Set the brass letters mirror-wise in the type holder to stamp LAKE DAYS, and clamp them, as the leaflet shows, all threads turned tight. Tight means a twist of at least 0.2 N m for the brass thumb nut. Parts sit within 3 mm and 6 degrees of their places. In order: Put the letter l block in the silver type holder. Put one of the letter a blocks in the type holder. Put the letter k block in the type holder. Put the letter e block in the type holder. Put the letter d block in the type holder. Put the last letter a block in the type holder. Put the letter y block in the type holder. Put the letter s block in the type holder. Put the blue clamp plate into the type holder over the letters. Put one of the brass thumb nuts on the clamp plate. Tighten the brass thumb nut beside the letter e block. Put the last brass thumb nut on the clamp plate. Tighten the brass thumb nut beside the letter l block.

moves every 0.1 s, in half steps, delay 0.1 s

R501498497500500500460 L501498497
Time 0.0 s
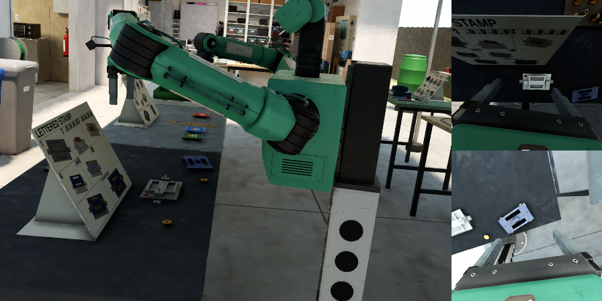C515 R483569699500600499519501598110e562529749 L429556590500600500519500598110e457514502

R483504499500500500460 L505498477
R450514502500502500460 L508498447
R418522501500506500460 L510498415500498500500
R396530502502508499464e414468475 L513498391500496500500
R384534506503510501500e403470468 L513498380500494500500e544516402
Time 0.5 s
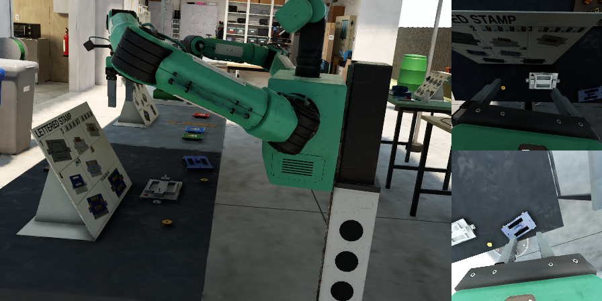C515 R470573700500600499522501598031e554526747 L431556577500600500518500598110e459515493

R380534507503510501500e400478463 L515498379e551518404
R381534509501510502500e398488459 L518498381500496500500e552526407
R383536509501512502500e397498456 L516498381500494500500e556530412
R389534509501510502500e403504454 L516498381499494498500e559530418
R399530508501508502500 L516498381497494499500
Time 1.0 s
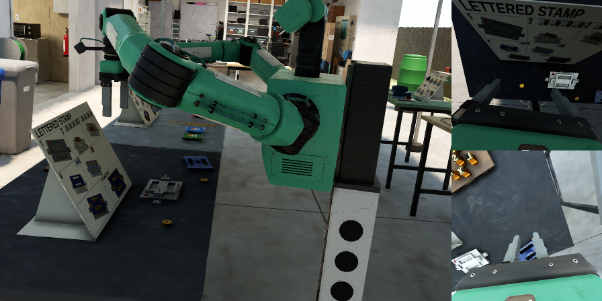C515 R434584703501600500532500595028e523522735 L435556541500600501513499599110e477523461

R416524506501506502500 L516498381498494501500
R434518505501504502500 L516496381500494500500
R453512503 L518496381500494500500
R469508502501502502500 L518496382497494499500
R484504503 L517498383497494499500e564530458
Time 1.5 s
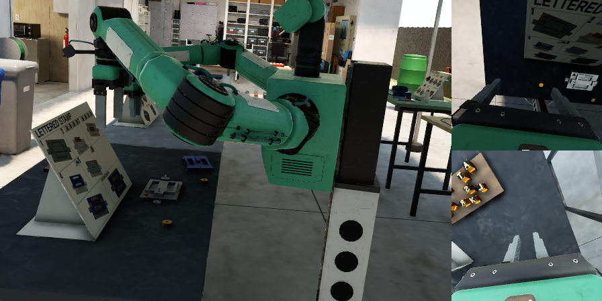C515 R417589703501600500535500594028e508525726 L439556509500600501507499600110e496535443

L515498384498494501500
R501500502 L515496398
L511496418498498501500
L509498432497498499500e536504486
L509498443e534492489
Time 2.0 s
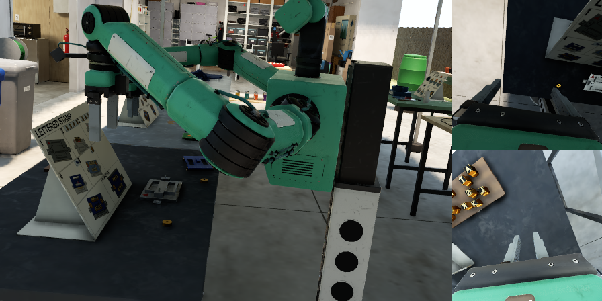C515 R416589703500600500536500593028e508526726 L442557483500600500504500600110e510542436

L509494449500498500500e530496490
L509496457498496501500e525498492
L508496466e516492497
Re496496495 L506496479e512492498
L504496492
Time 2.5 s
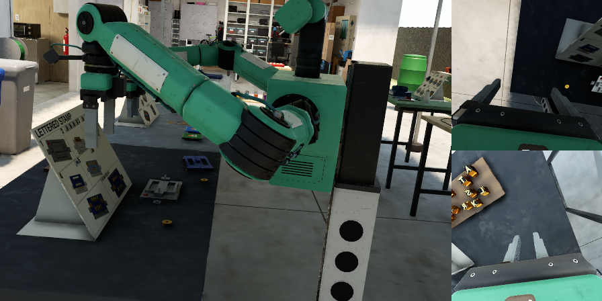C515 R416589704500600500536500593028e508525725 L444556473500600500503500600110e517541433

L502498499500500500500
hold
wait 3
R504496501 L505496503
R505496503 L507494502
hold
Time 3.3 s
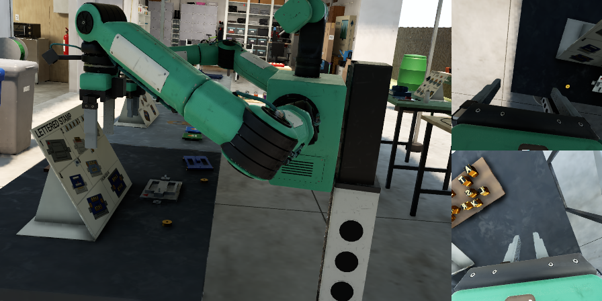C515 R417589704500600500536500593028e508525726 L444556473500600500503500600110e517541433

hold
hold
B500499503
B502494513
L503498501 B505487530
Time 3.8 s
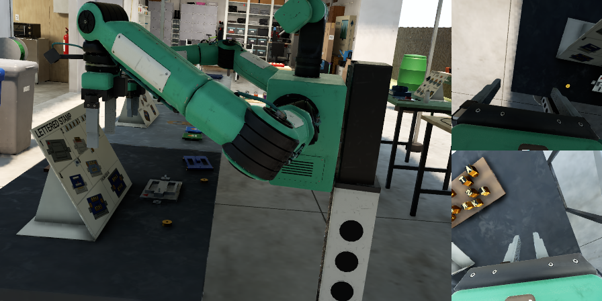C515 R415589702500600500534500594028e506525726 L446556471500600500501500600110e520541433

B508480546
B510475557
B512473564
B512473566
B511474561
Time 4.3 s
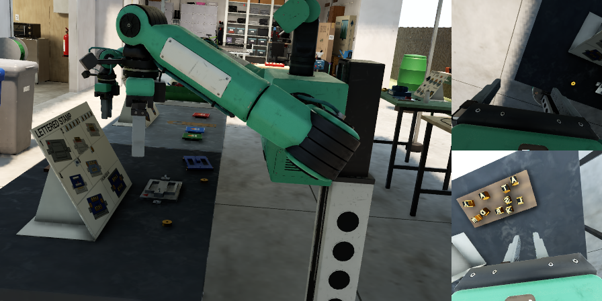C515 R390589680500600500513500599028e474525721 L469556461500600500480500598110e550541439

B509478552
B506484539
B503491522
hold
hold
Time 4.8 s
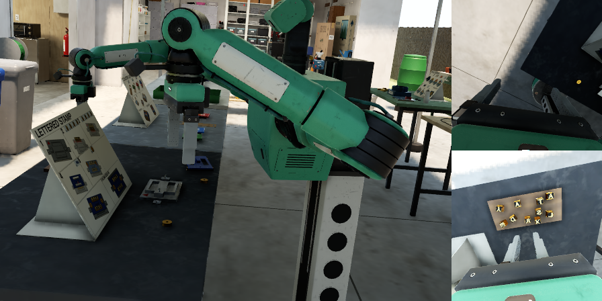C515 R379589665500600500501500600028e457525716 L484556457500600500468500595110e566542445

hold
hold
hold
hold
hold
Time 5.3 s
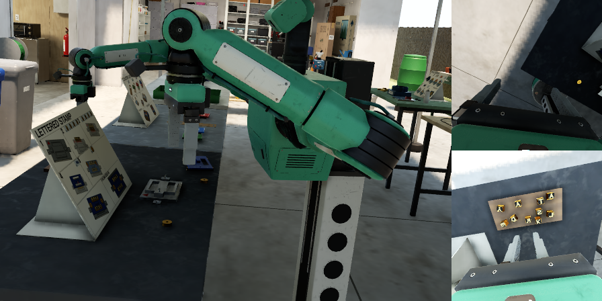C515 R379589664500600500501500600028e457525716 L484556457500600500468500595110e566541445

hold
R501512516500520500500
R499526532500544500500
R499534542500568500500
R498536544500586502500e502508510
R499536542502594502500e504506508
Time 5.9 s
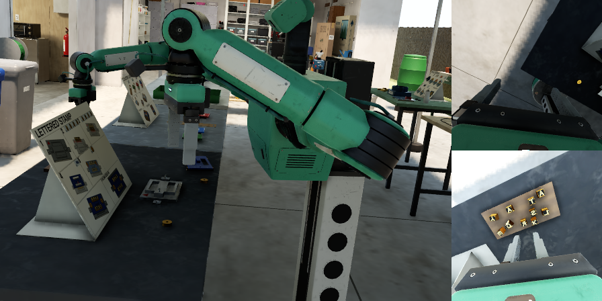C515 R378594670501600500531500595028e458527719 L484556457500600500468500595110e566541445

R499534540502594500500e502508506
R499534538500592500500e502518510
R499534536500590502500e502526514
R499532536502582502500e502526512
R499528532500570502500e500518508
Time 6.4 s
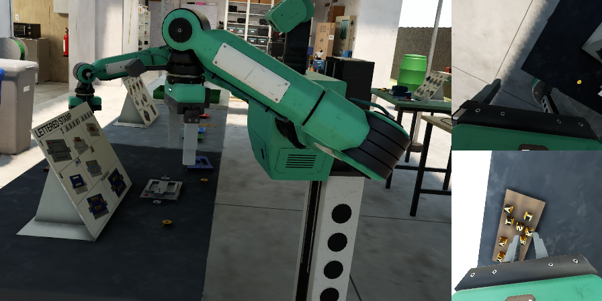C515 R377605681500600500595500530028e460531723 L484556457500600500468500595110e566541445

R499528526500554500500e498514502
R499524520500540500500e496510498
R502520512500524500500
R502516508500512500500
R502510504500506502500
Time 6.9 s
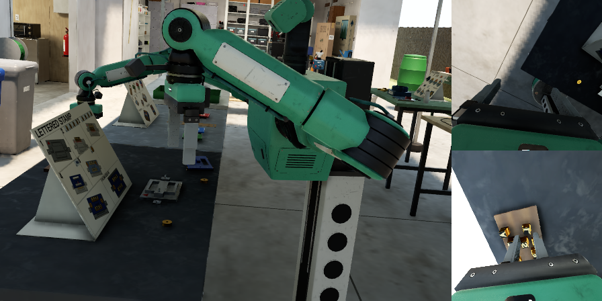C515 R377611686500600500600500491028e460533724 L484556457500600500468500595110e566541445

hold
hold
R502496500
hold
hold
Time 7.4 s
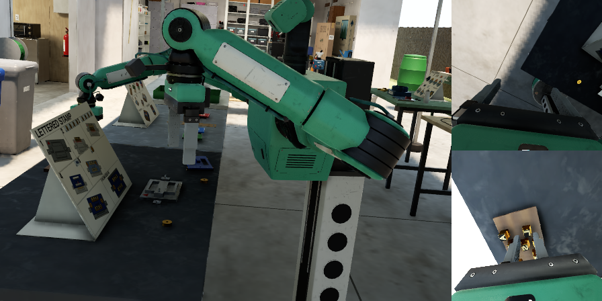C515 R377612687500600500599500489028e460534724 L484556457500600500468500595110e566541445

hold
hold
hold
R502500498
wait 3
R502510498500500498500
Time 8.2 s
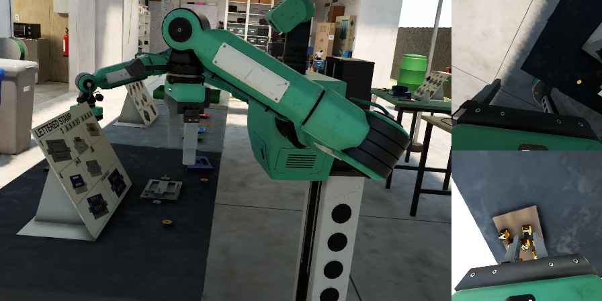C515 R377613686500600500599500489028e460534724 L484556457500600500468500595110e566541445

R502524496
R502530496
R502528500
R502518502
R502508502
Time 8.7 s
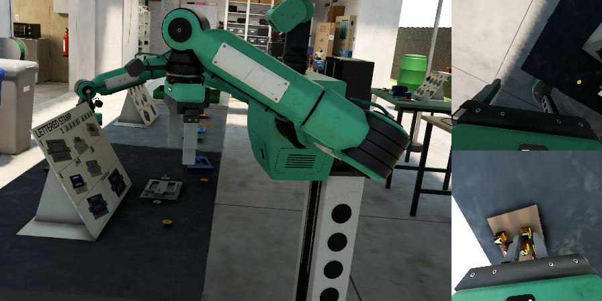C515 R377619685501600500599499489028e458537723 L484556457500600500468500595110e566541445

hold
hold
R502500502502500500472
hold
hold
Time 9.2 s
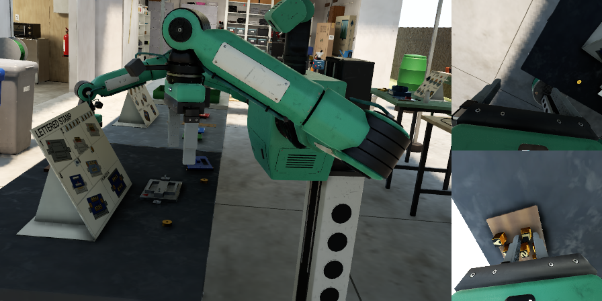C515 R377620685501600501599499489028e458537723 L484556457500600500468500595110e566541445

hold
hold
hold
hold
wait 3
R502468502
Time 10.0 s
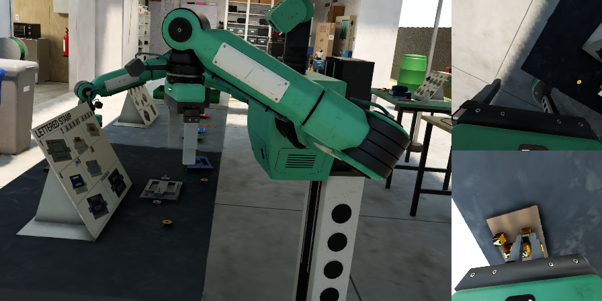C515 R377620685501600501599499489016e458537723 L484556457500600500468500595110e566541445

R508438498
R537426483
R569436466e531478535
R592458457498498498500
R602484451
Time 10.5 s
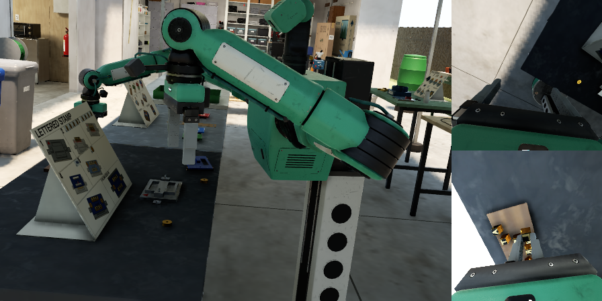C515 R384607682500600501599500489016e463531728 L484556457500600500468500595110e566541445

R606496448498498496500
R608500446500496496500
R610500444500496496500e518488515
R610500444498498496500e514488508
R608498442498498496500e506492502
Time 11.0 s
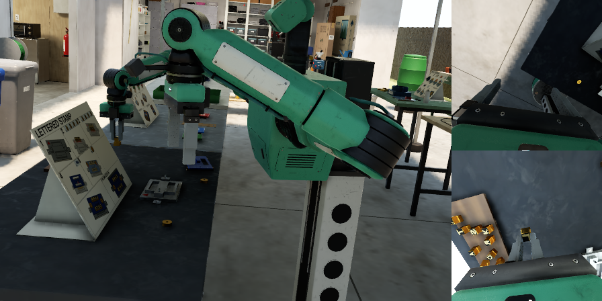C515 R415605666503600500600498492016e472528737 L484556457500600500468500595110e566541445

R604500440498496496500e498490494
R598500433498496496500
R595502425500498494500
R587500415500498496500
R575500409498496496500e454476434
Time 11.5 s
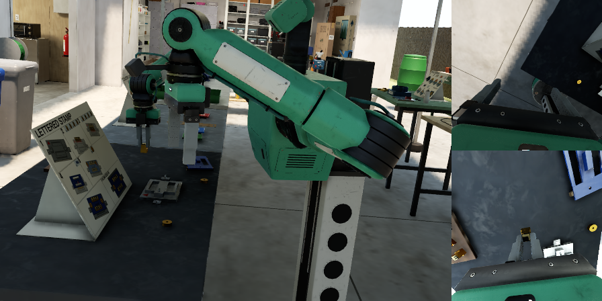C515 R439605650505600500600495494016e470525734 L484556457500600500468500595110e566541445

R559500402
R544500397
R531504403500498498500
R521508415e455494410
R516512433498500498500e466500427
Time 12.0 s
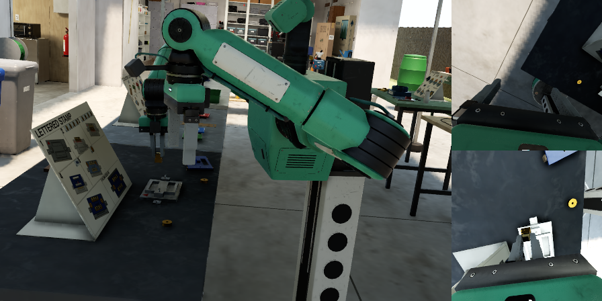C515 R454606621508600501600492497016e454520707 L484556457500600500468500595110e566541445

R514516448498500498500e474508443
R509520470e483510463
R504518488
hold
R502502502
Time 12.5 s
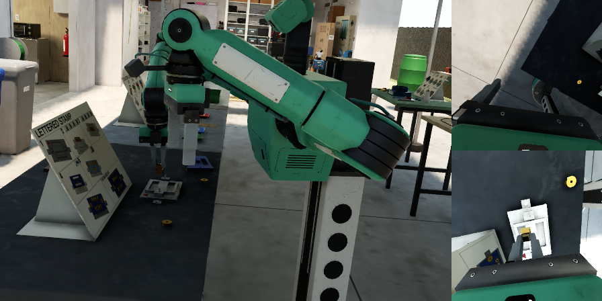C515 R456611612509600500600491497016e450521699 L484556457500600500468500595110e566541445

hold
hold
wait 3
R502498504
hold
hold
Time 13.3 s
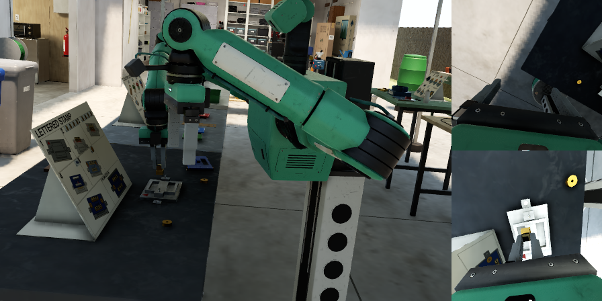C515 R456611612509600500600491497016e450521699 L484556457500600500468500595110e566541445

hold
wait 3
R492500496
R484504491498498500500
R488512494
R496518500
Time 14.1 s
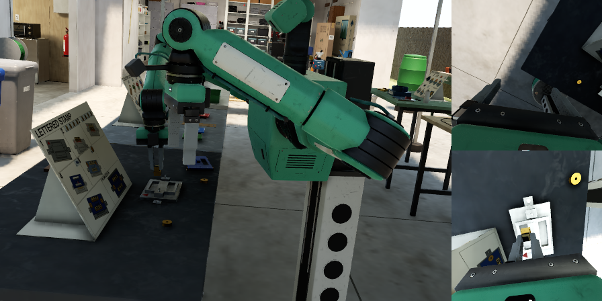C515 R454613610509600500600491498016e449523697 L484556457500600500468500595110e566541445

R500522502
R502522502
R502518502
R502512502
R500506502
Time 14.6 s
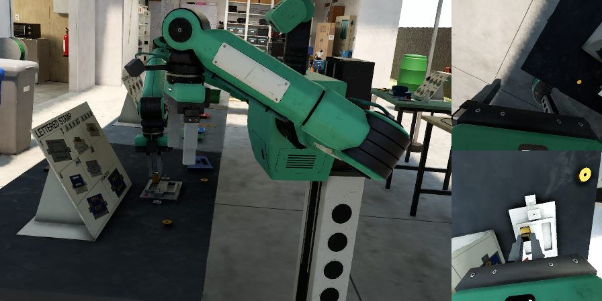C515 R453618610509600500600491498016e448526696 L484556457500600500468500595110e566541445

R498504504500500502500
R498506504500500506500
R500510504500500510500
R504510504500500512500
R504508506500500512500
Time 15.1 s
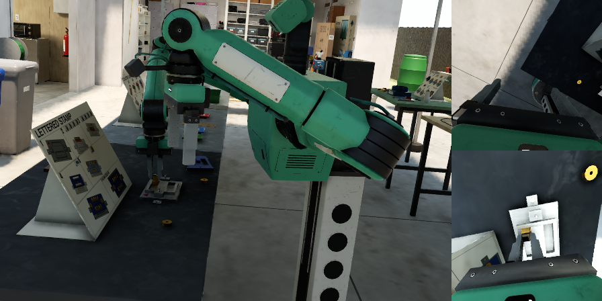C515 R453620610503600500600497497016e448526696 L484556457500600500468500595110e566541445

hold
R504502504
hold
hold
R502498502
hold
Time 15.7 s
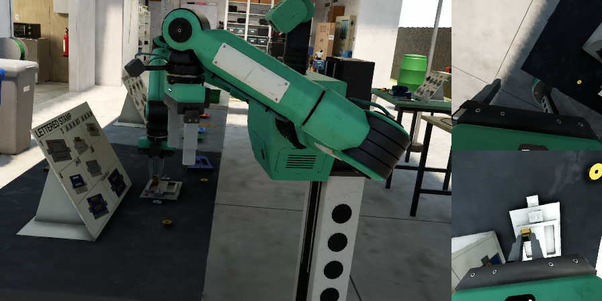C515 R453620611501600500600499497016e448525695 L484556457500600500468500595110e566541445

hold
hold
R502498502500500500512
hold
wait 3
R500478508
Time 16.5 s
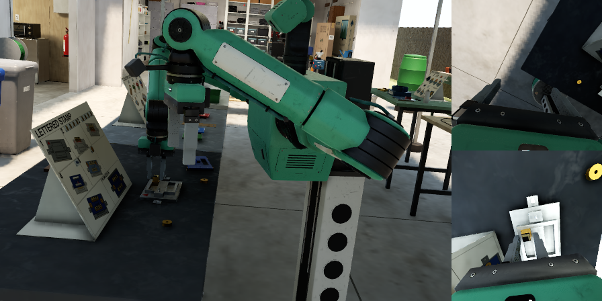C515 R453620611501600500600499497028e448525695 L484556457500600500468500595110e566541445

R493450518
R476446547
R457458583
R446476604e545504594
R442490608e547508590
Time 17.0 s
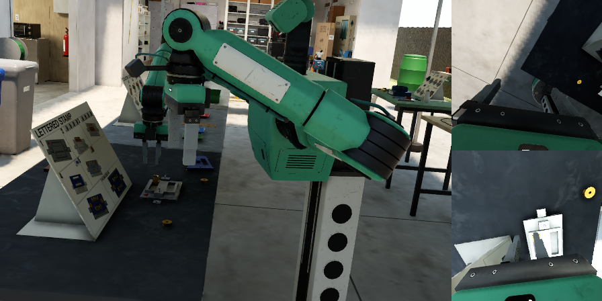C515 R446610623501600499600499497028e454522708 L484556457500600501468500595110e566541445

R438498606502502500500e545516582
R436498604e543524574
R432500602e540522561
R427500600e534516547
R419498593
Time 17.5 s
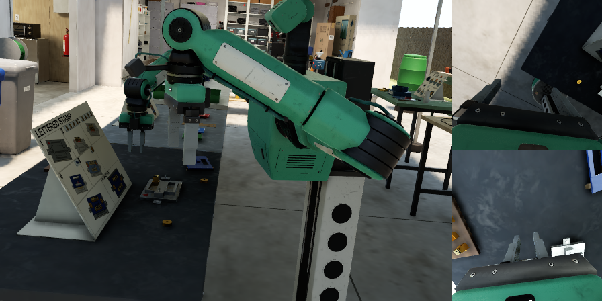C515 R428609651501600500600499497028e467526731 L484556457500600500468500595110e566541445

R411498583500502500500
R403498573
R398498566
R392498558502502502500
R390498550e461506459
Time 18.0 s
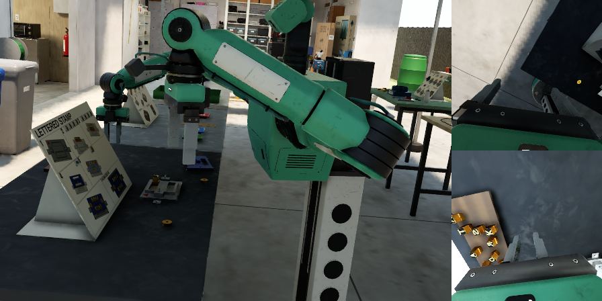C515 R399609674501600500600499495028e468532734 L484556457500600500468500595110e566541445

R386498544e454506446
R387496540
R397500534
R407504529
R425510523
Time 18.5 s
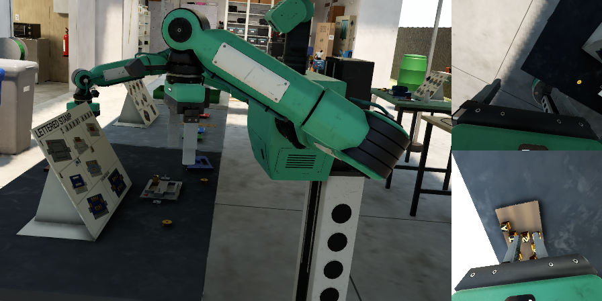C515 R370609685501600500600499495028e456536719 L484556457500600500468500595110e566541445

R443516516
R466520509
R484520503
R496514500
R500504500500502500500
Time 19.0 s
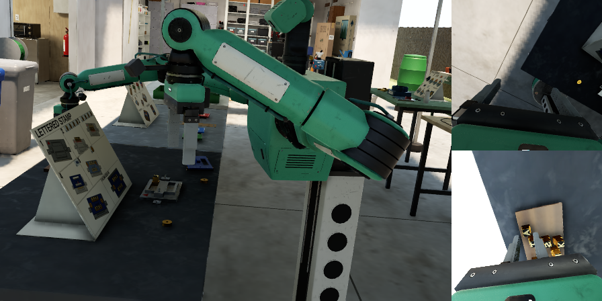C515 R361614687500600500600500495028e451542711 L484556457500600500468500595110e566542445

hold
hold
hold
hold
R504510502500498502500
R504520502
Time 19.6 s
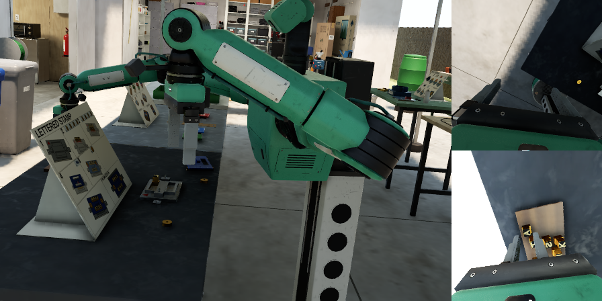C515 R361615687500600500600500494028e450542711 L484556457500600500468500595110e566541445

R504524504
R502520502
R502514502
R502506500
hold
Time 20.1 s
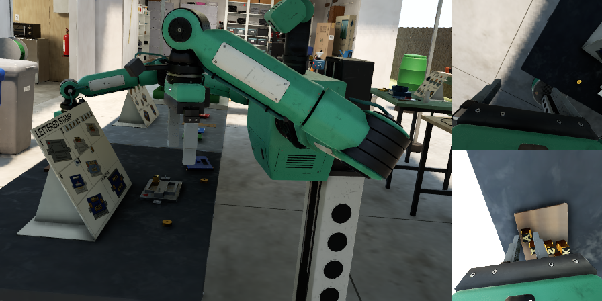C515 R361620687500600500600500495028e450545711 L484556457500600500468500595110e566541445

R502500502500500500472
R502500502
hold
hold
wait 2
R502468500
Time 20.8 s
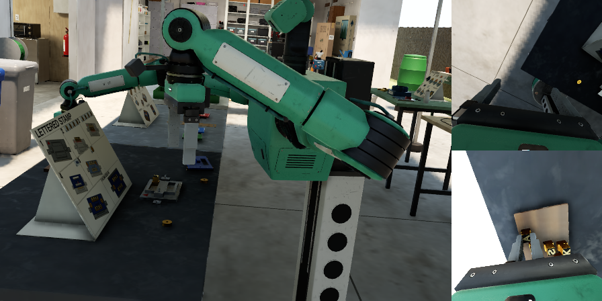C515 R361620687500600500600500495016e450545711 L484556457500600500468500595110e566541445

R510438498
R542426491e525446533
R579436481e538444555
R603458474e550458568
R615484470500500496500e550474564
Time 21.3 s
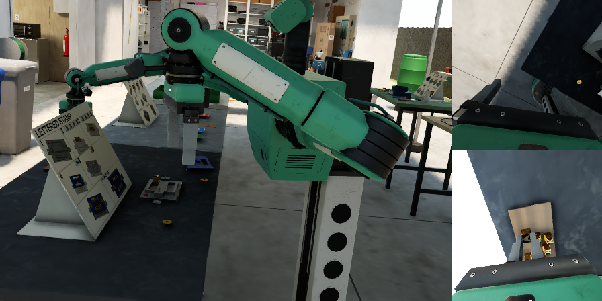C515 R372606684499600500600501495016e459533723 L484556457500600500468500595110e566542445

R619498468e546484556
R617500466498500496500e544488550
R617500460e539494541
R616500456498498496500e531496531
R612500446e519492517
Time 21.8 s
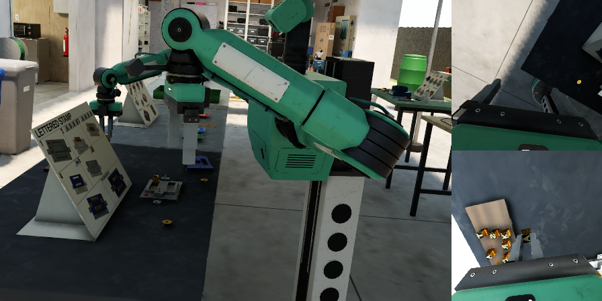C515 R404606674501600500600499495016e472529737 L484556457500600500468500595110e566541445

R606498438500500496500e508492504
R597500425500500494500e492488488
R589500417e479484473
R579500407498498496500e466480455
R571500400
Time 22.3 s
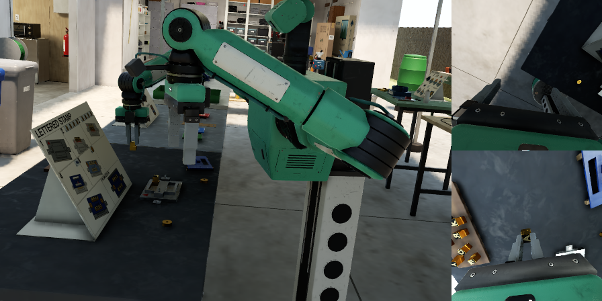C515 R430606655505600500600495496016e470525733 L484556457500600500468500595110e566541445

R562500396500500496500
R556500392500500496500
R550500390e445480406
R546500392498498498500e451482402
R541502403e459488409
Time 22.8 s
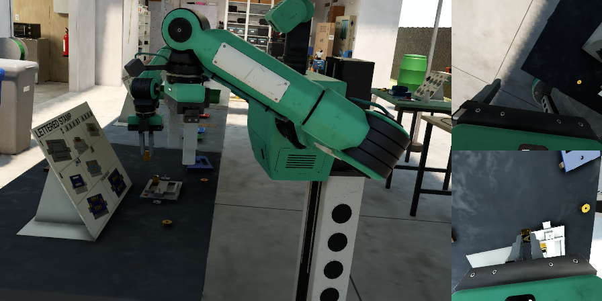C515 R445606626507600501600493497016e456520710 L484556457500600500468500595110e566541445

R537506415e465498417
R530510433e472502431
R522516451e480504443
R513520470
R506518488
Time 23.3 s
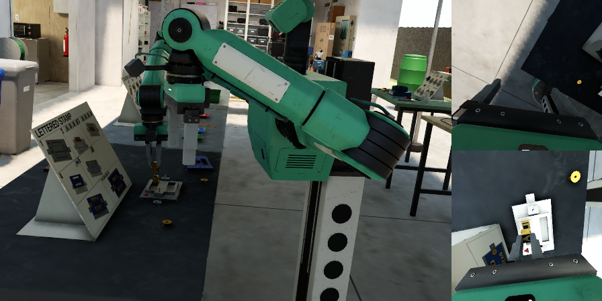C515 R453610607508600500600492498016e449520693 L484556457500600500468500595110e566541445

R504510498
hold
R502498502500500498500
R502498502
hold
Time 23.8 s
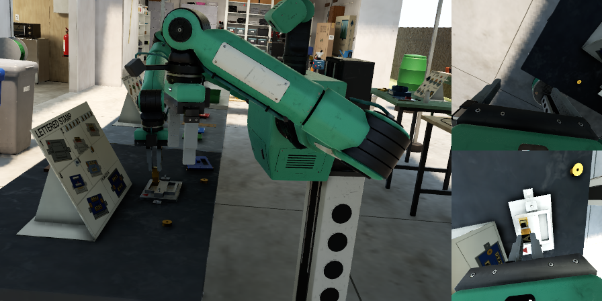C515 R453612606509600500600491497016e449521692 L484556457500600500468500595110e566541445

hold
R502508502
R502518502
R502524502
R500524502
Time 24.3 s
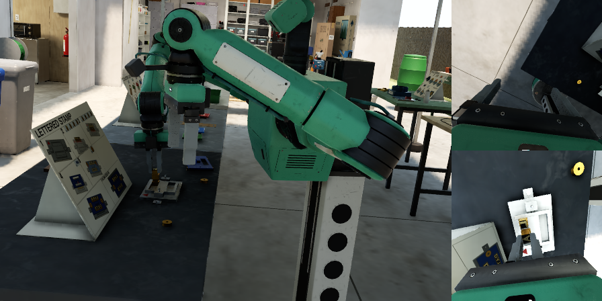C515 R454615606509600500600491497016e448523692 L484556457500600500468500595110e566541445

R500518502
R502512502
R500506502
R498502502498500502500
R498506502498500506500
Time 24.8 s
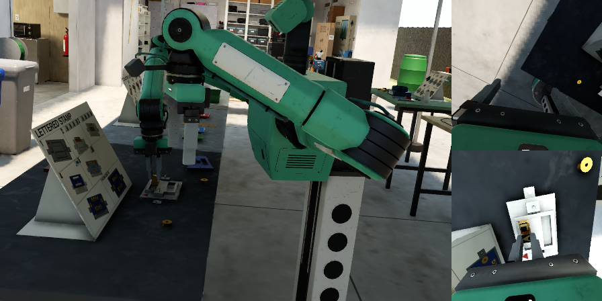C515 R453618606509600500600491497016e447525691 L484556457500600500468500595110e566541445

R500510504500500510500
R504510504500500512500
R506506504500500512500
R504502504
hold
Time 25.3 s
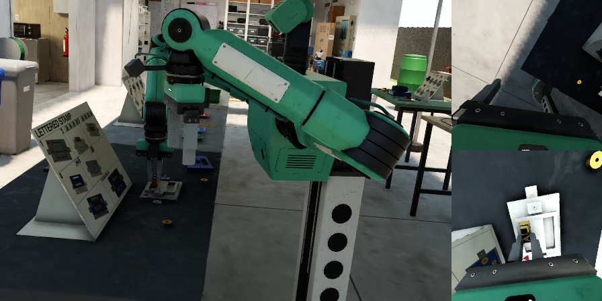C515 R454621606500600500600500498016e447523690 L484556457500600500468500595110e566541445

hold
R502502504500500500510
R502502504500500500507
R502494504
R502468508500506500500e510478508
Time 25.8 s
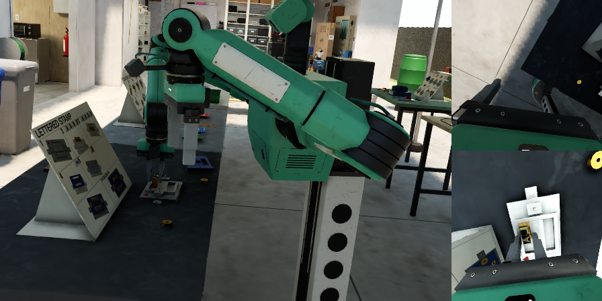C515 R454621606501600500600499497023e447524690 L484556457500600500468500595110e566541445

R501444522500518502500
R500444562500540502500
R501460602500562500500
R496480622500580500500e556486616
R488492624500592500500e560498608
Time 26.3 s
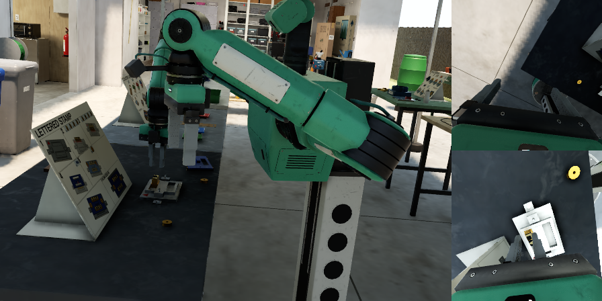C515 R453610619500600500595500469023e455517705 L484556456500600501468499595110e566541445

R470498611500596500500e556530608
R453500598502598500500e549542594
R437500586502600498500e537550573
R425498573502600500500e526540549
R418500565502598500500e515518523
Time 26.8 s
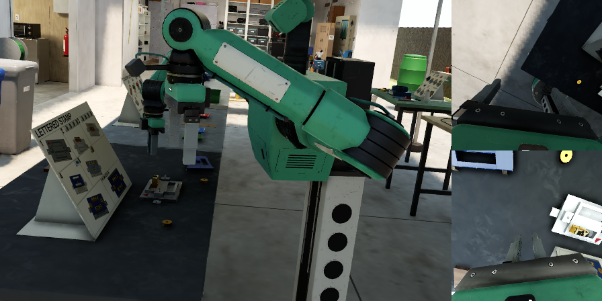C515 R441609649501600499526499403023e471526735 L484556457500600500468500595110e566541445

R412500555502598502500
R406498549502598502500
R404498545502598502500e486526496
R400498543500598502500e478522485
R398500543500596500500
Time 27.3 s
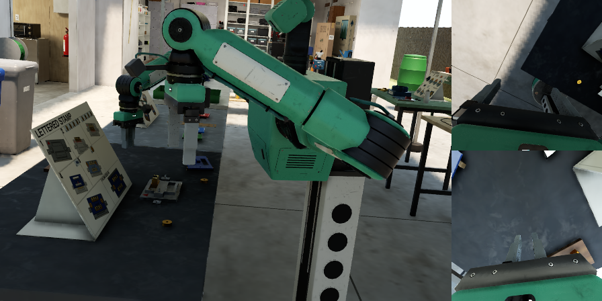C515 R416609663500600500438500422023e470530735 L484556457500600500468500595110e566541445

R401498539502586500500
R405500535502576502500
R415500533502564502500
R427506530500550502500
R439512524500538502500
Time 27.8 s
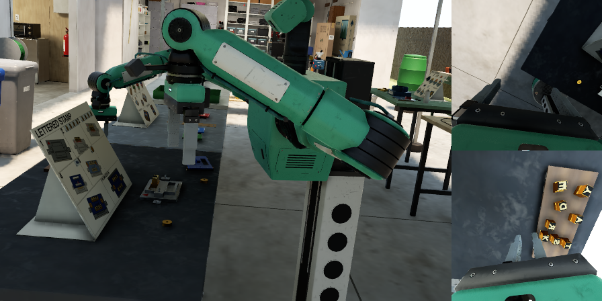C515 R390609672501600500401501483023e462532727 L484556457500600500468500595110e566541445

R453518518500528502500
R474520511502516502500
R490520506502508502500
R498510502
hold
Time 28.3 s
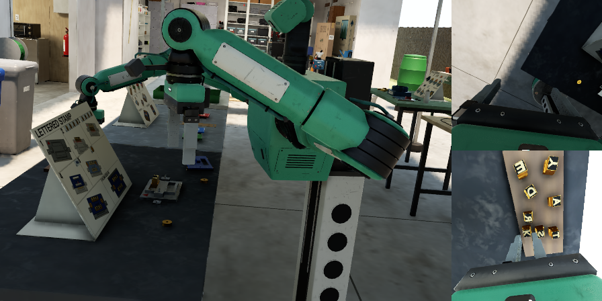C515 R381614676500600500400500502023e459535723 L484556457500600500468500595110e566541445

hold
hold
hold
R502510502
R502520502498500500500
R502524502e494504492
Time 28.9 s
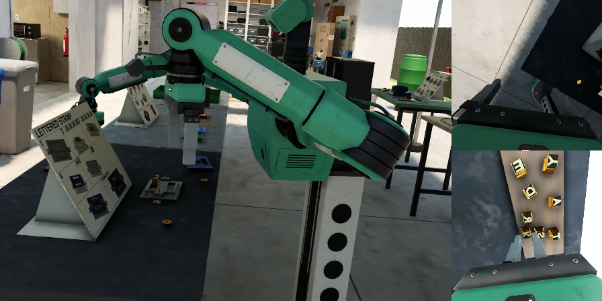C515 R381617676500600500400500502023e458536723 L484556457500600500468500595110e566541445

R502520502e494502492
R502512500e494508494
R502508502
hold
hold
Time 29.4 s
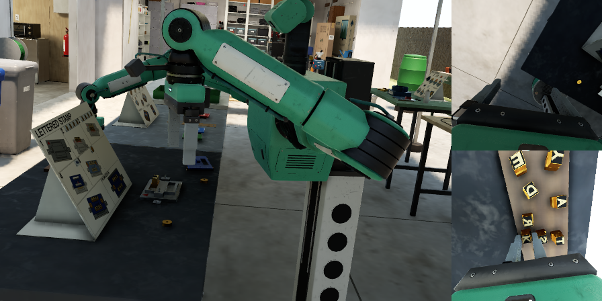C515 R381620676500600500400500502023e458537722 L484556457500600500468500595110e566542445

R502498500500500500477
hold
hold
R502498502
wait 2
R502464502
R508432498500492500500
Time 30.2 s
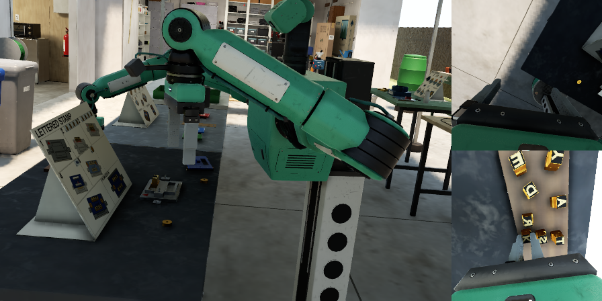C515 R381620676500600500400500502016e458537722 L484556457500600500468500595110e566542445

R541426477500468502500
R580440457500442502500
R600464445498422502500
R608486442498410500500e525488527
R606498442498402500500
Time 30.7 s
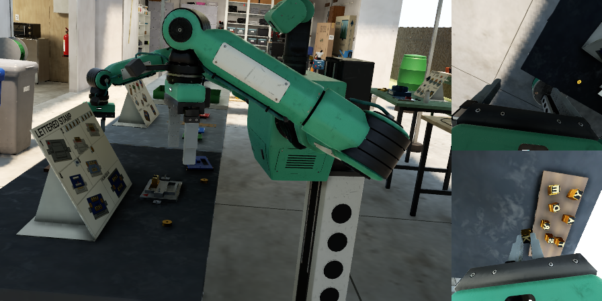C515 R398605666498600499410498456016e466529731 L484556457500600500468500595110e566541445

R602500444498400500500
R600502443496400500500
R596500443496398500500e504502506
R590500443496398500500e496498496
R588500439496400498500e485500481
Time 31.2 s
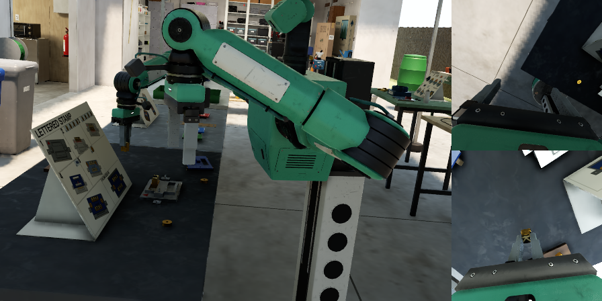C515 R424605651499600496483496402016e468529733 L484556457500600500468500595110e566541445

R584500433496400498500e475500469
R581500429496400498500e467498459
R573500420498400498500e456498442
R565500412498402498500e447500422
R547500406498410496500e443502410
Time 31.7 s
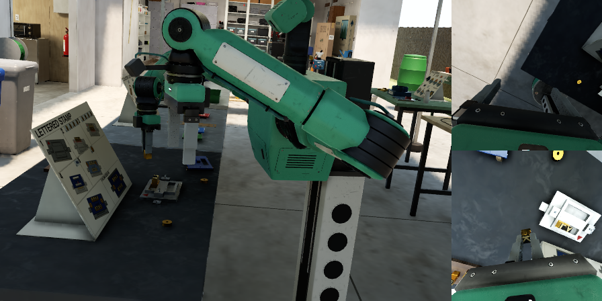C515 R445606631504600496570494429016e459528720 L484556457500600500468500595110e566541445

R531500405498420496500e447502404
R521502411498434498500e455502408
R515506420498448498500e463508415
R510510436498462498500e472510431
R508516452498472500500
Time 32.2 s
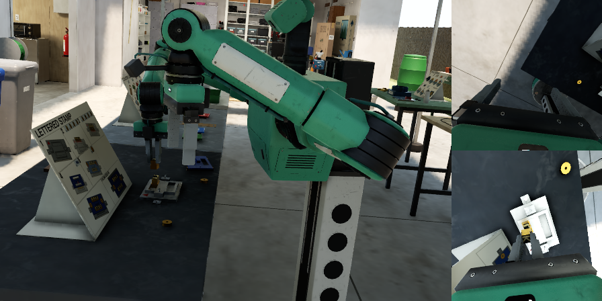C515 R452607606509600499598491485016e447529696 L484556457500600500468500595110e566541445

R507518472498482500500
R504518488498490500500
R502510498
R502502502500498500500
hold
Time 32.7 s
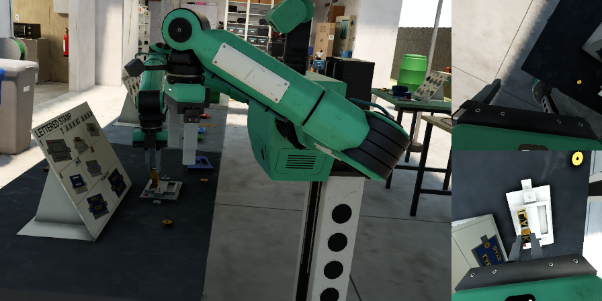C515 R453612601509600499600491497016e445532691 L484556457500600500468500595110e566541445

hold
hold
hold
R502510502
R502520502
R502524502
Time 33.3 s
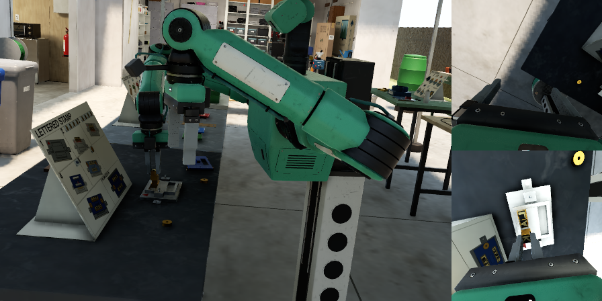C515 R454613601510600500600490498016e445532691 L484556457500600500468500595110e566541445

R500522502
R500518502
R502512502
R500504502
R498502504500500502500
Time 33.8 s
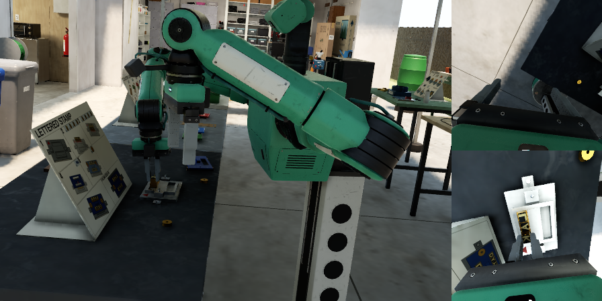C515 R453619600509600500600491498016e444536690 L484556457500600500468500595110e566541445

R498504504500500506500
R502506504500500510500
R504506504500500512500
R504508506500500510500
R504504504500500506500
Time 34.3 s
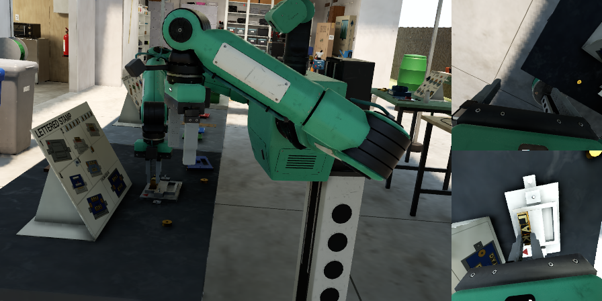C515 R453621601502600500600498497016e444535690 L484556457500600500468500595110e566541445

hold
hold
hold
R502500502500500500512
hold
hold
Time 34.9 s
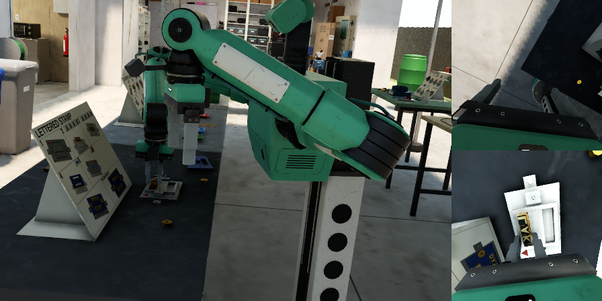C515 R453621601501600500600499497028e444535690 L484556457500600500468500595110e566541445

hold
R500484506500498500500
R498456512500494500500
R491442536500484500500e517470541
R477450573500470500500e529474577
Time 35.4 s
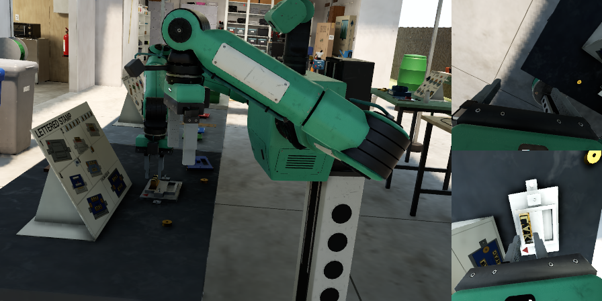C515 R452614605500600500600500503028e446531694 L484556457500600501468500595110e566541445

R467470601500456500500e538492603
R462486613500448500500e544510608
R458494615500442500500e550516606
R454498610500436500500e553518594
R444498602502430500500
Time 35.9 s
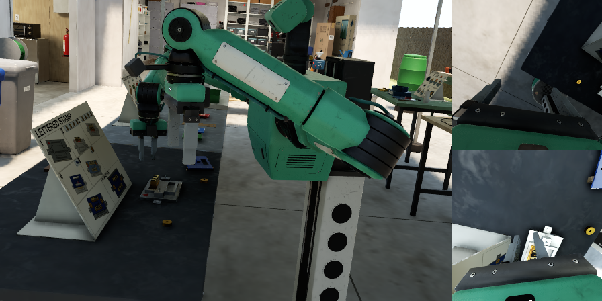C515 R442609631500600499589500545028e456531718 L484556457500600500468500595110e566541445

R429498592502428500500
R409498571502428500500
R394498548502428500500
R387498522500428500500e477506473
R384498500500430500500e462502451
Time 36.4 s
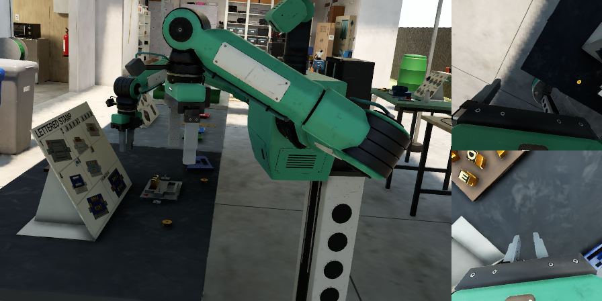C515 R419609650500600500541500591028e464536731 L484556457500600500468500595110e566541445

R386498486500436502500
R393498478500444502500
R403500479500454502500
R413502479500462502500
R429508482500470502500
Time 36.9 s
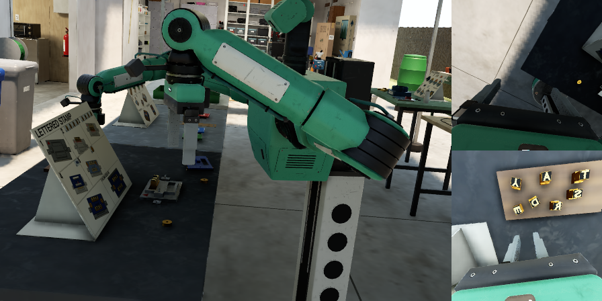C515 R387609646500600499487501599028e452540713 L484556457500600500468500595110e566541445

R444516486500478502500
R464520491500486502500
R482520493500492502500
R494514498500496502500
R500506500
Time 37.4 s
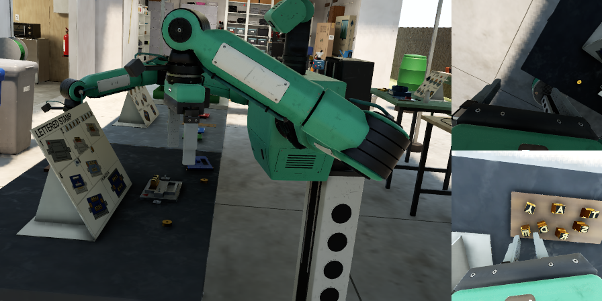C515 R378614643500600499475501597028e448544705 L484556457500600500468500595110e566542445

hold
hold
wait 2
R504510500500502500500
R504520500500506500500
R504524500
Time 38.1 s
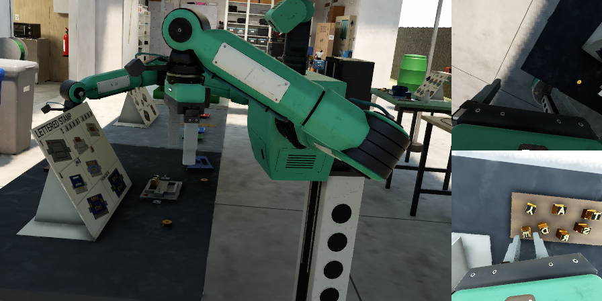C515 R378616643500600500476500597028e448545705 L484556457500600500468500595110e566542445

R502520502
R502514502
R502508502e498500494
hold
hold
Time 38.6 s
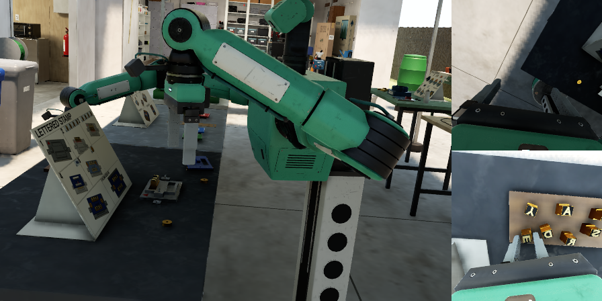C515 R378621643500600500477500597028e447546705 L484556457500600500468500595110e566541445

hold
R502500502500500500472
hold
hold
hold
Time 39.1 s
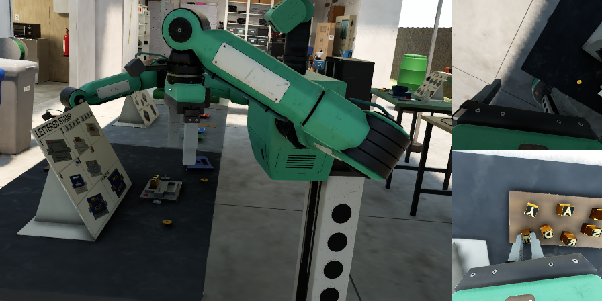C515 R378621643500600500477500597016e447546705 L484556457500600500468500595110e566542445

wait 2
R502466504
R508434506500504500500
R541424517500520502500
R581438533502534500500
R605462546502546500500e547468580
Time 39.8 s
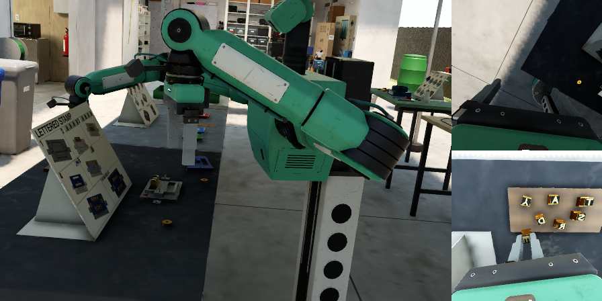C515 R387607646499600501491499600016e452539714 L484556457500600501468500595110e566542445

R614484546502554500500e551480580
R621498528502560498500e546484564
R624500506502564496500
R617500472502568496500
R608500442502572498500
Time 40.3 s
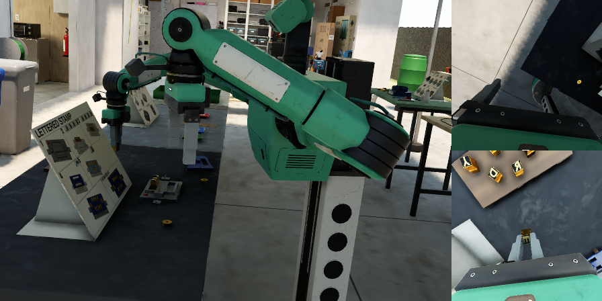C515 R415606652501600503540497592016e463534728 L484556457500600500468500595110e566541445

R593500417504572498500e472480455
R579500403502572496500e458478431
R570500392500570496500e453482416
R564500390500568496500e455482410
R558500392500562498500e459482409
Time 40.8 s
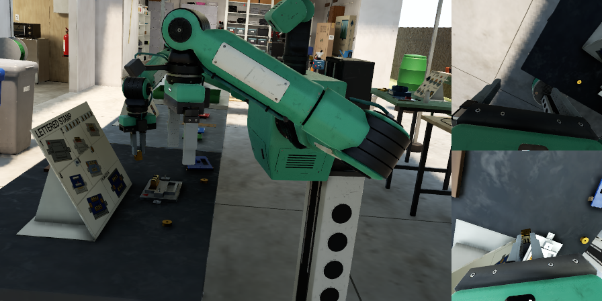C515 R439606624506600503591493541016e454528711 L484556457500600500468500595110e566541445

R554500396498554498500e463490405
R547502406498544498500e471492415
R541504419498536498500e477496421
R532510437498526498500e482502435
R526516453498518500500
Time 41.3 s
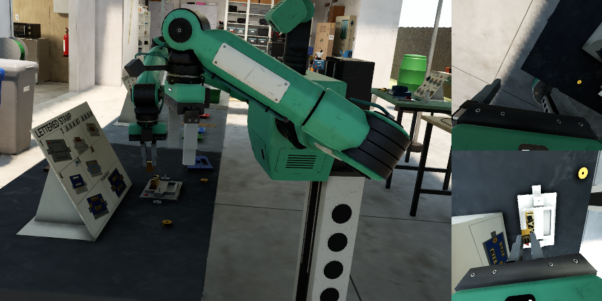C515 R451608600509600500600491504016e446526690 L484556457500600500468500595110e566541445

R517520473498512500500
R508518488500508500500
R504510496
R502502500
hold
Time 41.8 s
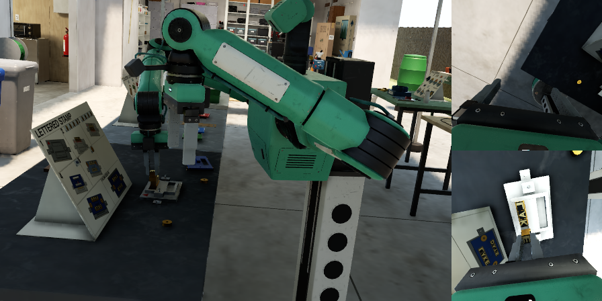C515 R453612595509600500600491497016e445528685 L484556457500600500468500595110e566541445

hold
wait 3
R502508502
R502520504
R502524506
R502522506
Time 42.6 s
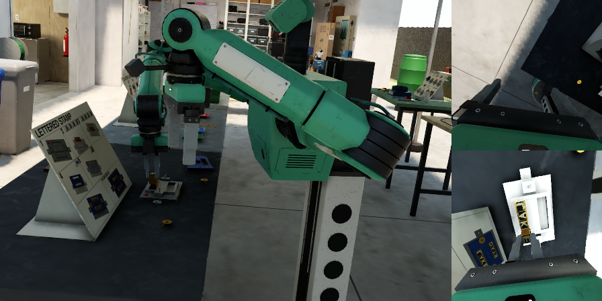C515 R453615596509600500600491497016e444529685 L484556457500600500468500595110e566541445

R502518506
R502512504
R500506502
R498502502
R500504502500500504500
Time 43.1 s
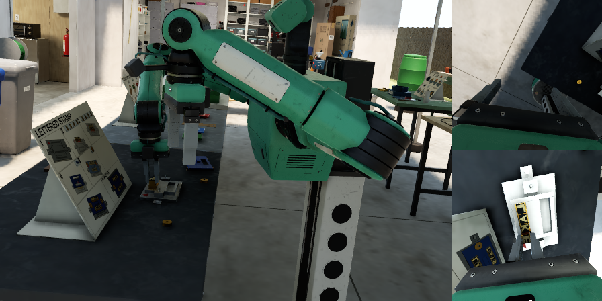C515 R453619596509600500600491497016e444532684 L484556457500600500468500595110e566541445

R502506500500500510500
R504506500500500512500
R504506502500500512500
R504504502
hold
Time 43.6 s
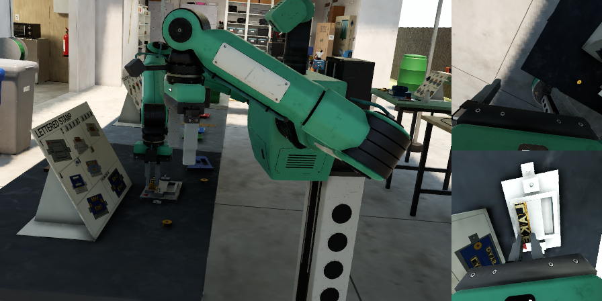C515 R453621596501600500600499497016e444530683 L484556457500600500468500595110e566541445

hold
R502500502500500500512
hold
hold
hold
R502494504
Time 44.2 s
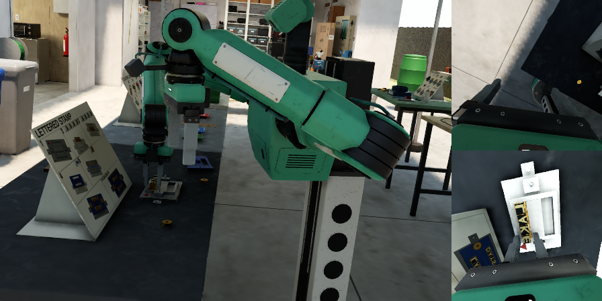C515 R453621596501600500600499497028e444530683 L484556457500600500468500595110e566541445

R500468510500498500500e508478512
R495442524
R484442563500496500500
R473460601500492500500
R468482621500490500500e540500619
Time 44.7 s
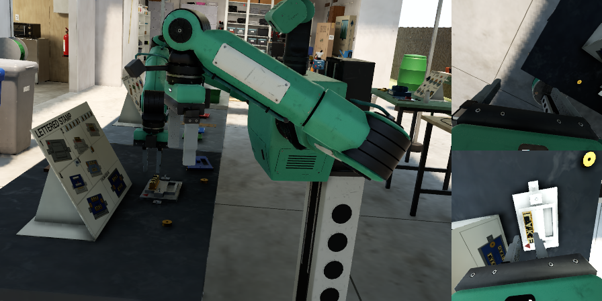C515 R450610608501600500600499501028e449525698 L484556457500600501468500595110e566541445

R466494625500490500500e548504620
R468498623500490500500
R468498621500488500500
R464498623502488500500
R460498623502488500500e565520588
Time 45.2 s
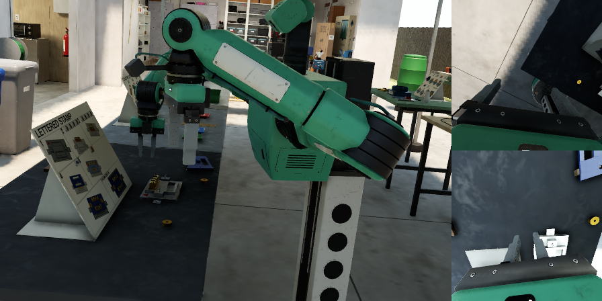C515 R440609642500600499599500511028e465529729 L484556457500600501468500595110e566541445

R450500616502488500500e560518572
R436498606500486500500e550518556
R415498587500486500500e523514525
R398498560502488500500e490508494
R385500522502488502500e457502460
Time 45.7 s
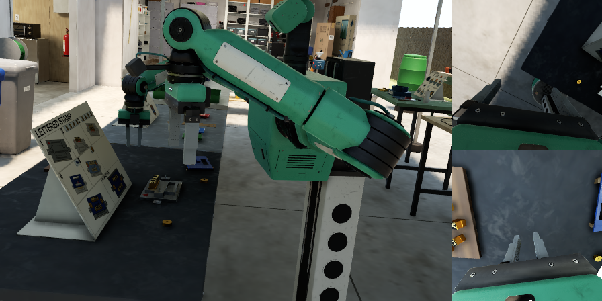C515 R419609667501600499597500524028e475534741 L484556457500600500468500595110e566541445

R378498488502488502500e436494434
R379498464502488502500
R386496450500490502500
R396500448500492502500
R409504455500492502500
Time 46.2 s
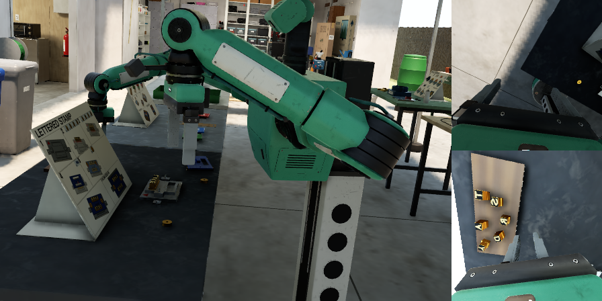C515 R391609661501600499595500532028e460534725 L484556457500600500468500595110e566541445

R427512461500494502500
R445518470
R469520481500498504500
R486520490
R496512496
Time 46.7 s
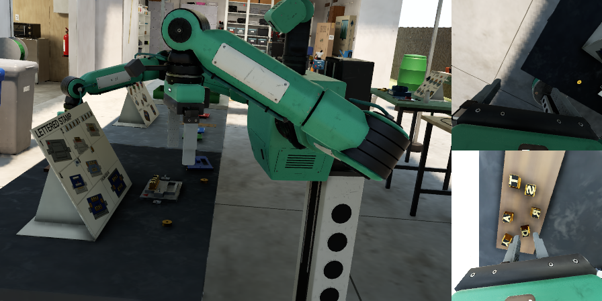C515 R375614653500600499593501536028e450539708 L484556457500600500468500595110e566542445

R502504500500500500500
Re496498492
hold
hold
hold
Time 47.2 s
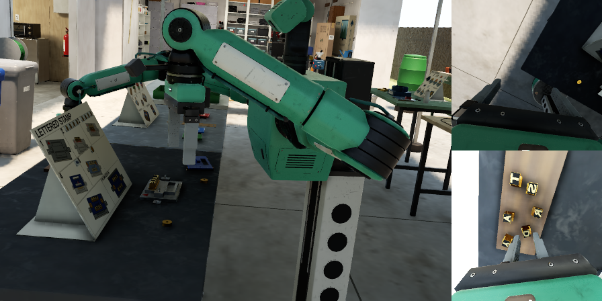C515 R375614652500600500593500536028e449539707 L484556457500600500468500595110e566541445

R502510502
R502520502
R502524502500498500500
R500520500
R502514500
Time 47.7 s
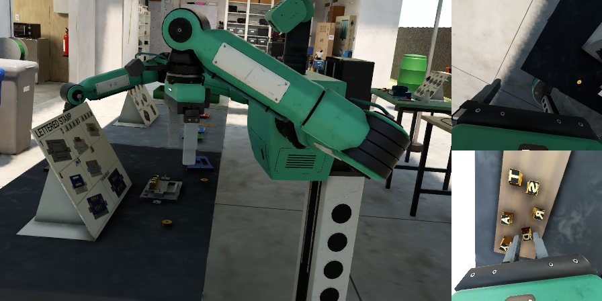C515 R375619652500600500593500537028e449541707 L484556457500600500468500595110e566541445

R502508502
hold
hold
R502498502500500500472
hold
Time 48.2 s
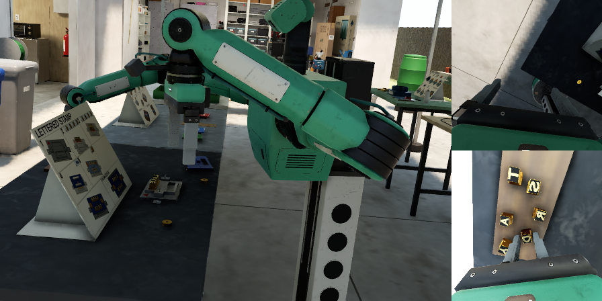C515 R375621652500600500593500537028e449542707 L484556457500600500468500595110e566541445

hold
hold
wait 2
R504464502
R510432504498502502500
R545424516498506502500
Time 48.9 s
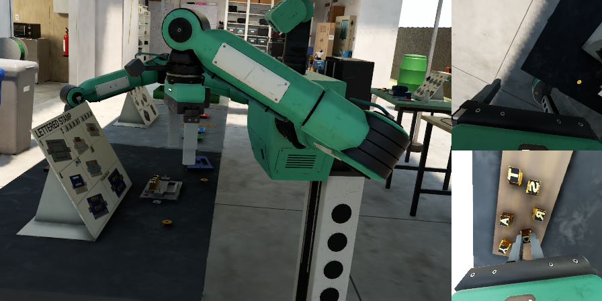C515 R375616652500600500593500537016e450539709 L483556457500600500468500595110e566541445

R585440531500508502500e546456572
R611464542500510500500e559464586
R621486540498512500500e563480586
R623498520498512500500
R626500496500514500500
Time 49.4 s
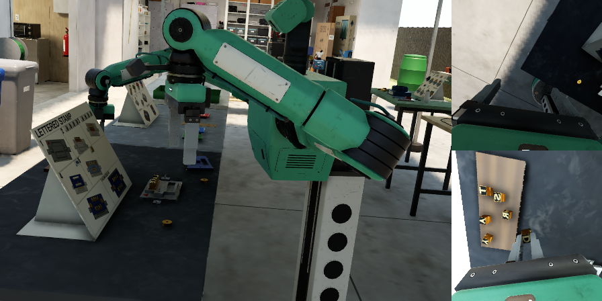C515 R400605660497600499596503529016e465531731 L484556457500600500468500595110e566541445

R623500468500514502500
R616500446500514502500
R608500432498516502500e493480484
R601500421498516502500
R595500413500516502500
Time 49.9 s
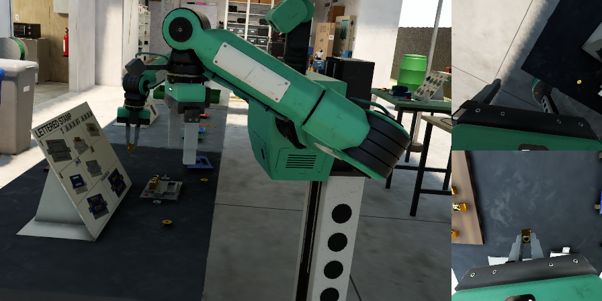C515 R431606648495600499599505515016e468527732 L484556457500600500468500595110e566541445

R591500409500514502500
R587500407498514502500e451476416
R585500409498512502500e451472406
R579502415498510502500e455476402
R571504426498508502500
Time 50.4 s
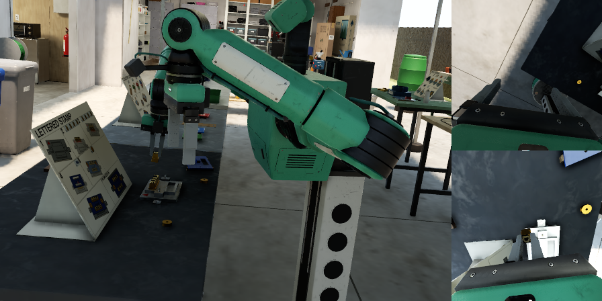C515 R455606623492600500600508502016e455520709 L484556457500600500468500595110e566541445

R556510442498506500500
R544516455500504500500
R527520475500502500500
R514520488
R506512498
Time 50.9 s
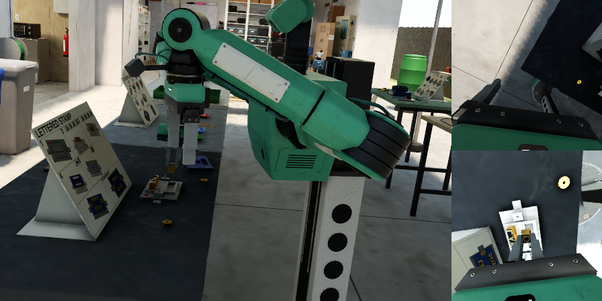C515 R466610611492600500600508498016e449521694 L484556457500600500468500595110e566541445

hold
hold
hold
hold
R502508502500502500500
R502520502
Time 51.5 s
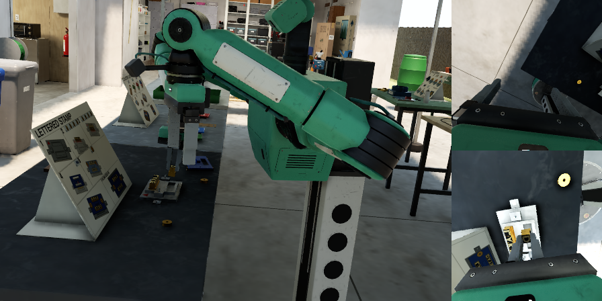C515 R467612610492600500600508498016e449521694 L484556457500600500468500595110e566541445

R502524502e494512490
R502522502e494510492
R502518502e494510494
R502512502
R504506502
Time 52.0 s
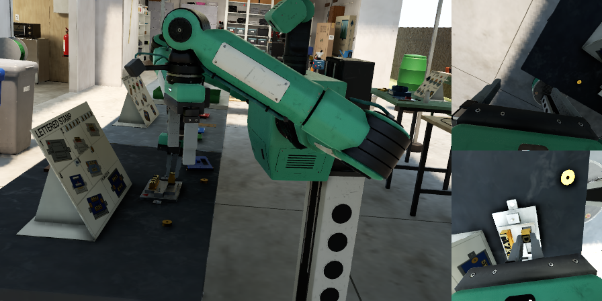C515 R467618610492600500600508497016e447525692 L484556457500600500468500595110e566541445

R506502502
R504504502498500496500
R500506504498500492500
R500508506500500488500
R500508506500500488500
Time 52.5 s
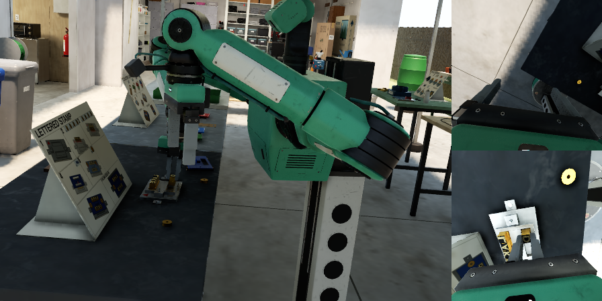C515 R467620611496600500600504497016e447527694 L484556457500600500468500595110e566541445

R500504504
hold
hold
R502500502500500500512
hold
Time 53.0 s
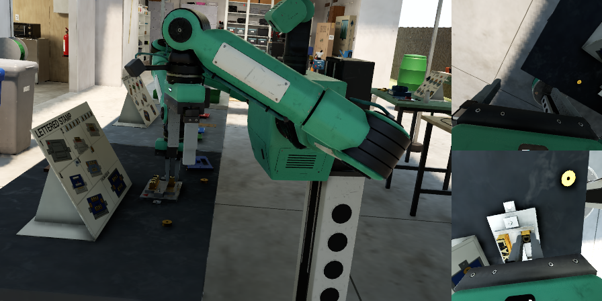C515 R467621611500600500600500497016e447528695 L484556457500600500468500595110e566541445

hold
hold
R500482506
R496454512
R479442533
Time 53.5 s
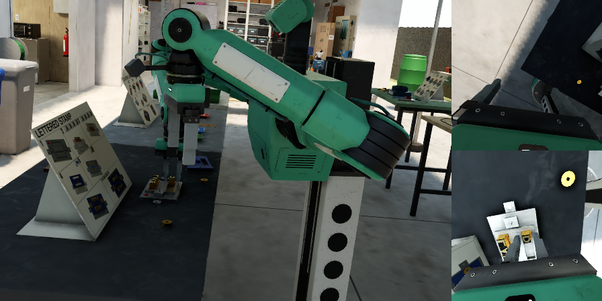C515 R466618612500600500600500497028e448526697 L484556457500600500468500595110e566541445

R454452566e539480585
R435470590e548496604
R429488598e551512602
R427498600e549522590
R427498596e549518582
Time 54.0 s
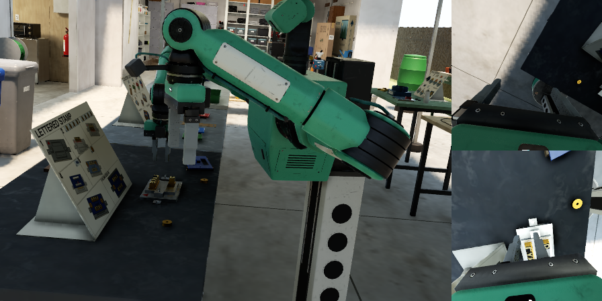C515 R453610629500600499600500497028e458525718 L484556457500600500468500595110e566541445

R421498591
R413498585502498500500
R405500575
R398500564
R390500550500500502500e490506492
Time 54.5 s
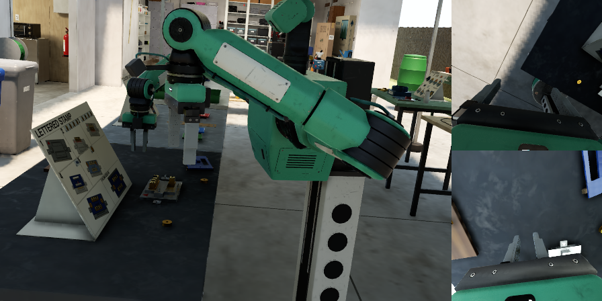C515 R427609654501600499600499498028e469531735 L484556457500600500468500595110e566541445

R385498536e475502473
R381498522e461504457
R380498510e452508442
R378498502e446514432
R378498496e445516422
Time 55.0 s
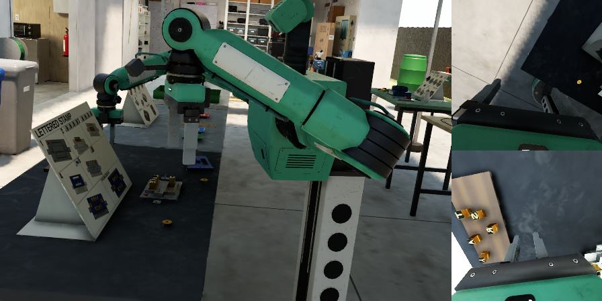C515 R395609661501600499600499498028e459533724 L484556457500600500468500595110e566541445

R386500494500498502500e445518416
R398502492
R416508493
R434516494
R456520494
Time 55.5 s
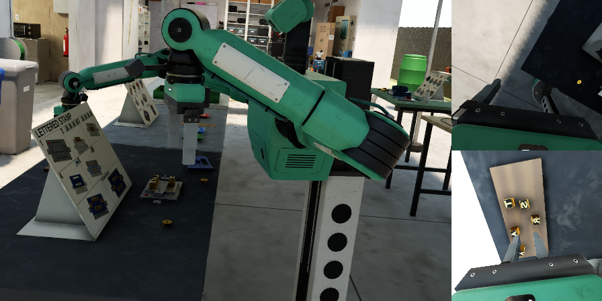C515 R367610660501600499600499499028e448539704 L484556457500600500468500595110e566541445

R478522495
R494516498
hold
R502500500
hold
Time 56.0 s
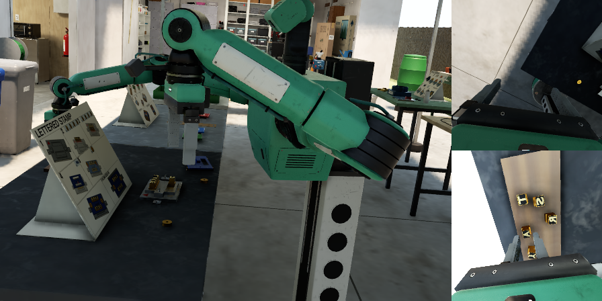C515 R363614660500600499600500499028e446542701 L484556457500600500468500595110e566542445

hold
hold
hold
R502508500
R502518500500498502500
R502524500
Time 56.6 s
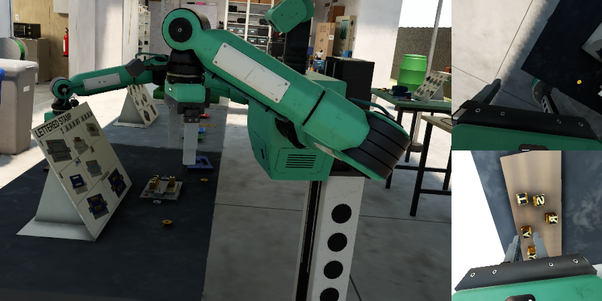C515 R363617659499600499600501500028e446543701 L484556457500600500468500595110e566541445

R502522502
R502516502
R502508502
hold
hold
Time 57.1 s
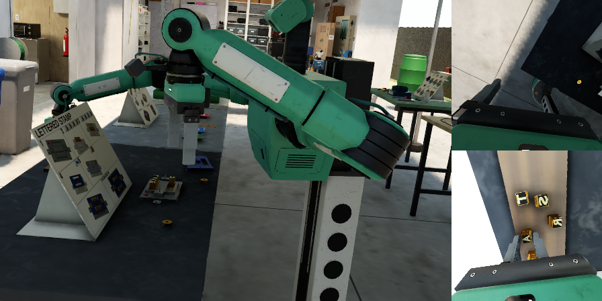C515 R363621659499600499600501500028e446545701 L484556457500600500468500595110e566541445

R502498502500500500472
hold
hold
hold
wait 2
R502466502
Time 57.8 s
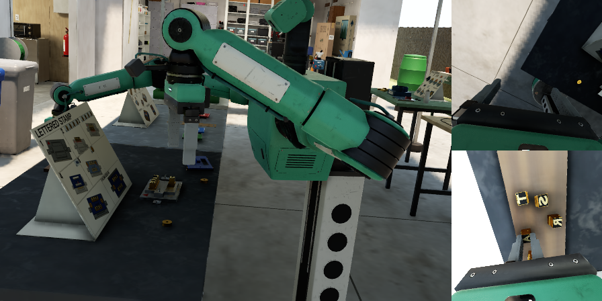C515 R363620659499600499600501500016e446545700 L484556457500600500468500595110e566541445

R510436502
R544426506
R580438509
R606460514500502502500e549456584
R620484512e553464582
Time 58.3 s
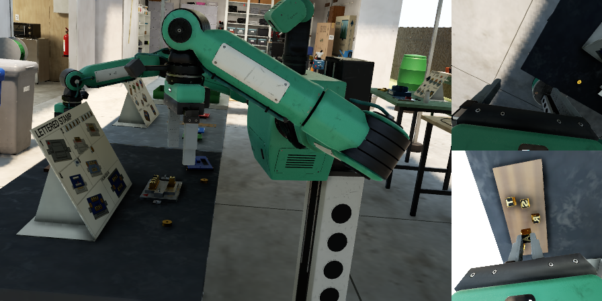C515 R377605661498600499600502499016e454534715 L484556457500600500468500595110e566542445

R624498512500500500500
R624500510500500500500
R624502504
R624500496500502500500
R621500484e539496541
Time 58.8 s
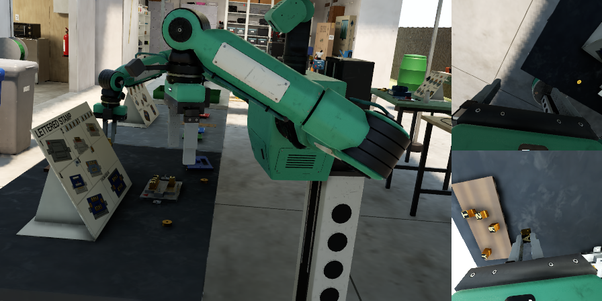C515 R410605662496600500600504499016e469531735 L484556457500600500468500595110e566541445

R619500472498500502500e527492523
R612502454500500502500e510488506
R606500440e490486486
R597500425500500500500e473482467
R585500415500500502500e458478447
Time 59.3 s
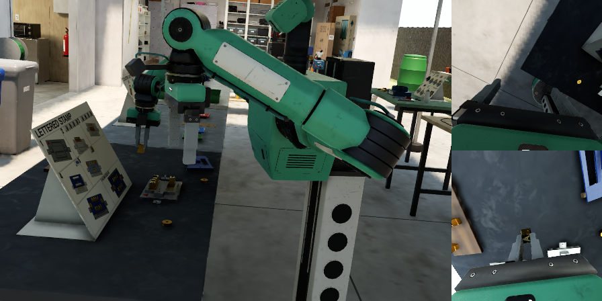C515 R437606651494600500600506498016e472528737 L484556457500600500468500595110e566541445

R575500407500502502500e445476424
R569500400e439476410
R564500398498500502500e441476398
R559500400e446480390
R553502410e456482394
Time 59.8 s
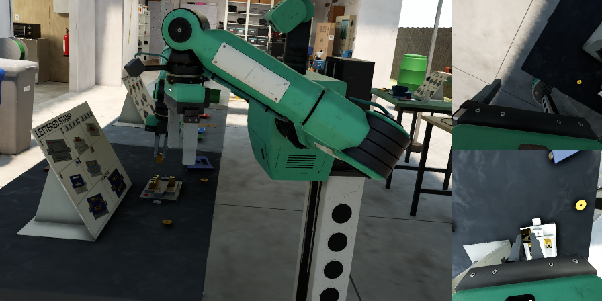C515 R456606624492600500600508498016e458521716 L484556457500600500468500595110e566541445

R547506422e465488403
R538510437e473500417
R530516453498500502500e478508435
R519518473
R510518490
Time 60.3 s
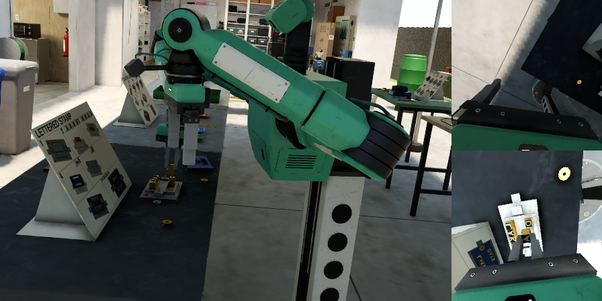C515 R466610606492600500600508498016e448520689 L484556457500600500468500595110e566541445

R504510498
hold
hold
hold
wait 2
R502510504
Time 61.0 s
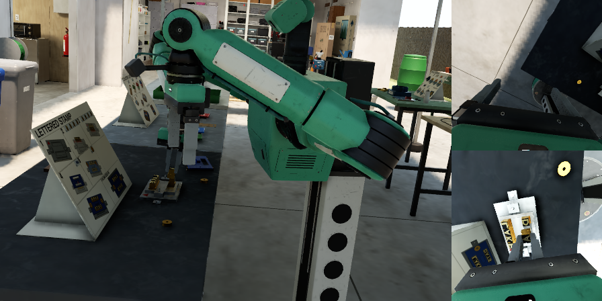C515 R467612605492600500600508498016e448521688 L484556457500600500468500595110e566541445

R502520502
R502524502502500500500
R500522502
R502518502
R502512502
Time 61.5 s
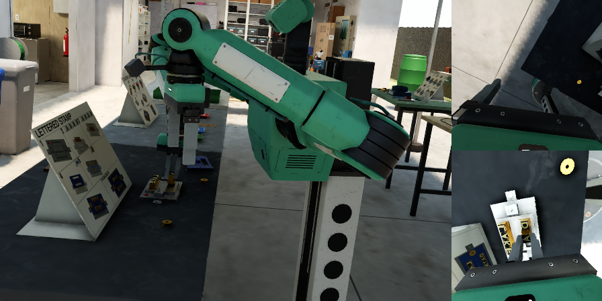C515 R467617605492600501600508498016e446524686 L484556457500600500468500595110e566541445

R504506502
R506502502
R504504502498500496500
R500508504498500490500
R500510506498500488500
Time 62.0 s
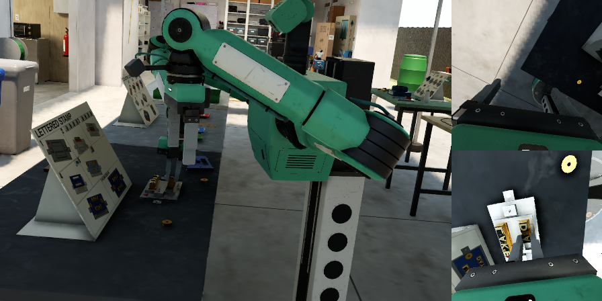C515 R467620605494600500600506498016e446527688 L484556457500600500468500595110e566541445

R500508506500500490500
R500502506500500494500
hold
R502500502
hold
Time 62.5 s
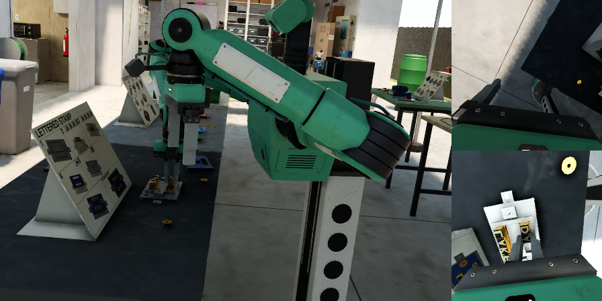C515 R466621606500600500600500497016e445529689 L484556457500600500468500595110e566541445

R502500502500500500512
hold
hold
hold
R502494504
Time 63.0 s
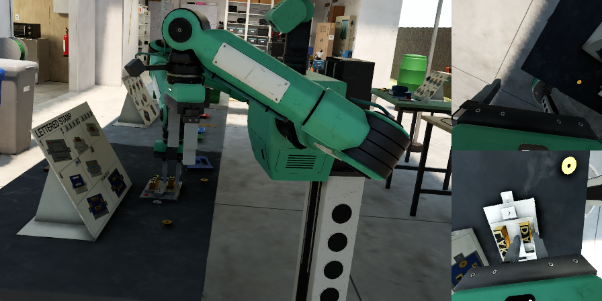C515 R467621606500600500600500497028e445529689 L484556457500600500468500595110e566541445

R498470508
R489446518500502500500e517466529
R466446545500504500500
R443460574500504500500
R429478592500506500500
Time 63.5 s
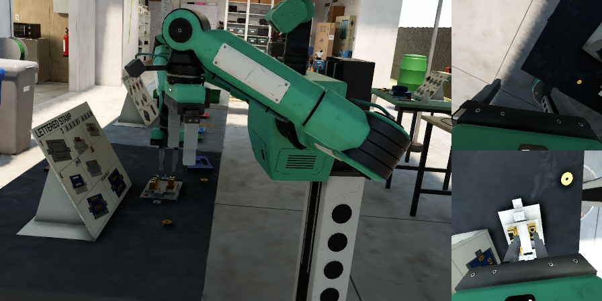C515 R459611615500600500600500495028e451524703 L484556456500600501468500595110e566541445

R427492596500506500500e543510598
R429498596500506500500e543516586
R429498594500506500500e545516582
R427498594500508500500e544518570
R425498595502508500500e540518559
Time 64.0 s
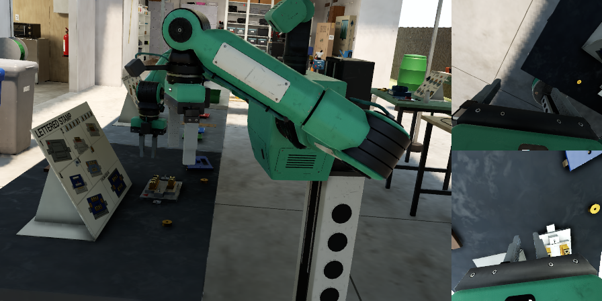C515 R439610640501600499599499489028e464528727 L484556457500600501468500595110e566541445

R423498591502508502500e534516547
R419498587502508502500e525514533
R411498577500510502500e511514516
R402498563500510500500e496510500
R392498542500508500500e475508475
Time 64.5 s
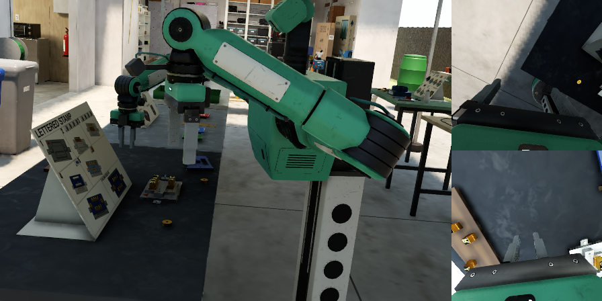C515 R415609662500600499598499481028e470532735 L484556457500600500468500595110e566541445

R385498520502508502500e458508455
R386498490502508502500e442508432
R389498464500506502500e435506414
R396498446500506502500e435506402
R402498439500506502500
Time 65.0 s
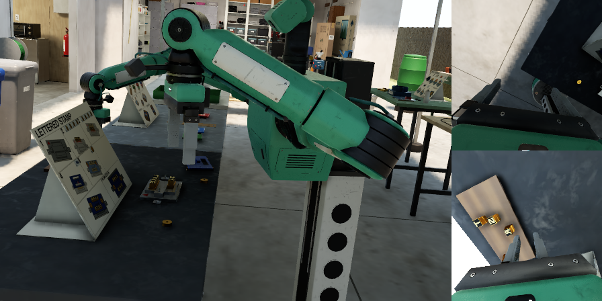C515 R384609659501600499597499474028e455533717 L484556457500600500468500595110e566541445

R414500439500506502500
R426504445
R441512456500502504500
R457520469
R475522481500502502500
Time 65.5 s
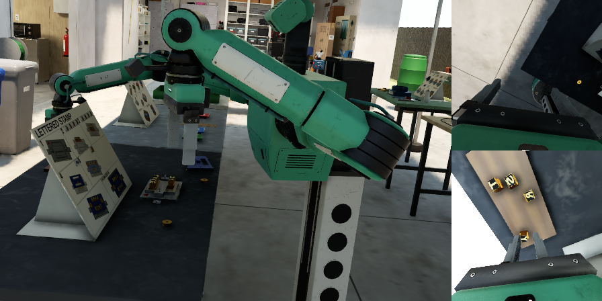C515 R365612646500600499596500471028e445540695 L484556457500600500468500595110e566542445

R490518490
R500510496
R502502500
hold
hold
hold
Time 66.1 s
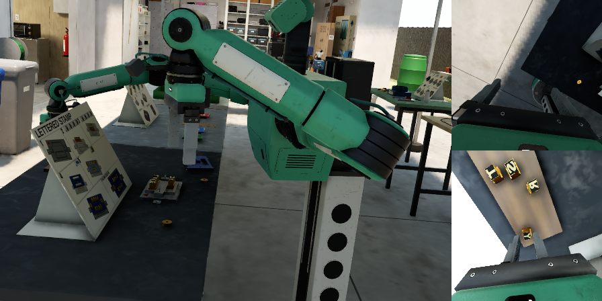C515 R364614645499600499596500470028e444542693 L484556457500600500468500595110e566542445

R502508502
R502518502
R502524502
R502522502
R502516502
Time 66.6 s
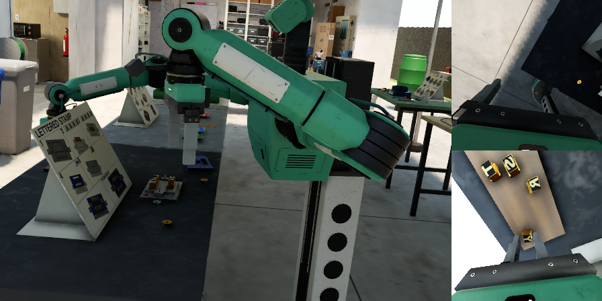C515 R364619645500600499596500470028e443544692 L484556457500600500468500595110e566541445

R502508502
hold
hold
R502498502500498500472
hold
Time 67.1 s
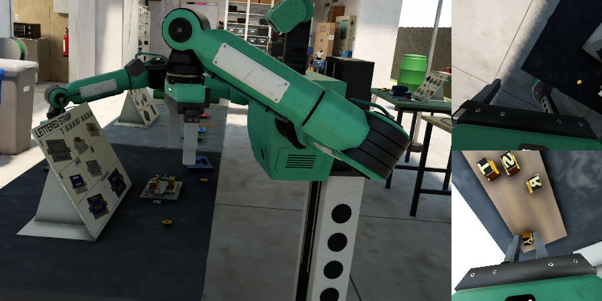C515 R364621645500600499596500471018e443545692 L484556457500600500468500595110e566542445

hold
hold
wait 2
R504466500
R510436504500496500500
R537426521500476500500
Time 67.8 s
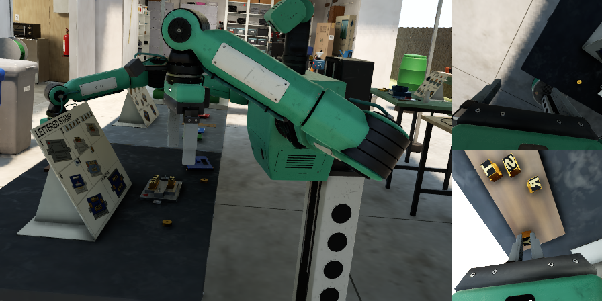C515 R364614645499600499596500472016e444541693 L484556457500600500468500595110e566541445

R569438540500454498500
R592460555498440498500e545464600
R604484562498430496500e552480604
R612498560500422494500e555494598
R612500552502414496500e557500590
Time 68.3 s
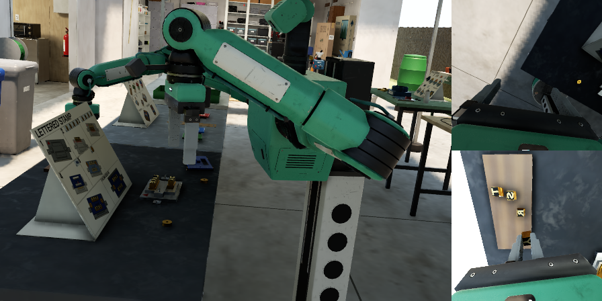C515 R385605657500600499598500522016e454534715 L484556457500600500468500595110e566542445

R615500534502410496500e553500576
R618500512502406496500e546504560
R614500488502404496500e531504537
R605500466502404496500e515498517
R596500447502404496500e496494494
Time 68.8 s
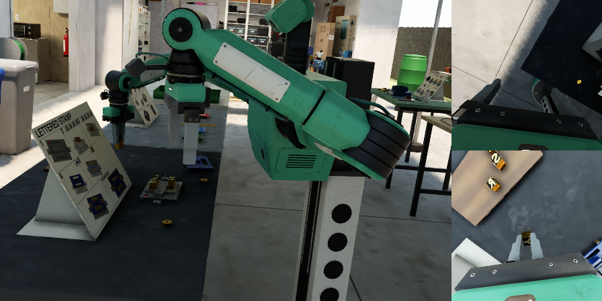C515 R418606659501600503539497592016e468533734 L484556457500600500468500595110e566541445

R588500435504404498500e483496479
R579500425504404498500e469492461
R575502417502406498500e462490449
R571500410502406500500e458488443
R569500408502406500500e454490430
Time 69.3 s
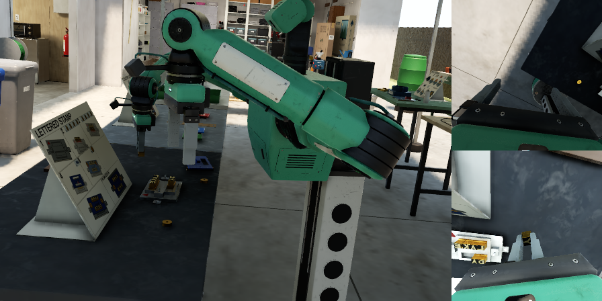C515 R439606638497600506452494588016e460531724 L484556457500600500468500595110e566541445

R569498406500410500500e455492422
R569498406500416500500e455494416
R567500414500426502500e461492415
R561502420500436502500e465496417
R554502430500448500500e471500423
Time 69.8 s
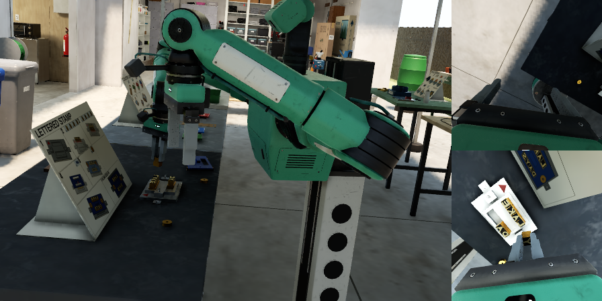C515 R455607615492600503407492536016e451528706 L484556457500600500468500595110e566541445

R548504438498460500500e476504429
R538512451498470500500e482508441
R529516463500476500500e486508449
R519518479500484500500
R510516490498492500500
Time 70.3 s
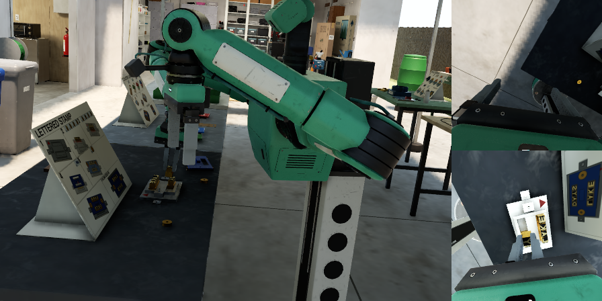C515 R466610600492600501400492504016e445530686 L484556457500600500468500595110e566541445

R504510500
hold
hold
hold
hold
R502508502
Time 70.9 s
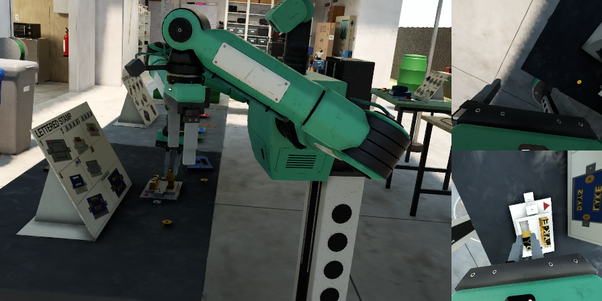C515 R466612600492600500400492503016e444531686 L484556457500600500468500595110e566541445

R502520504
R502524504
R502522504
R502518502
R502512502
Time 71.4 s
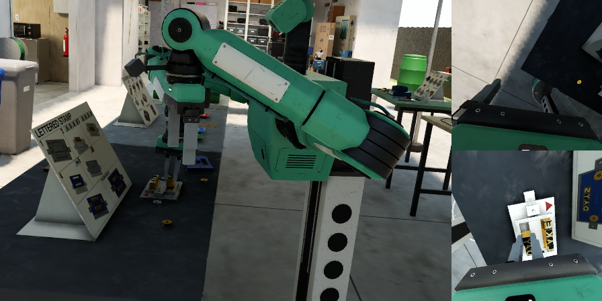C515 R466618600492600500400492503016e443535685 L484556457500600500468500595110e566541445

R504506502
R506502502
R504504502500498496500
R500508504500500490500
R500510506500500488500
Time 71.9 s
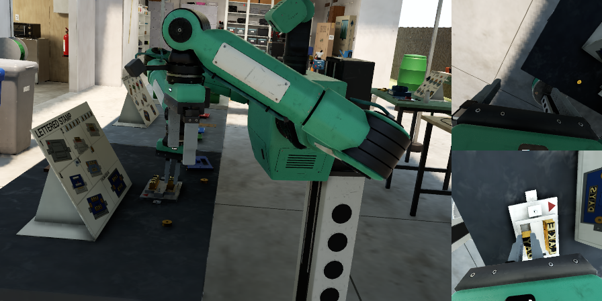C515 R467620600495600500400495503016e443537686 L484556457500600500468500595110e566541445

R500508506500500490500
R500504504500500494500
R500502504
hold
hold
R502498502500500500500
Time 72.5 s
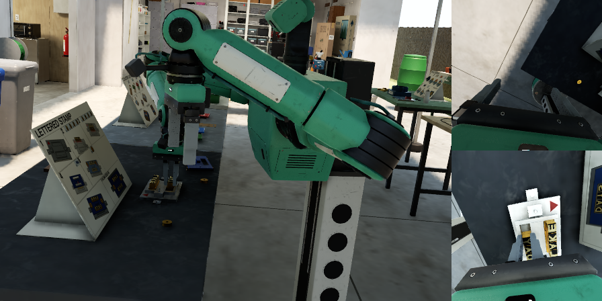C515 R467621601501600500400501502016e443539688 L484556457500600500468500595110e566541445

hold
hold
hold
R502498502500500500510
R502500502500500500509
hold
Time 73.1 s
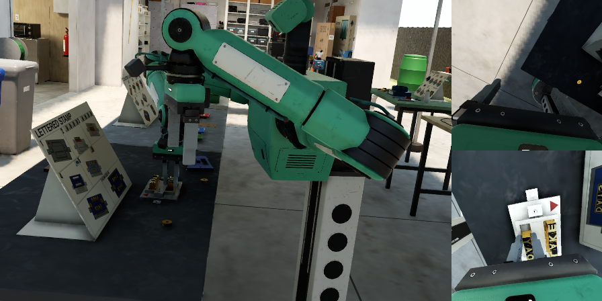C515 R467621601501600500400501502025e443539687 L484556457500600500468500595110e566541445

R500498502
R500488504500502500500
R496464508500508502500
R483448523500518502500
R460450553500538500500
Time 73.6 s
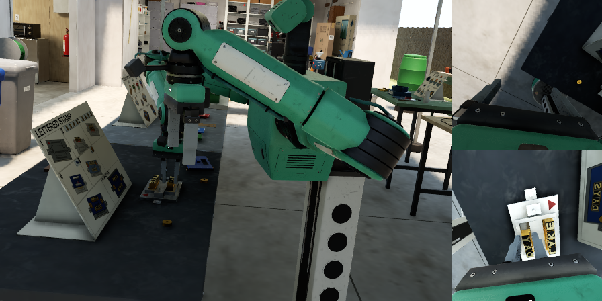C515 R466618601500600500400500505025e444537689 L484556457500600500468500595110e566541445

R439464578500556500500
R427482590500568500500e537494597
R425492591500578500500e541496591
R425496589500586500500e541502581
R427498588500588500500e541506575
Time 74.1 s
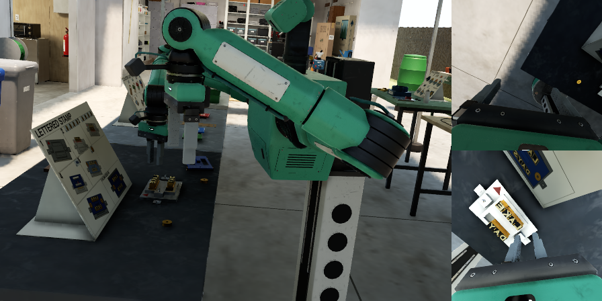C515 R447610623501600500422501562025e455533717 L484556457500600500468500595110e566541445

R427498588500590502500e540504563
R429498586502592502500
R429498582502592500500
R429498578500592500500
R427498576500594502500e521504527
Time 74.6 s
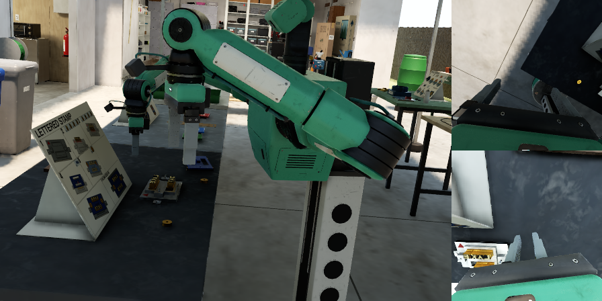C515 R429609644501600499488501599025e463535729 L484556457500600500468500595110e566541445

R423498575500594502500e514498514
R417498573500592502500
R412498569502590502500
R408498561502588500500
R404496551500580502500e477500473
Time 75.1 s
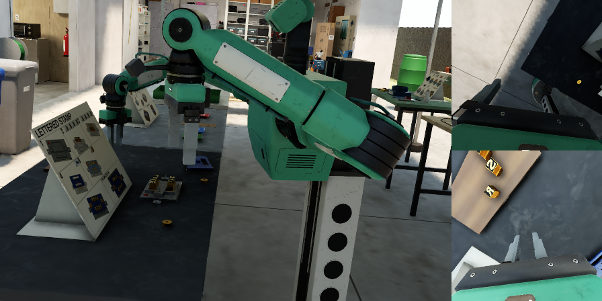C515 R404609665500600499575500566025e466536733 L484556457500600500468500595110e566541445

R407498541500570502500e469498463
R413498531500560502500
R423504523502548502500
R433508518502536502500
R447514514500526502500
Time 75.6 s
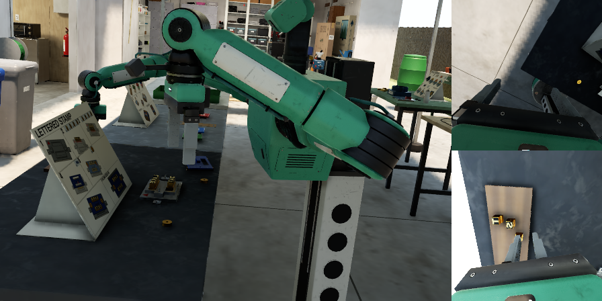C515 R382609674500600499599500517025e460537725 L484556457500600500468500595110e566541445

R464518511500518502500
R482520505500510502500
R494516500500506502500
hold
hold
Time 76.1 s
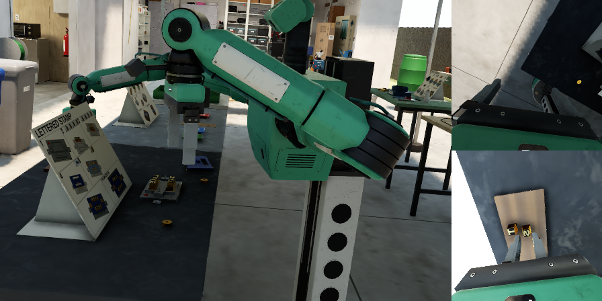C515 R373614676499600499600501500025e455541719 L484556457500600500468500595110e566541445

R502498502
hold
hold
R502510500
R502520500
R502524502
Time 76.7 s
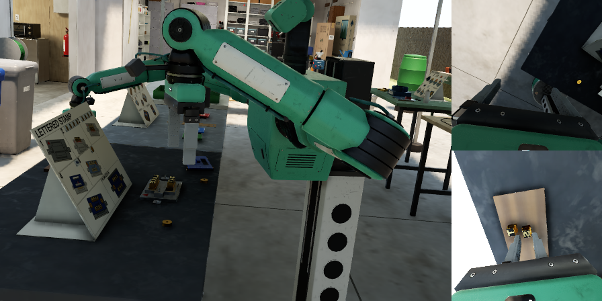C515 R373617676499600499600501500025e455542719 L484556457500600500468500595110e566541445

R502520502
R502514502
R502508500
hold
hold
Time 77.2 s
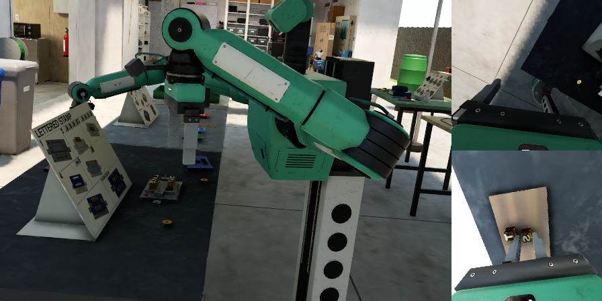C515 R373620676499600499600501500025e455543719 L484556457500600500468500595110e566541445

R502498502500500500475
hold
hold
hold
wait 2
R502468502
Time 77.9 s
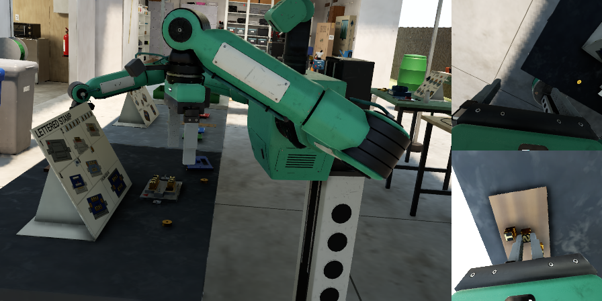C515 R373620676499600499600501500016e455543719 L484556457500600500468500595110e566541445

R508438498
R536426487e519458519
R573436474
R597460465500500502500
R607484460
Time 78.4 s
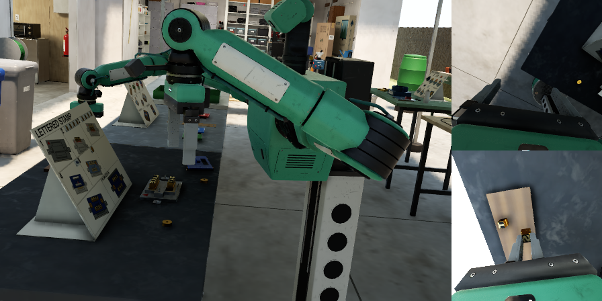C515 R386605671498600500600502500016e462534727 L484556457500600500468500595110e566542445

R612498458
R614500456500500500500e529490531
R612500454500502502500e523488523
R610500448e514492512
R606500440e504488502
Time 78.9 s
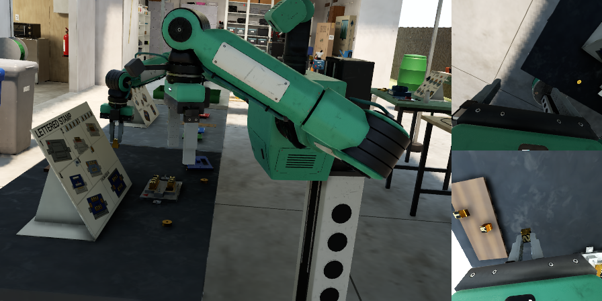C515 R415605659496600500600504499016e469531735 L484556457500600500468500595110e566541445

R600500433498500502500e492486486
R595500427
R591500421500502502500
R583500413
R577500407500500502500e451478424
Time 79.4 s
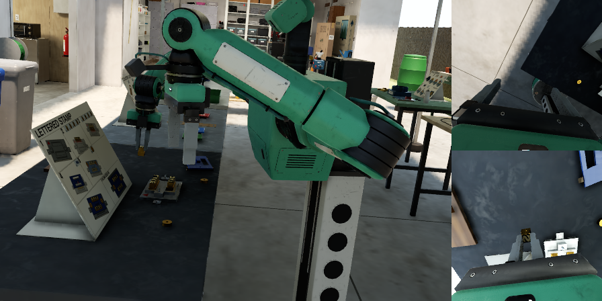C515 R440606638494600500600506498016e463527726 L484556457500600500468500595110e566541445

R569500404e449476410
R563500400498500502500e449478400
R561500400e454480390
R557500404498502502500
R551502412
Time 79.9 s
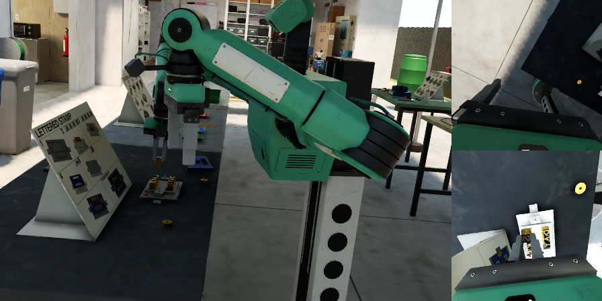C515 R458606611492600500600508498016e451521699 L484556457500600500468500595110e566541445

R545506423
R536510441
R527516457
R517518475500500502500
R508518488
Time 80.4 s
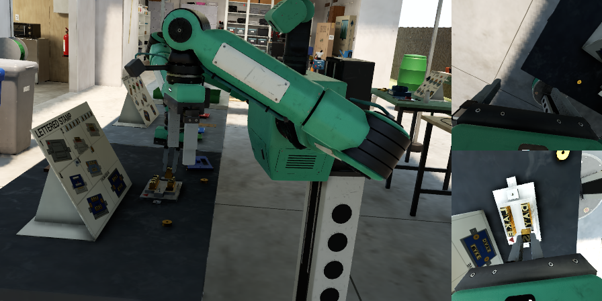C515 R466610596492600500600508497016e446522680 L484556457500600500468500595110e566541445

R504510498
hold
hold
hold
hold
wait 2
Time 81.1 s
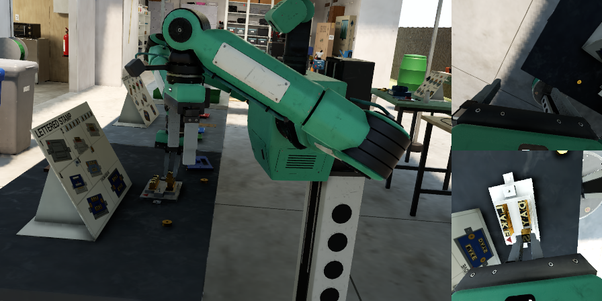C515 R467612595492600500600508497016e445523679 L484556457500600500468500595110e566541445

R502508502
R502520502
R502524504e494512496
R502524506e496508496
R502518506
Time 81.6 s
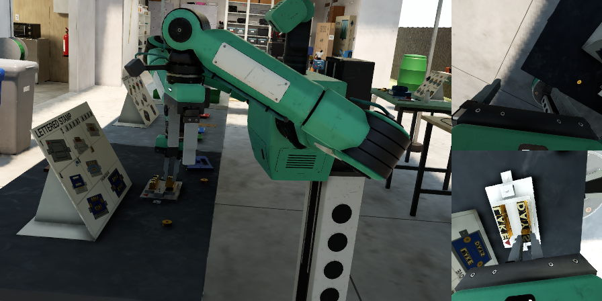C515 R466617596492600500600508497016e444525677 L484556457500600500468500595110e566541445

R504512504
R504504502
R506502502
R504504502498500494500
R502506502498500490500
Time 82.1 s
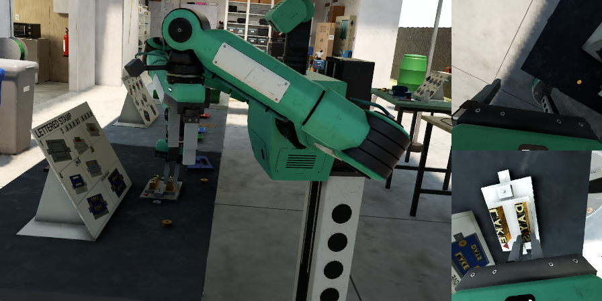C515 R467619596493600500600507497016e444527678 L484556457500600500468500595110e566541445

R500510502500500488500
R500510502500500488500
hold
hold
hold
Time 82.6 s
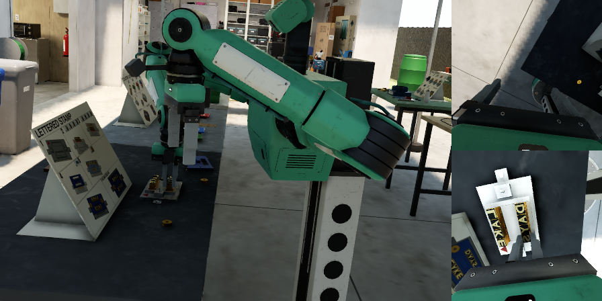C515 R466621596500600500600500497016e443530680 L484556457500600500468500595110e566541445

R502498502
hold
hold
hold
R502498502500500500512
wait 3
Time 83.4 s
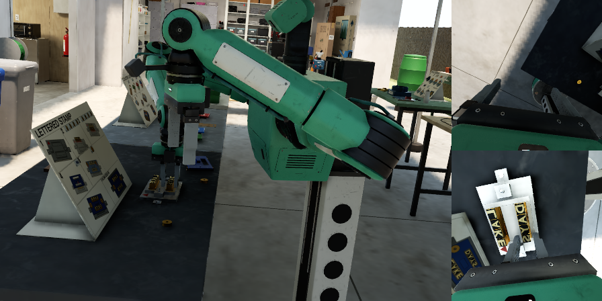C515 R466621596500600500600500497028e443530680 L484556457500600500468500595110e566541445

R500490502
R502470502
R502452502
R502444502
R502450502
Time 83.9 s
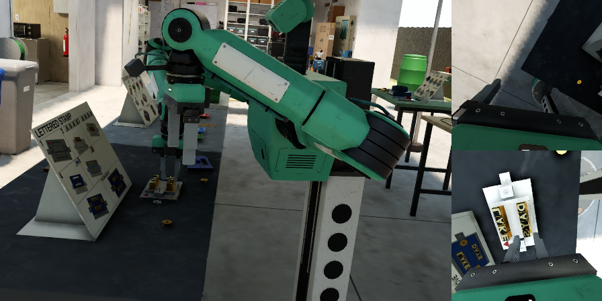C515 R466613596500600500600500497028e444527681 L484556457500600500468500595110e566541445

R502462502
R502474502
hold
R500496502
hold
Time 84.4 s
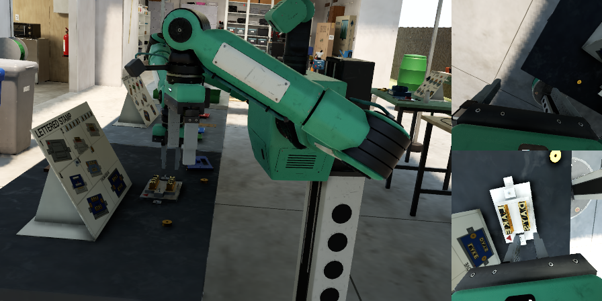C515 R466606596500600500600500497028e446523683 L484556457500600500468500595110e566541445

R502498502
B497500500
B487502500
B472505500
B458508501
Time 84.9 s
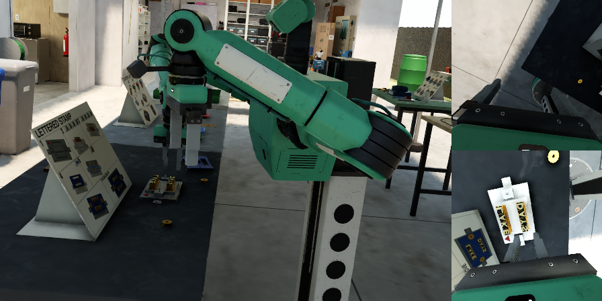C515 R471607596501600500600499497028e452523683 L488557457501600500468500595110e572542445

B451509501
B451508501
B458507501
B471505501
hold
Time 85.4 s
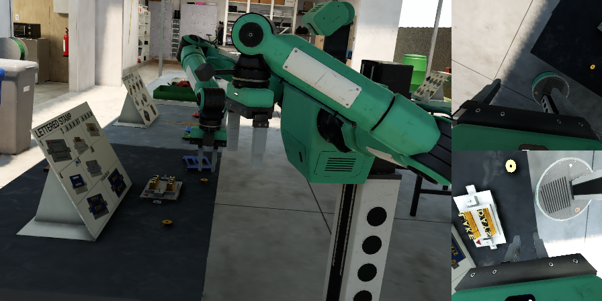C515 R497606595500600500600500498028e475523682 L515556456500600500468500595110e596541444

hold
hold
hold
hold
hold
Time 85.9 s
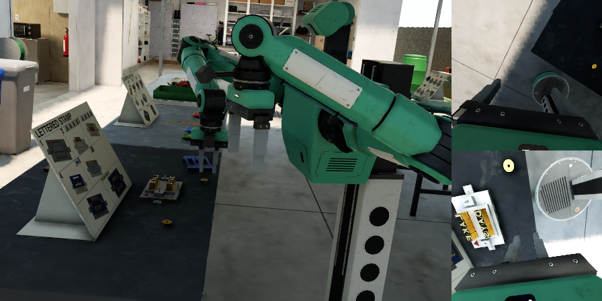C515 R496606595500600500600500498028e475523682 L514556456500600500468500595110e596541444

hold
hold
R497500534500490500500
R495500568500476500524
R490500600500458500500
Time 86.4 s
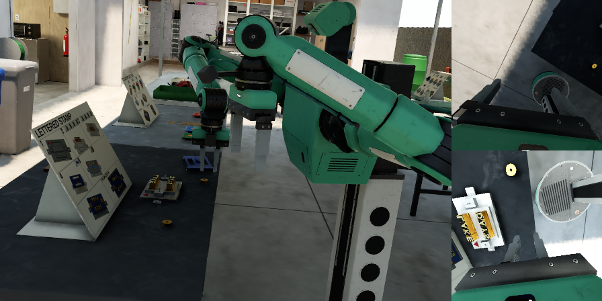C515 R495606601500600500600500506029e476524689 L514556456500600501468500595110e596541444

R487500618500442500500e535518625
R485502626500430500500e551518636
R485502628500422500500e565522635
R487502626502416498500
R487502626502412500500
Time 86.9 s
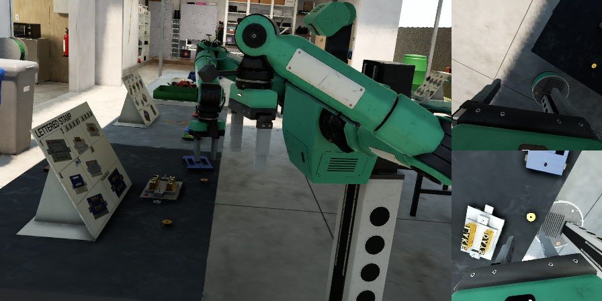C515 R491607634500600499574500567052e492530726 L514556456500600500468500595110e596541444

R485502628502412500500
R485502628502416500500e608538608
R485502620502424500500e607536590
R488502610502432500500e603538576
R488506600502444498500e588538553
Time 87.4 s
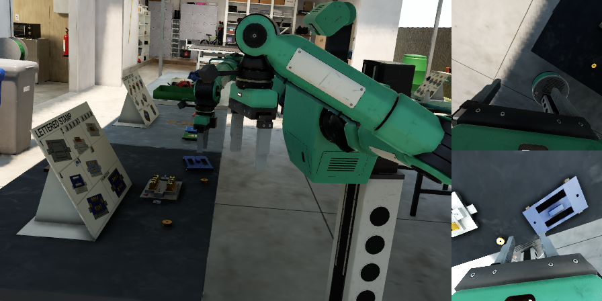C515 R487608667500600499509501600052e521541754 L514556456500600500468500595110e596541444

R489512588502456498500e576536543
R491522568502468500500e555526526
R494528548502478500500
R495526526500488500500
R500522510500494500500
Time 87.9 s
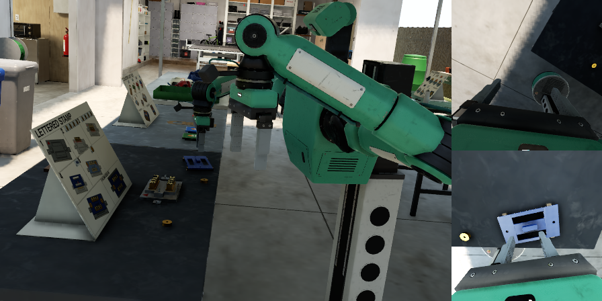C515 R484614683500600499481501598052e535548761 L514556456500600500468500595110e596541444

R502512502
R502504500
hold
hold
hold
R496514506
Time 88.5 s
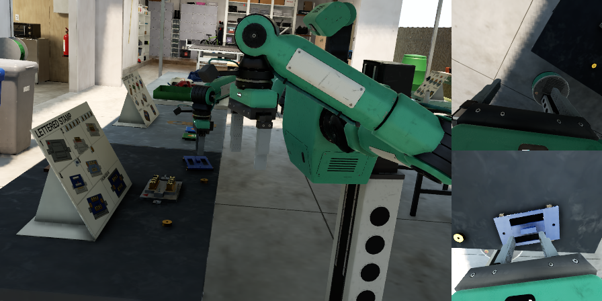C515 R484615683500600500480500598052e535548761 L514556456500600500468500595110e596541444

R492528508
R496534506500498502500
R500530504
R502522502500500500500
R502514500
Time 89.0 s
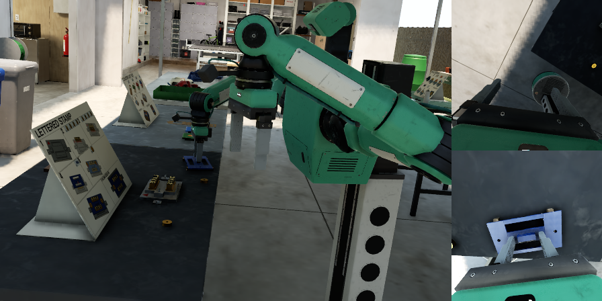C515 R483623684500600500479500598052e534550761 L514556456500600500468500595110e596541444

hold
hold
R502498502500500500460
R502498502500500500460
R502498500500500500460
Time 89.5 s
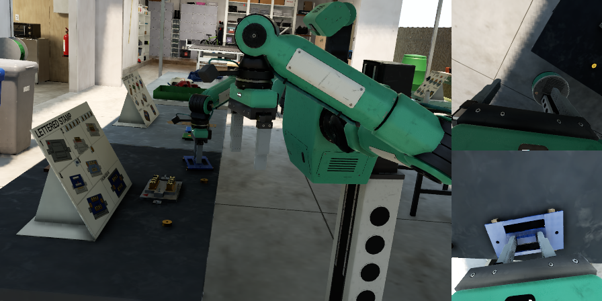C515 R483624684500600500479500598039e534550761 L514556456500600500468500595110e596541444

R502498500500500502490
R502498500500500502490
R502500502500500500490
hold
hold
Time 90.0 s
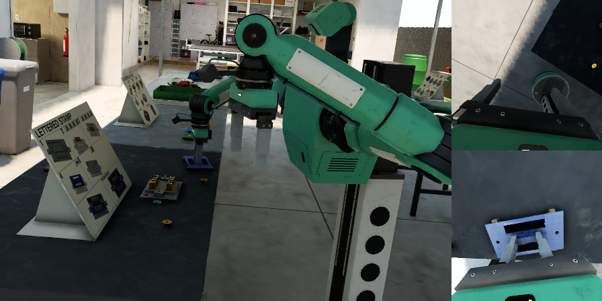C515 R483624684500600500479500598039e534550761 L514556456500600500468500595110e596541444

R500498500
hold
hold
hold
R502470502
R500438498
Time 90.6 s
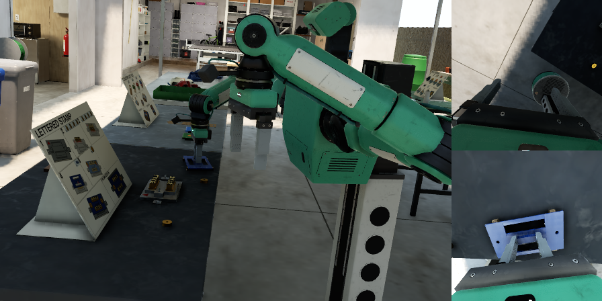C515 R483624684500600500479500598039e533550760 L514556456500600500468500595110e596541444

R495420478500502500500
R488418451500504500500
R477444421500506500500e416452459
R470474401500508500500e392446438
R470492391500508500500e385450419
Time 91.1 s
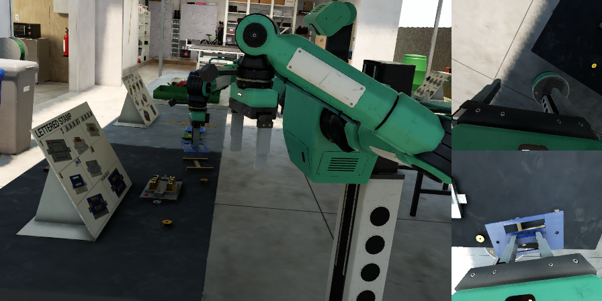C515 R478606668500600500484500599039e518540752 L514556456500600500468500595110e596541444

R470498387498510500500e391462412
R470500387498510502500e399472408
R470500389498510502500e408476400
R468500389498510502500e416480395
R468502389498510500500e426488397
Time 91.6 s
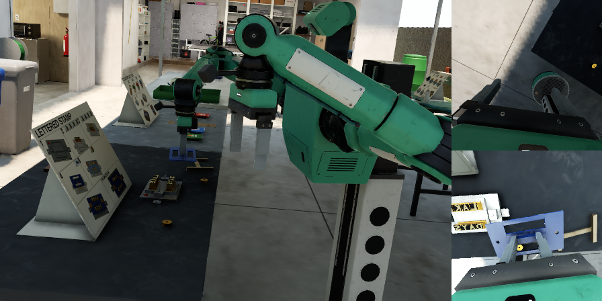C515 R470606637500600500493500600039e492531726 L514556456500600500468500595110e596541444

R468502391498510500500e434494393
R468502395498510502500e444496396
R474506407498508502500
R477510421498506502500
R482518439
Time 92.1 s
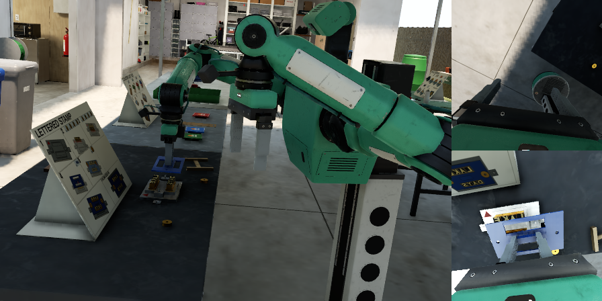C515 R462608610500600500501500600039e478531700 L514556456500600500468500595110e596541444

R488524457500502500500
R493524480500502500500
R498520496
R500510502
R502502502
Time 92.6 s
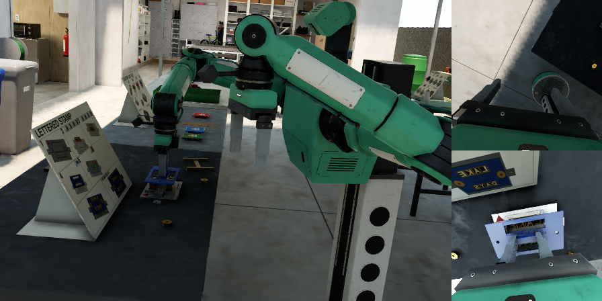C515 R460614604500600500502500600039e475534693 L514556456500600500468500595110e596541444

hold
hold
hold
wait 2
R502502504
R504508504
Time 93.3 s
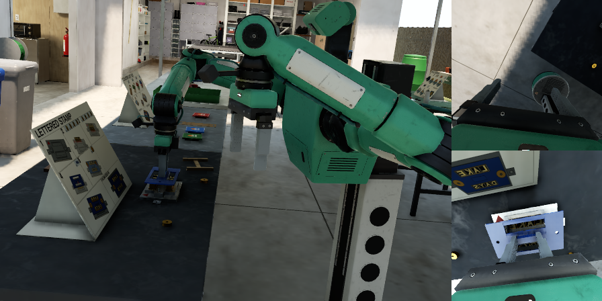C515 R460614604500600500502500600039e475534693 L514556456500600500468500595110e596541444

R504510502500500498500
R502512502
R502512502
R502510502
R502514502
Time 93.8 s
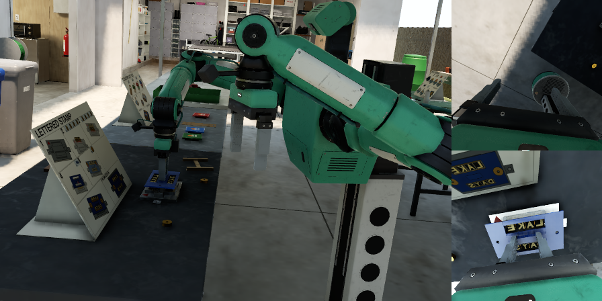C515 R460616604501600500502500600039e474536693 L514556456500600500468500595110e596541444

R502518502
R502522504
R502526506e498508496 L500498502
R500526504
hold
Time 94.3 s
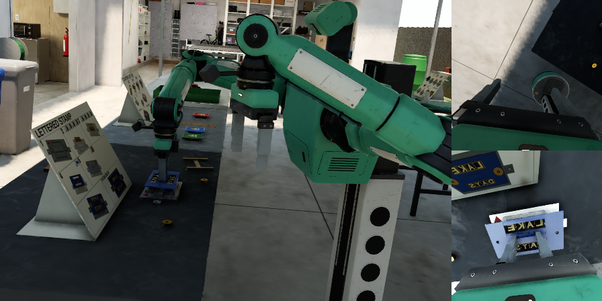C515 R460616604501600500502500600039e474536693 L515556456500600500468500595110e596541444

R500526502
R500528500
R502528500
hold
R504526502
R506526502
R504526504
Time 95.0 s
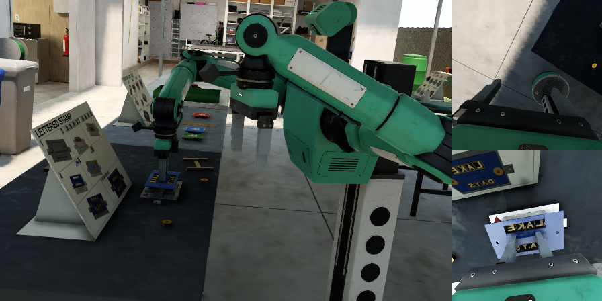C515 R460617604500600500502500600039e474536693 L514556456500600500468500595110e596541444

R504528504
R504530504
R502532502
hold
hold
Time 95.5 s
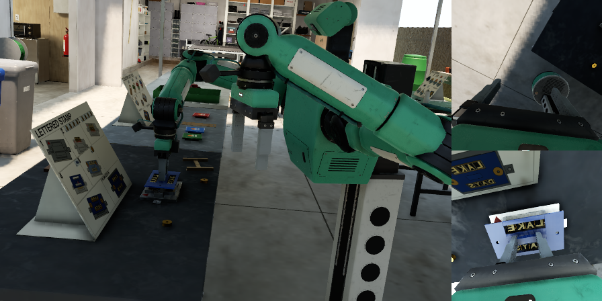C515 R460617604500600500502500600040e474536693 L514556456500600500468500595110e596541444

hold
R502516504
R502506506
R502502506
R500502504
R500502502
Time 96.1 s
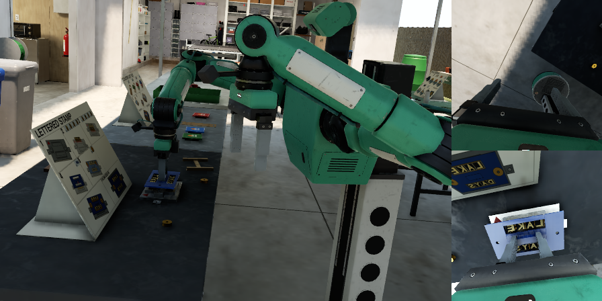C515 R460617604500600500502500600039e474536693 L514556456500600500468500595110e596541444

R502502500
R504502498
R506502498
R508502502
hold
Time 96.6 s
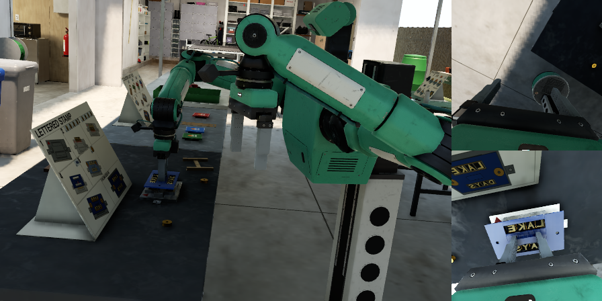C515 R460617603500600501502499600039e474536692 L514556456500600500468500595110e596541444

R506502506
R506502508
R504502508
R504504506
R502512502
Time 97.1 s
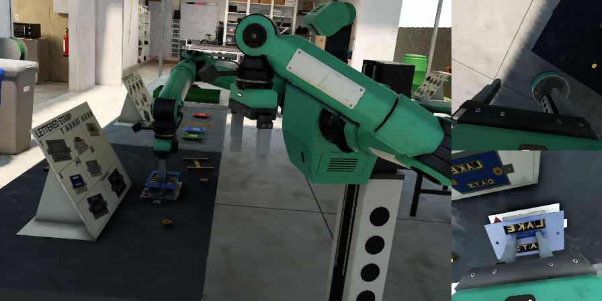C515 R460617604501600500502500600039e474536693 L514556456500600500468500595110e596541444

R502522500500500500500
R502518500
hold
hold
R504502504
R504502506
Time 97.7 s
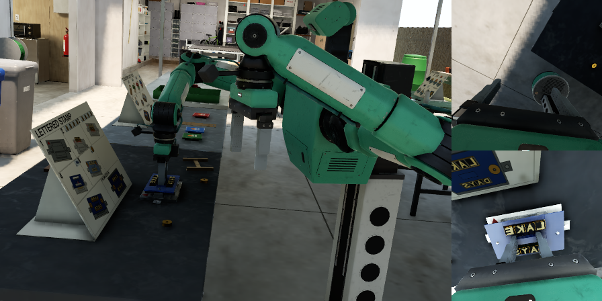C515 R460620604500600500503500600039e474538693 L514556456500600500468500595110e596541444

R502502506
R500502504
R500502500
R500502498
R502502496
R506498496
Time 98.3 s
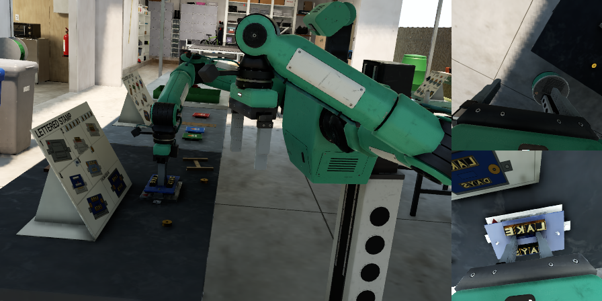C515 R460621604501600500502500600039e474538692 L514556456500600500468500595110e596541444

R508496498
R508496500
R510496502
R510496504
R508496506
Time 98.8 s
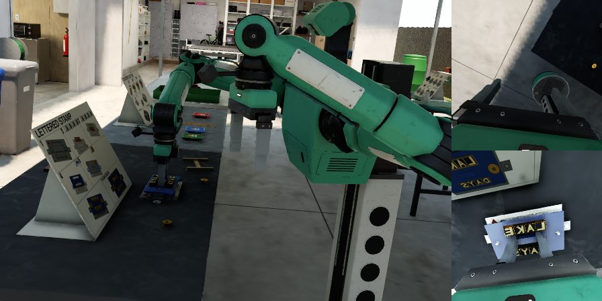C515 R460621604500600500503500600039e474538692 L514556456500600500468500595110e596542444

R506496506
R504496502
R504498500
hold
hold
R504500500500500500513
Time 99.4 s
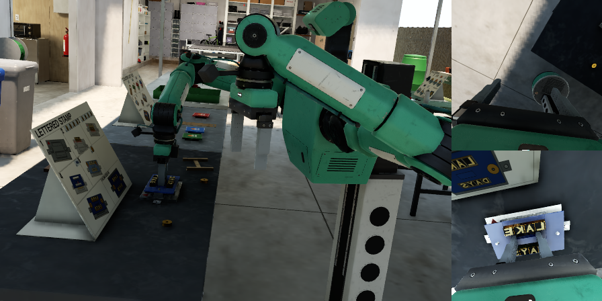C515 R460621604500600500503500600039e474538693 L514556456500600500468500595110e596541444

hold
hold
hold
R502492502
R502466500498498500500e504480502
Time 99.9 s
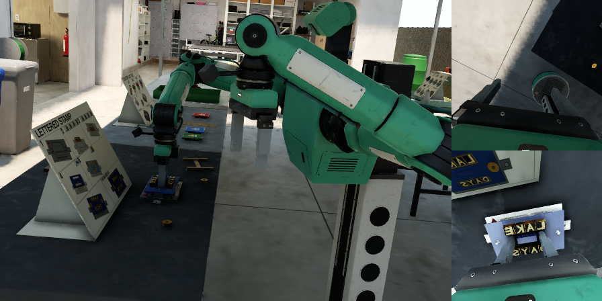C515 R460621604500600500503500600052e474538693 L514556456500600500468500595110e596541444

R504440492500496500484e504466494
R510436454500486500500e496472460
R515450415500476500500e487482421
R520474389500470500500e484494395
R521492383500464500500e486508385
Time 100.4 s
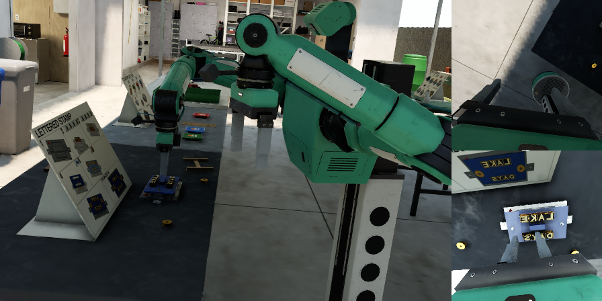C515 R462609594501600500492500600036e473532684 L514556456500600500468500595110e596541444

R523500383500460500500e493516384
R523502383498460502500e499520384
R522504385498462502500e506518386
R520506389498464500500
R520514403498470500500
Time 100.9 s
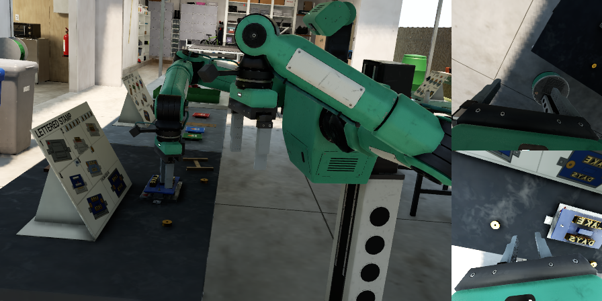C515 R468609558501600500455500589036e473536647 L514556456500600500468500595110e596541444

R517526421498478502500
R510538448498484502500
R505544472498490502500
R502536492
R502524500
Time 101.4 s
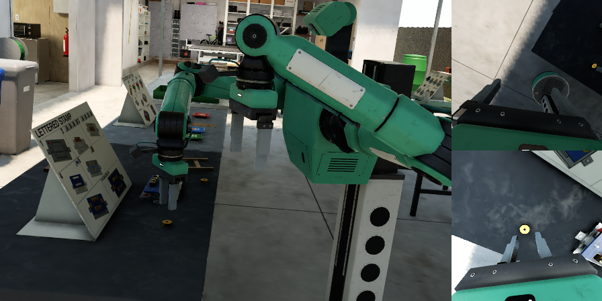C515 R471618542500600499441501581036e475544634 L514556456500600500468500595110e596541444

R502512502500500500500
hold
hold
hold
hold
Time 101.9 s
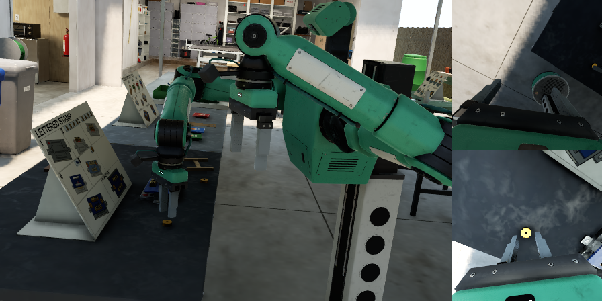C515 R471621542500600499441501581036e475545634 L514556456500600500468500595110e596541444

hold
R500510500
R500524500
R502530500
R502526502
R502516502
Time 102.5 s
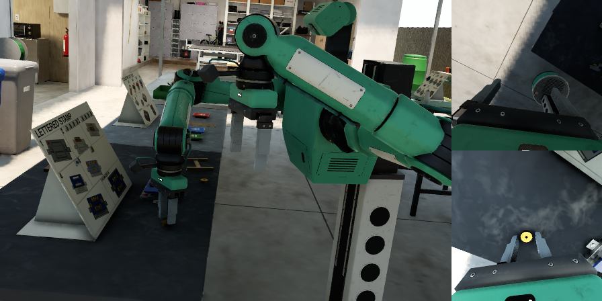C515 R471626541500600500441501581036e475547633 L514556456500600500468500595110e596541444

R502508502
R502504502
hold
hold
R500496502500500500464
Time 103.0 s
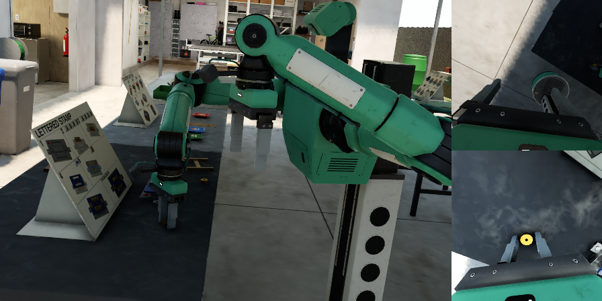C515 R471628541500600499441501581036e475549633 L514556456500600500468500595110e596541444

hold
R502498502
hold
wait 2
R502466502
R500434508500498500500
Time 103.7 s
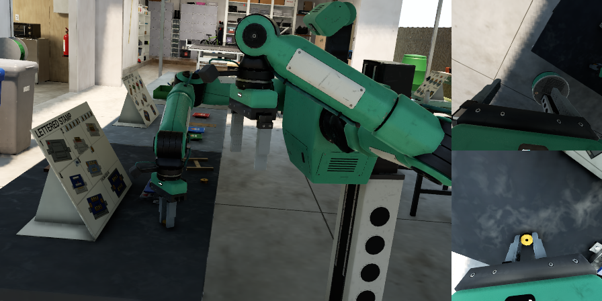C515 R471627541500600500441501581024e475548633 L514556456500600500468500595110e596541444

R493418532500488500500
R488424562500478500500
R480448591500466500500e483462585
R474474611500458500500
R474488615500456498500
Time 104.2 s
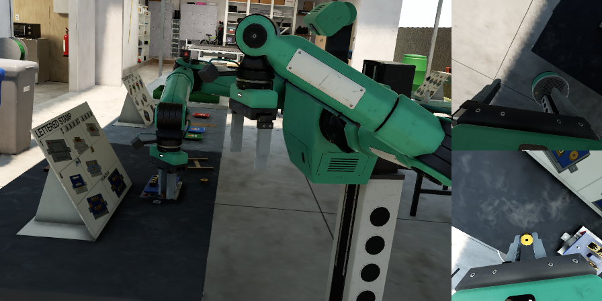C515 R468611553500600499429500570024e473538646 L514556456500600500468500595110e596541444

R476496611500458498500
R478502599502462500500
R481506585502470500500
R485514567502478500500
R490520550500486500500
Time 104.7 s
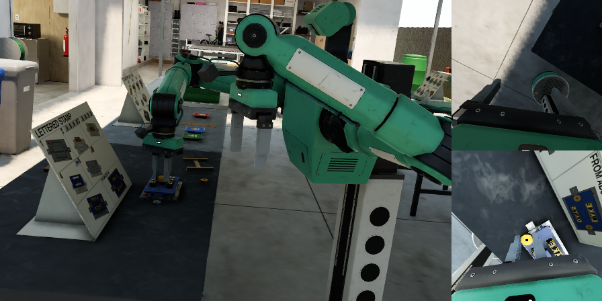C515 R461610582500600499408500538024e471539676 L514556456500600500468500595110e596541444

R495522528500492500500
R500520512
R502512504
hold
hold
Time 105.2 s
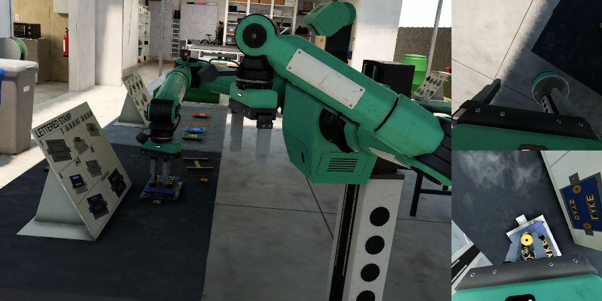C515 R460615587500600499406500533024e471541679 L514556456500600500468500595110e596541444

hold
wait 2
R502504502
R502510502
R502512502e498504490
R502512502e498502492
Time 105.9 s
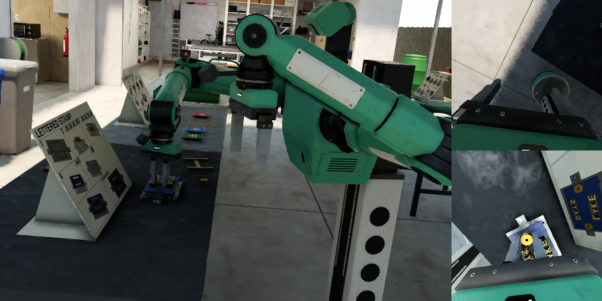C515 R460617587500600499406500533024e471542679 L514556456500600500468500595110e596541444

R502508502
R502506502
R502506502
R502504502500504500500
R502502502500528500500
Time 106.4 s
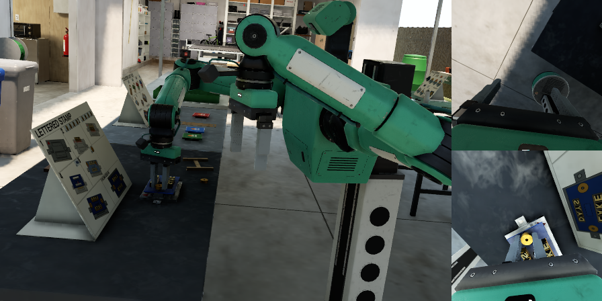C515 R460619587500600499406500534024e470542679 L514556456500600500468500595110e596541444

R502502502500558500500
R502502502500586500500
R502502502500606502500e500494492
R502502502500616502500
R502502502498618500500e500492492
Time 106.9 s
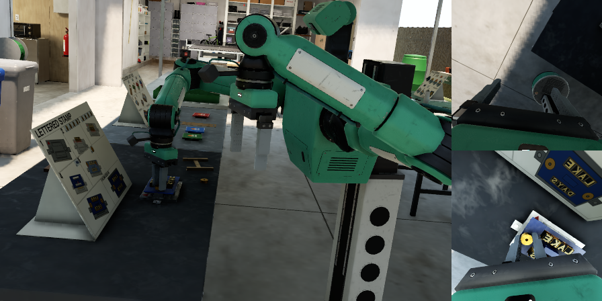C515 R459619587500600499441500581024e470542678 L514556456500600500468500595110e596541444

R502502502498618500500
R502502502500618500500
R502502502500616500500e500492492
R502500502498616500500
R502500502498618500500
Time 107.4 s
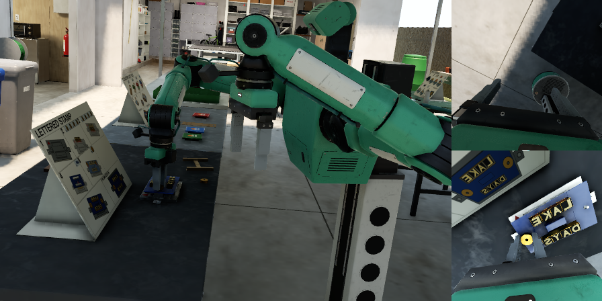C515 R459620587500600500555500584023e471538677 L514556456500600500468500595110e596541444

R502500502500618500500e502486494
R502500502500616502500
R502500500500616502500
R502500500498616500500
R504500500498616502500e502482492
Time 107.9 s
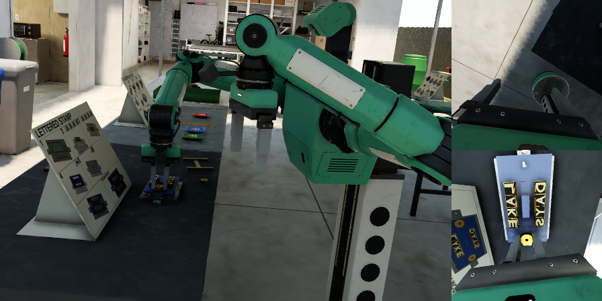C515 R460620588500600500599500490023e471535676 L514556456500600500468500595110e596541444

R502500500500616502500
R502500500500616500500
R502500500500616500500
R502500500500616500500e503484486
R502500500500616500500
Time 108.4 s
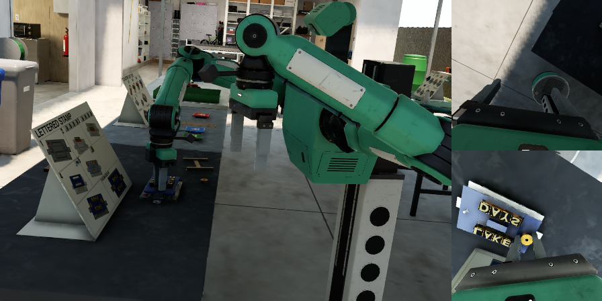C515 R460620587500600499537499407023e472530674 L514556456500600500468500595110e596541444

R502498500500616500500
R502496500500616500500e506474488
R502494500500616502500
R502494500500616502500
R502492500498614500500
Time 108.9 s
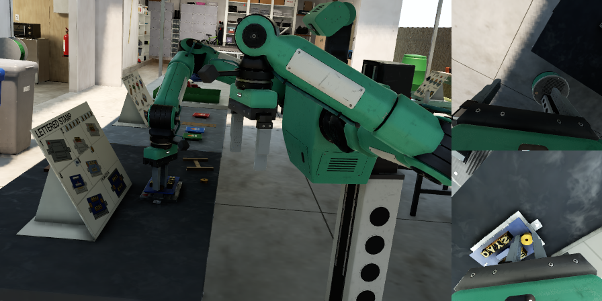C515 R460620587500600500434500425023e474524671 L514556456500600500468500595110e596541444

R502492502498596500500
R502492502500572500500
R502492502500542500500
hold
hold
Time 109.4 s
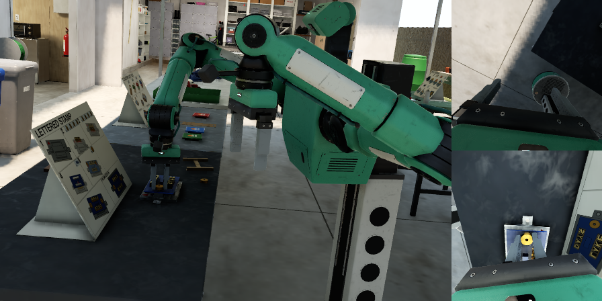C515 R459620587500600499402500482023e475520669 L514556456500600500468500595110e596541444

hold
R502496502500472500510e498504498
R502500502500440500508
R502500502500412500500
R502502504500394500500
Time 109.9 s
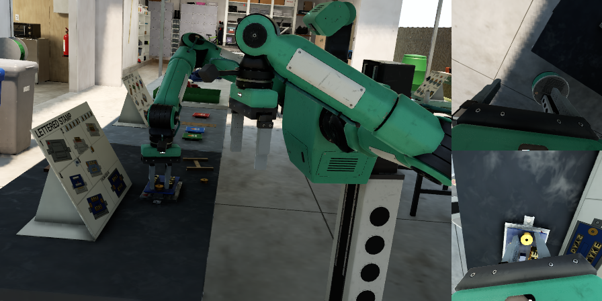C515 R460619587500600499408500461031e474521670 L514556456500600500468500595110e596541444

R502502504500386500500
R502500504500384500500
R502500502500384500500
R502498500500384500500e496518504
R502500502500384500500
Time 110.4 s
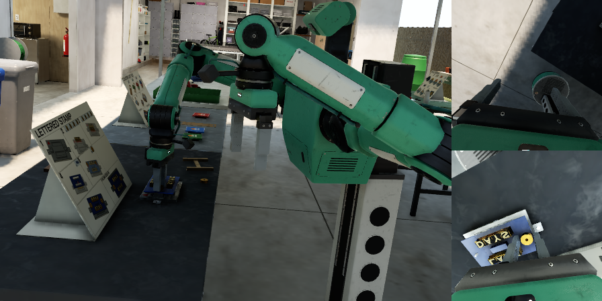C515 R460620587500600500499500400031e472529674 L514556456500600500468500595110e596541444

R502498502500384500500
R502498502500384500500
R502498502500384500500
R502498502500384500500e498512504
R502500502500384500500
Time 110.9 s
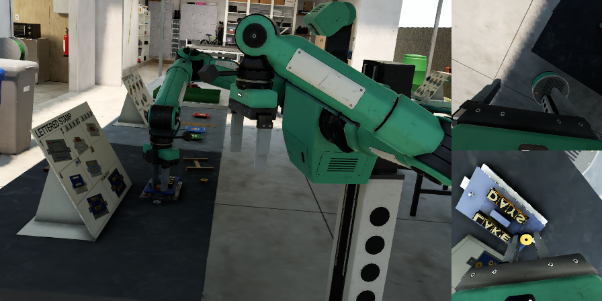C515 R460620587500600500588500453031e471534676 L514556456500600500468500595110e596541444

R502498502500384500500
R502498502500384500500
R500498502500386500500
R500500502500386500500e498512500
R502500502500384500500
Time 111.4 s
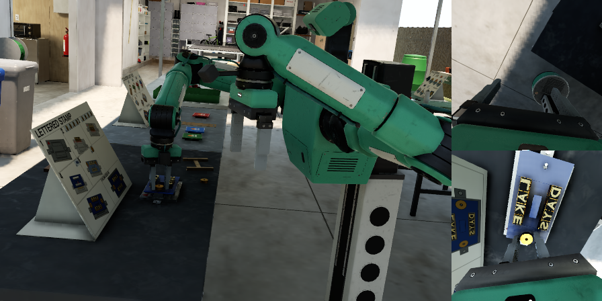C515 R460620587500600499583501556031e471538677 L514556456500600500468500595110e596541444

R502498502500384500500
R502498502500384500500
R502498502502384500500
R502498502502384500500e498508494
R502498502500384500500
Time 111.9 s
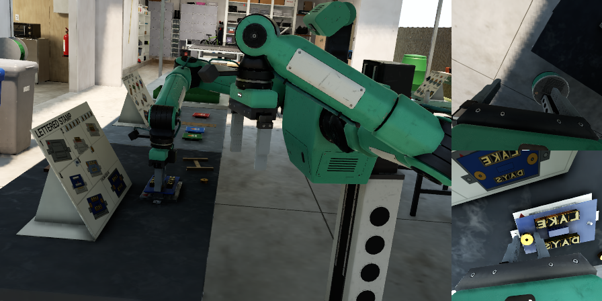C515 R460620587500600499499501600031e471541678 L514556456500600500468500595110e596541444

R502498502500384500500
R502498502500388500500
R500500502502404500500
R500500502502432500469e500498496
R502498502500488500500
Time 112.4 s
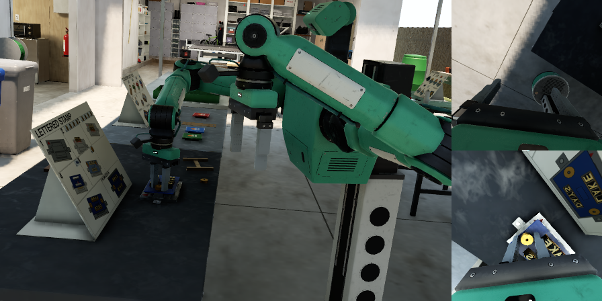C515 R460620587500600500411500545030e470543678 L514556456500600500468500595110e596541444

R502496502500542500500
R502496502500584500500
R502496502498606502500
R502496502498614502500
R502496502500616500500e500488494
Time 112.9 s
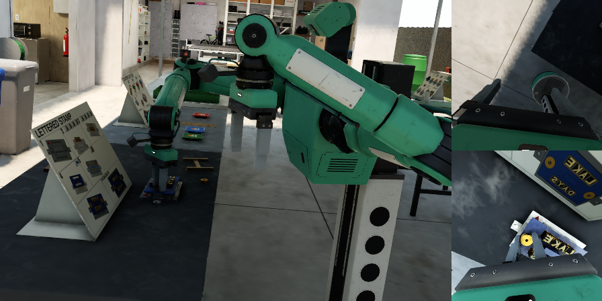C515 R459620587500600499451500587023e470542678 L514556456500600500468500595110e596542444

R504496502500616500500
R504496502498616502500
R504496500498616500500e500492492
R504496500498616500500
R504496500498616500500
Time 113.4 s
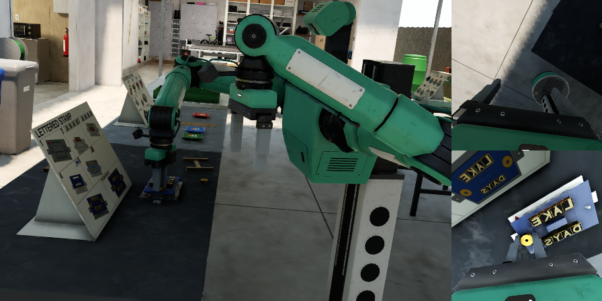C515 R459620587500600500555500583023e471539677 L514556456500600500468500595110e596541444

R502496500498616500500e502486494
R502496500498616500500
R502496500500616502500
R502496500500616502500
R502496500498616502500e502484492
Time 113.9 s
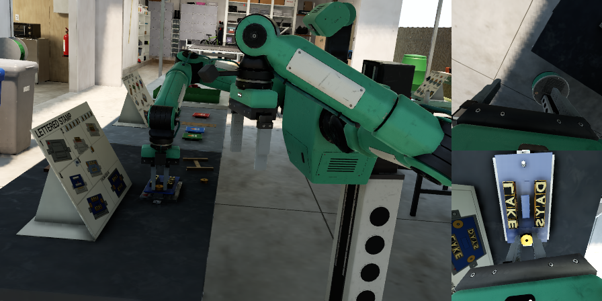C515 R460620587500600500599500490023e471535676 L514556456500600500468500595110e596541444

R502496500498616502500
R502496500498616502500
R502496500500616502500e502482490
R502496500500616502500
R502496500500616502500
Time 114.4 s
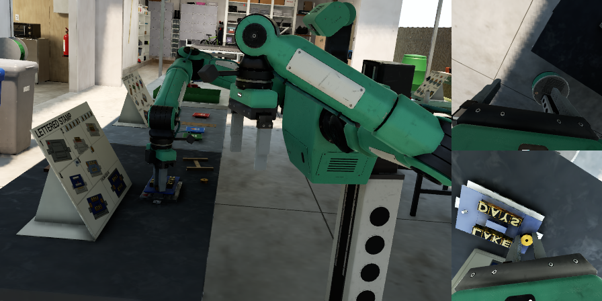C515 R460620587500600500536499407023e472531674 L514556456500600500468500595110e596541444

R502496500500616502500e504480488
R502496502500616500500
R502496502500616500500e507476486
R502496502500616502500
R502496502500612502500
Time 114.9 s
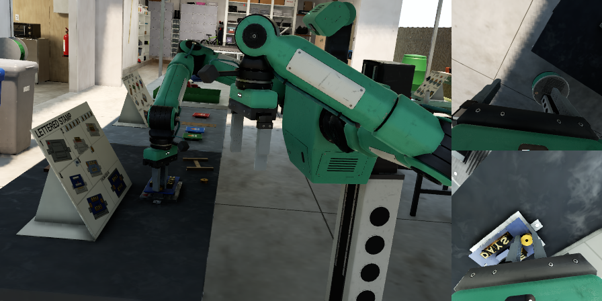C515 R460620587500600499434500425023e474524671 L514556456500600500468500595110e596542444

R502496502500596500500
R502496502500574500500
R502496502500542500500
hold
hold
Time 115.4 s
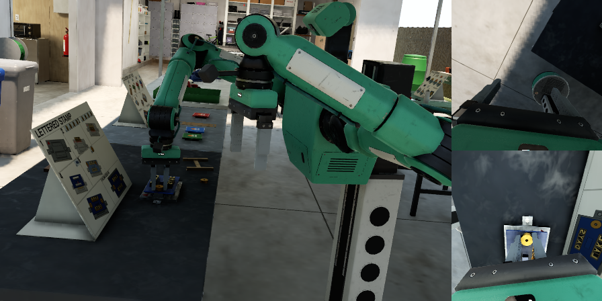C515 R459621587500600500402500481023e474522669 L514556456500600500468500595110e596541444

hold
hold
R504494502
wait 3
R504494502500472500510
R504494502500440500508
R504496504500412500500
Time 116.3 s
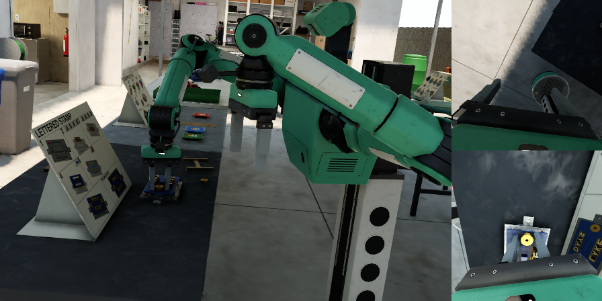C515 R460620587500600500405500468032e474522670 L514556456500600500468500595110e596542444

R502500502500394500500e494520508
R500500504500386500500
R500498502500384500500
R502500502500384500500
R502498502500384500500
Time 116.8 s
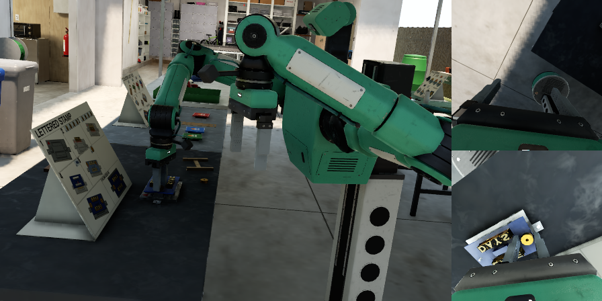C515 R460620587500600500477500403031e473527673 L514556456500600500468500595110e596541444

R502498502500384500500
R500498502500384500500e496518502
R500500502500384500500
R502498502500384500500
R502498502500384500500
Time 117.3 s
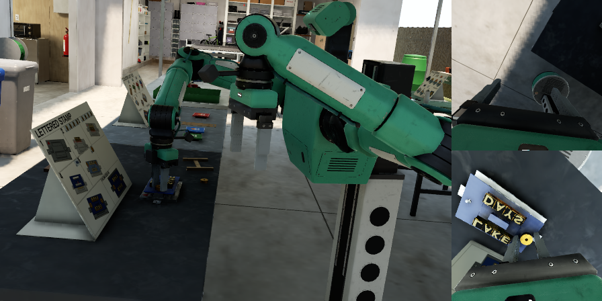C515 R460620587500600500583500444031e471534676 L514556456500600500468500595110e596541444

R502498502500384500500e498514502
R502498502500386500500
R502498502500386500500
R502498502500384500500
R502500502500384500500e498512502
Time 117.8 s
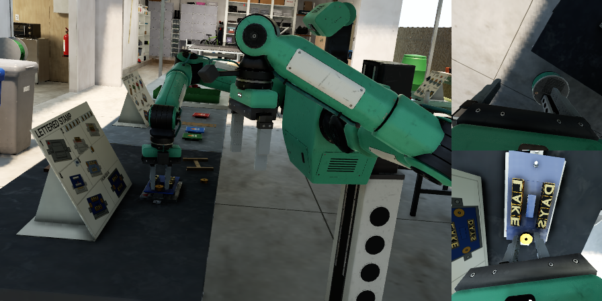C515 R460620587499600499588501547031e471538677 L514556456500600500468500595110e596541444

R502498502500384498500
R502498502500384500500
R502498502500384500500
R502500502502384500500e498510496
R500498502500384500500
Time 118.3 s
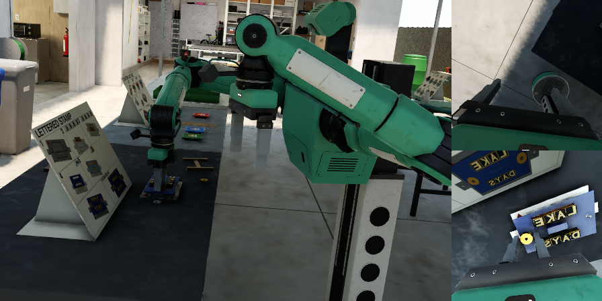C515 R460620587500600499499501600031e471541678 L514556456500600500468500595110e596541444

R502498502500384500500
R502498502500384500500
R502498502502388500500e498508494
R500498502500404500500
R502498502500432500469
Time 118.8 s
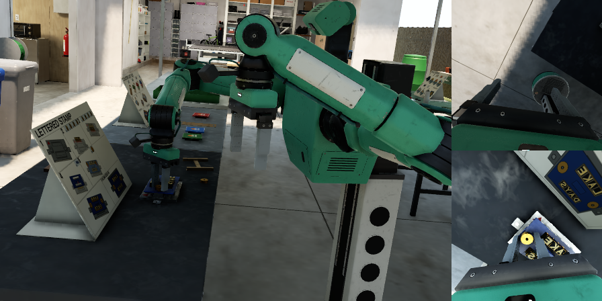C515 R460620587500600499413500550031e470543679 L514556456500600500468500595110e596541444

R502500502500488500500
R502498502500542500500
R504498502500584502500e500492492
R504498502500608502500
R502498500498614500500e500490492
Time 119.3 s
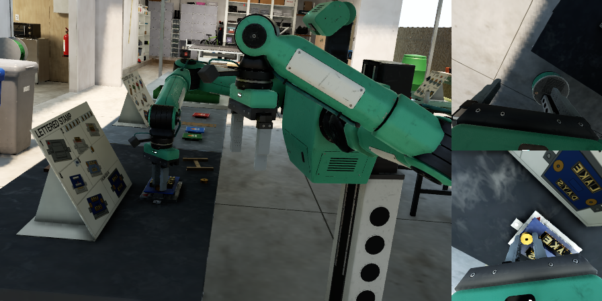C515 R460620587499600500442500582023e470542678 L514556456500600500468500595110e596541444

R502498500498616500500
R502498502498616500500
R502498502498616500500e500494494
R502498502498616500500
R502498502498616500500
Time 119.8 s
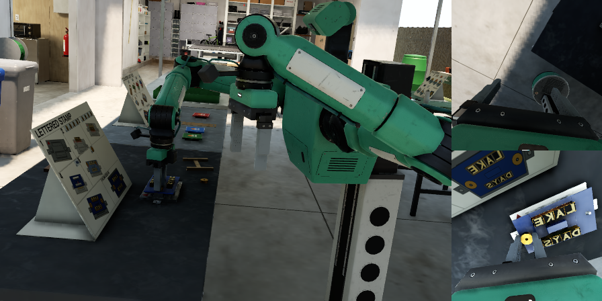C515 R460620587500600500546500589023e471539677 L514556456500600500468500595110e596541444

R502498502498616502500e502486496
R502498502498616502500
R502498502498616500500
R504498502498616500500
R504498504500616502500e502484494
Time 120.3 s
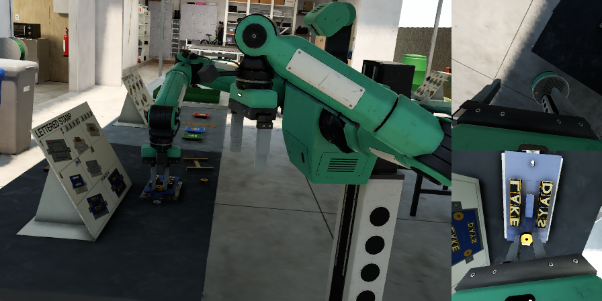C515 R460620587500600499600500500023e471537677 L514556456500600500468500595110e596541444

R504498504500616500500
R504498504500616500500
R504498502500616500500e502482490
R504498502500616500500
R506498502500616500500
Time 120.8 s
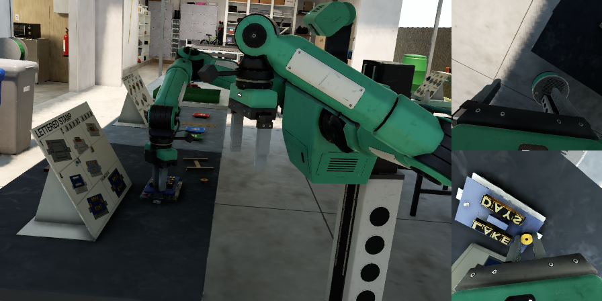C515 R459620587500600499546499411023e472532675 L514556456500600500468500595110e596541444

R506498502500616500500
R506498502500616500500e505478486
R506498502500616500500
R506498502500616500500
R506498502500616500500
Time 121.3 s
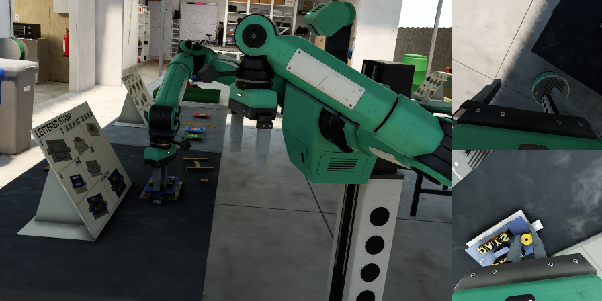C515 R459620587500600499442499418023e473526673 L514556456500600500468500595110e596541444

R506498500500612500500
R506498500500594500500e505482484
R504498500498572500500
R504498500498542500500
hold
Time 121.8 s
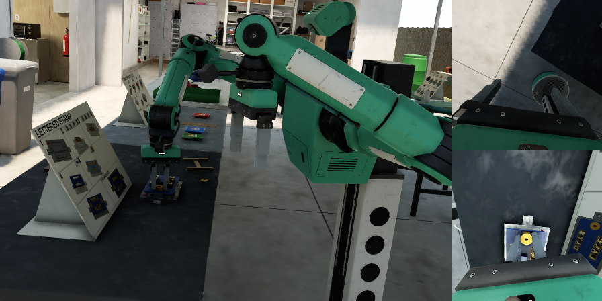C515 R459620587500600500402500481023e474522670 L514556456500600500468500595110e596541444

hold
hold
R504498500500470500510
R504498500500438500508
R502498502498412500500
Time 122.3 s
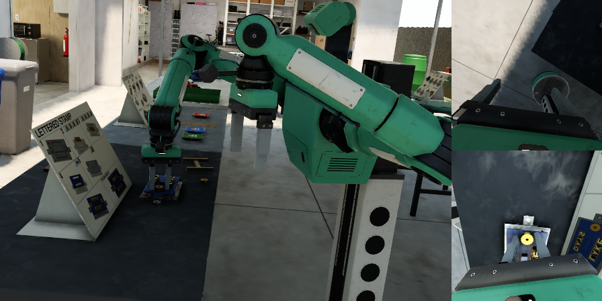C515 R460620587500600500408500461031e474523670 L514556456500600500468500595110e596541444

R502498502498394500500
R502500504500386500500e494522508
R502500502500384500500
R502498500500384500500
R500498502500384500500
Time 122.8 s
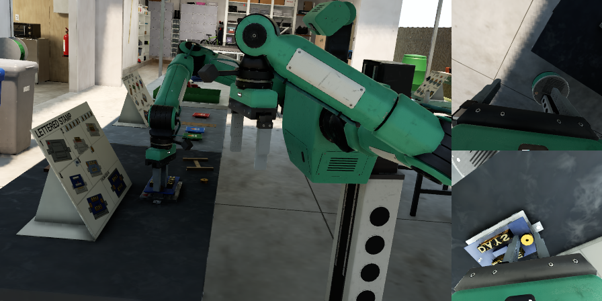C515 R460620587500600499488499401031e472529674 L514556456500600500468500595110e596541444

R500498504500384502500
R502500502500384500500e498514506
R502498502500384500500
R502498500500384500500
R502498502500384500500
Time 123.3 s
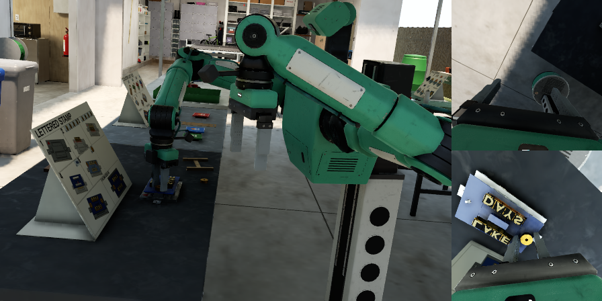C515 R460620587500600500583500444031e471534676 L514556456500600500468500595110e596541444

R502498502500384500500
R502498502500386500500e498512502
R502500502500386500500
R500498502500384500500
R502498502500384500500
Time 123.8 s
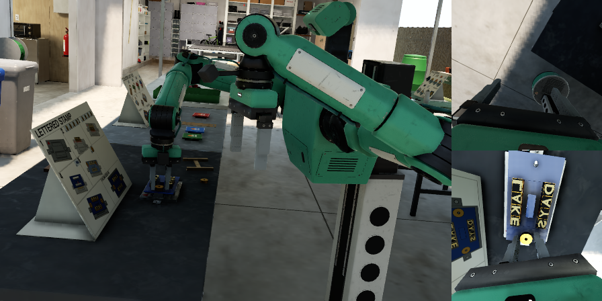C515 R460620587500600499588501547031e471538677 L514556456500600500468500595110e596541444

R502498502500384500500e498512498
R502500502500384500500
R502500502500384500500
R502498502502384500500
R500498502502384500500e498508494
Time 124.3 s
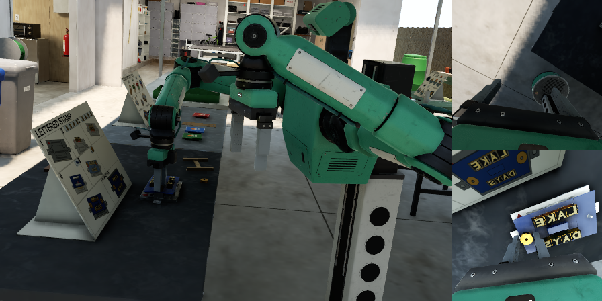C515 R460620587500600499499501600031e471541678 L514556456500600500468500595110e596541444

R502498502500384500500
R502498502500384500500
R502498502500388500500
R502498502500404500500e500502498
R502498502500432500469
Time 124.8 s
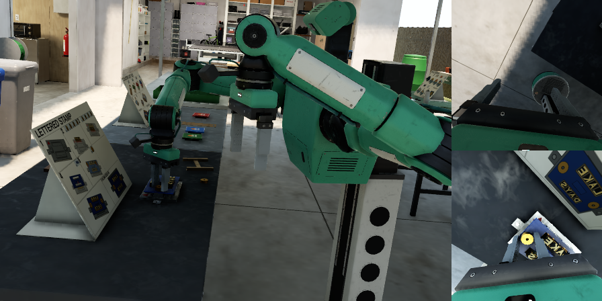C515 R460620587500600499413501550031e470543679 L514556456500600500468500595110e596541444

R502498502500488500500
R504498502500542500500
R504498502500584500500
R504498502500608500500
R502498502500616500500e500488494
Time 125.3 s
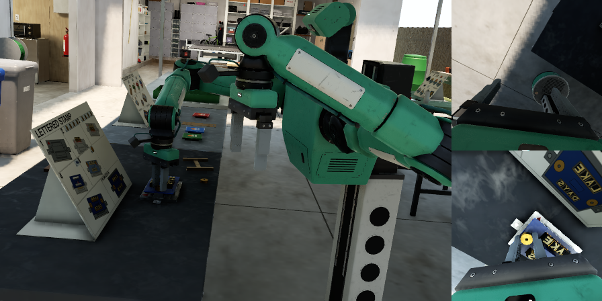C515 R460620587500600499442500581024e470543679 L514556456500600500468500595110e596542444

R502498502498618500500
R502498502498616500500
R502498502500616500500
R502498502500616500500e500490492
R502498502500616500500
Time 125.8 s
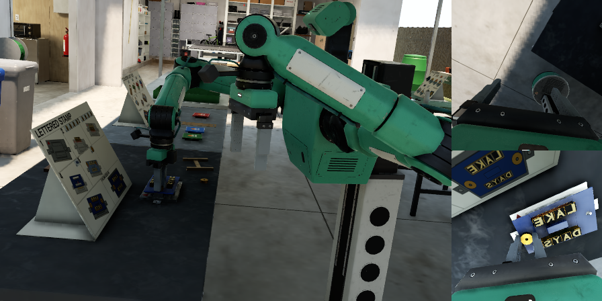C515 R460620587500600500546500589023e471540678 L514556456500600500468500595110e596541444

R502498502500616502500
R502498502500616502500e502486496
R502498502498616500500
R504498502498616500500
R504498504500616502500
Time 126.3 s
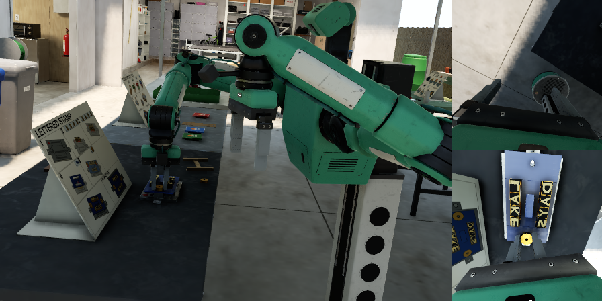C515 R460620587500600499600500500023e471537677 L514556456500600500468500595110e596541444

R504498504500616502500e502482492
R504498504500616500500
R504498502500616500500
R504498502500616500500e502484490
R506498502500616500500
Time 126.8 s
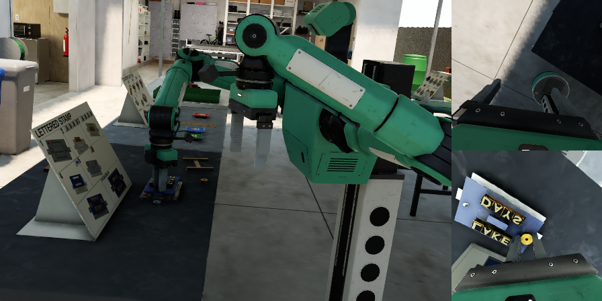C515 R459620587500600499546499411023e472532675 L514556456500600500468500595110e596541444

R506498502500616500500
R506498502500616500500
R506498502500616500500e505478486
R506498502500616500500
R506498502500614500500
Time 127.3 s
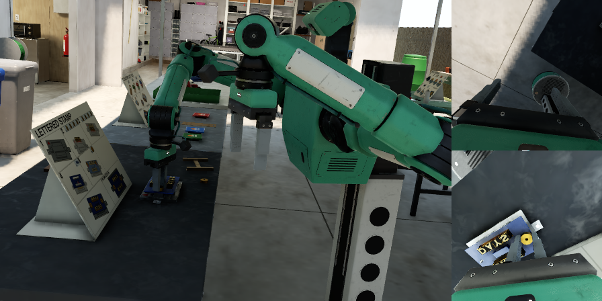C515 R459620587500600500451499413023e473528673 L514556456500600500468500595110e596541444

R506498500500612500500
R506498500498596500500
R504498500498574500500e505484486
R504498500500540500500
R504498500500514500500
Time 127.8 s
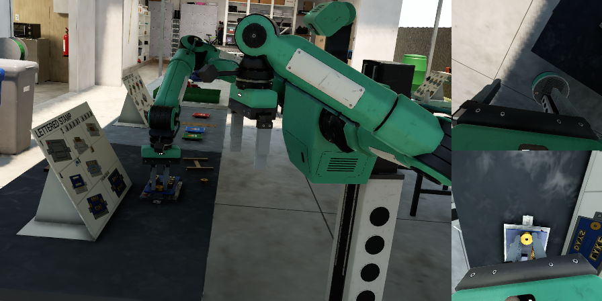C515 R459620587500600500402500481023e474522670 L514556456500600500468500595110e596541444

hold
hold
R504498500500470500510
R504498500500438500508
R504498500500410500500
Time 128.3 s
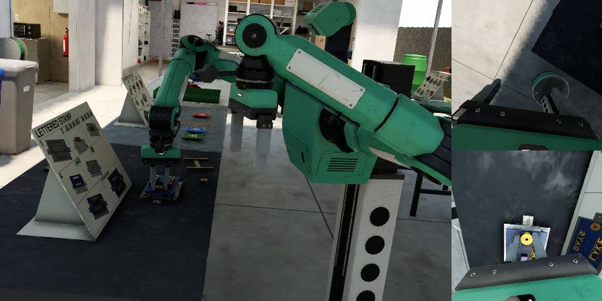C515 R460620587500600500408500462031e474523671 L514556456500600500468500595110e596541444

R502498502500392500500
R502500504500386500500
R500500504500384500500
R502498502500384500500
R502498502500384500500e496518504
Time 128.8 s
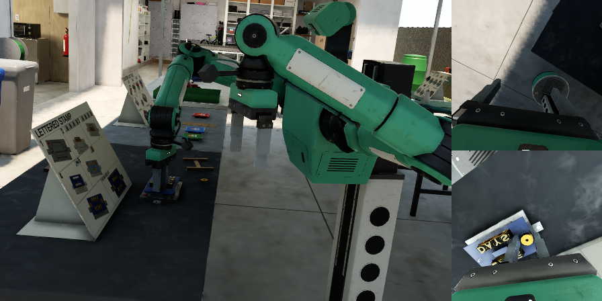C515 R460620587500600500488500401031e472530674 L514556456500600500468500595110e596541444

R502498502500384500500
R500498502500384500500
R502498502500384500500
R502498502500384500500
R502500502500384500500e498512502
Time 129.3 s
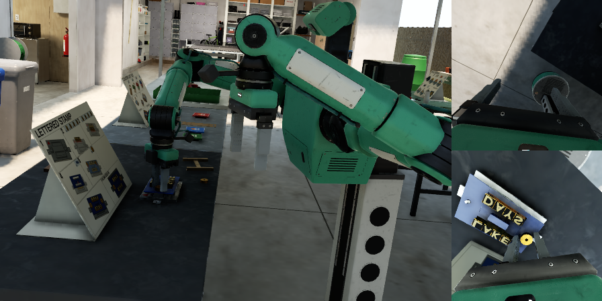C515 R460620587500600499583500444031e471535676 L514556456500600500468500595110e596541444

R500498502500384500500
R502498502500384500500
R502498502500386500500
R502498502500386500500
R502498502500384500500
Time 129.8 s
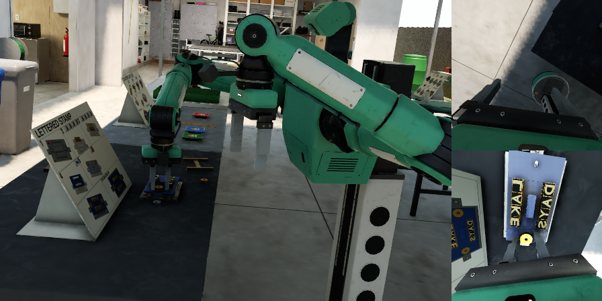C515 R460620587500600499593501537031e471538677 L514556456500600500468500595110e596541444

R502498502500384500500e498512498
R502500502502384500500
R502500502502384500500
R502498502500384500500e498512496
R500498502500384500500
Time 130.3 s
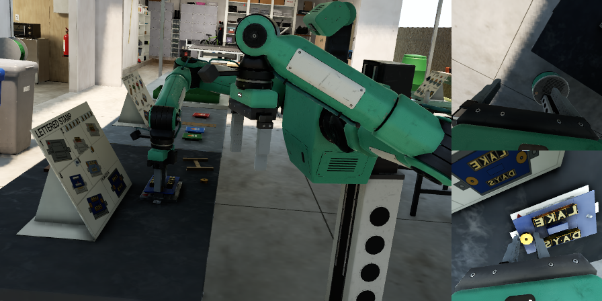C515 R460620587500600499499501600031e471541678 L514556456500600500468500595110e596541444

R502498502500384500500
R502498502500384500500e498510496
R502498502500388500500
R500498502500404500500
R502500502500430500469
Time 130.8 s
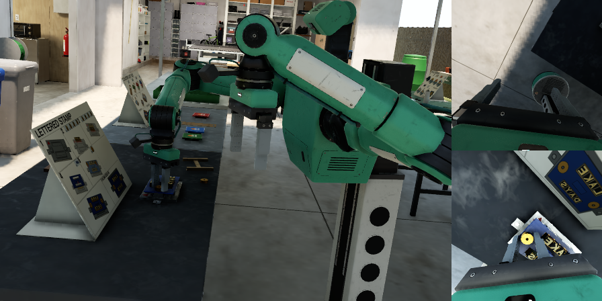C515 R460620587500600499413500550031e470544679 L514556456500600500468500595110e597541444

R502498502500476500500
R502498502500522500500
R504498502500566500500e500492492
R504498502500598500500
R504498502500610500500
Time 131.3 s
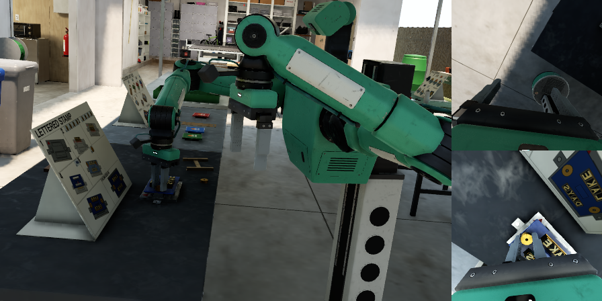C515 R460620587500600499433501574023e470543679 L514556456500600500468500595110e596542444

R504498502500612500500e500492494
R504498502500612500500
R504498502500612500500
R504498502500612500500e500492494
R504498502500612500500
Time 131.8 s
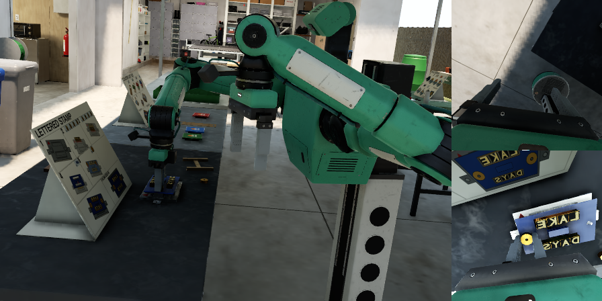C515 R460620587500600499531500595023e471540678 L514556456500600500468500595110e596541444

R504498502500612500500
R504498502500612502500e500492492
R504498502500612502500
R504498502498608500500e502486496
R504498502498592500500
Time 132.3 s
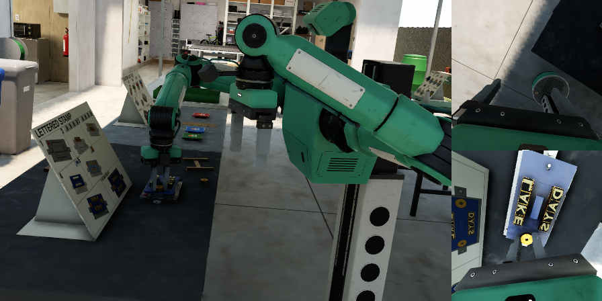C515 R460620587500600500598500522023e471537677 L514556456500600500468500595110e596542444

R504498502500576500500
R504498502500568500500
R504498502500566500500
R504498502500566500500
R504498502500568500500
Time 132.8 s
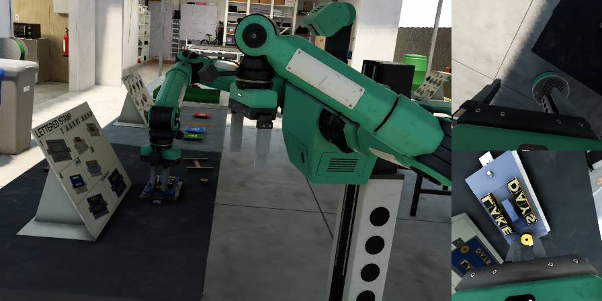C515 R460620587500600500591500457023e471536676 L514556456500600500468500595110e596542444

R504498502500568500500e500490490
R504498502500566500500
R502498502500478500500
hold
hold
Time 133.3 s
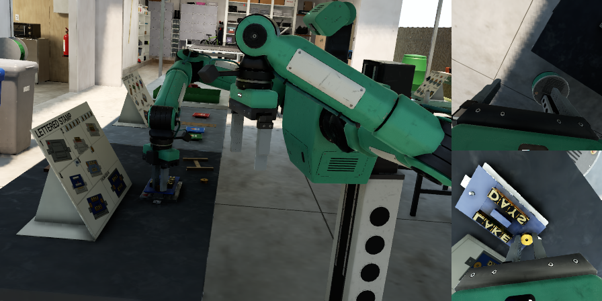C515 R460620587500600500582500443023e471535676 L514556456500600500468500595110e596541444

hold
hold
R502498502500510500500
R502498502500520500500
R502498502500518500500
hold
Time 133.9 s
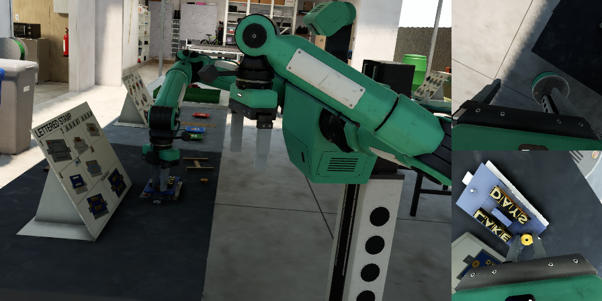C515 R460620587500600500578500438023e471535676 L514556456500600500468500595110e596541444

hold
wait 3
R500500502
hold
hold
hold
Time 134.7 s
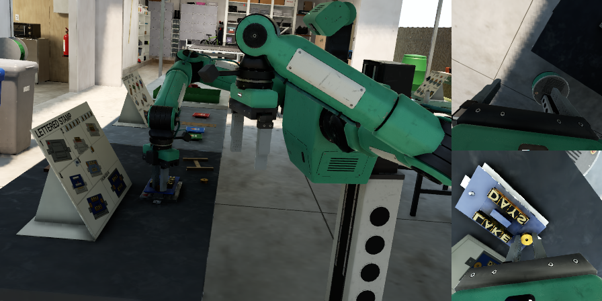C515 R460620587500600500577500436023e471535676 L514556456500600500468500595110e596541444

R500500502498502500510
R500500502498502502508
hold
R502498502500500500500
R504480502500498500500
R506450504500494500500
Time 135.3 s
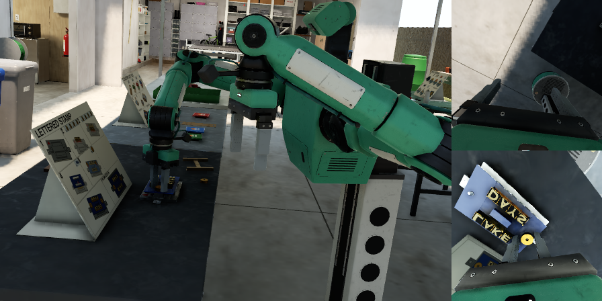C515 R459620587500600500577500436033e471534676 L514556456500600500468500595110e596541444

R519436527500476500505
R543446566500446500500
R561466590500420500500
R566486597500408500500
R564500595500402498500
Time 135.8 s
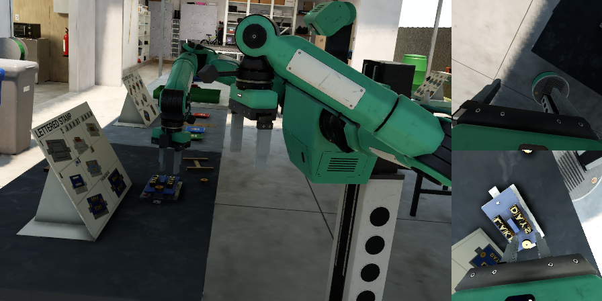C515 R469608602499600499597501477036e476529695 L514556456500600500468500595110e596541444

R563504590502400498500e531506587
R561506586502404500500
R559506582502412500500
R553512576500424498500
R547522568500438498500
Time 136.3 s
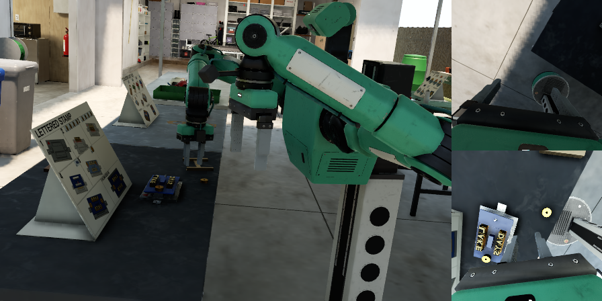C515 R485610625499600499580501560036e486533718 L514556456500600501468500595110e596541444

R538532554502452498500e524516545
R525540535502466500500
R513538517500480500500
R506532506
R502520504
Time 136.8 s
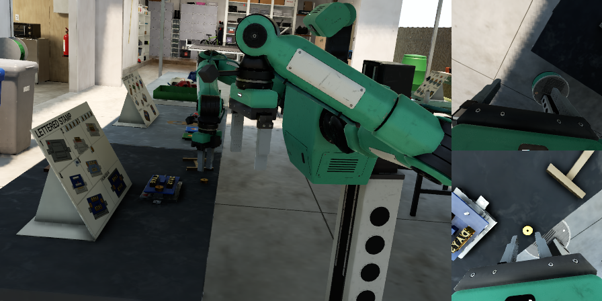C515 R492619635500600499555501584036e489538725 L514556456500600500468500595110e596542444

R502508502500500500500
hold
hold
hold
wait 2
R500512502
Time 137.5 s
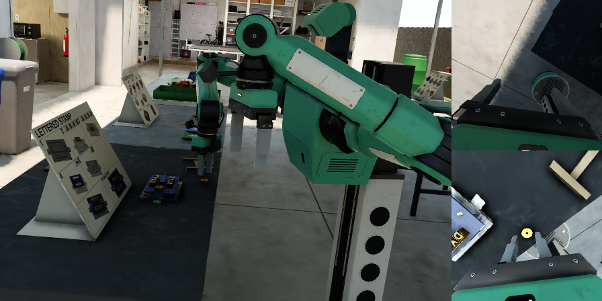C515 R492621635500600499555501584036e489539725 L514556456500600500468500595110e596542444

R498524504
R500528504
R502526504
R502520502
R502512502
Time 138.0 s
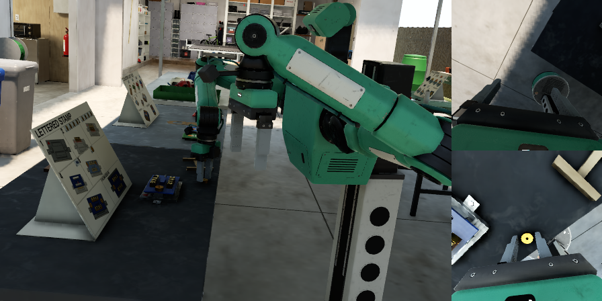C515 R491628635500600499555501584036e488543724 L514556456500600500468500595110e596542444

hold
hold
R500498502500500500464
hold
hold
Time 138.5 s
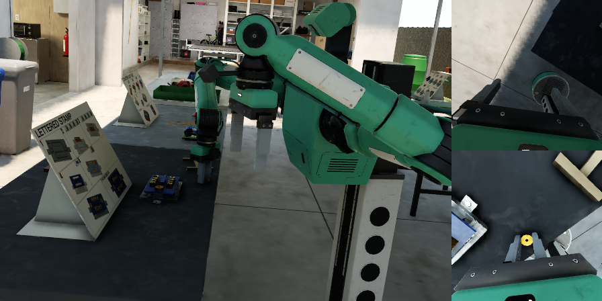C515 R491628635500600499555501584023e488543724 L514556456500600500468500595110e596542444

hold
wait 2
R502468502
R500438500500496500500e510462506
R482428493502468500500e504454496
R463434483502436500500e497464486
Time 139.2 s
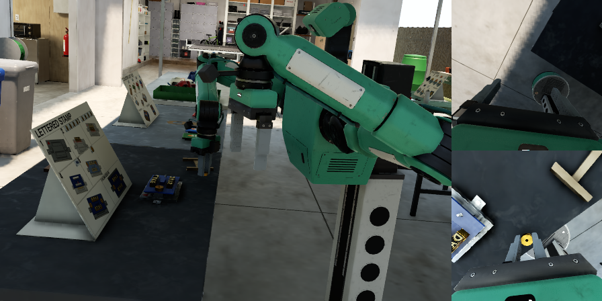C515 R490618634500600500546501589023e489537725 L514556456500600500468500595110e596542444

R451456476500418500500e491480480
R445478476500410500500e485492473
R445490478500406500500e481502469
R447494476500404500500e481504471
R447496476500406502500e481506471
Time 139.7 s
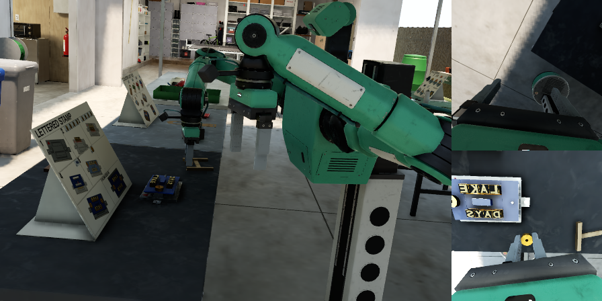C515 R476611628500600500473500596023e486534720 L514556456500600500468500595110e596541444

R447496476500412502500e481508469
R451500478500422500500e483506473
R457504482500434500500
R465510485500450502500
R472516489500462502500
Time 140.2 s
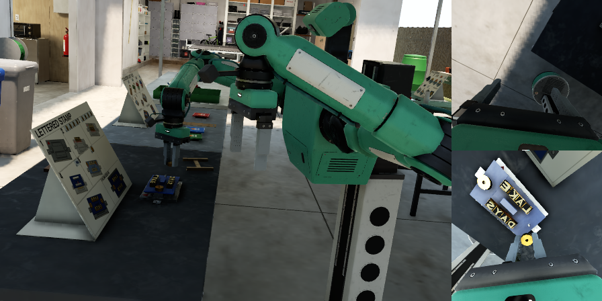C515 R463612622500600500416500554023e482536712 L514556456500600500468500595110e596542444

R486518493500478500500
R496516500498490500500
R500510502
hold
hold
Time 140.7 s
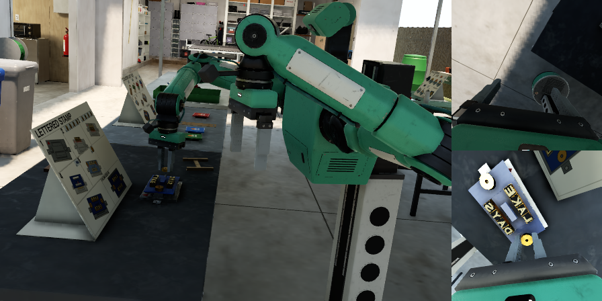C515 R460616620500600499409500541023e480539710 L514556456500600500468500595110e596542444

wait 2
R502504502
R502510504
R502512504
R502512502
R502508502
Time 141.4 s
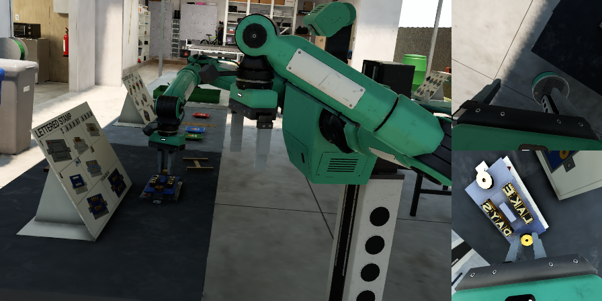C515 R460619620500600499409500541023e480541710 L514556456500600500468500595110e596542444

R502506502
R502504502
R502504502500506500500
R502504502500530500500
R500504502500558500500e498496496
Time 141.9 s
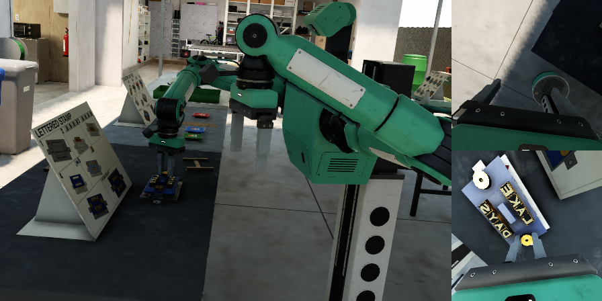C515 R460620620500600499413500550023e480541710 L514556456500600500468500595110e596542444

R500504502500586500500
R500504502500606500500
R502504504500614500500e498498494
R502504504500616500500
R502504504500618500500
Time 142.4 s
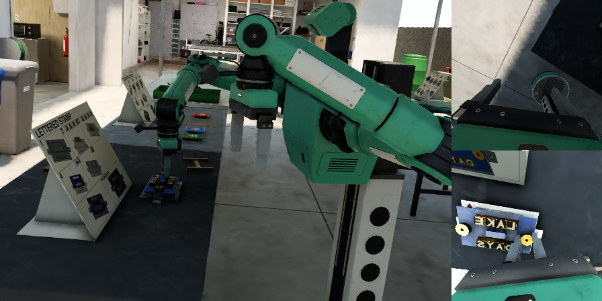C515 R460620620500600500490500599023e480540709 L514556456500600500468500595110e596541444

R502504504500618500500e500496500
R502504502498618500500
R502504502500618502500
R502504502500616502500e498496496
R502504502498616500500
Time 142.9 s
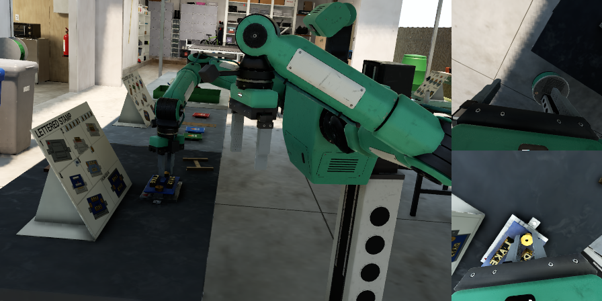C515 R460620621500600500584500555023e480538709 L514556456500600500468500595110e596541444

R502504502498618500500e500494498
R502504502500618502500
R502504502500618502500
R502504502500616502500e498496496
R502504500500616502500
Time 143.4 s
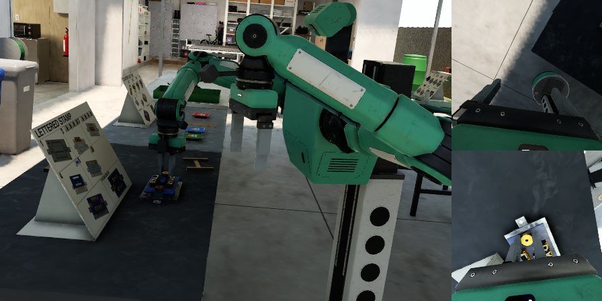C515 R460620621500600500587500451023e480537709 L514556456500600500468500595110e596541444

R502504500500618502500e498494494
R502504500500618502500
R502504500500618500500e498494494
R502502500500618500500
R502500500500616502500
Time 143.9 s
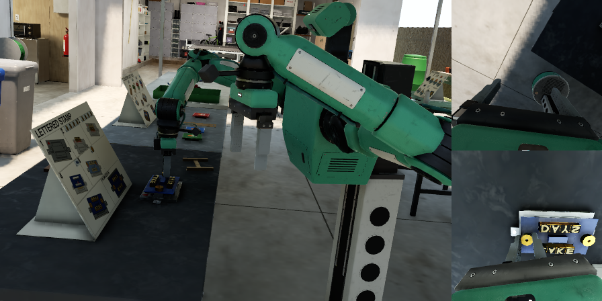C515 R461620620500600500496500400023e480535708 L514556456500600500468500595110e596541444

R500500500500616500500e498490492
R500498500500618500500
R500496502500616502500
R500496502500612502500e500488494
R500494502500596500500
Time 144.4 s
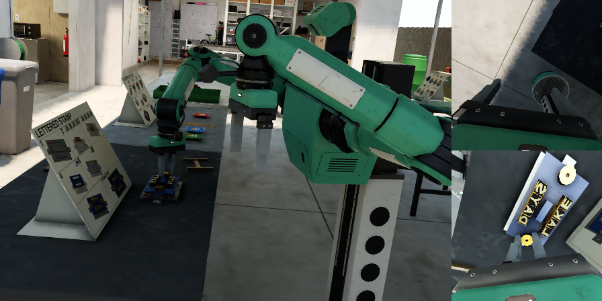C515 R460620620500600500410500457023e480532706 L514556456500600500468500595110e596542444

R500494502500574500500
R502494502500542502500
hold
hold
hold
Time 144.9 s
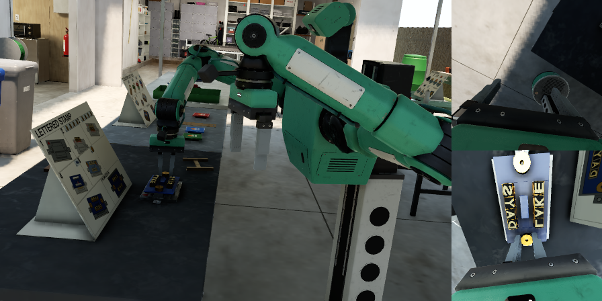C515 R460620620500600499400500491023e480531706 L514556456500600500468500595110e596542444

R502498504500472500510
R502500504500440500508
R502504504500412500500e498506500
R500502502500394500500
R500500502500386500500
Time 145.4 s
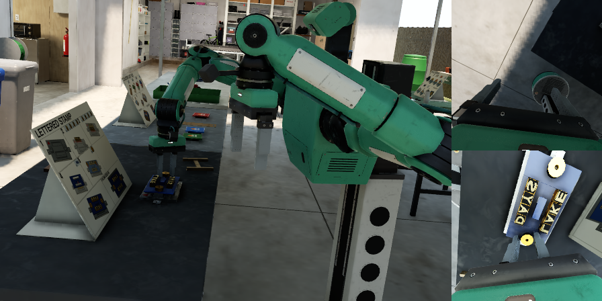C515 R460620620500600499417500444031e480532707 L514556456500600500468500595110e596542444

R502500502500384500500
R502498502500384500500e500504504
R502498502500384500500
R502498502500384500500
R502500502500384500500
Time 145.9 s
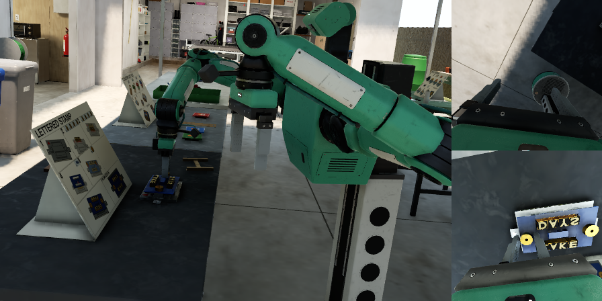C515 R460620620500600500523500403031e480535708 L514556456500600500468500595110e596542444

R502500502498384500500e500506502
R502500504500384500500
R502498502500384500500
R502498502500384500500
R500498502500384500500e498506498
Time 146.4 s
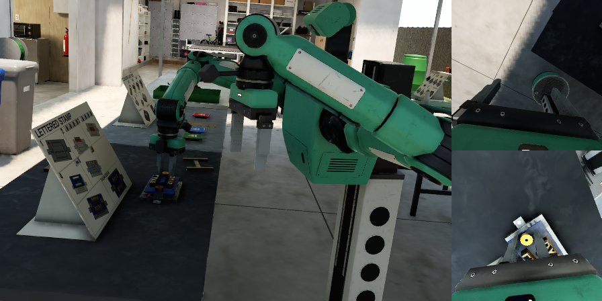C515 R460620620500600500597500476031e480538709 L514556456500600500468500595110e596542444

R502498502500384500500
R502498502500386500500
R502500502500386500500e500502502
R502500502500384500500
R502498502500384500500
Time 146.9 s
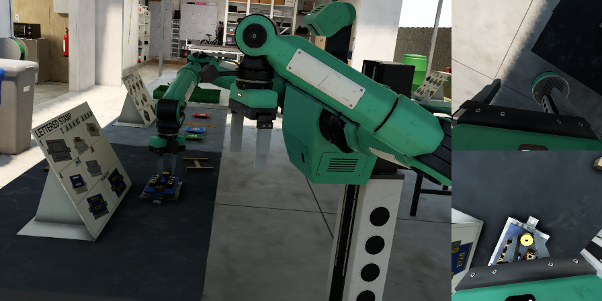C515 R460620620499600499567501575031e480539709 L514556456500600500468500595110e596542444

R502498502500384500500
R500498502500384500500e498502496
R500500502502384500500
R502498502502384500500
R502498502500384498500
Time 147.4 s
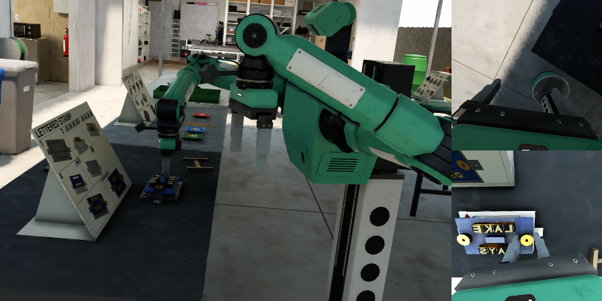C515 R460620620499600500464500593031e479540709 L514556456500600500468500595110e596542444

R502498502500388500500e500504502
R502500502500404500500
R502498502500430500469
R500498502500488500500
R502498502500544500500
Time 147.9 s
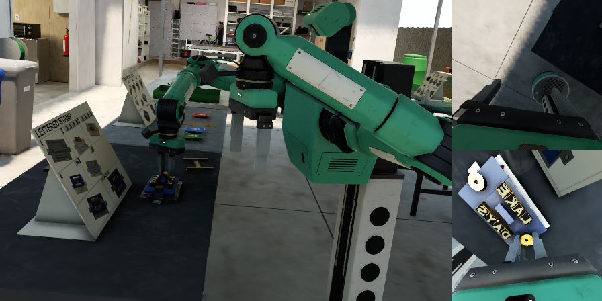C515 R460620620500600499414500550024e480541710 L514556456500600500468500595110e596542444

R502498502500584500500e498494494
R502498502500606500500
R502498502500614502500
R502498502500616502500e498494494
R502498502498616500500
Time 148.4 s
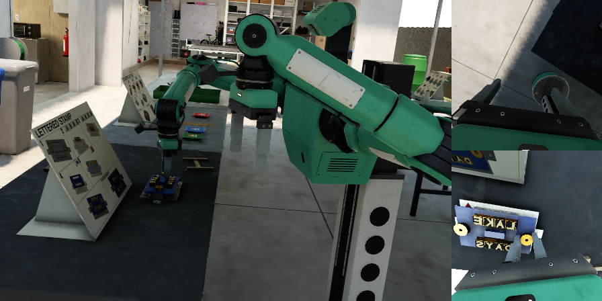C515 R460620620500600500490500600024e479540709 L514556456500600500468500595110e596541444

R502498502498616500500e500496498
R502498502500616500500
R502498502500616500500e498492492
R502498502500616502500
R502498502500616502500
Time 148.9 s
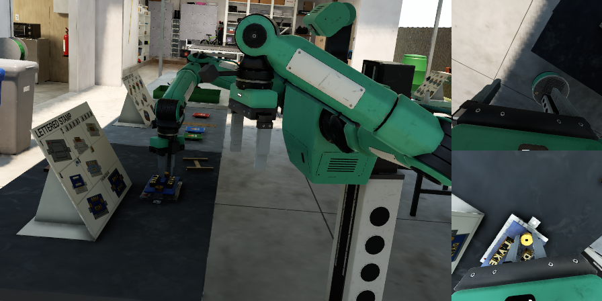C515 R460620620500600499584500554023e480538709 L514556456500600500468500595110e596542444

R502498502500616500500e498496494
R502498502498616500500
R502498502500616502500
R502498502500616500500e498492494
R502498502498616500500
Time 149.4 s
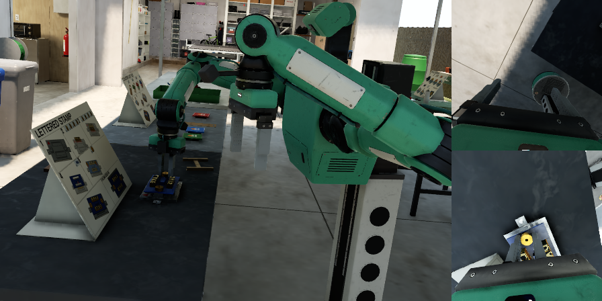C515 R460620620500600500587500450023e480537708 L514556456500600500468500595110e596541444

R502498502500616502500
R502498502500616500500e500490496
R502498502500616500500
R502498502500616500500
R502498502500616500500
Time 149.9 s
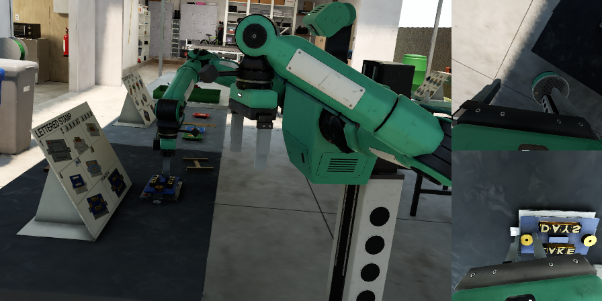C515 R460620620500600499496499400023e480535708 L514556456500600500468500595110e596542444

R502498502500616500500e498492492
R502498502500616502500
R502498502500616502500e498490490
R502498502500614500500
R502498502500596500500
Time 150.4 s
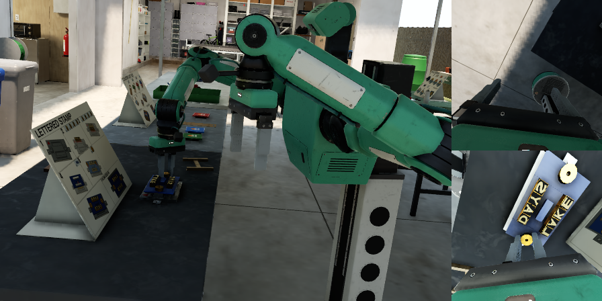C515 R460620620500600500410500457023e480533707 L514556456500600500468500595110e596542444

R502498502500574500500e500490496
R502498502498542500500
hold
hold
R502498502500472500510
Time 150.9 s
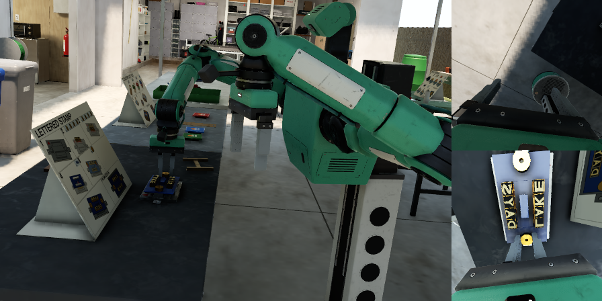C515 R460620620500600499400500491023e480531706 L514556456500600500468500595110e596542444

R502498502500440500508
R502498502500412500500
R502500502500394500500
R500500502500386500500e498508500
R500498502500384500500
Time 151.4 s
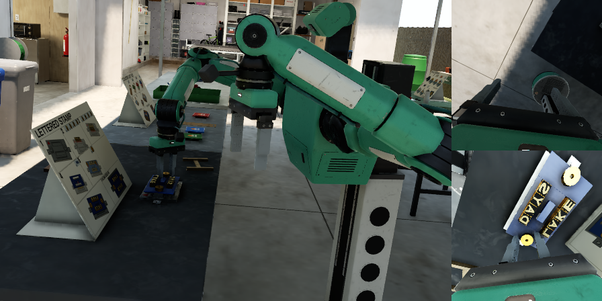C515 R460621620500600500440500420032e480534707 L514556456500600500468500595110e596542444

R502498502500384500500
R504500502498384500500e500508502
R502500502498384500500
R500498502500384500500
R502498502500384500500
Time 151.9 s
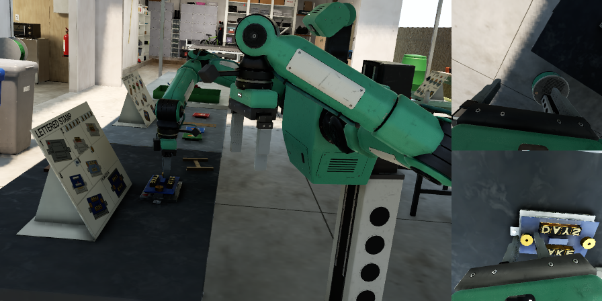C515 R460621620500600499543500410031e480536708 L514556456500600500468500595110e596542444

R502498502500384500500e498504498
R502498502500384500500
R500498502500384500500
R502500502500384500500
R502498502500384500500e500504502
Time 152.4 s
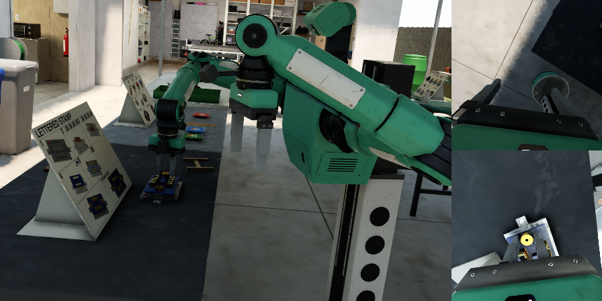C515 R460620620500600500600500497031e479538709 L514556456500600500468500595110e596542444

R502498502500384500500
R502498502500384500500
R502500502500384500500e498504498
R502500502500384500500
R500498502500384500500
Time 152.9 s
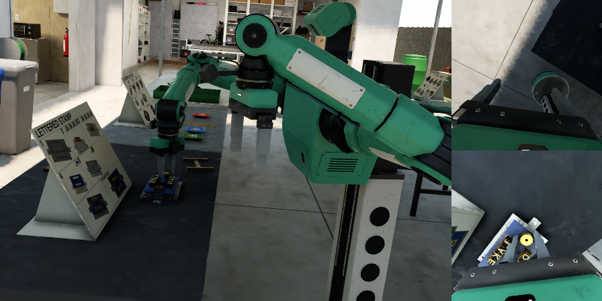C515 R460620620500600499548501587031e480539709 L514556456500600500468500595110e596541444

R502498502500386500500
R502498502500386500500e498504496
R502500502500384500500
R500498502500384500500
R500498502502388500500e498502496
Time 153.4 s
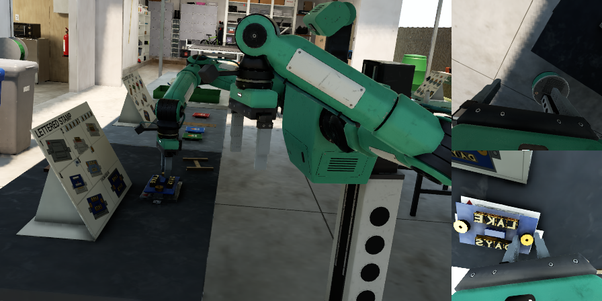C515 R460620620500600499445501584031e480541710 L514556456500600500468500595110e596541444

R502498502502404500500
R502498502500430500469
R502498502500486500500
R502500502500544500500
R502500502500586500500e498494496
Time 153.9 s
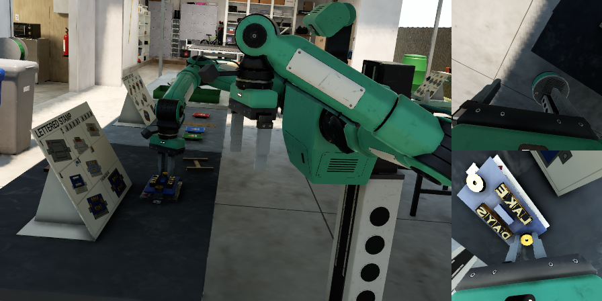C515 R460620620500600500420500560023e479542709 L514556456500600500468500595110e596542444

R502500502500606500500
R502500502500614502500
R502500502498616502500e500496498
R502500502498616500500
R502500502500616500500
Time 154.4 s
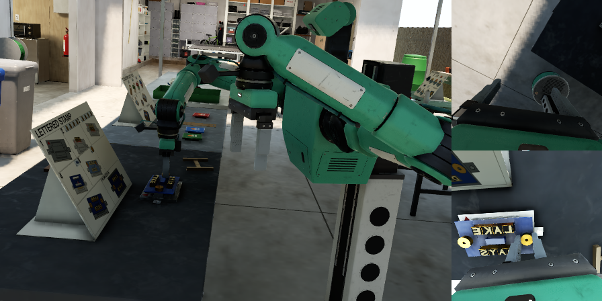C515 R460620620500600500512501599023e479540709 L514556456500600500468500595110e596541444

R502500502500616500500e498496494
R502500502498616500500
R502500502498616500500
R502500502500616502500e498494494
R502500502500616502500
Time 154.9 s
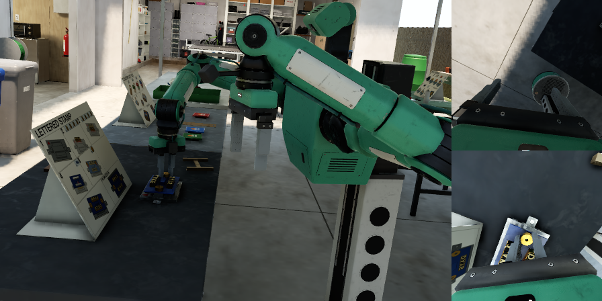C515 R460620620500600500594500535023e479539709 L514556456500600500468500595110e596541444

R502500502498616502500e500492496
R502500502498616502500
R502500502500616500500
R502500502500616500500e498494494
R502500502500616502500
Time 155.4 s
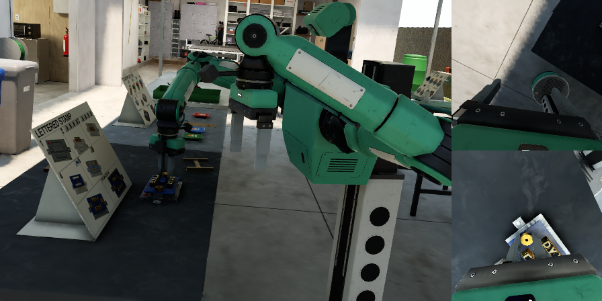C515 R460621620500600500581500441023e480537708 L514556456500600500468500595110e596542444

R502500502500616502500
R502500502500616500500e498496494
R502500502500616500500
R502500502500616502500e498492492
R502500502500616502500
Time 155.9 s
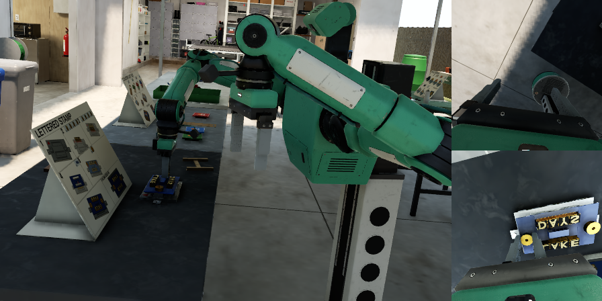C515 R460621620500600500474500403023e480535707 L514556456500600500468500595110e596542444

R502500502500616500500e498492492
R502500502498616500500
R502500502498612500500
R502498502500596500500e498492492
R502500502500574500500
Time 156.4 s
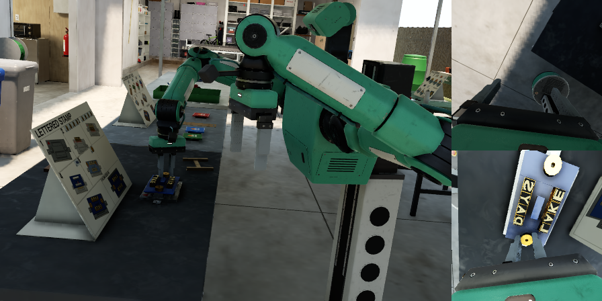C515 R460621620500600500406500465023e480533707 L514556456500600500468500595110e596542444

R502498502500542500500
hold
hold
hold
R502498502500472500510
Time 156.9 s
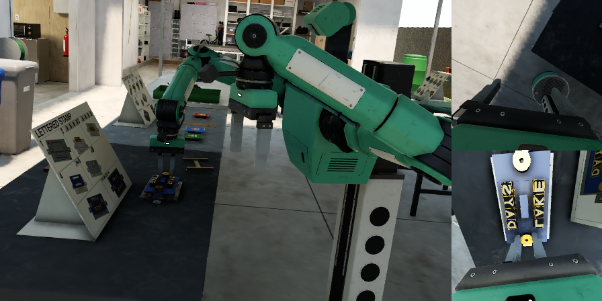C515 R460621620500600500400500490023e480532706 L514556456500600500468500595110e596541444

R502498502500440500508
R502498502500412500500
R500500502500394500500e498506498
R500500502500386500500
R502498502500384500500
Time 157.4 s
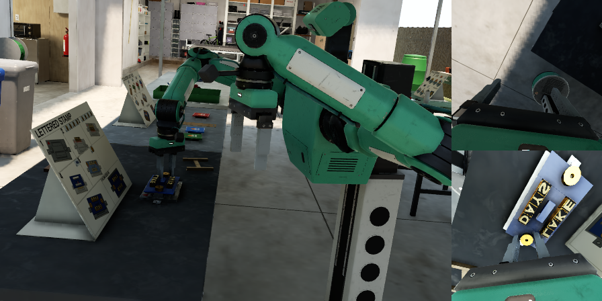C515 R460621620500600500440500420031e480534707 L514556456500600500468500595110e596542444

R502498502500384500500
R502500502500384500500e498506498
R502498502500384500500
R502498502500384500500
R502498502500384500500
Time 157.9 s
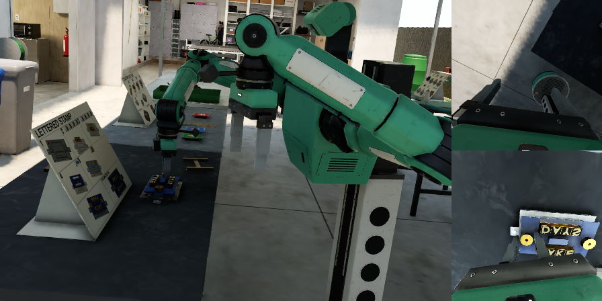C515 R460621620500600500533500406031e479536708 L514556456500600500468500595110e596541444

R502500502500384500500e498506498
R502500502500384500500
R502498502500384500500
R502498502500386498500e500504502
R500498502500384500500
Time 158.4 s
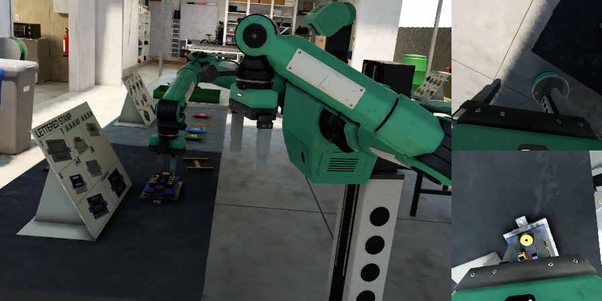C515 R460621620500600500600500497031e479538708 L514556456500600500468500595110e596542444

R500498502500384500500
R502498502500384500500
R502500502500384500500e498502496
R502500502500384500500
R502498502500384500500
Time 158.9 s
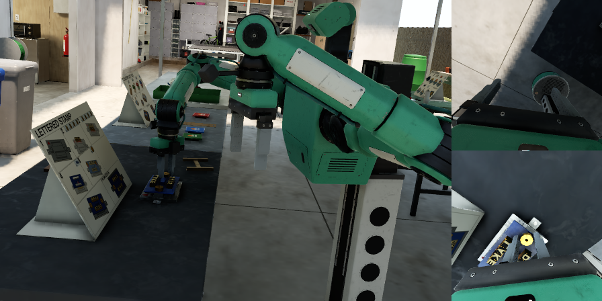C515 R460621620499600499549501587031e480539709 L514556456500600500468500595110e596541444

R502498502500384500500
R500498502502384500500e498502498
R500500502502384500500
R502498502500384500500
R502498502500388500500
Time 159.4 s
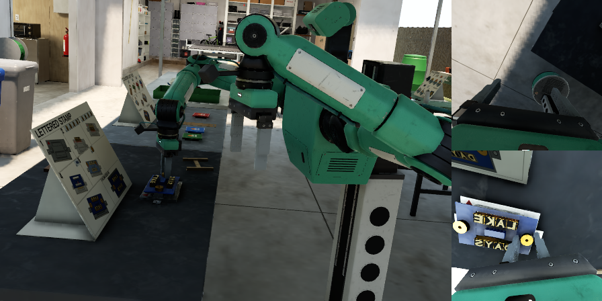C515 R460621620500600499445500583031e480541710 L514556456500600500468500595110e596542444

R502498502500404500500e498502496
R502500502500432500469
R502498502500488500500
R502498502500544500500
R502498502500584500500e498496494
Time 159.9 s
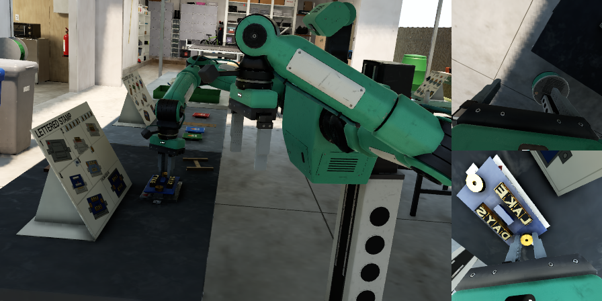C515 R460621620500600499416500555023e480541710 L514556456500600500468500595110e596541444

R502498502500606500500
R502498502500614500500e498496494
R502498502500616500500
R502498502500616500500e498494494
R502498502500616502500
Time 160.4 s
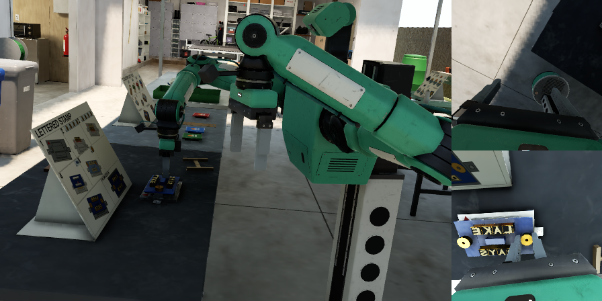C515 R460621620500600500512500599023e479540709 L514556456500600500468500595110e596542444

R502498502500616502500
R502498502500616500500e498496494
R502498502498616500500
R502500502498616500500
R502498502500616502500e498496494
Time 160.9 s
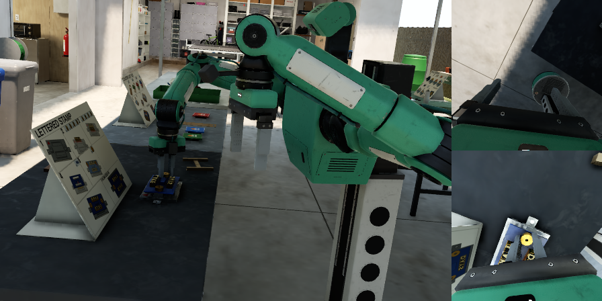C515 R460621620500600500594500535023e479539709 L514556456500600500468500595110e596542444

R502498502500616502500
R502498502498616502500e500492496
R502498502498616502500
R502500502500616502500e498494494
R502498502500616500500
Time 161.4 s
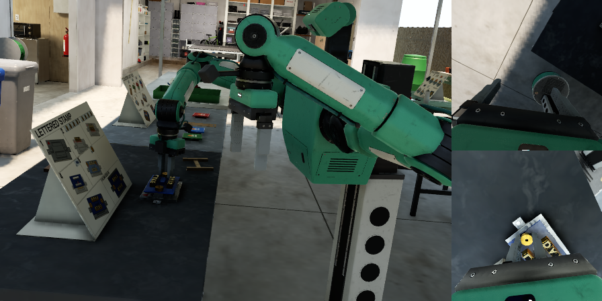C515 R460621620500600499581500441023e480538708 L514556456500600500468500595110e596542444

R502498502500616500500e498492492
R502498502500616500500
R502498502500616502500
R502498502500616502500e498494492
R502498502500616500500
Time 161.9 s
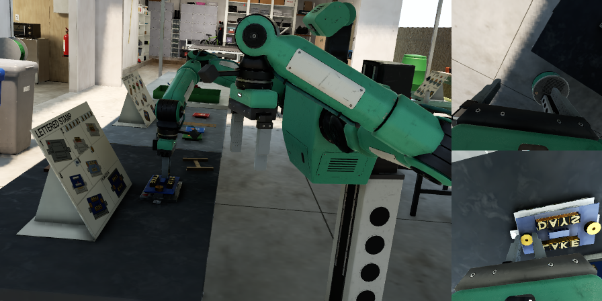C515 R460621620500600499474499403023e480535708 L514556456500600500468500595110e596542444

R502500502500616500500e498492492
R502498502500616500500
R502498502500614500500
R502498502500596500500e500490496
R502498502500574500500
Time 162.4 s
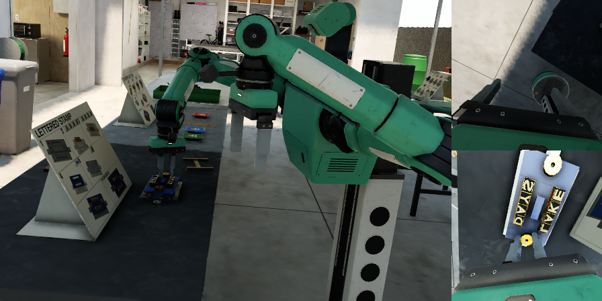C515 R460621620500600500404500472023e480533707 L514556456500600500468500595110e596542444

R502498502500542500500
hold
hold
R502498502500472500510
R502498502500440500508
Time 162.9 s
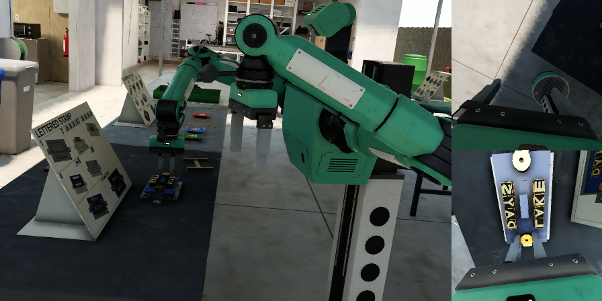C515 R460621620500600500402500483033e480533706 L514556456500600500468500595110e596542444

R502500502500412500500
R500500502500394500500e498506500
R500498502500386500500
R502498502500384500500
R504500502500384500500e500506504
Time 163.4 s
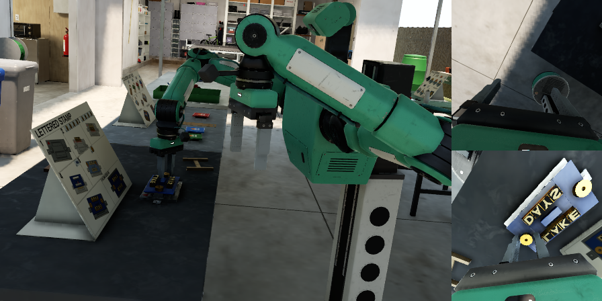C515 R460621620500600500458500409031e479535707 L514556456500600500468500595110e596542444

R502498502498384500500
R500498502500384500500
R500500502500384500500
R502498502500384500500e498506498
R502498502500384500500
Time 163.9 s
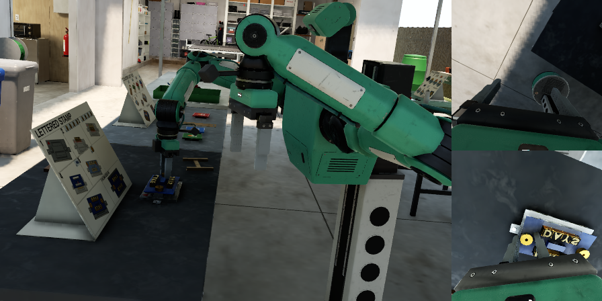C515 R460621620500600500562500421031e479537708 L514556456500600500468500595110e596542444

R502498502500384500500
R502500502500384500500e500504502
R502498502500384500500
R502498502500384500500
R502498502500384500500
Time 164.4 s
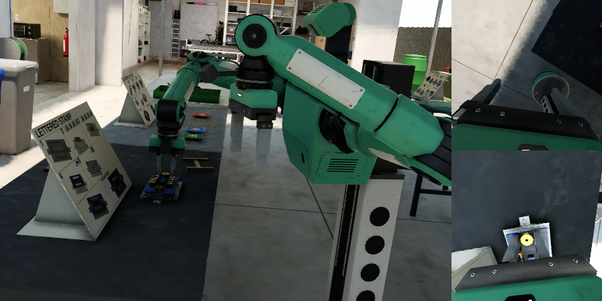C515 R460621620500600500598500519031e479539709 L514556456500600500468500595110e596542444

R502500502500384500500e498506498
R502500502500384500500
R500498502500384500500
R502498502500386498500e498504496
R502498502500386500500
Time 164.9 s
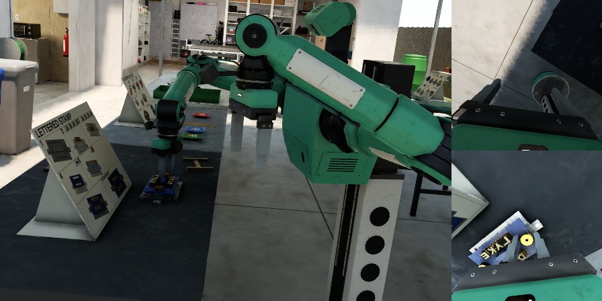C515 R460621620500600499539501592031e480540709 L514556456500600500468500595110e596542444

R502498502500384500500
R502500502502384500500e498504498
R500500502500384500500
R500498502500386500500
R502498504500404500500e498502496
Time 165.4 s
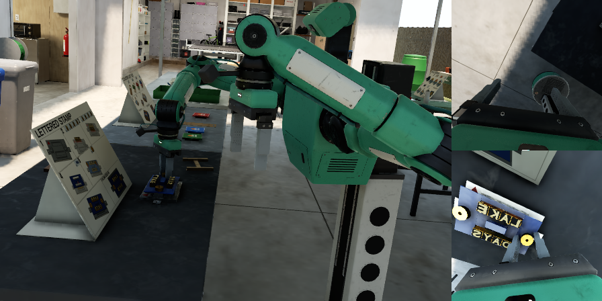C515 R460621620500600499429500570031e479542710 L514556456500600500468500595110e596542444

R502498502500430500469
R502498500500476500500
R502500502500522500500
R502500502500566502500
R502500502500598502500e498498494
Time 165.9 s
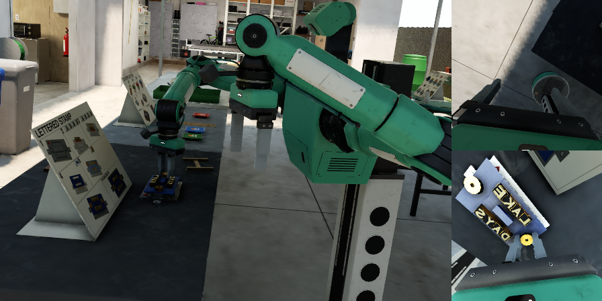C515 R460621620500600499424500566024e479541710 L514556456500600500468500595110e596541444

R502500502500610500500
R502500502498612500500e500494498
R502500502498612500500
R502500502500612500500
R502500502500610500500e498496496
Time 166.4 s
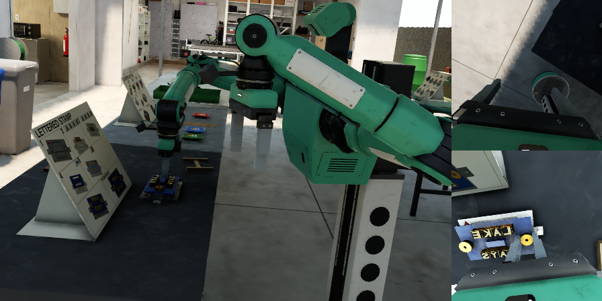C515 R460621620500600500519500598024e479540709 L514556456500600500468500595110e596542444

R502500502500610500500
R502500502500612500500
R502500502500612502500e498496494
R502500502500612502500
R502500502498608500500
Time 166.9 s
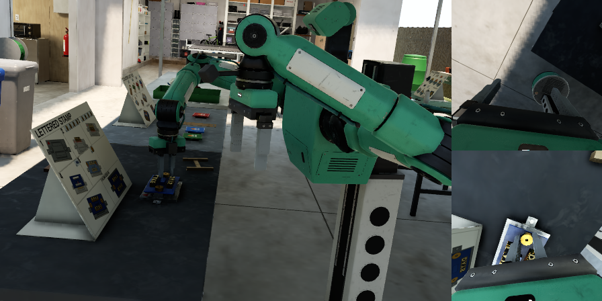C515 R460621620500600500595500532024e479539708 L514556456500600500468500595110e596541444

R502500502498592500500e500496498
R502500502500576500500
R502500502500568500500
R502498502500566500500
R502498502500566500500
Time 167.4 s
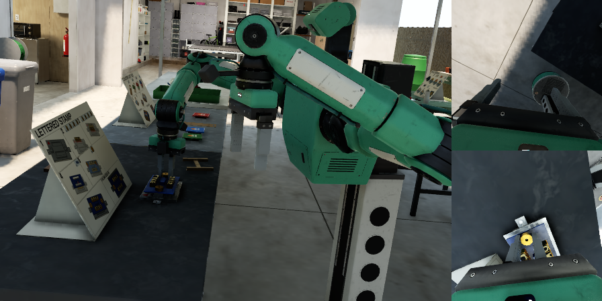C515 R460621620500600499592500460023e479538709 L514556456500600500468500595110e596542444

R502498502500566500500e498492492
R502498502500566502500
R502498502500564502500
R502498502500550500500
R502498502500476500500
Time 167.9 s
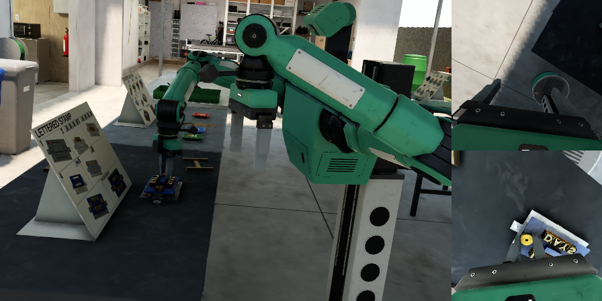C515 R460621620500600499557500418023e480537708 L514556456500600500468500595110e596542444

hold
hold
hold
hold
R502498502500510500500
R502498502500520500500
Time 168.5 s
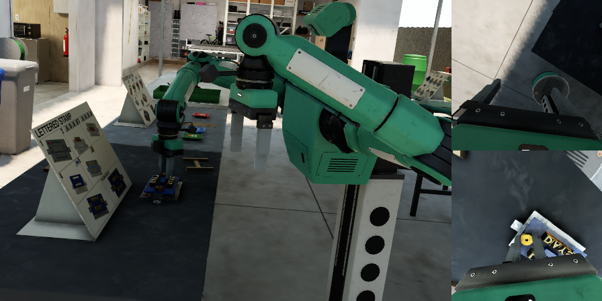C515 R460621620500600499570500429023e480538708 L514556456500600500468500595110e596542444

R502498502500518500500e498496494
hold
hold
R502498502500504500510
R502498502500502500508
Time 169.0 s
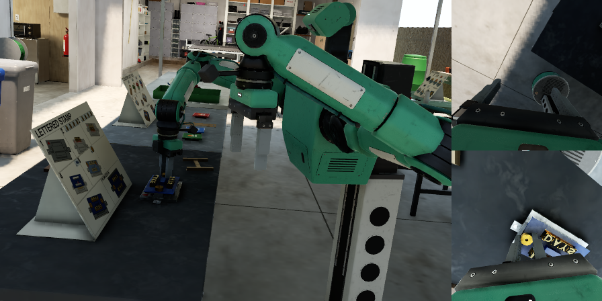C515 R460621620500600500564500423023e479537708 L514556456500600500468500595110e596542444

hold
hold
R500496502
R500476502
R502450502
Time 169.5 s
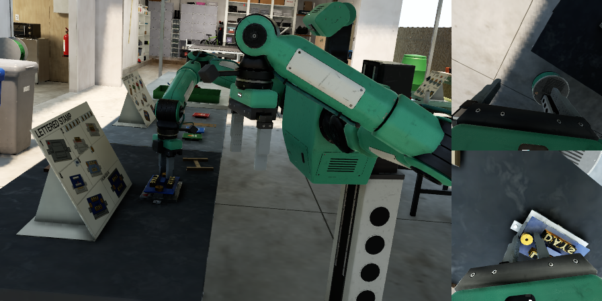C515 R460619620500600500563500422031e480536708 L514556456500600500468500595110e596542444

R506428502
R510416500
R516422501e514460507
R524436501e512464502
R528452501
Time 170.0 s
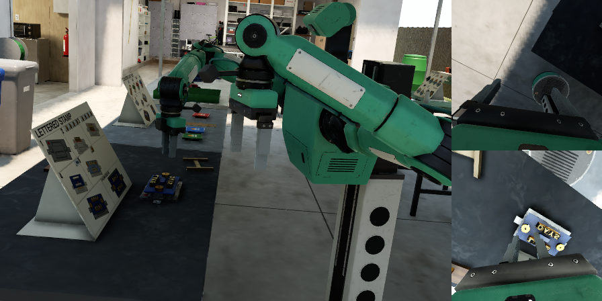C515 R463600620500600500563500422031e483526711 L514556456500600500468500595110e596542444

R526464499
R520474501
R512482500
hold
hold
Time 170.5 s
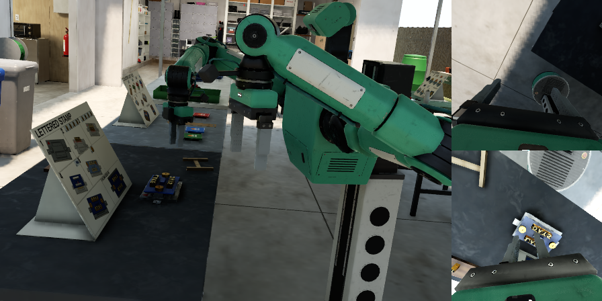C515 R468593620500600500563500422031e485523711 L514556456500600500468500595110e596541444

hold
hold
hold
hold
hold
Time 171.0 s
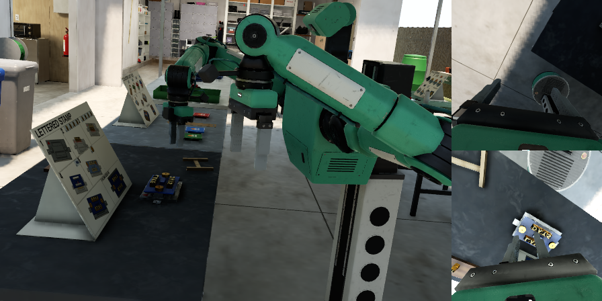C515 R468593620500600500563500422031e485523711 L514556456500600500468500595110e596542444

hold
hold
hold
hold
hold
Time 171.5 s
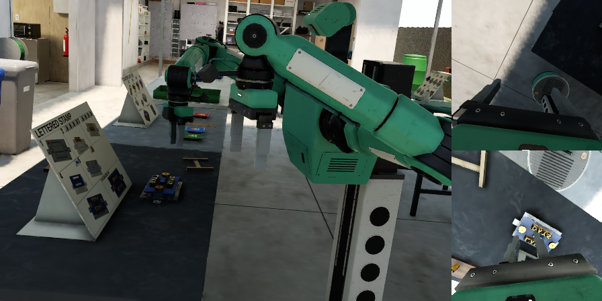C515 R468594620500600500563500422031e485523711 L514556456500600500468500595110e596542444

done
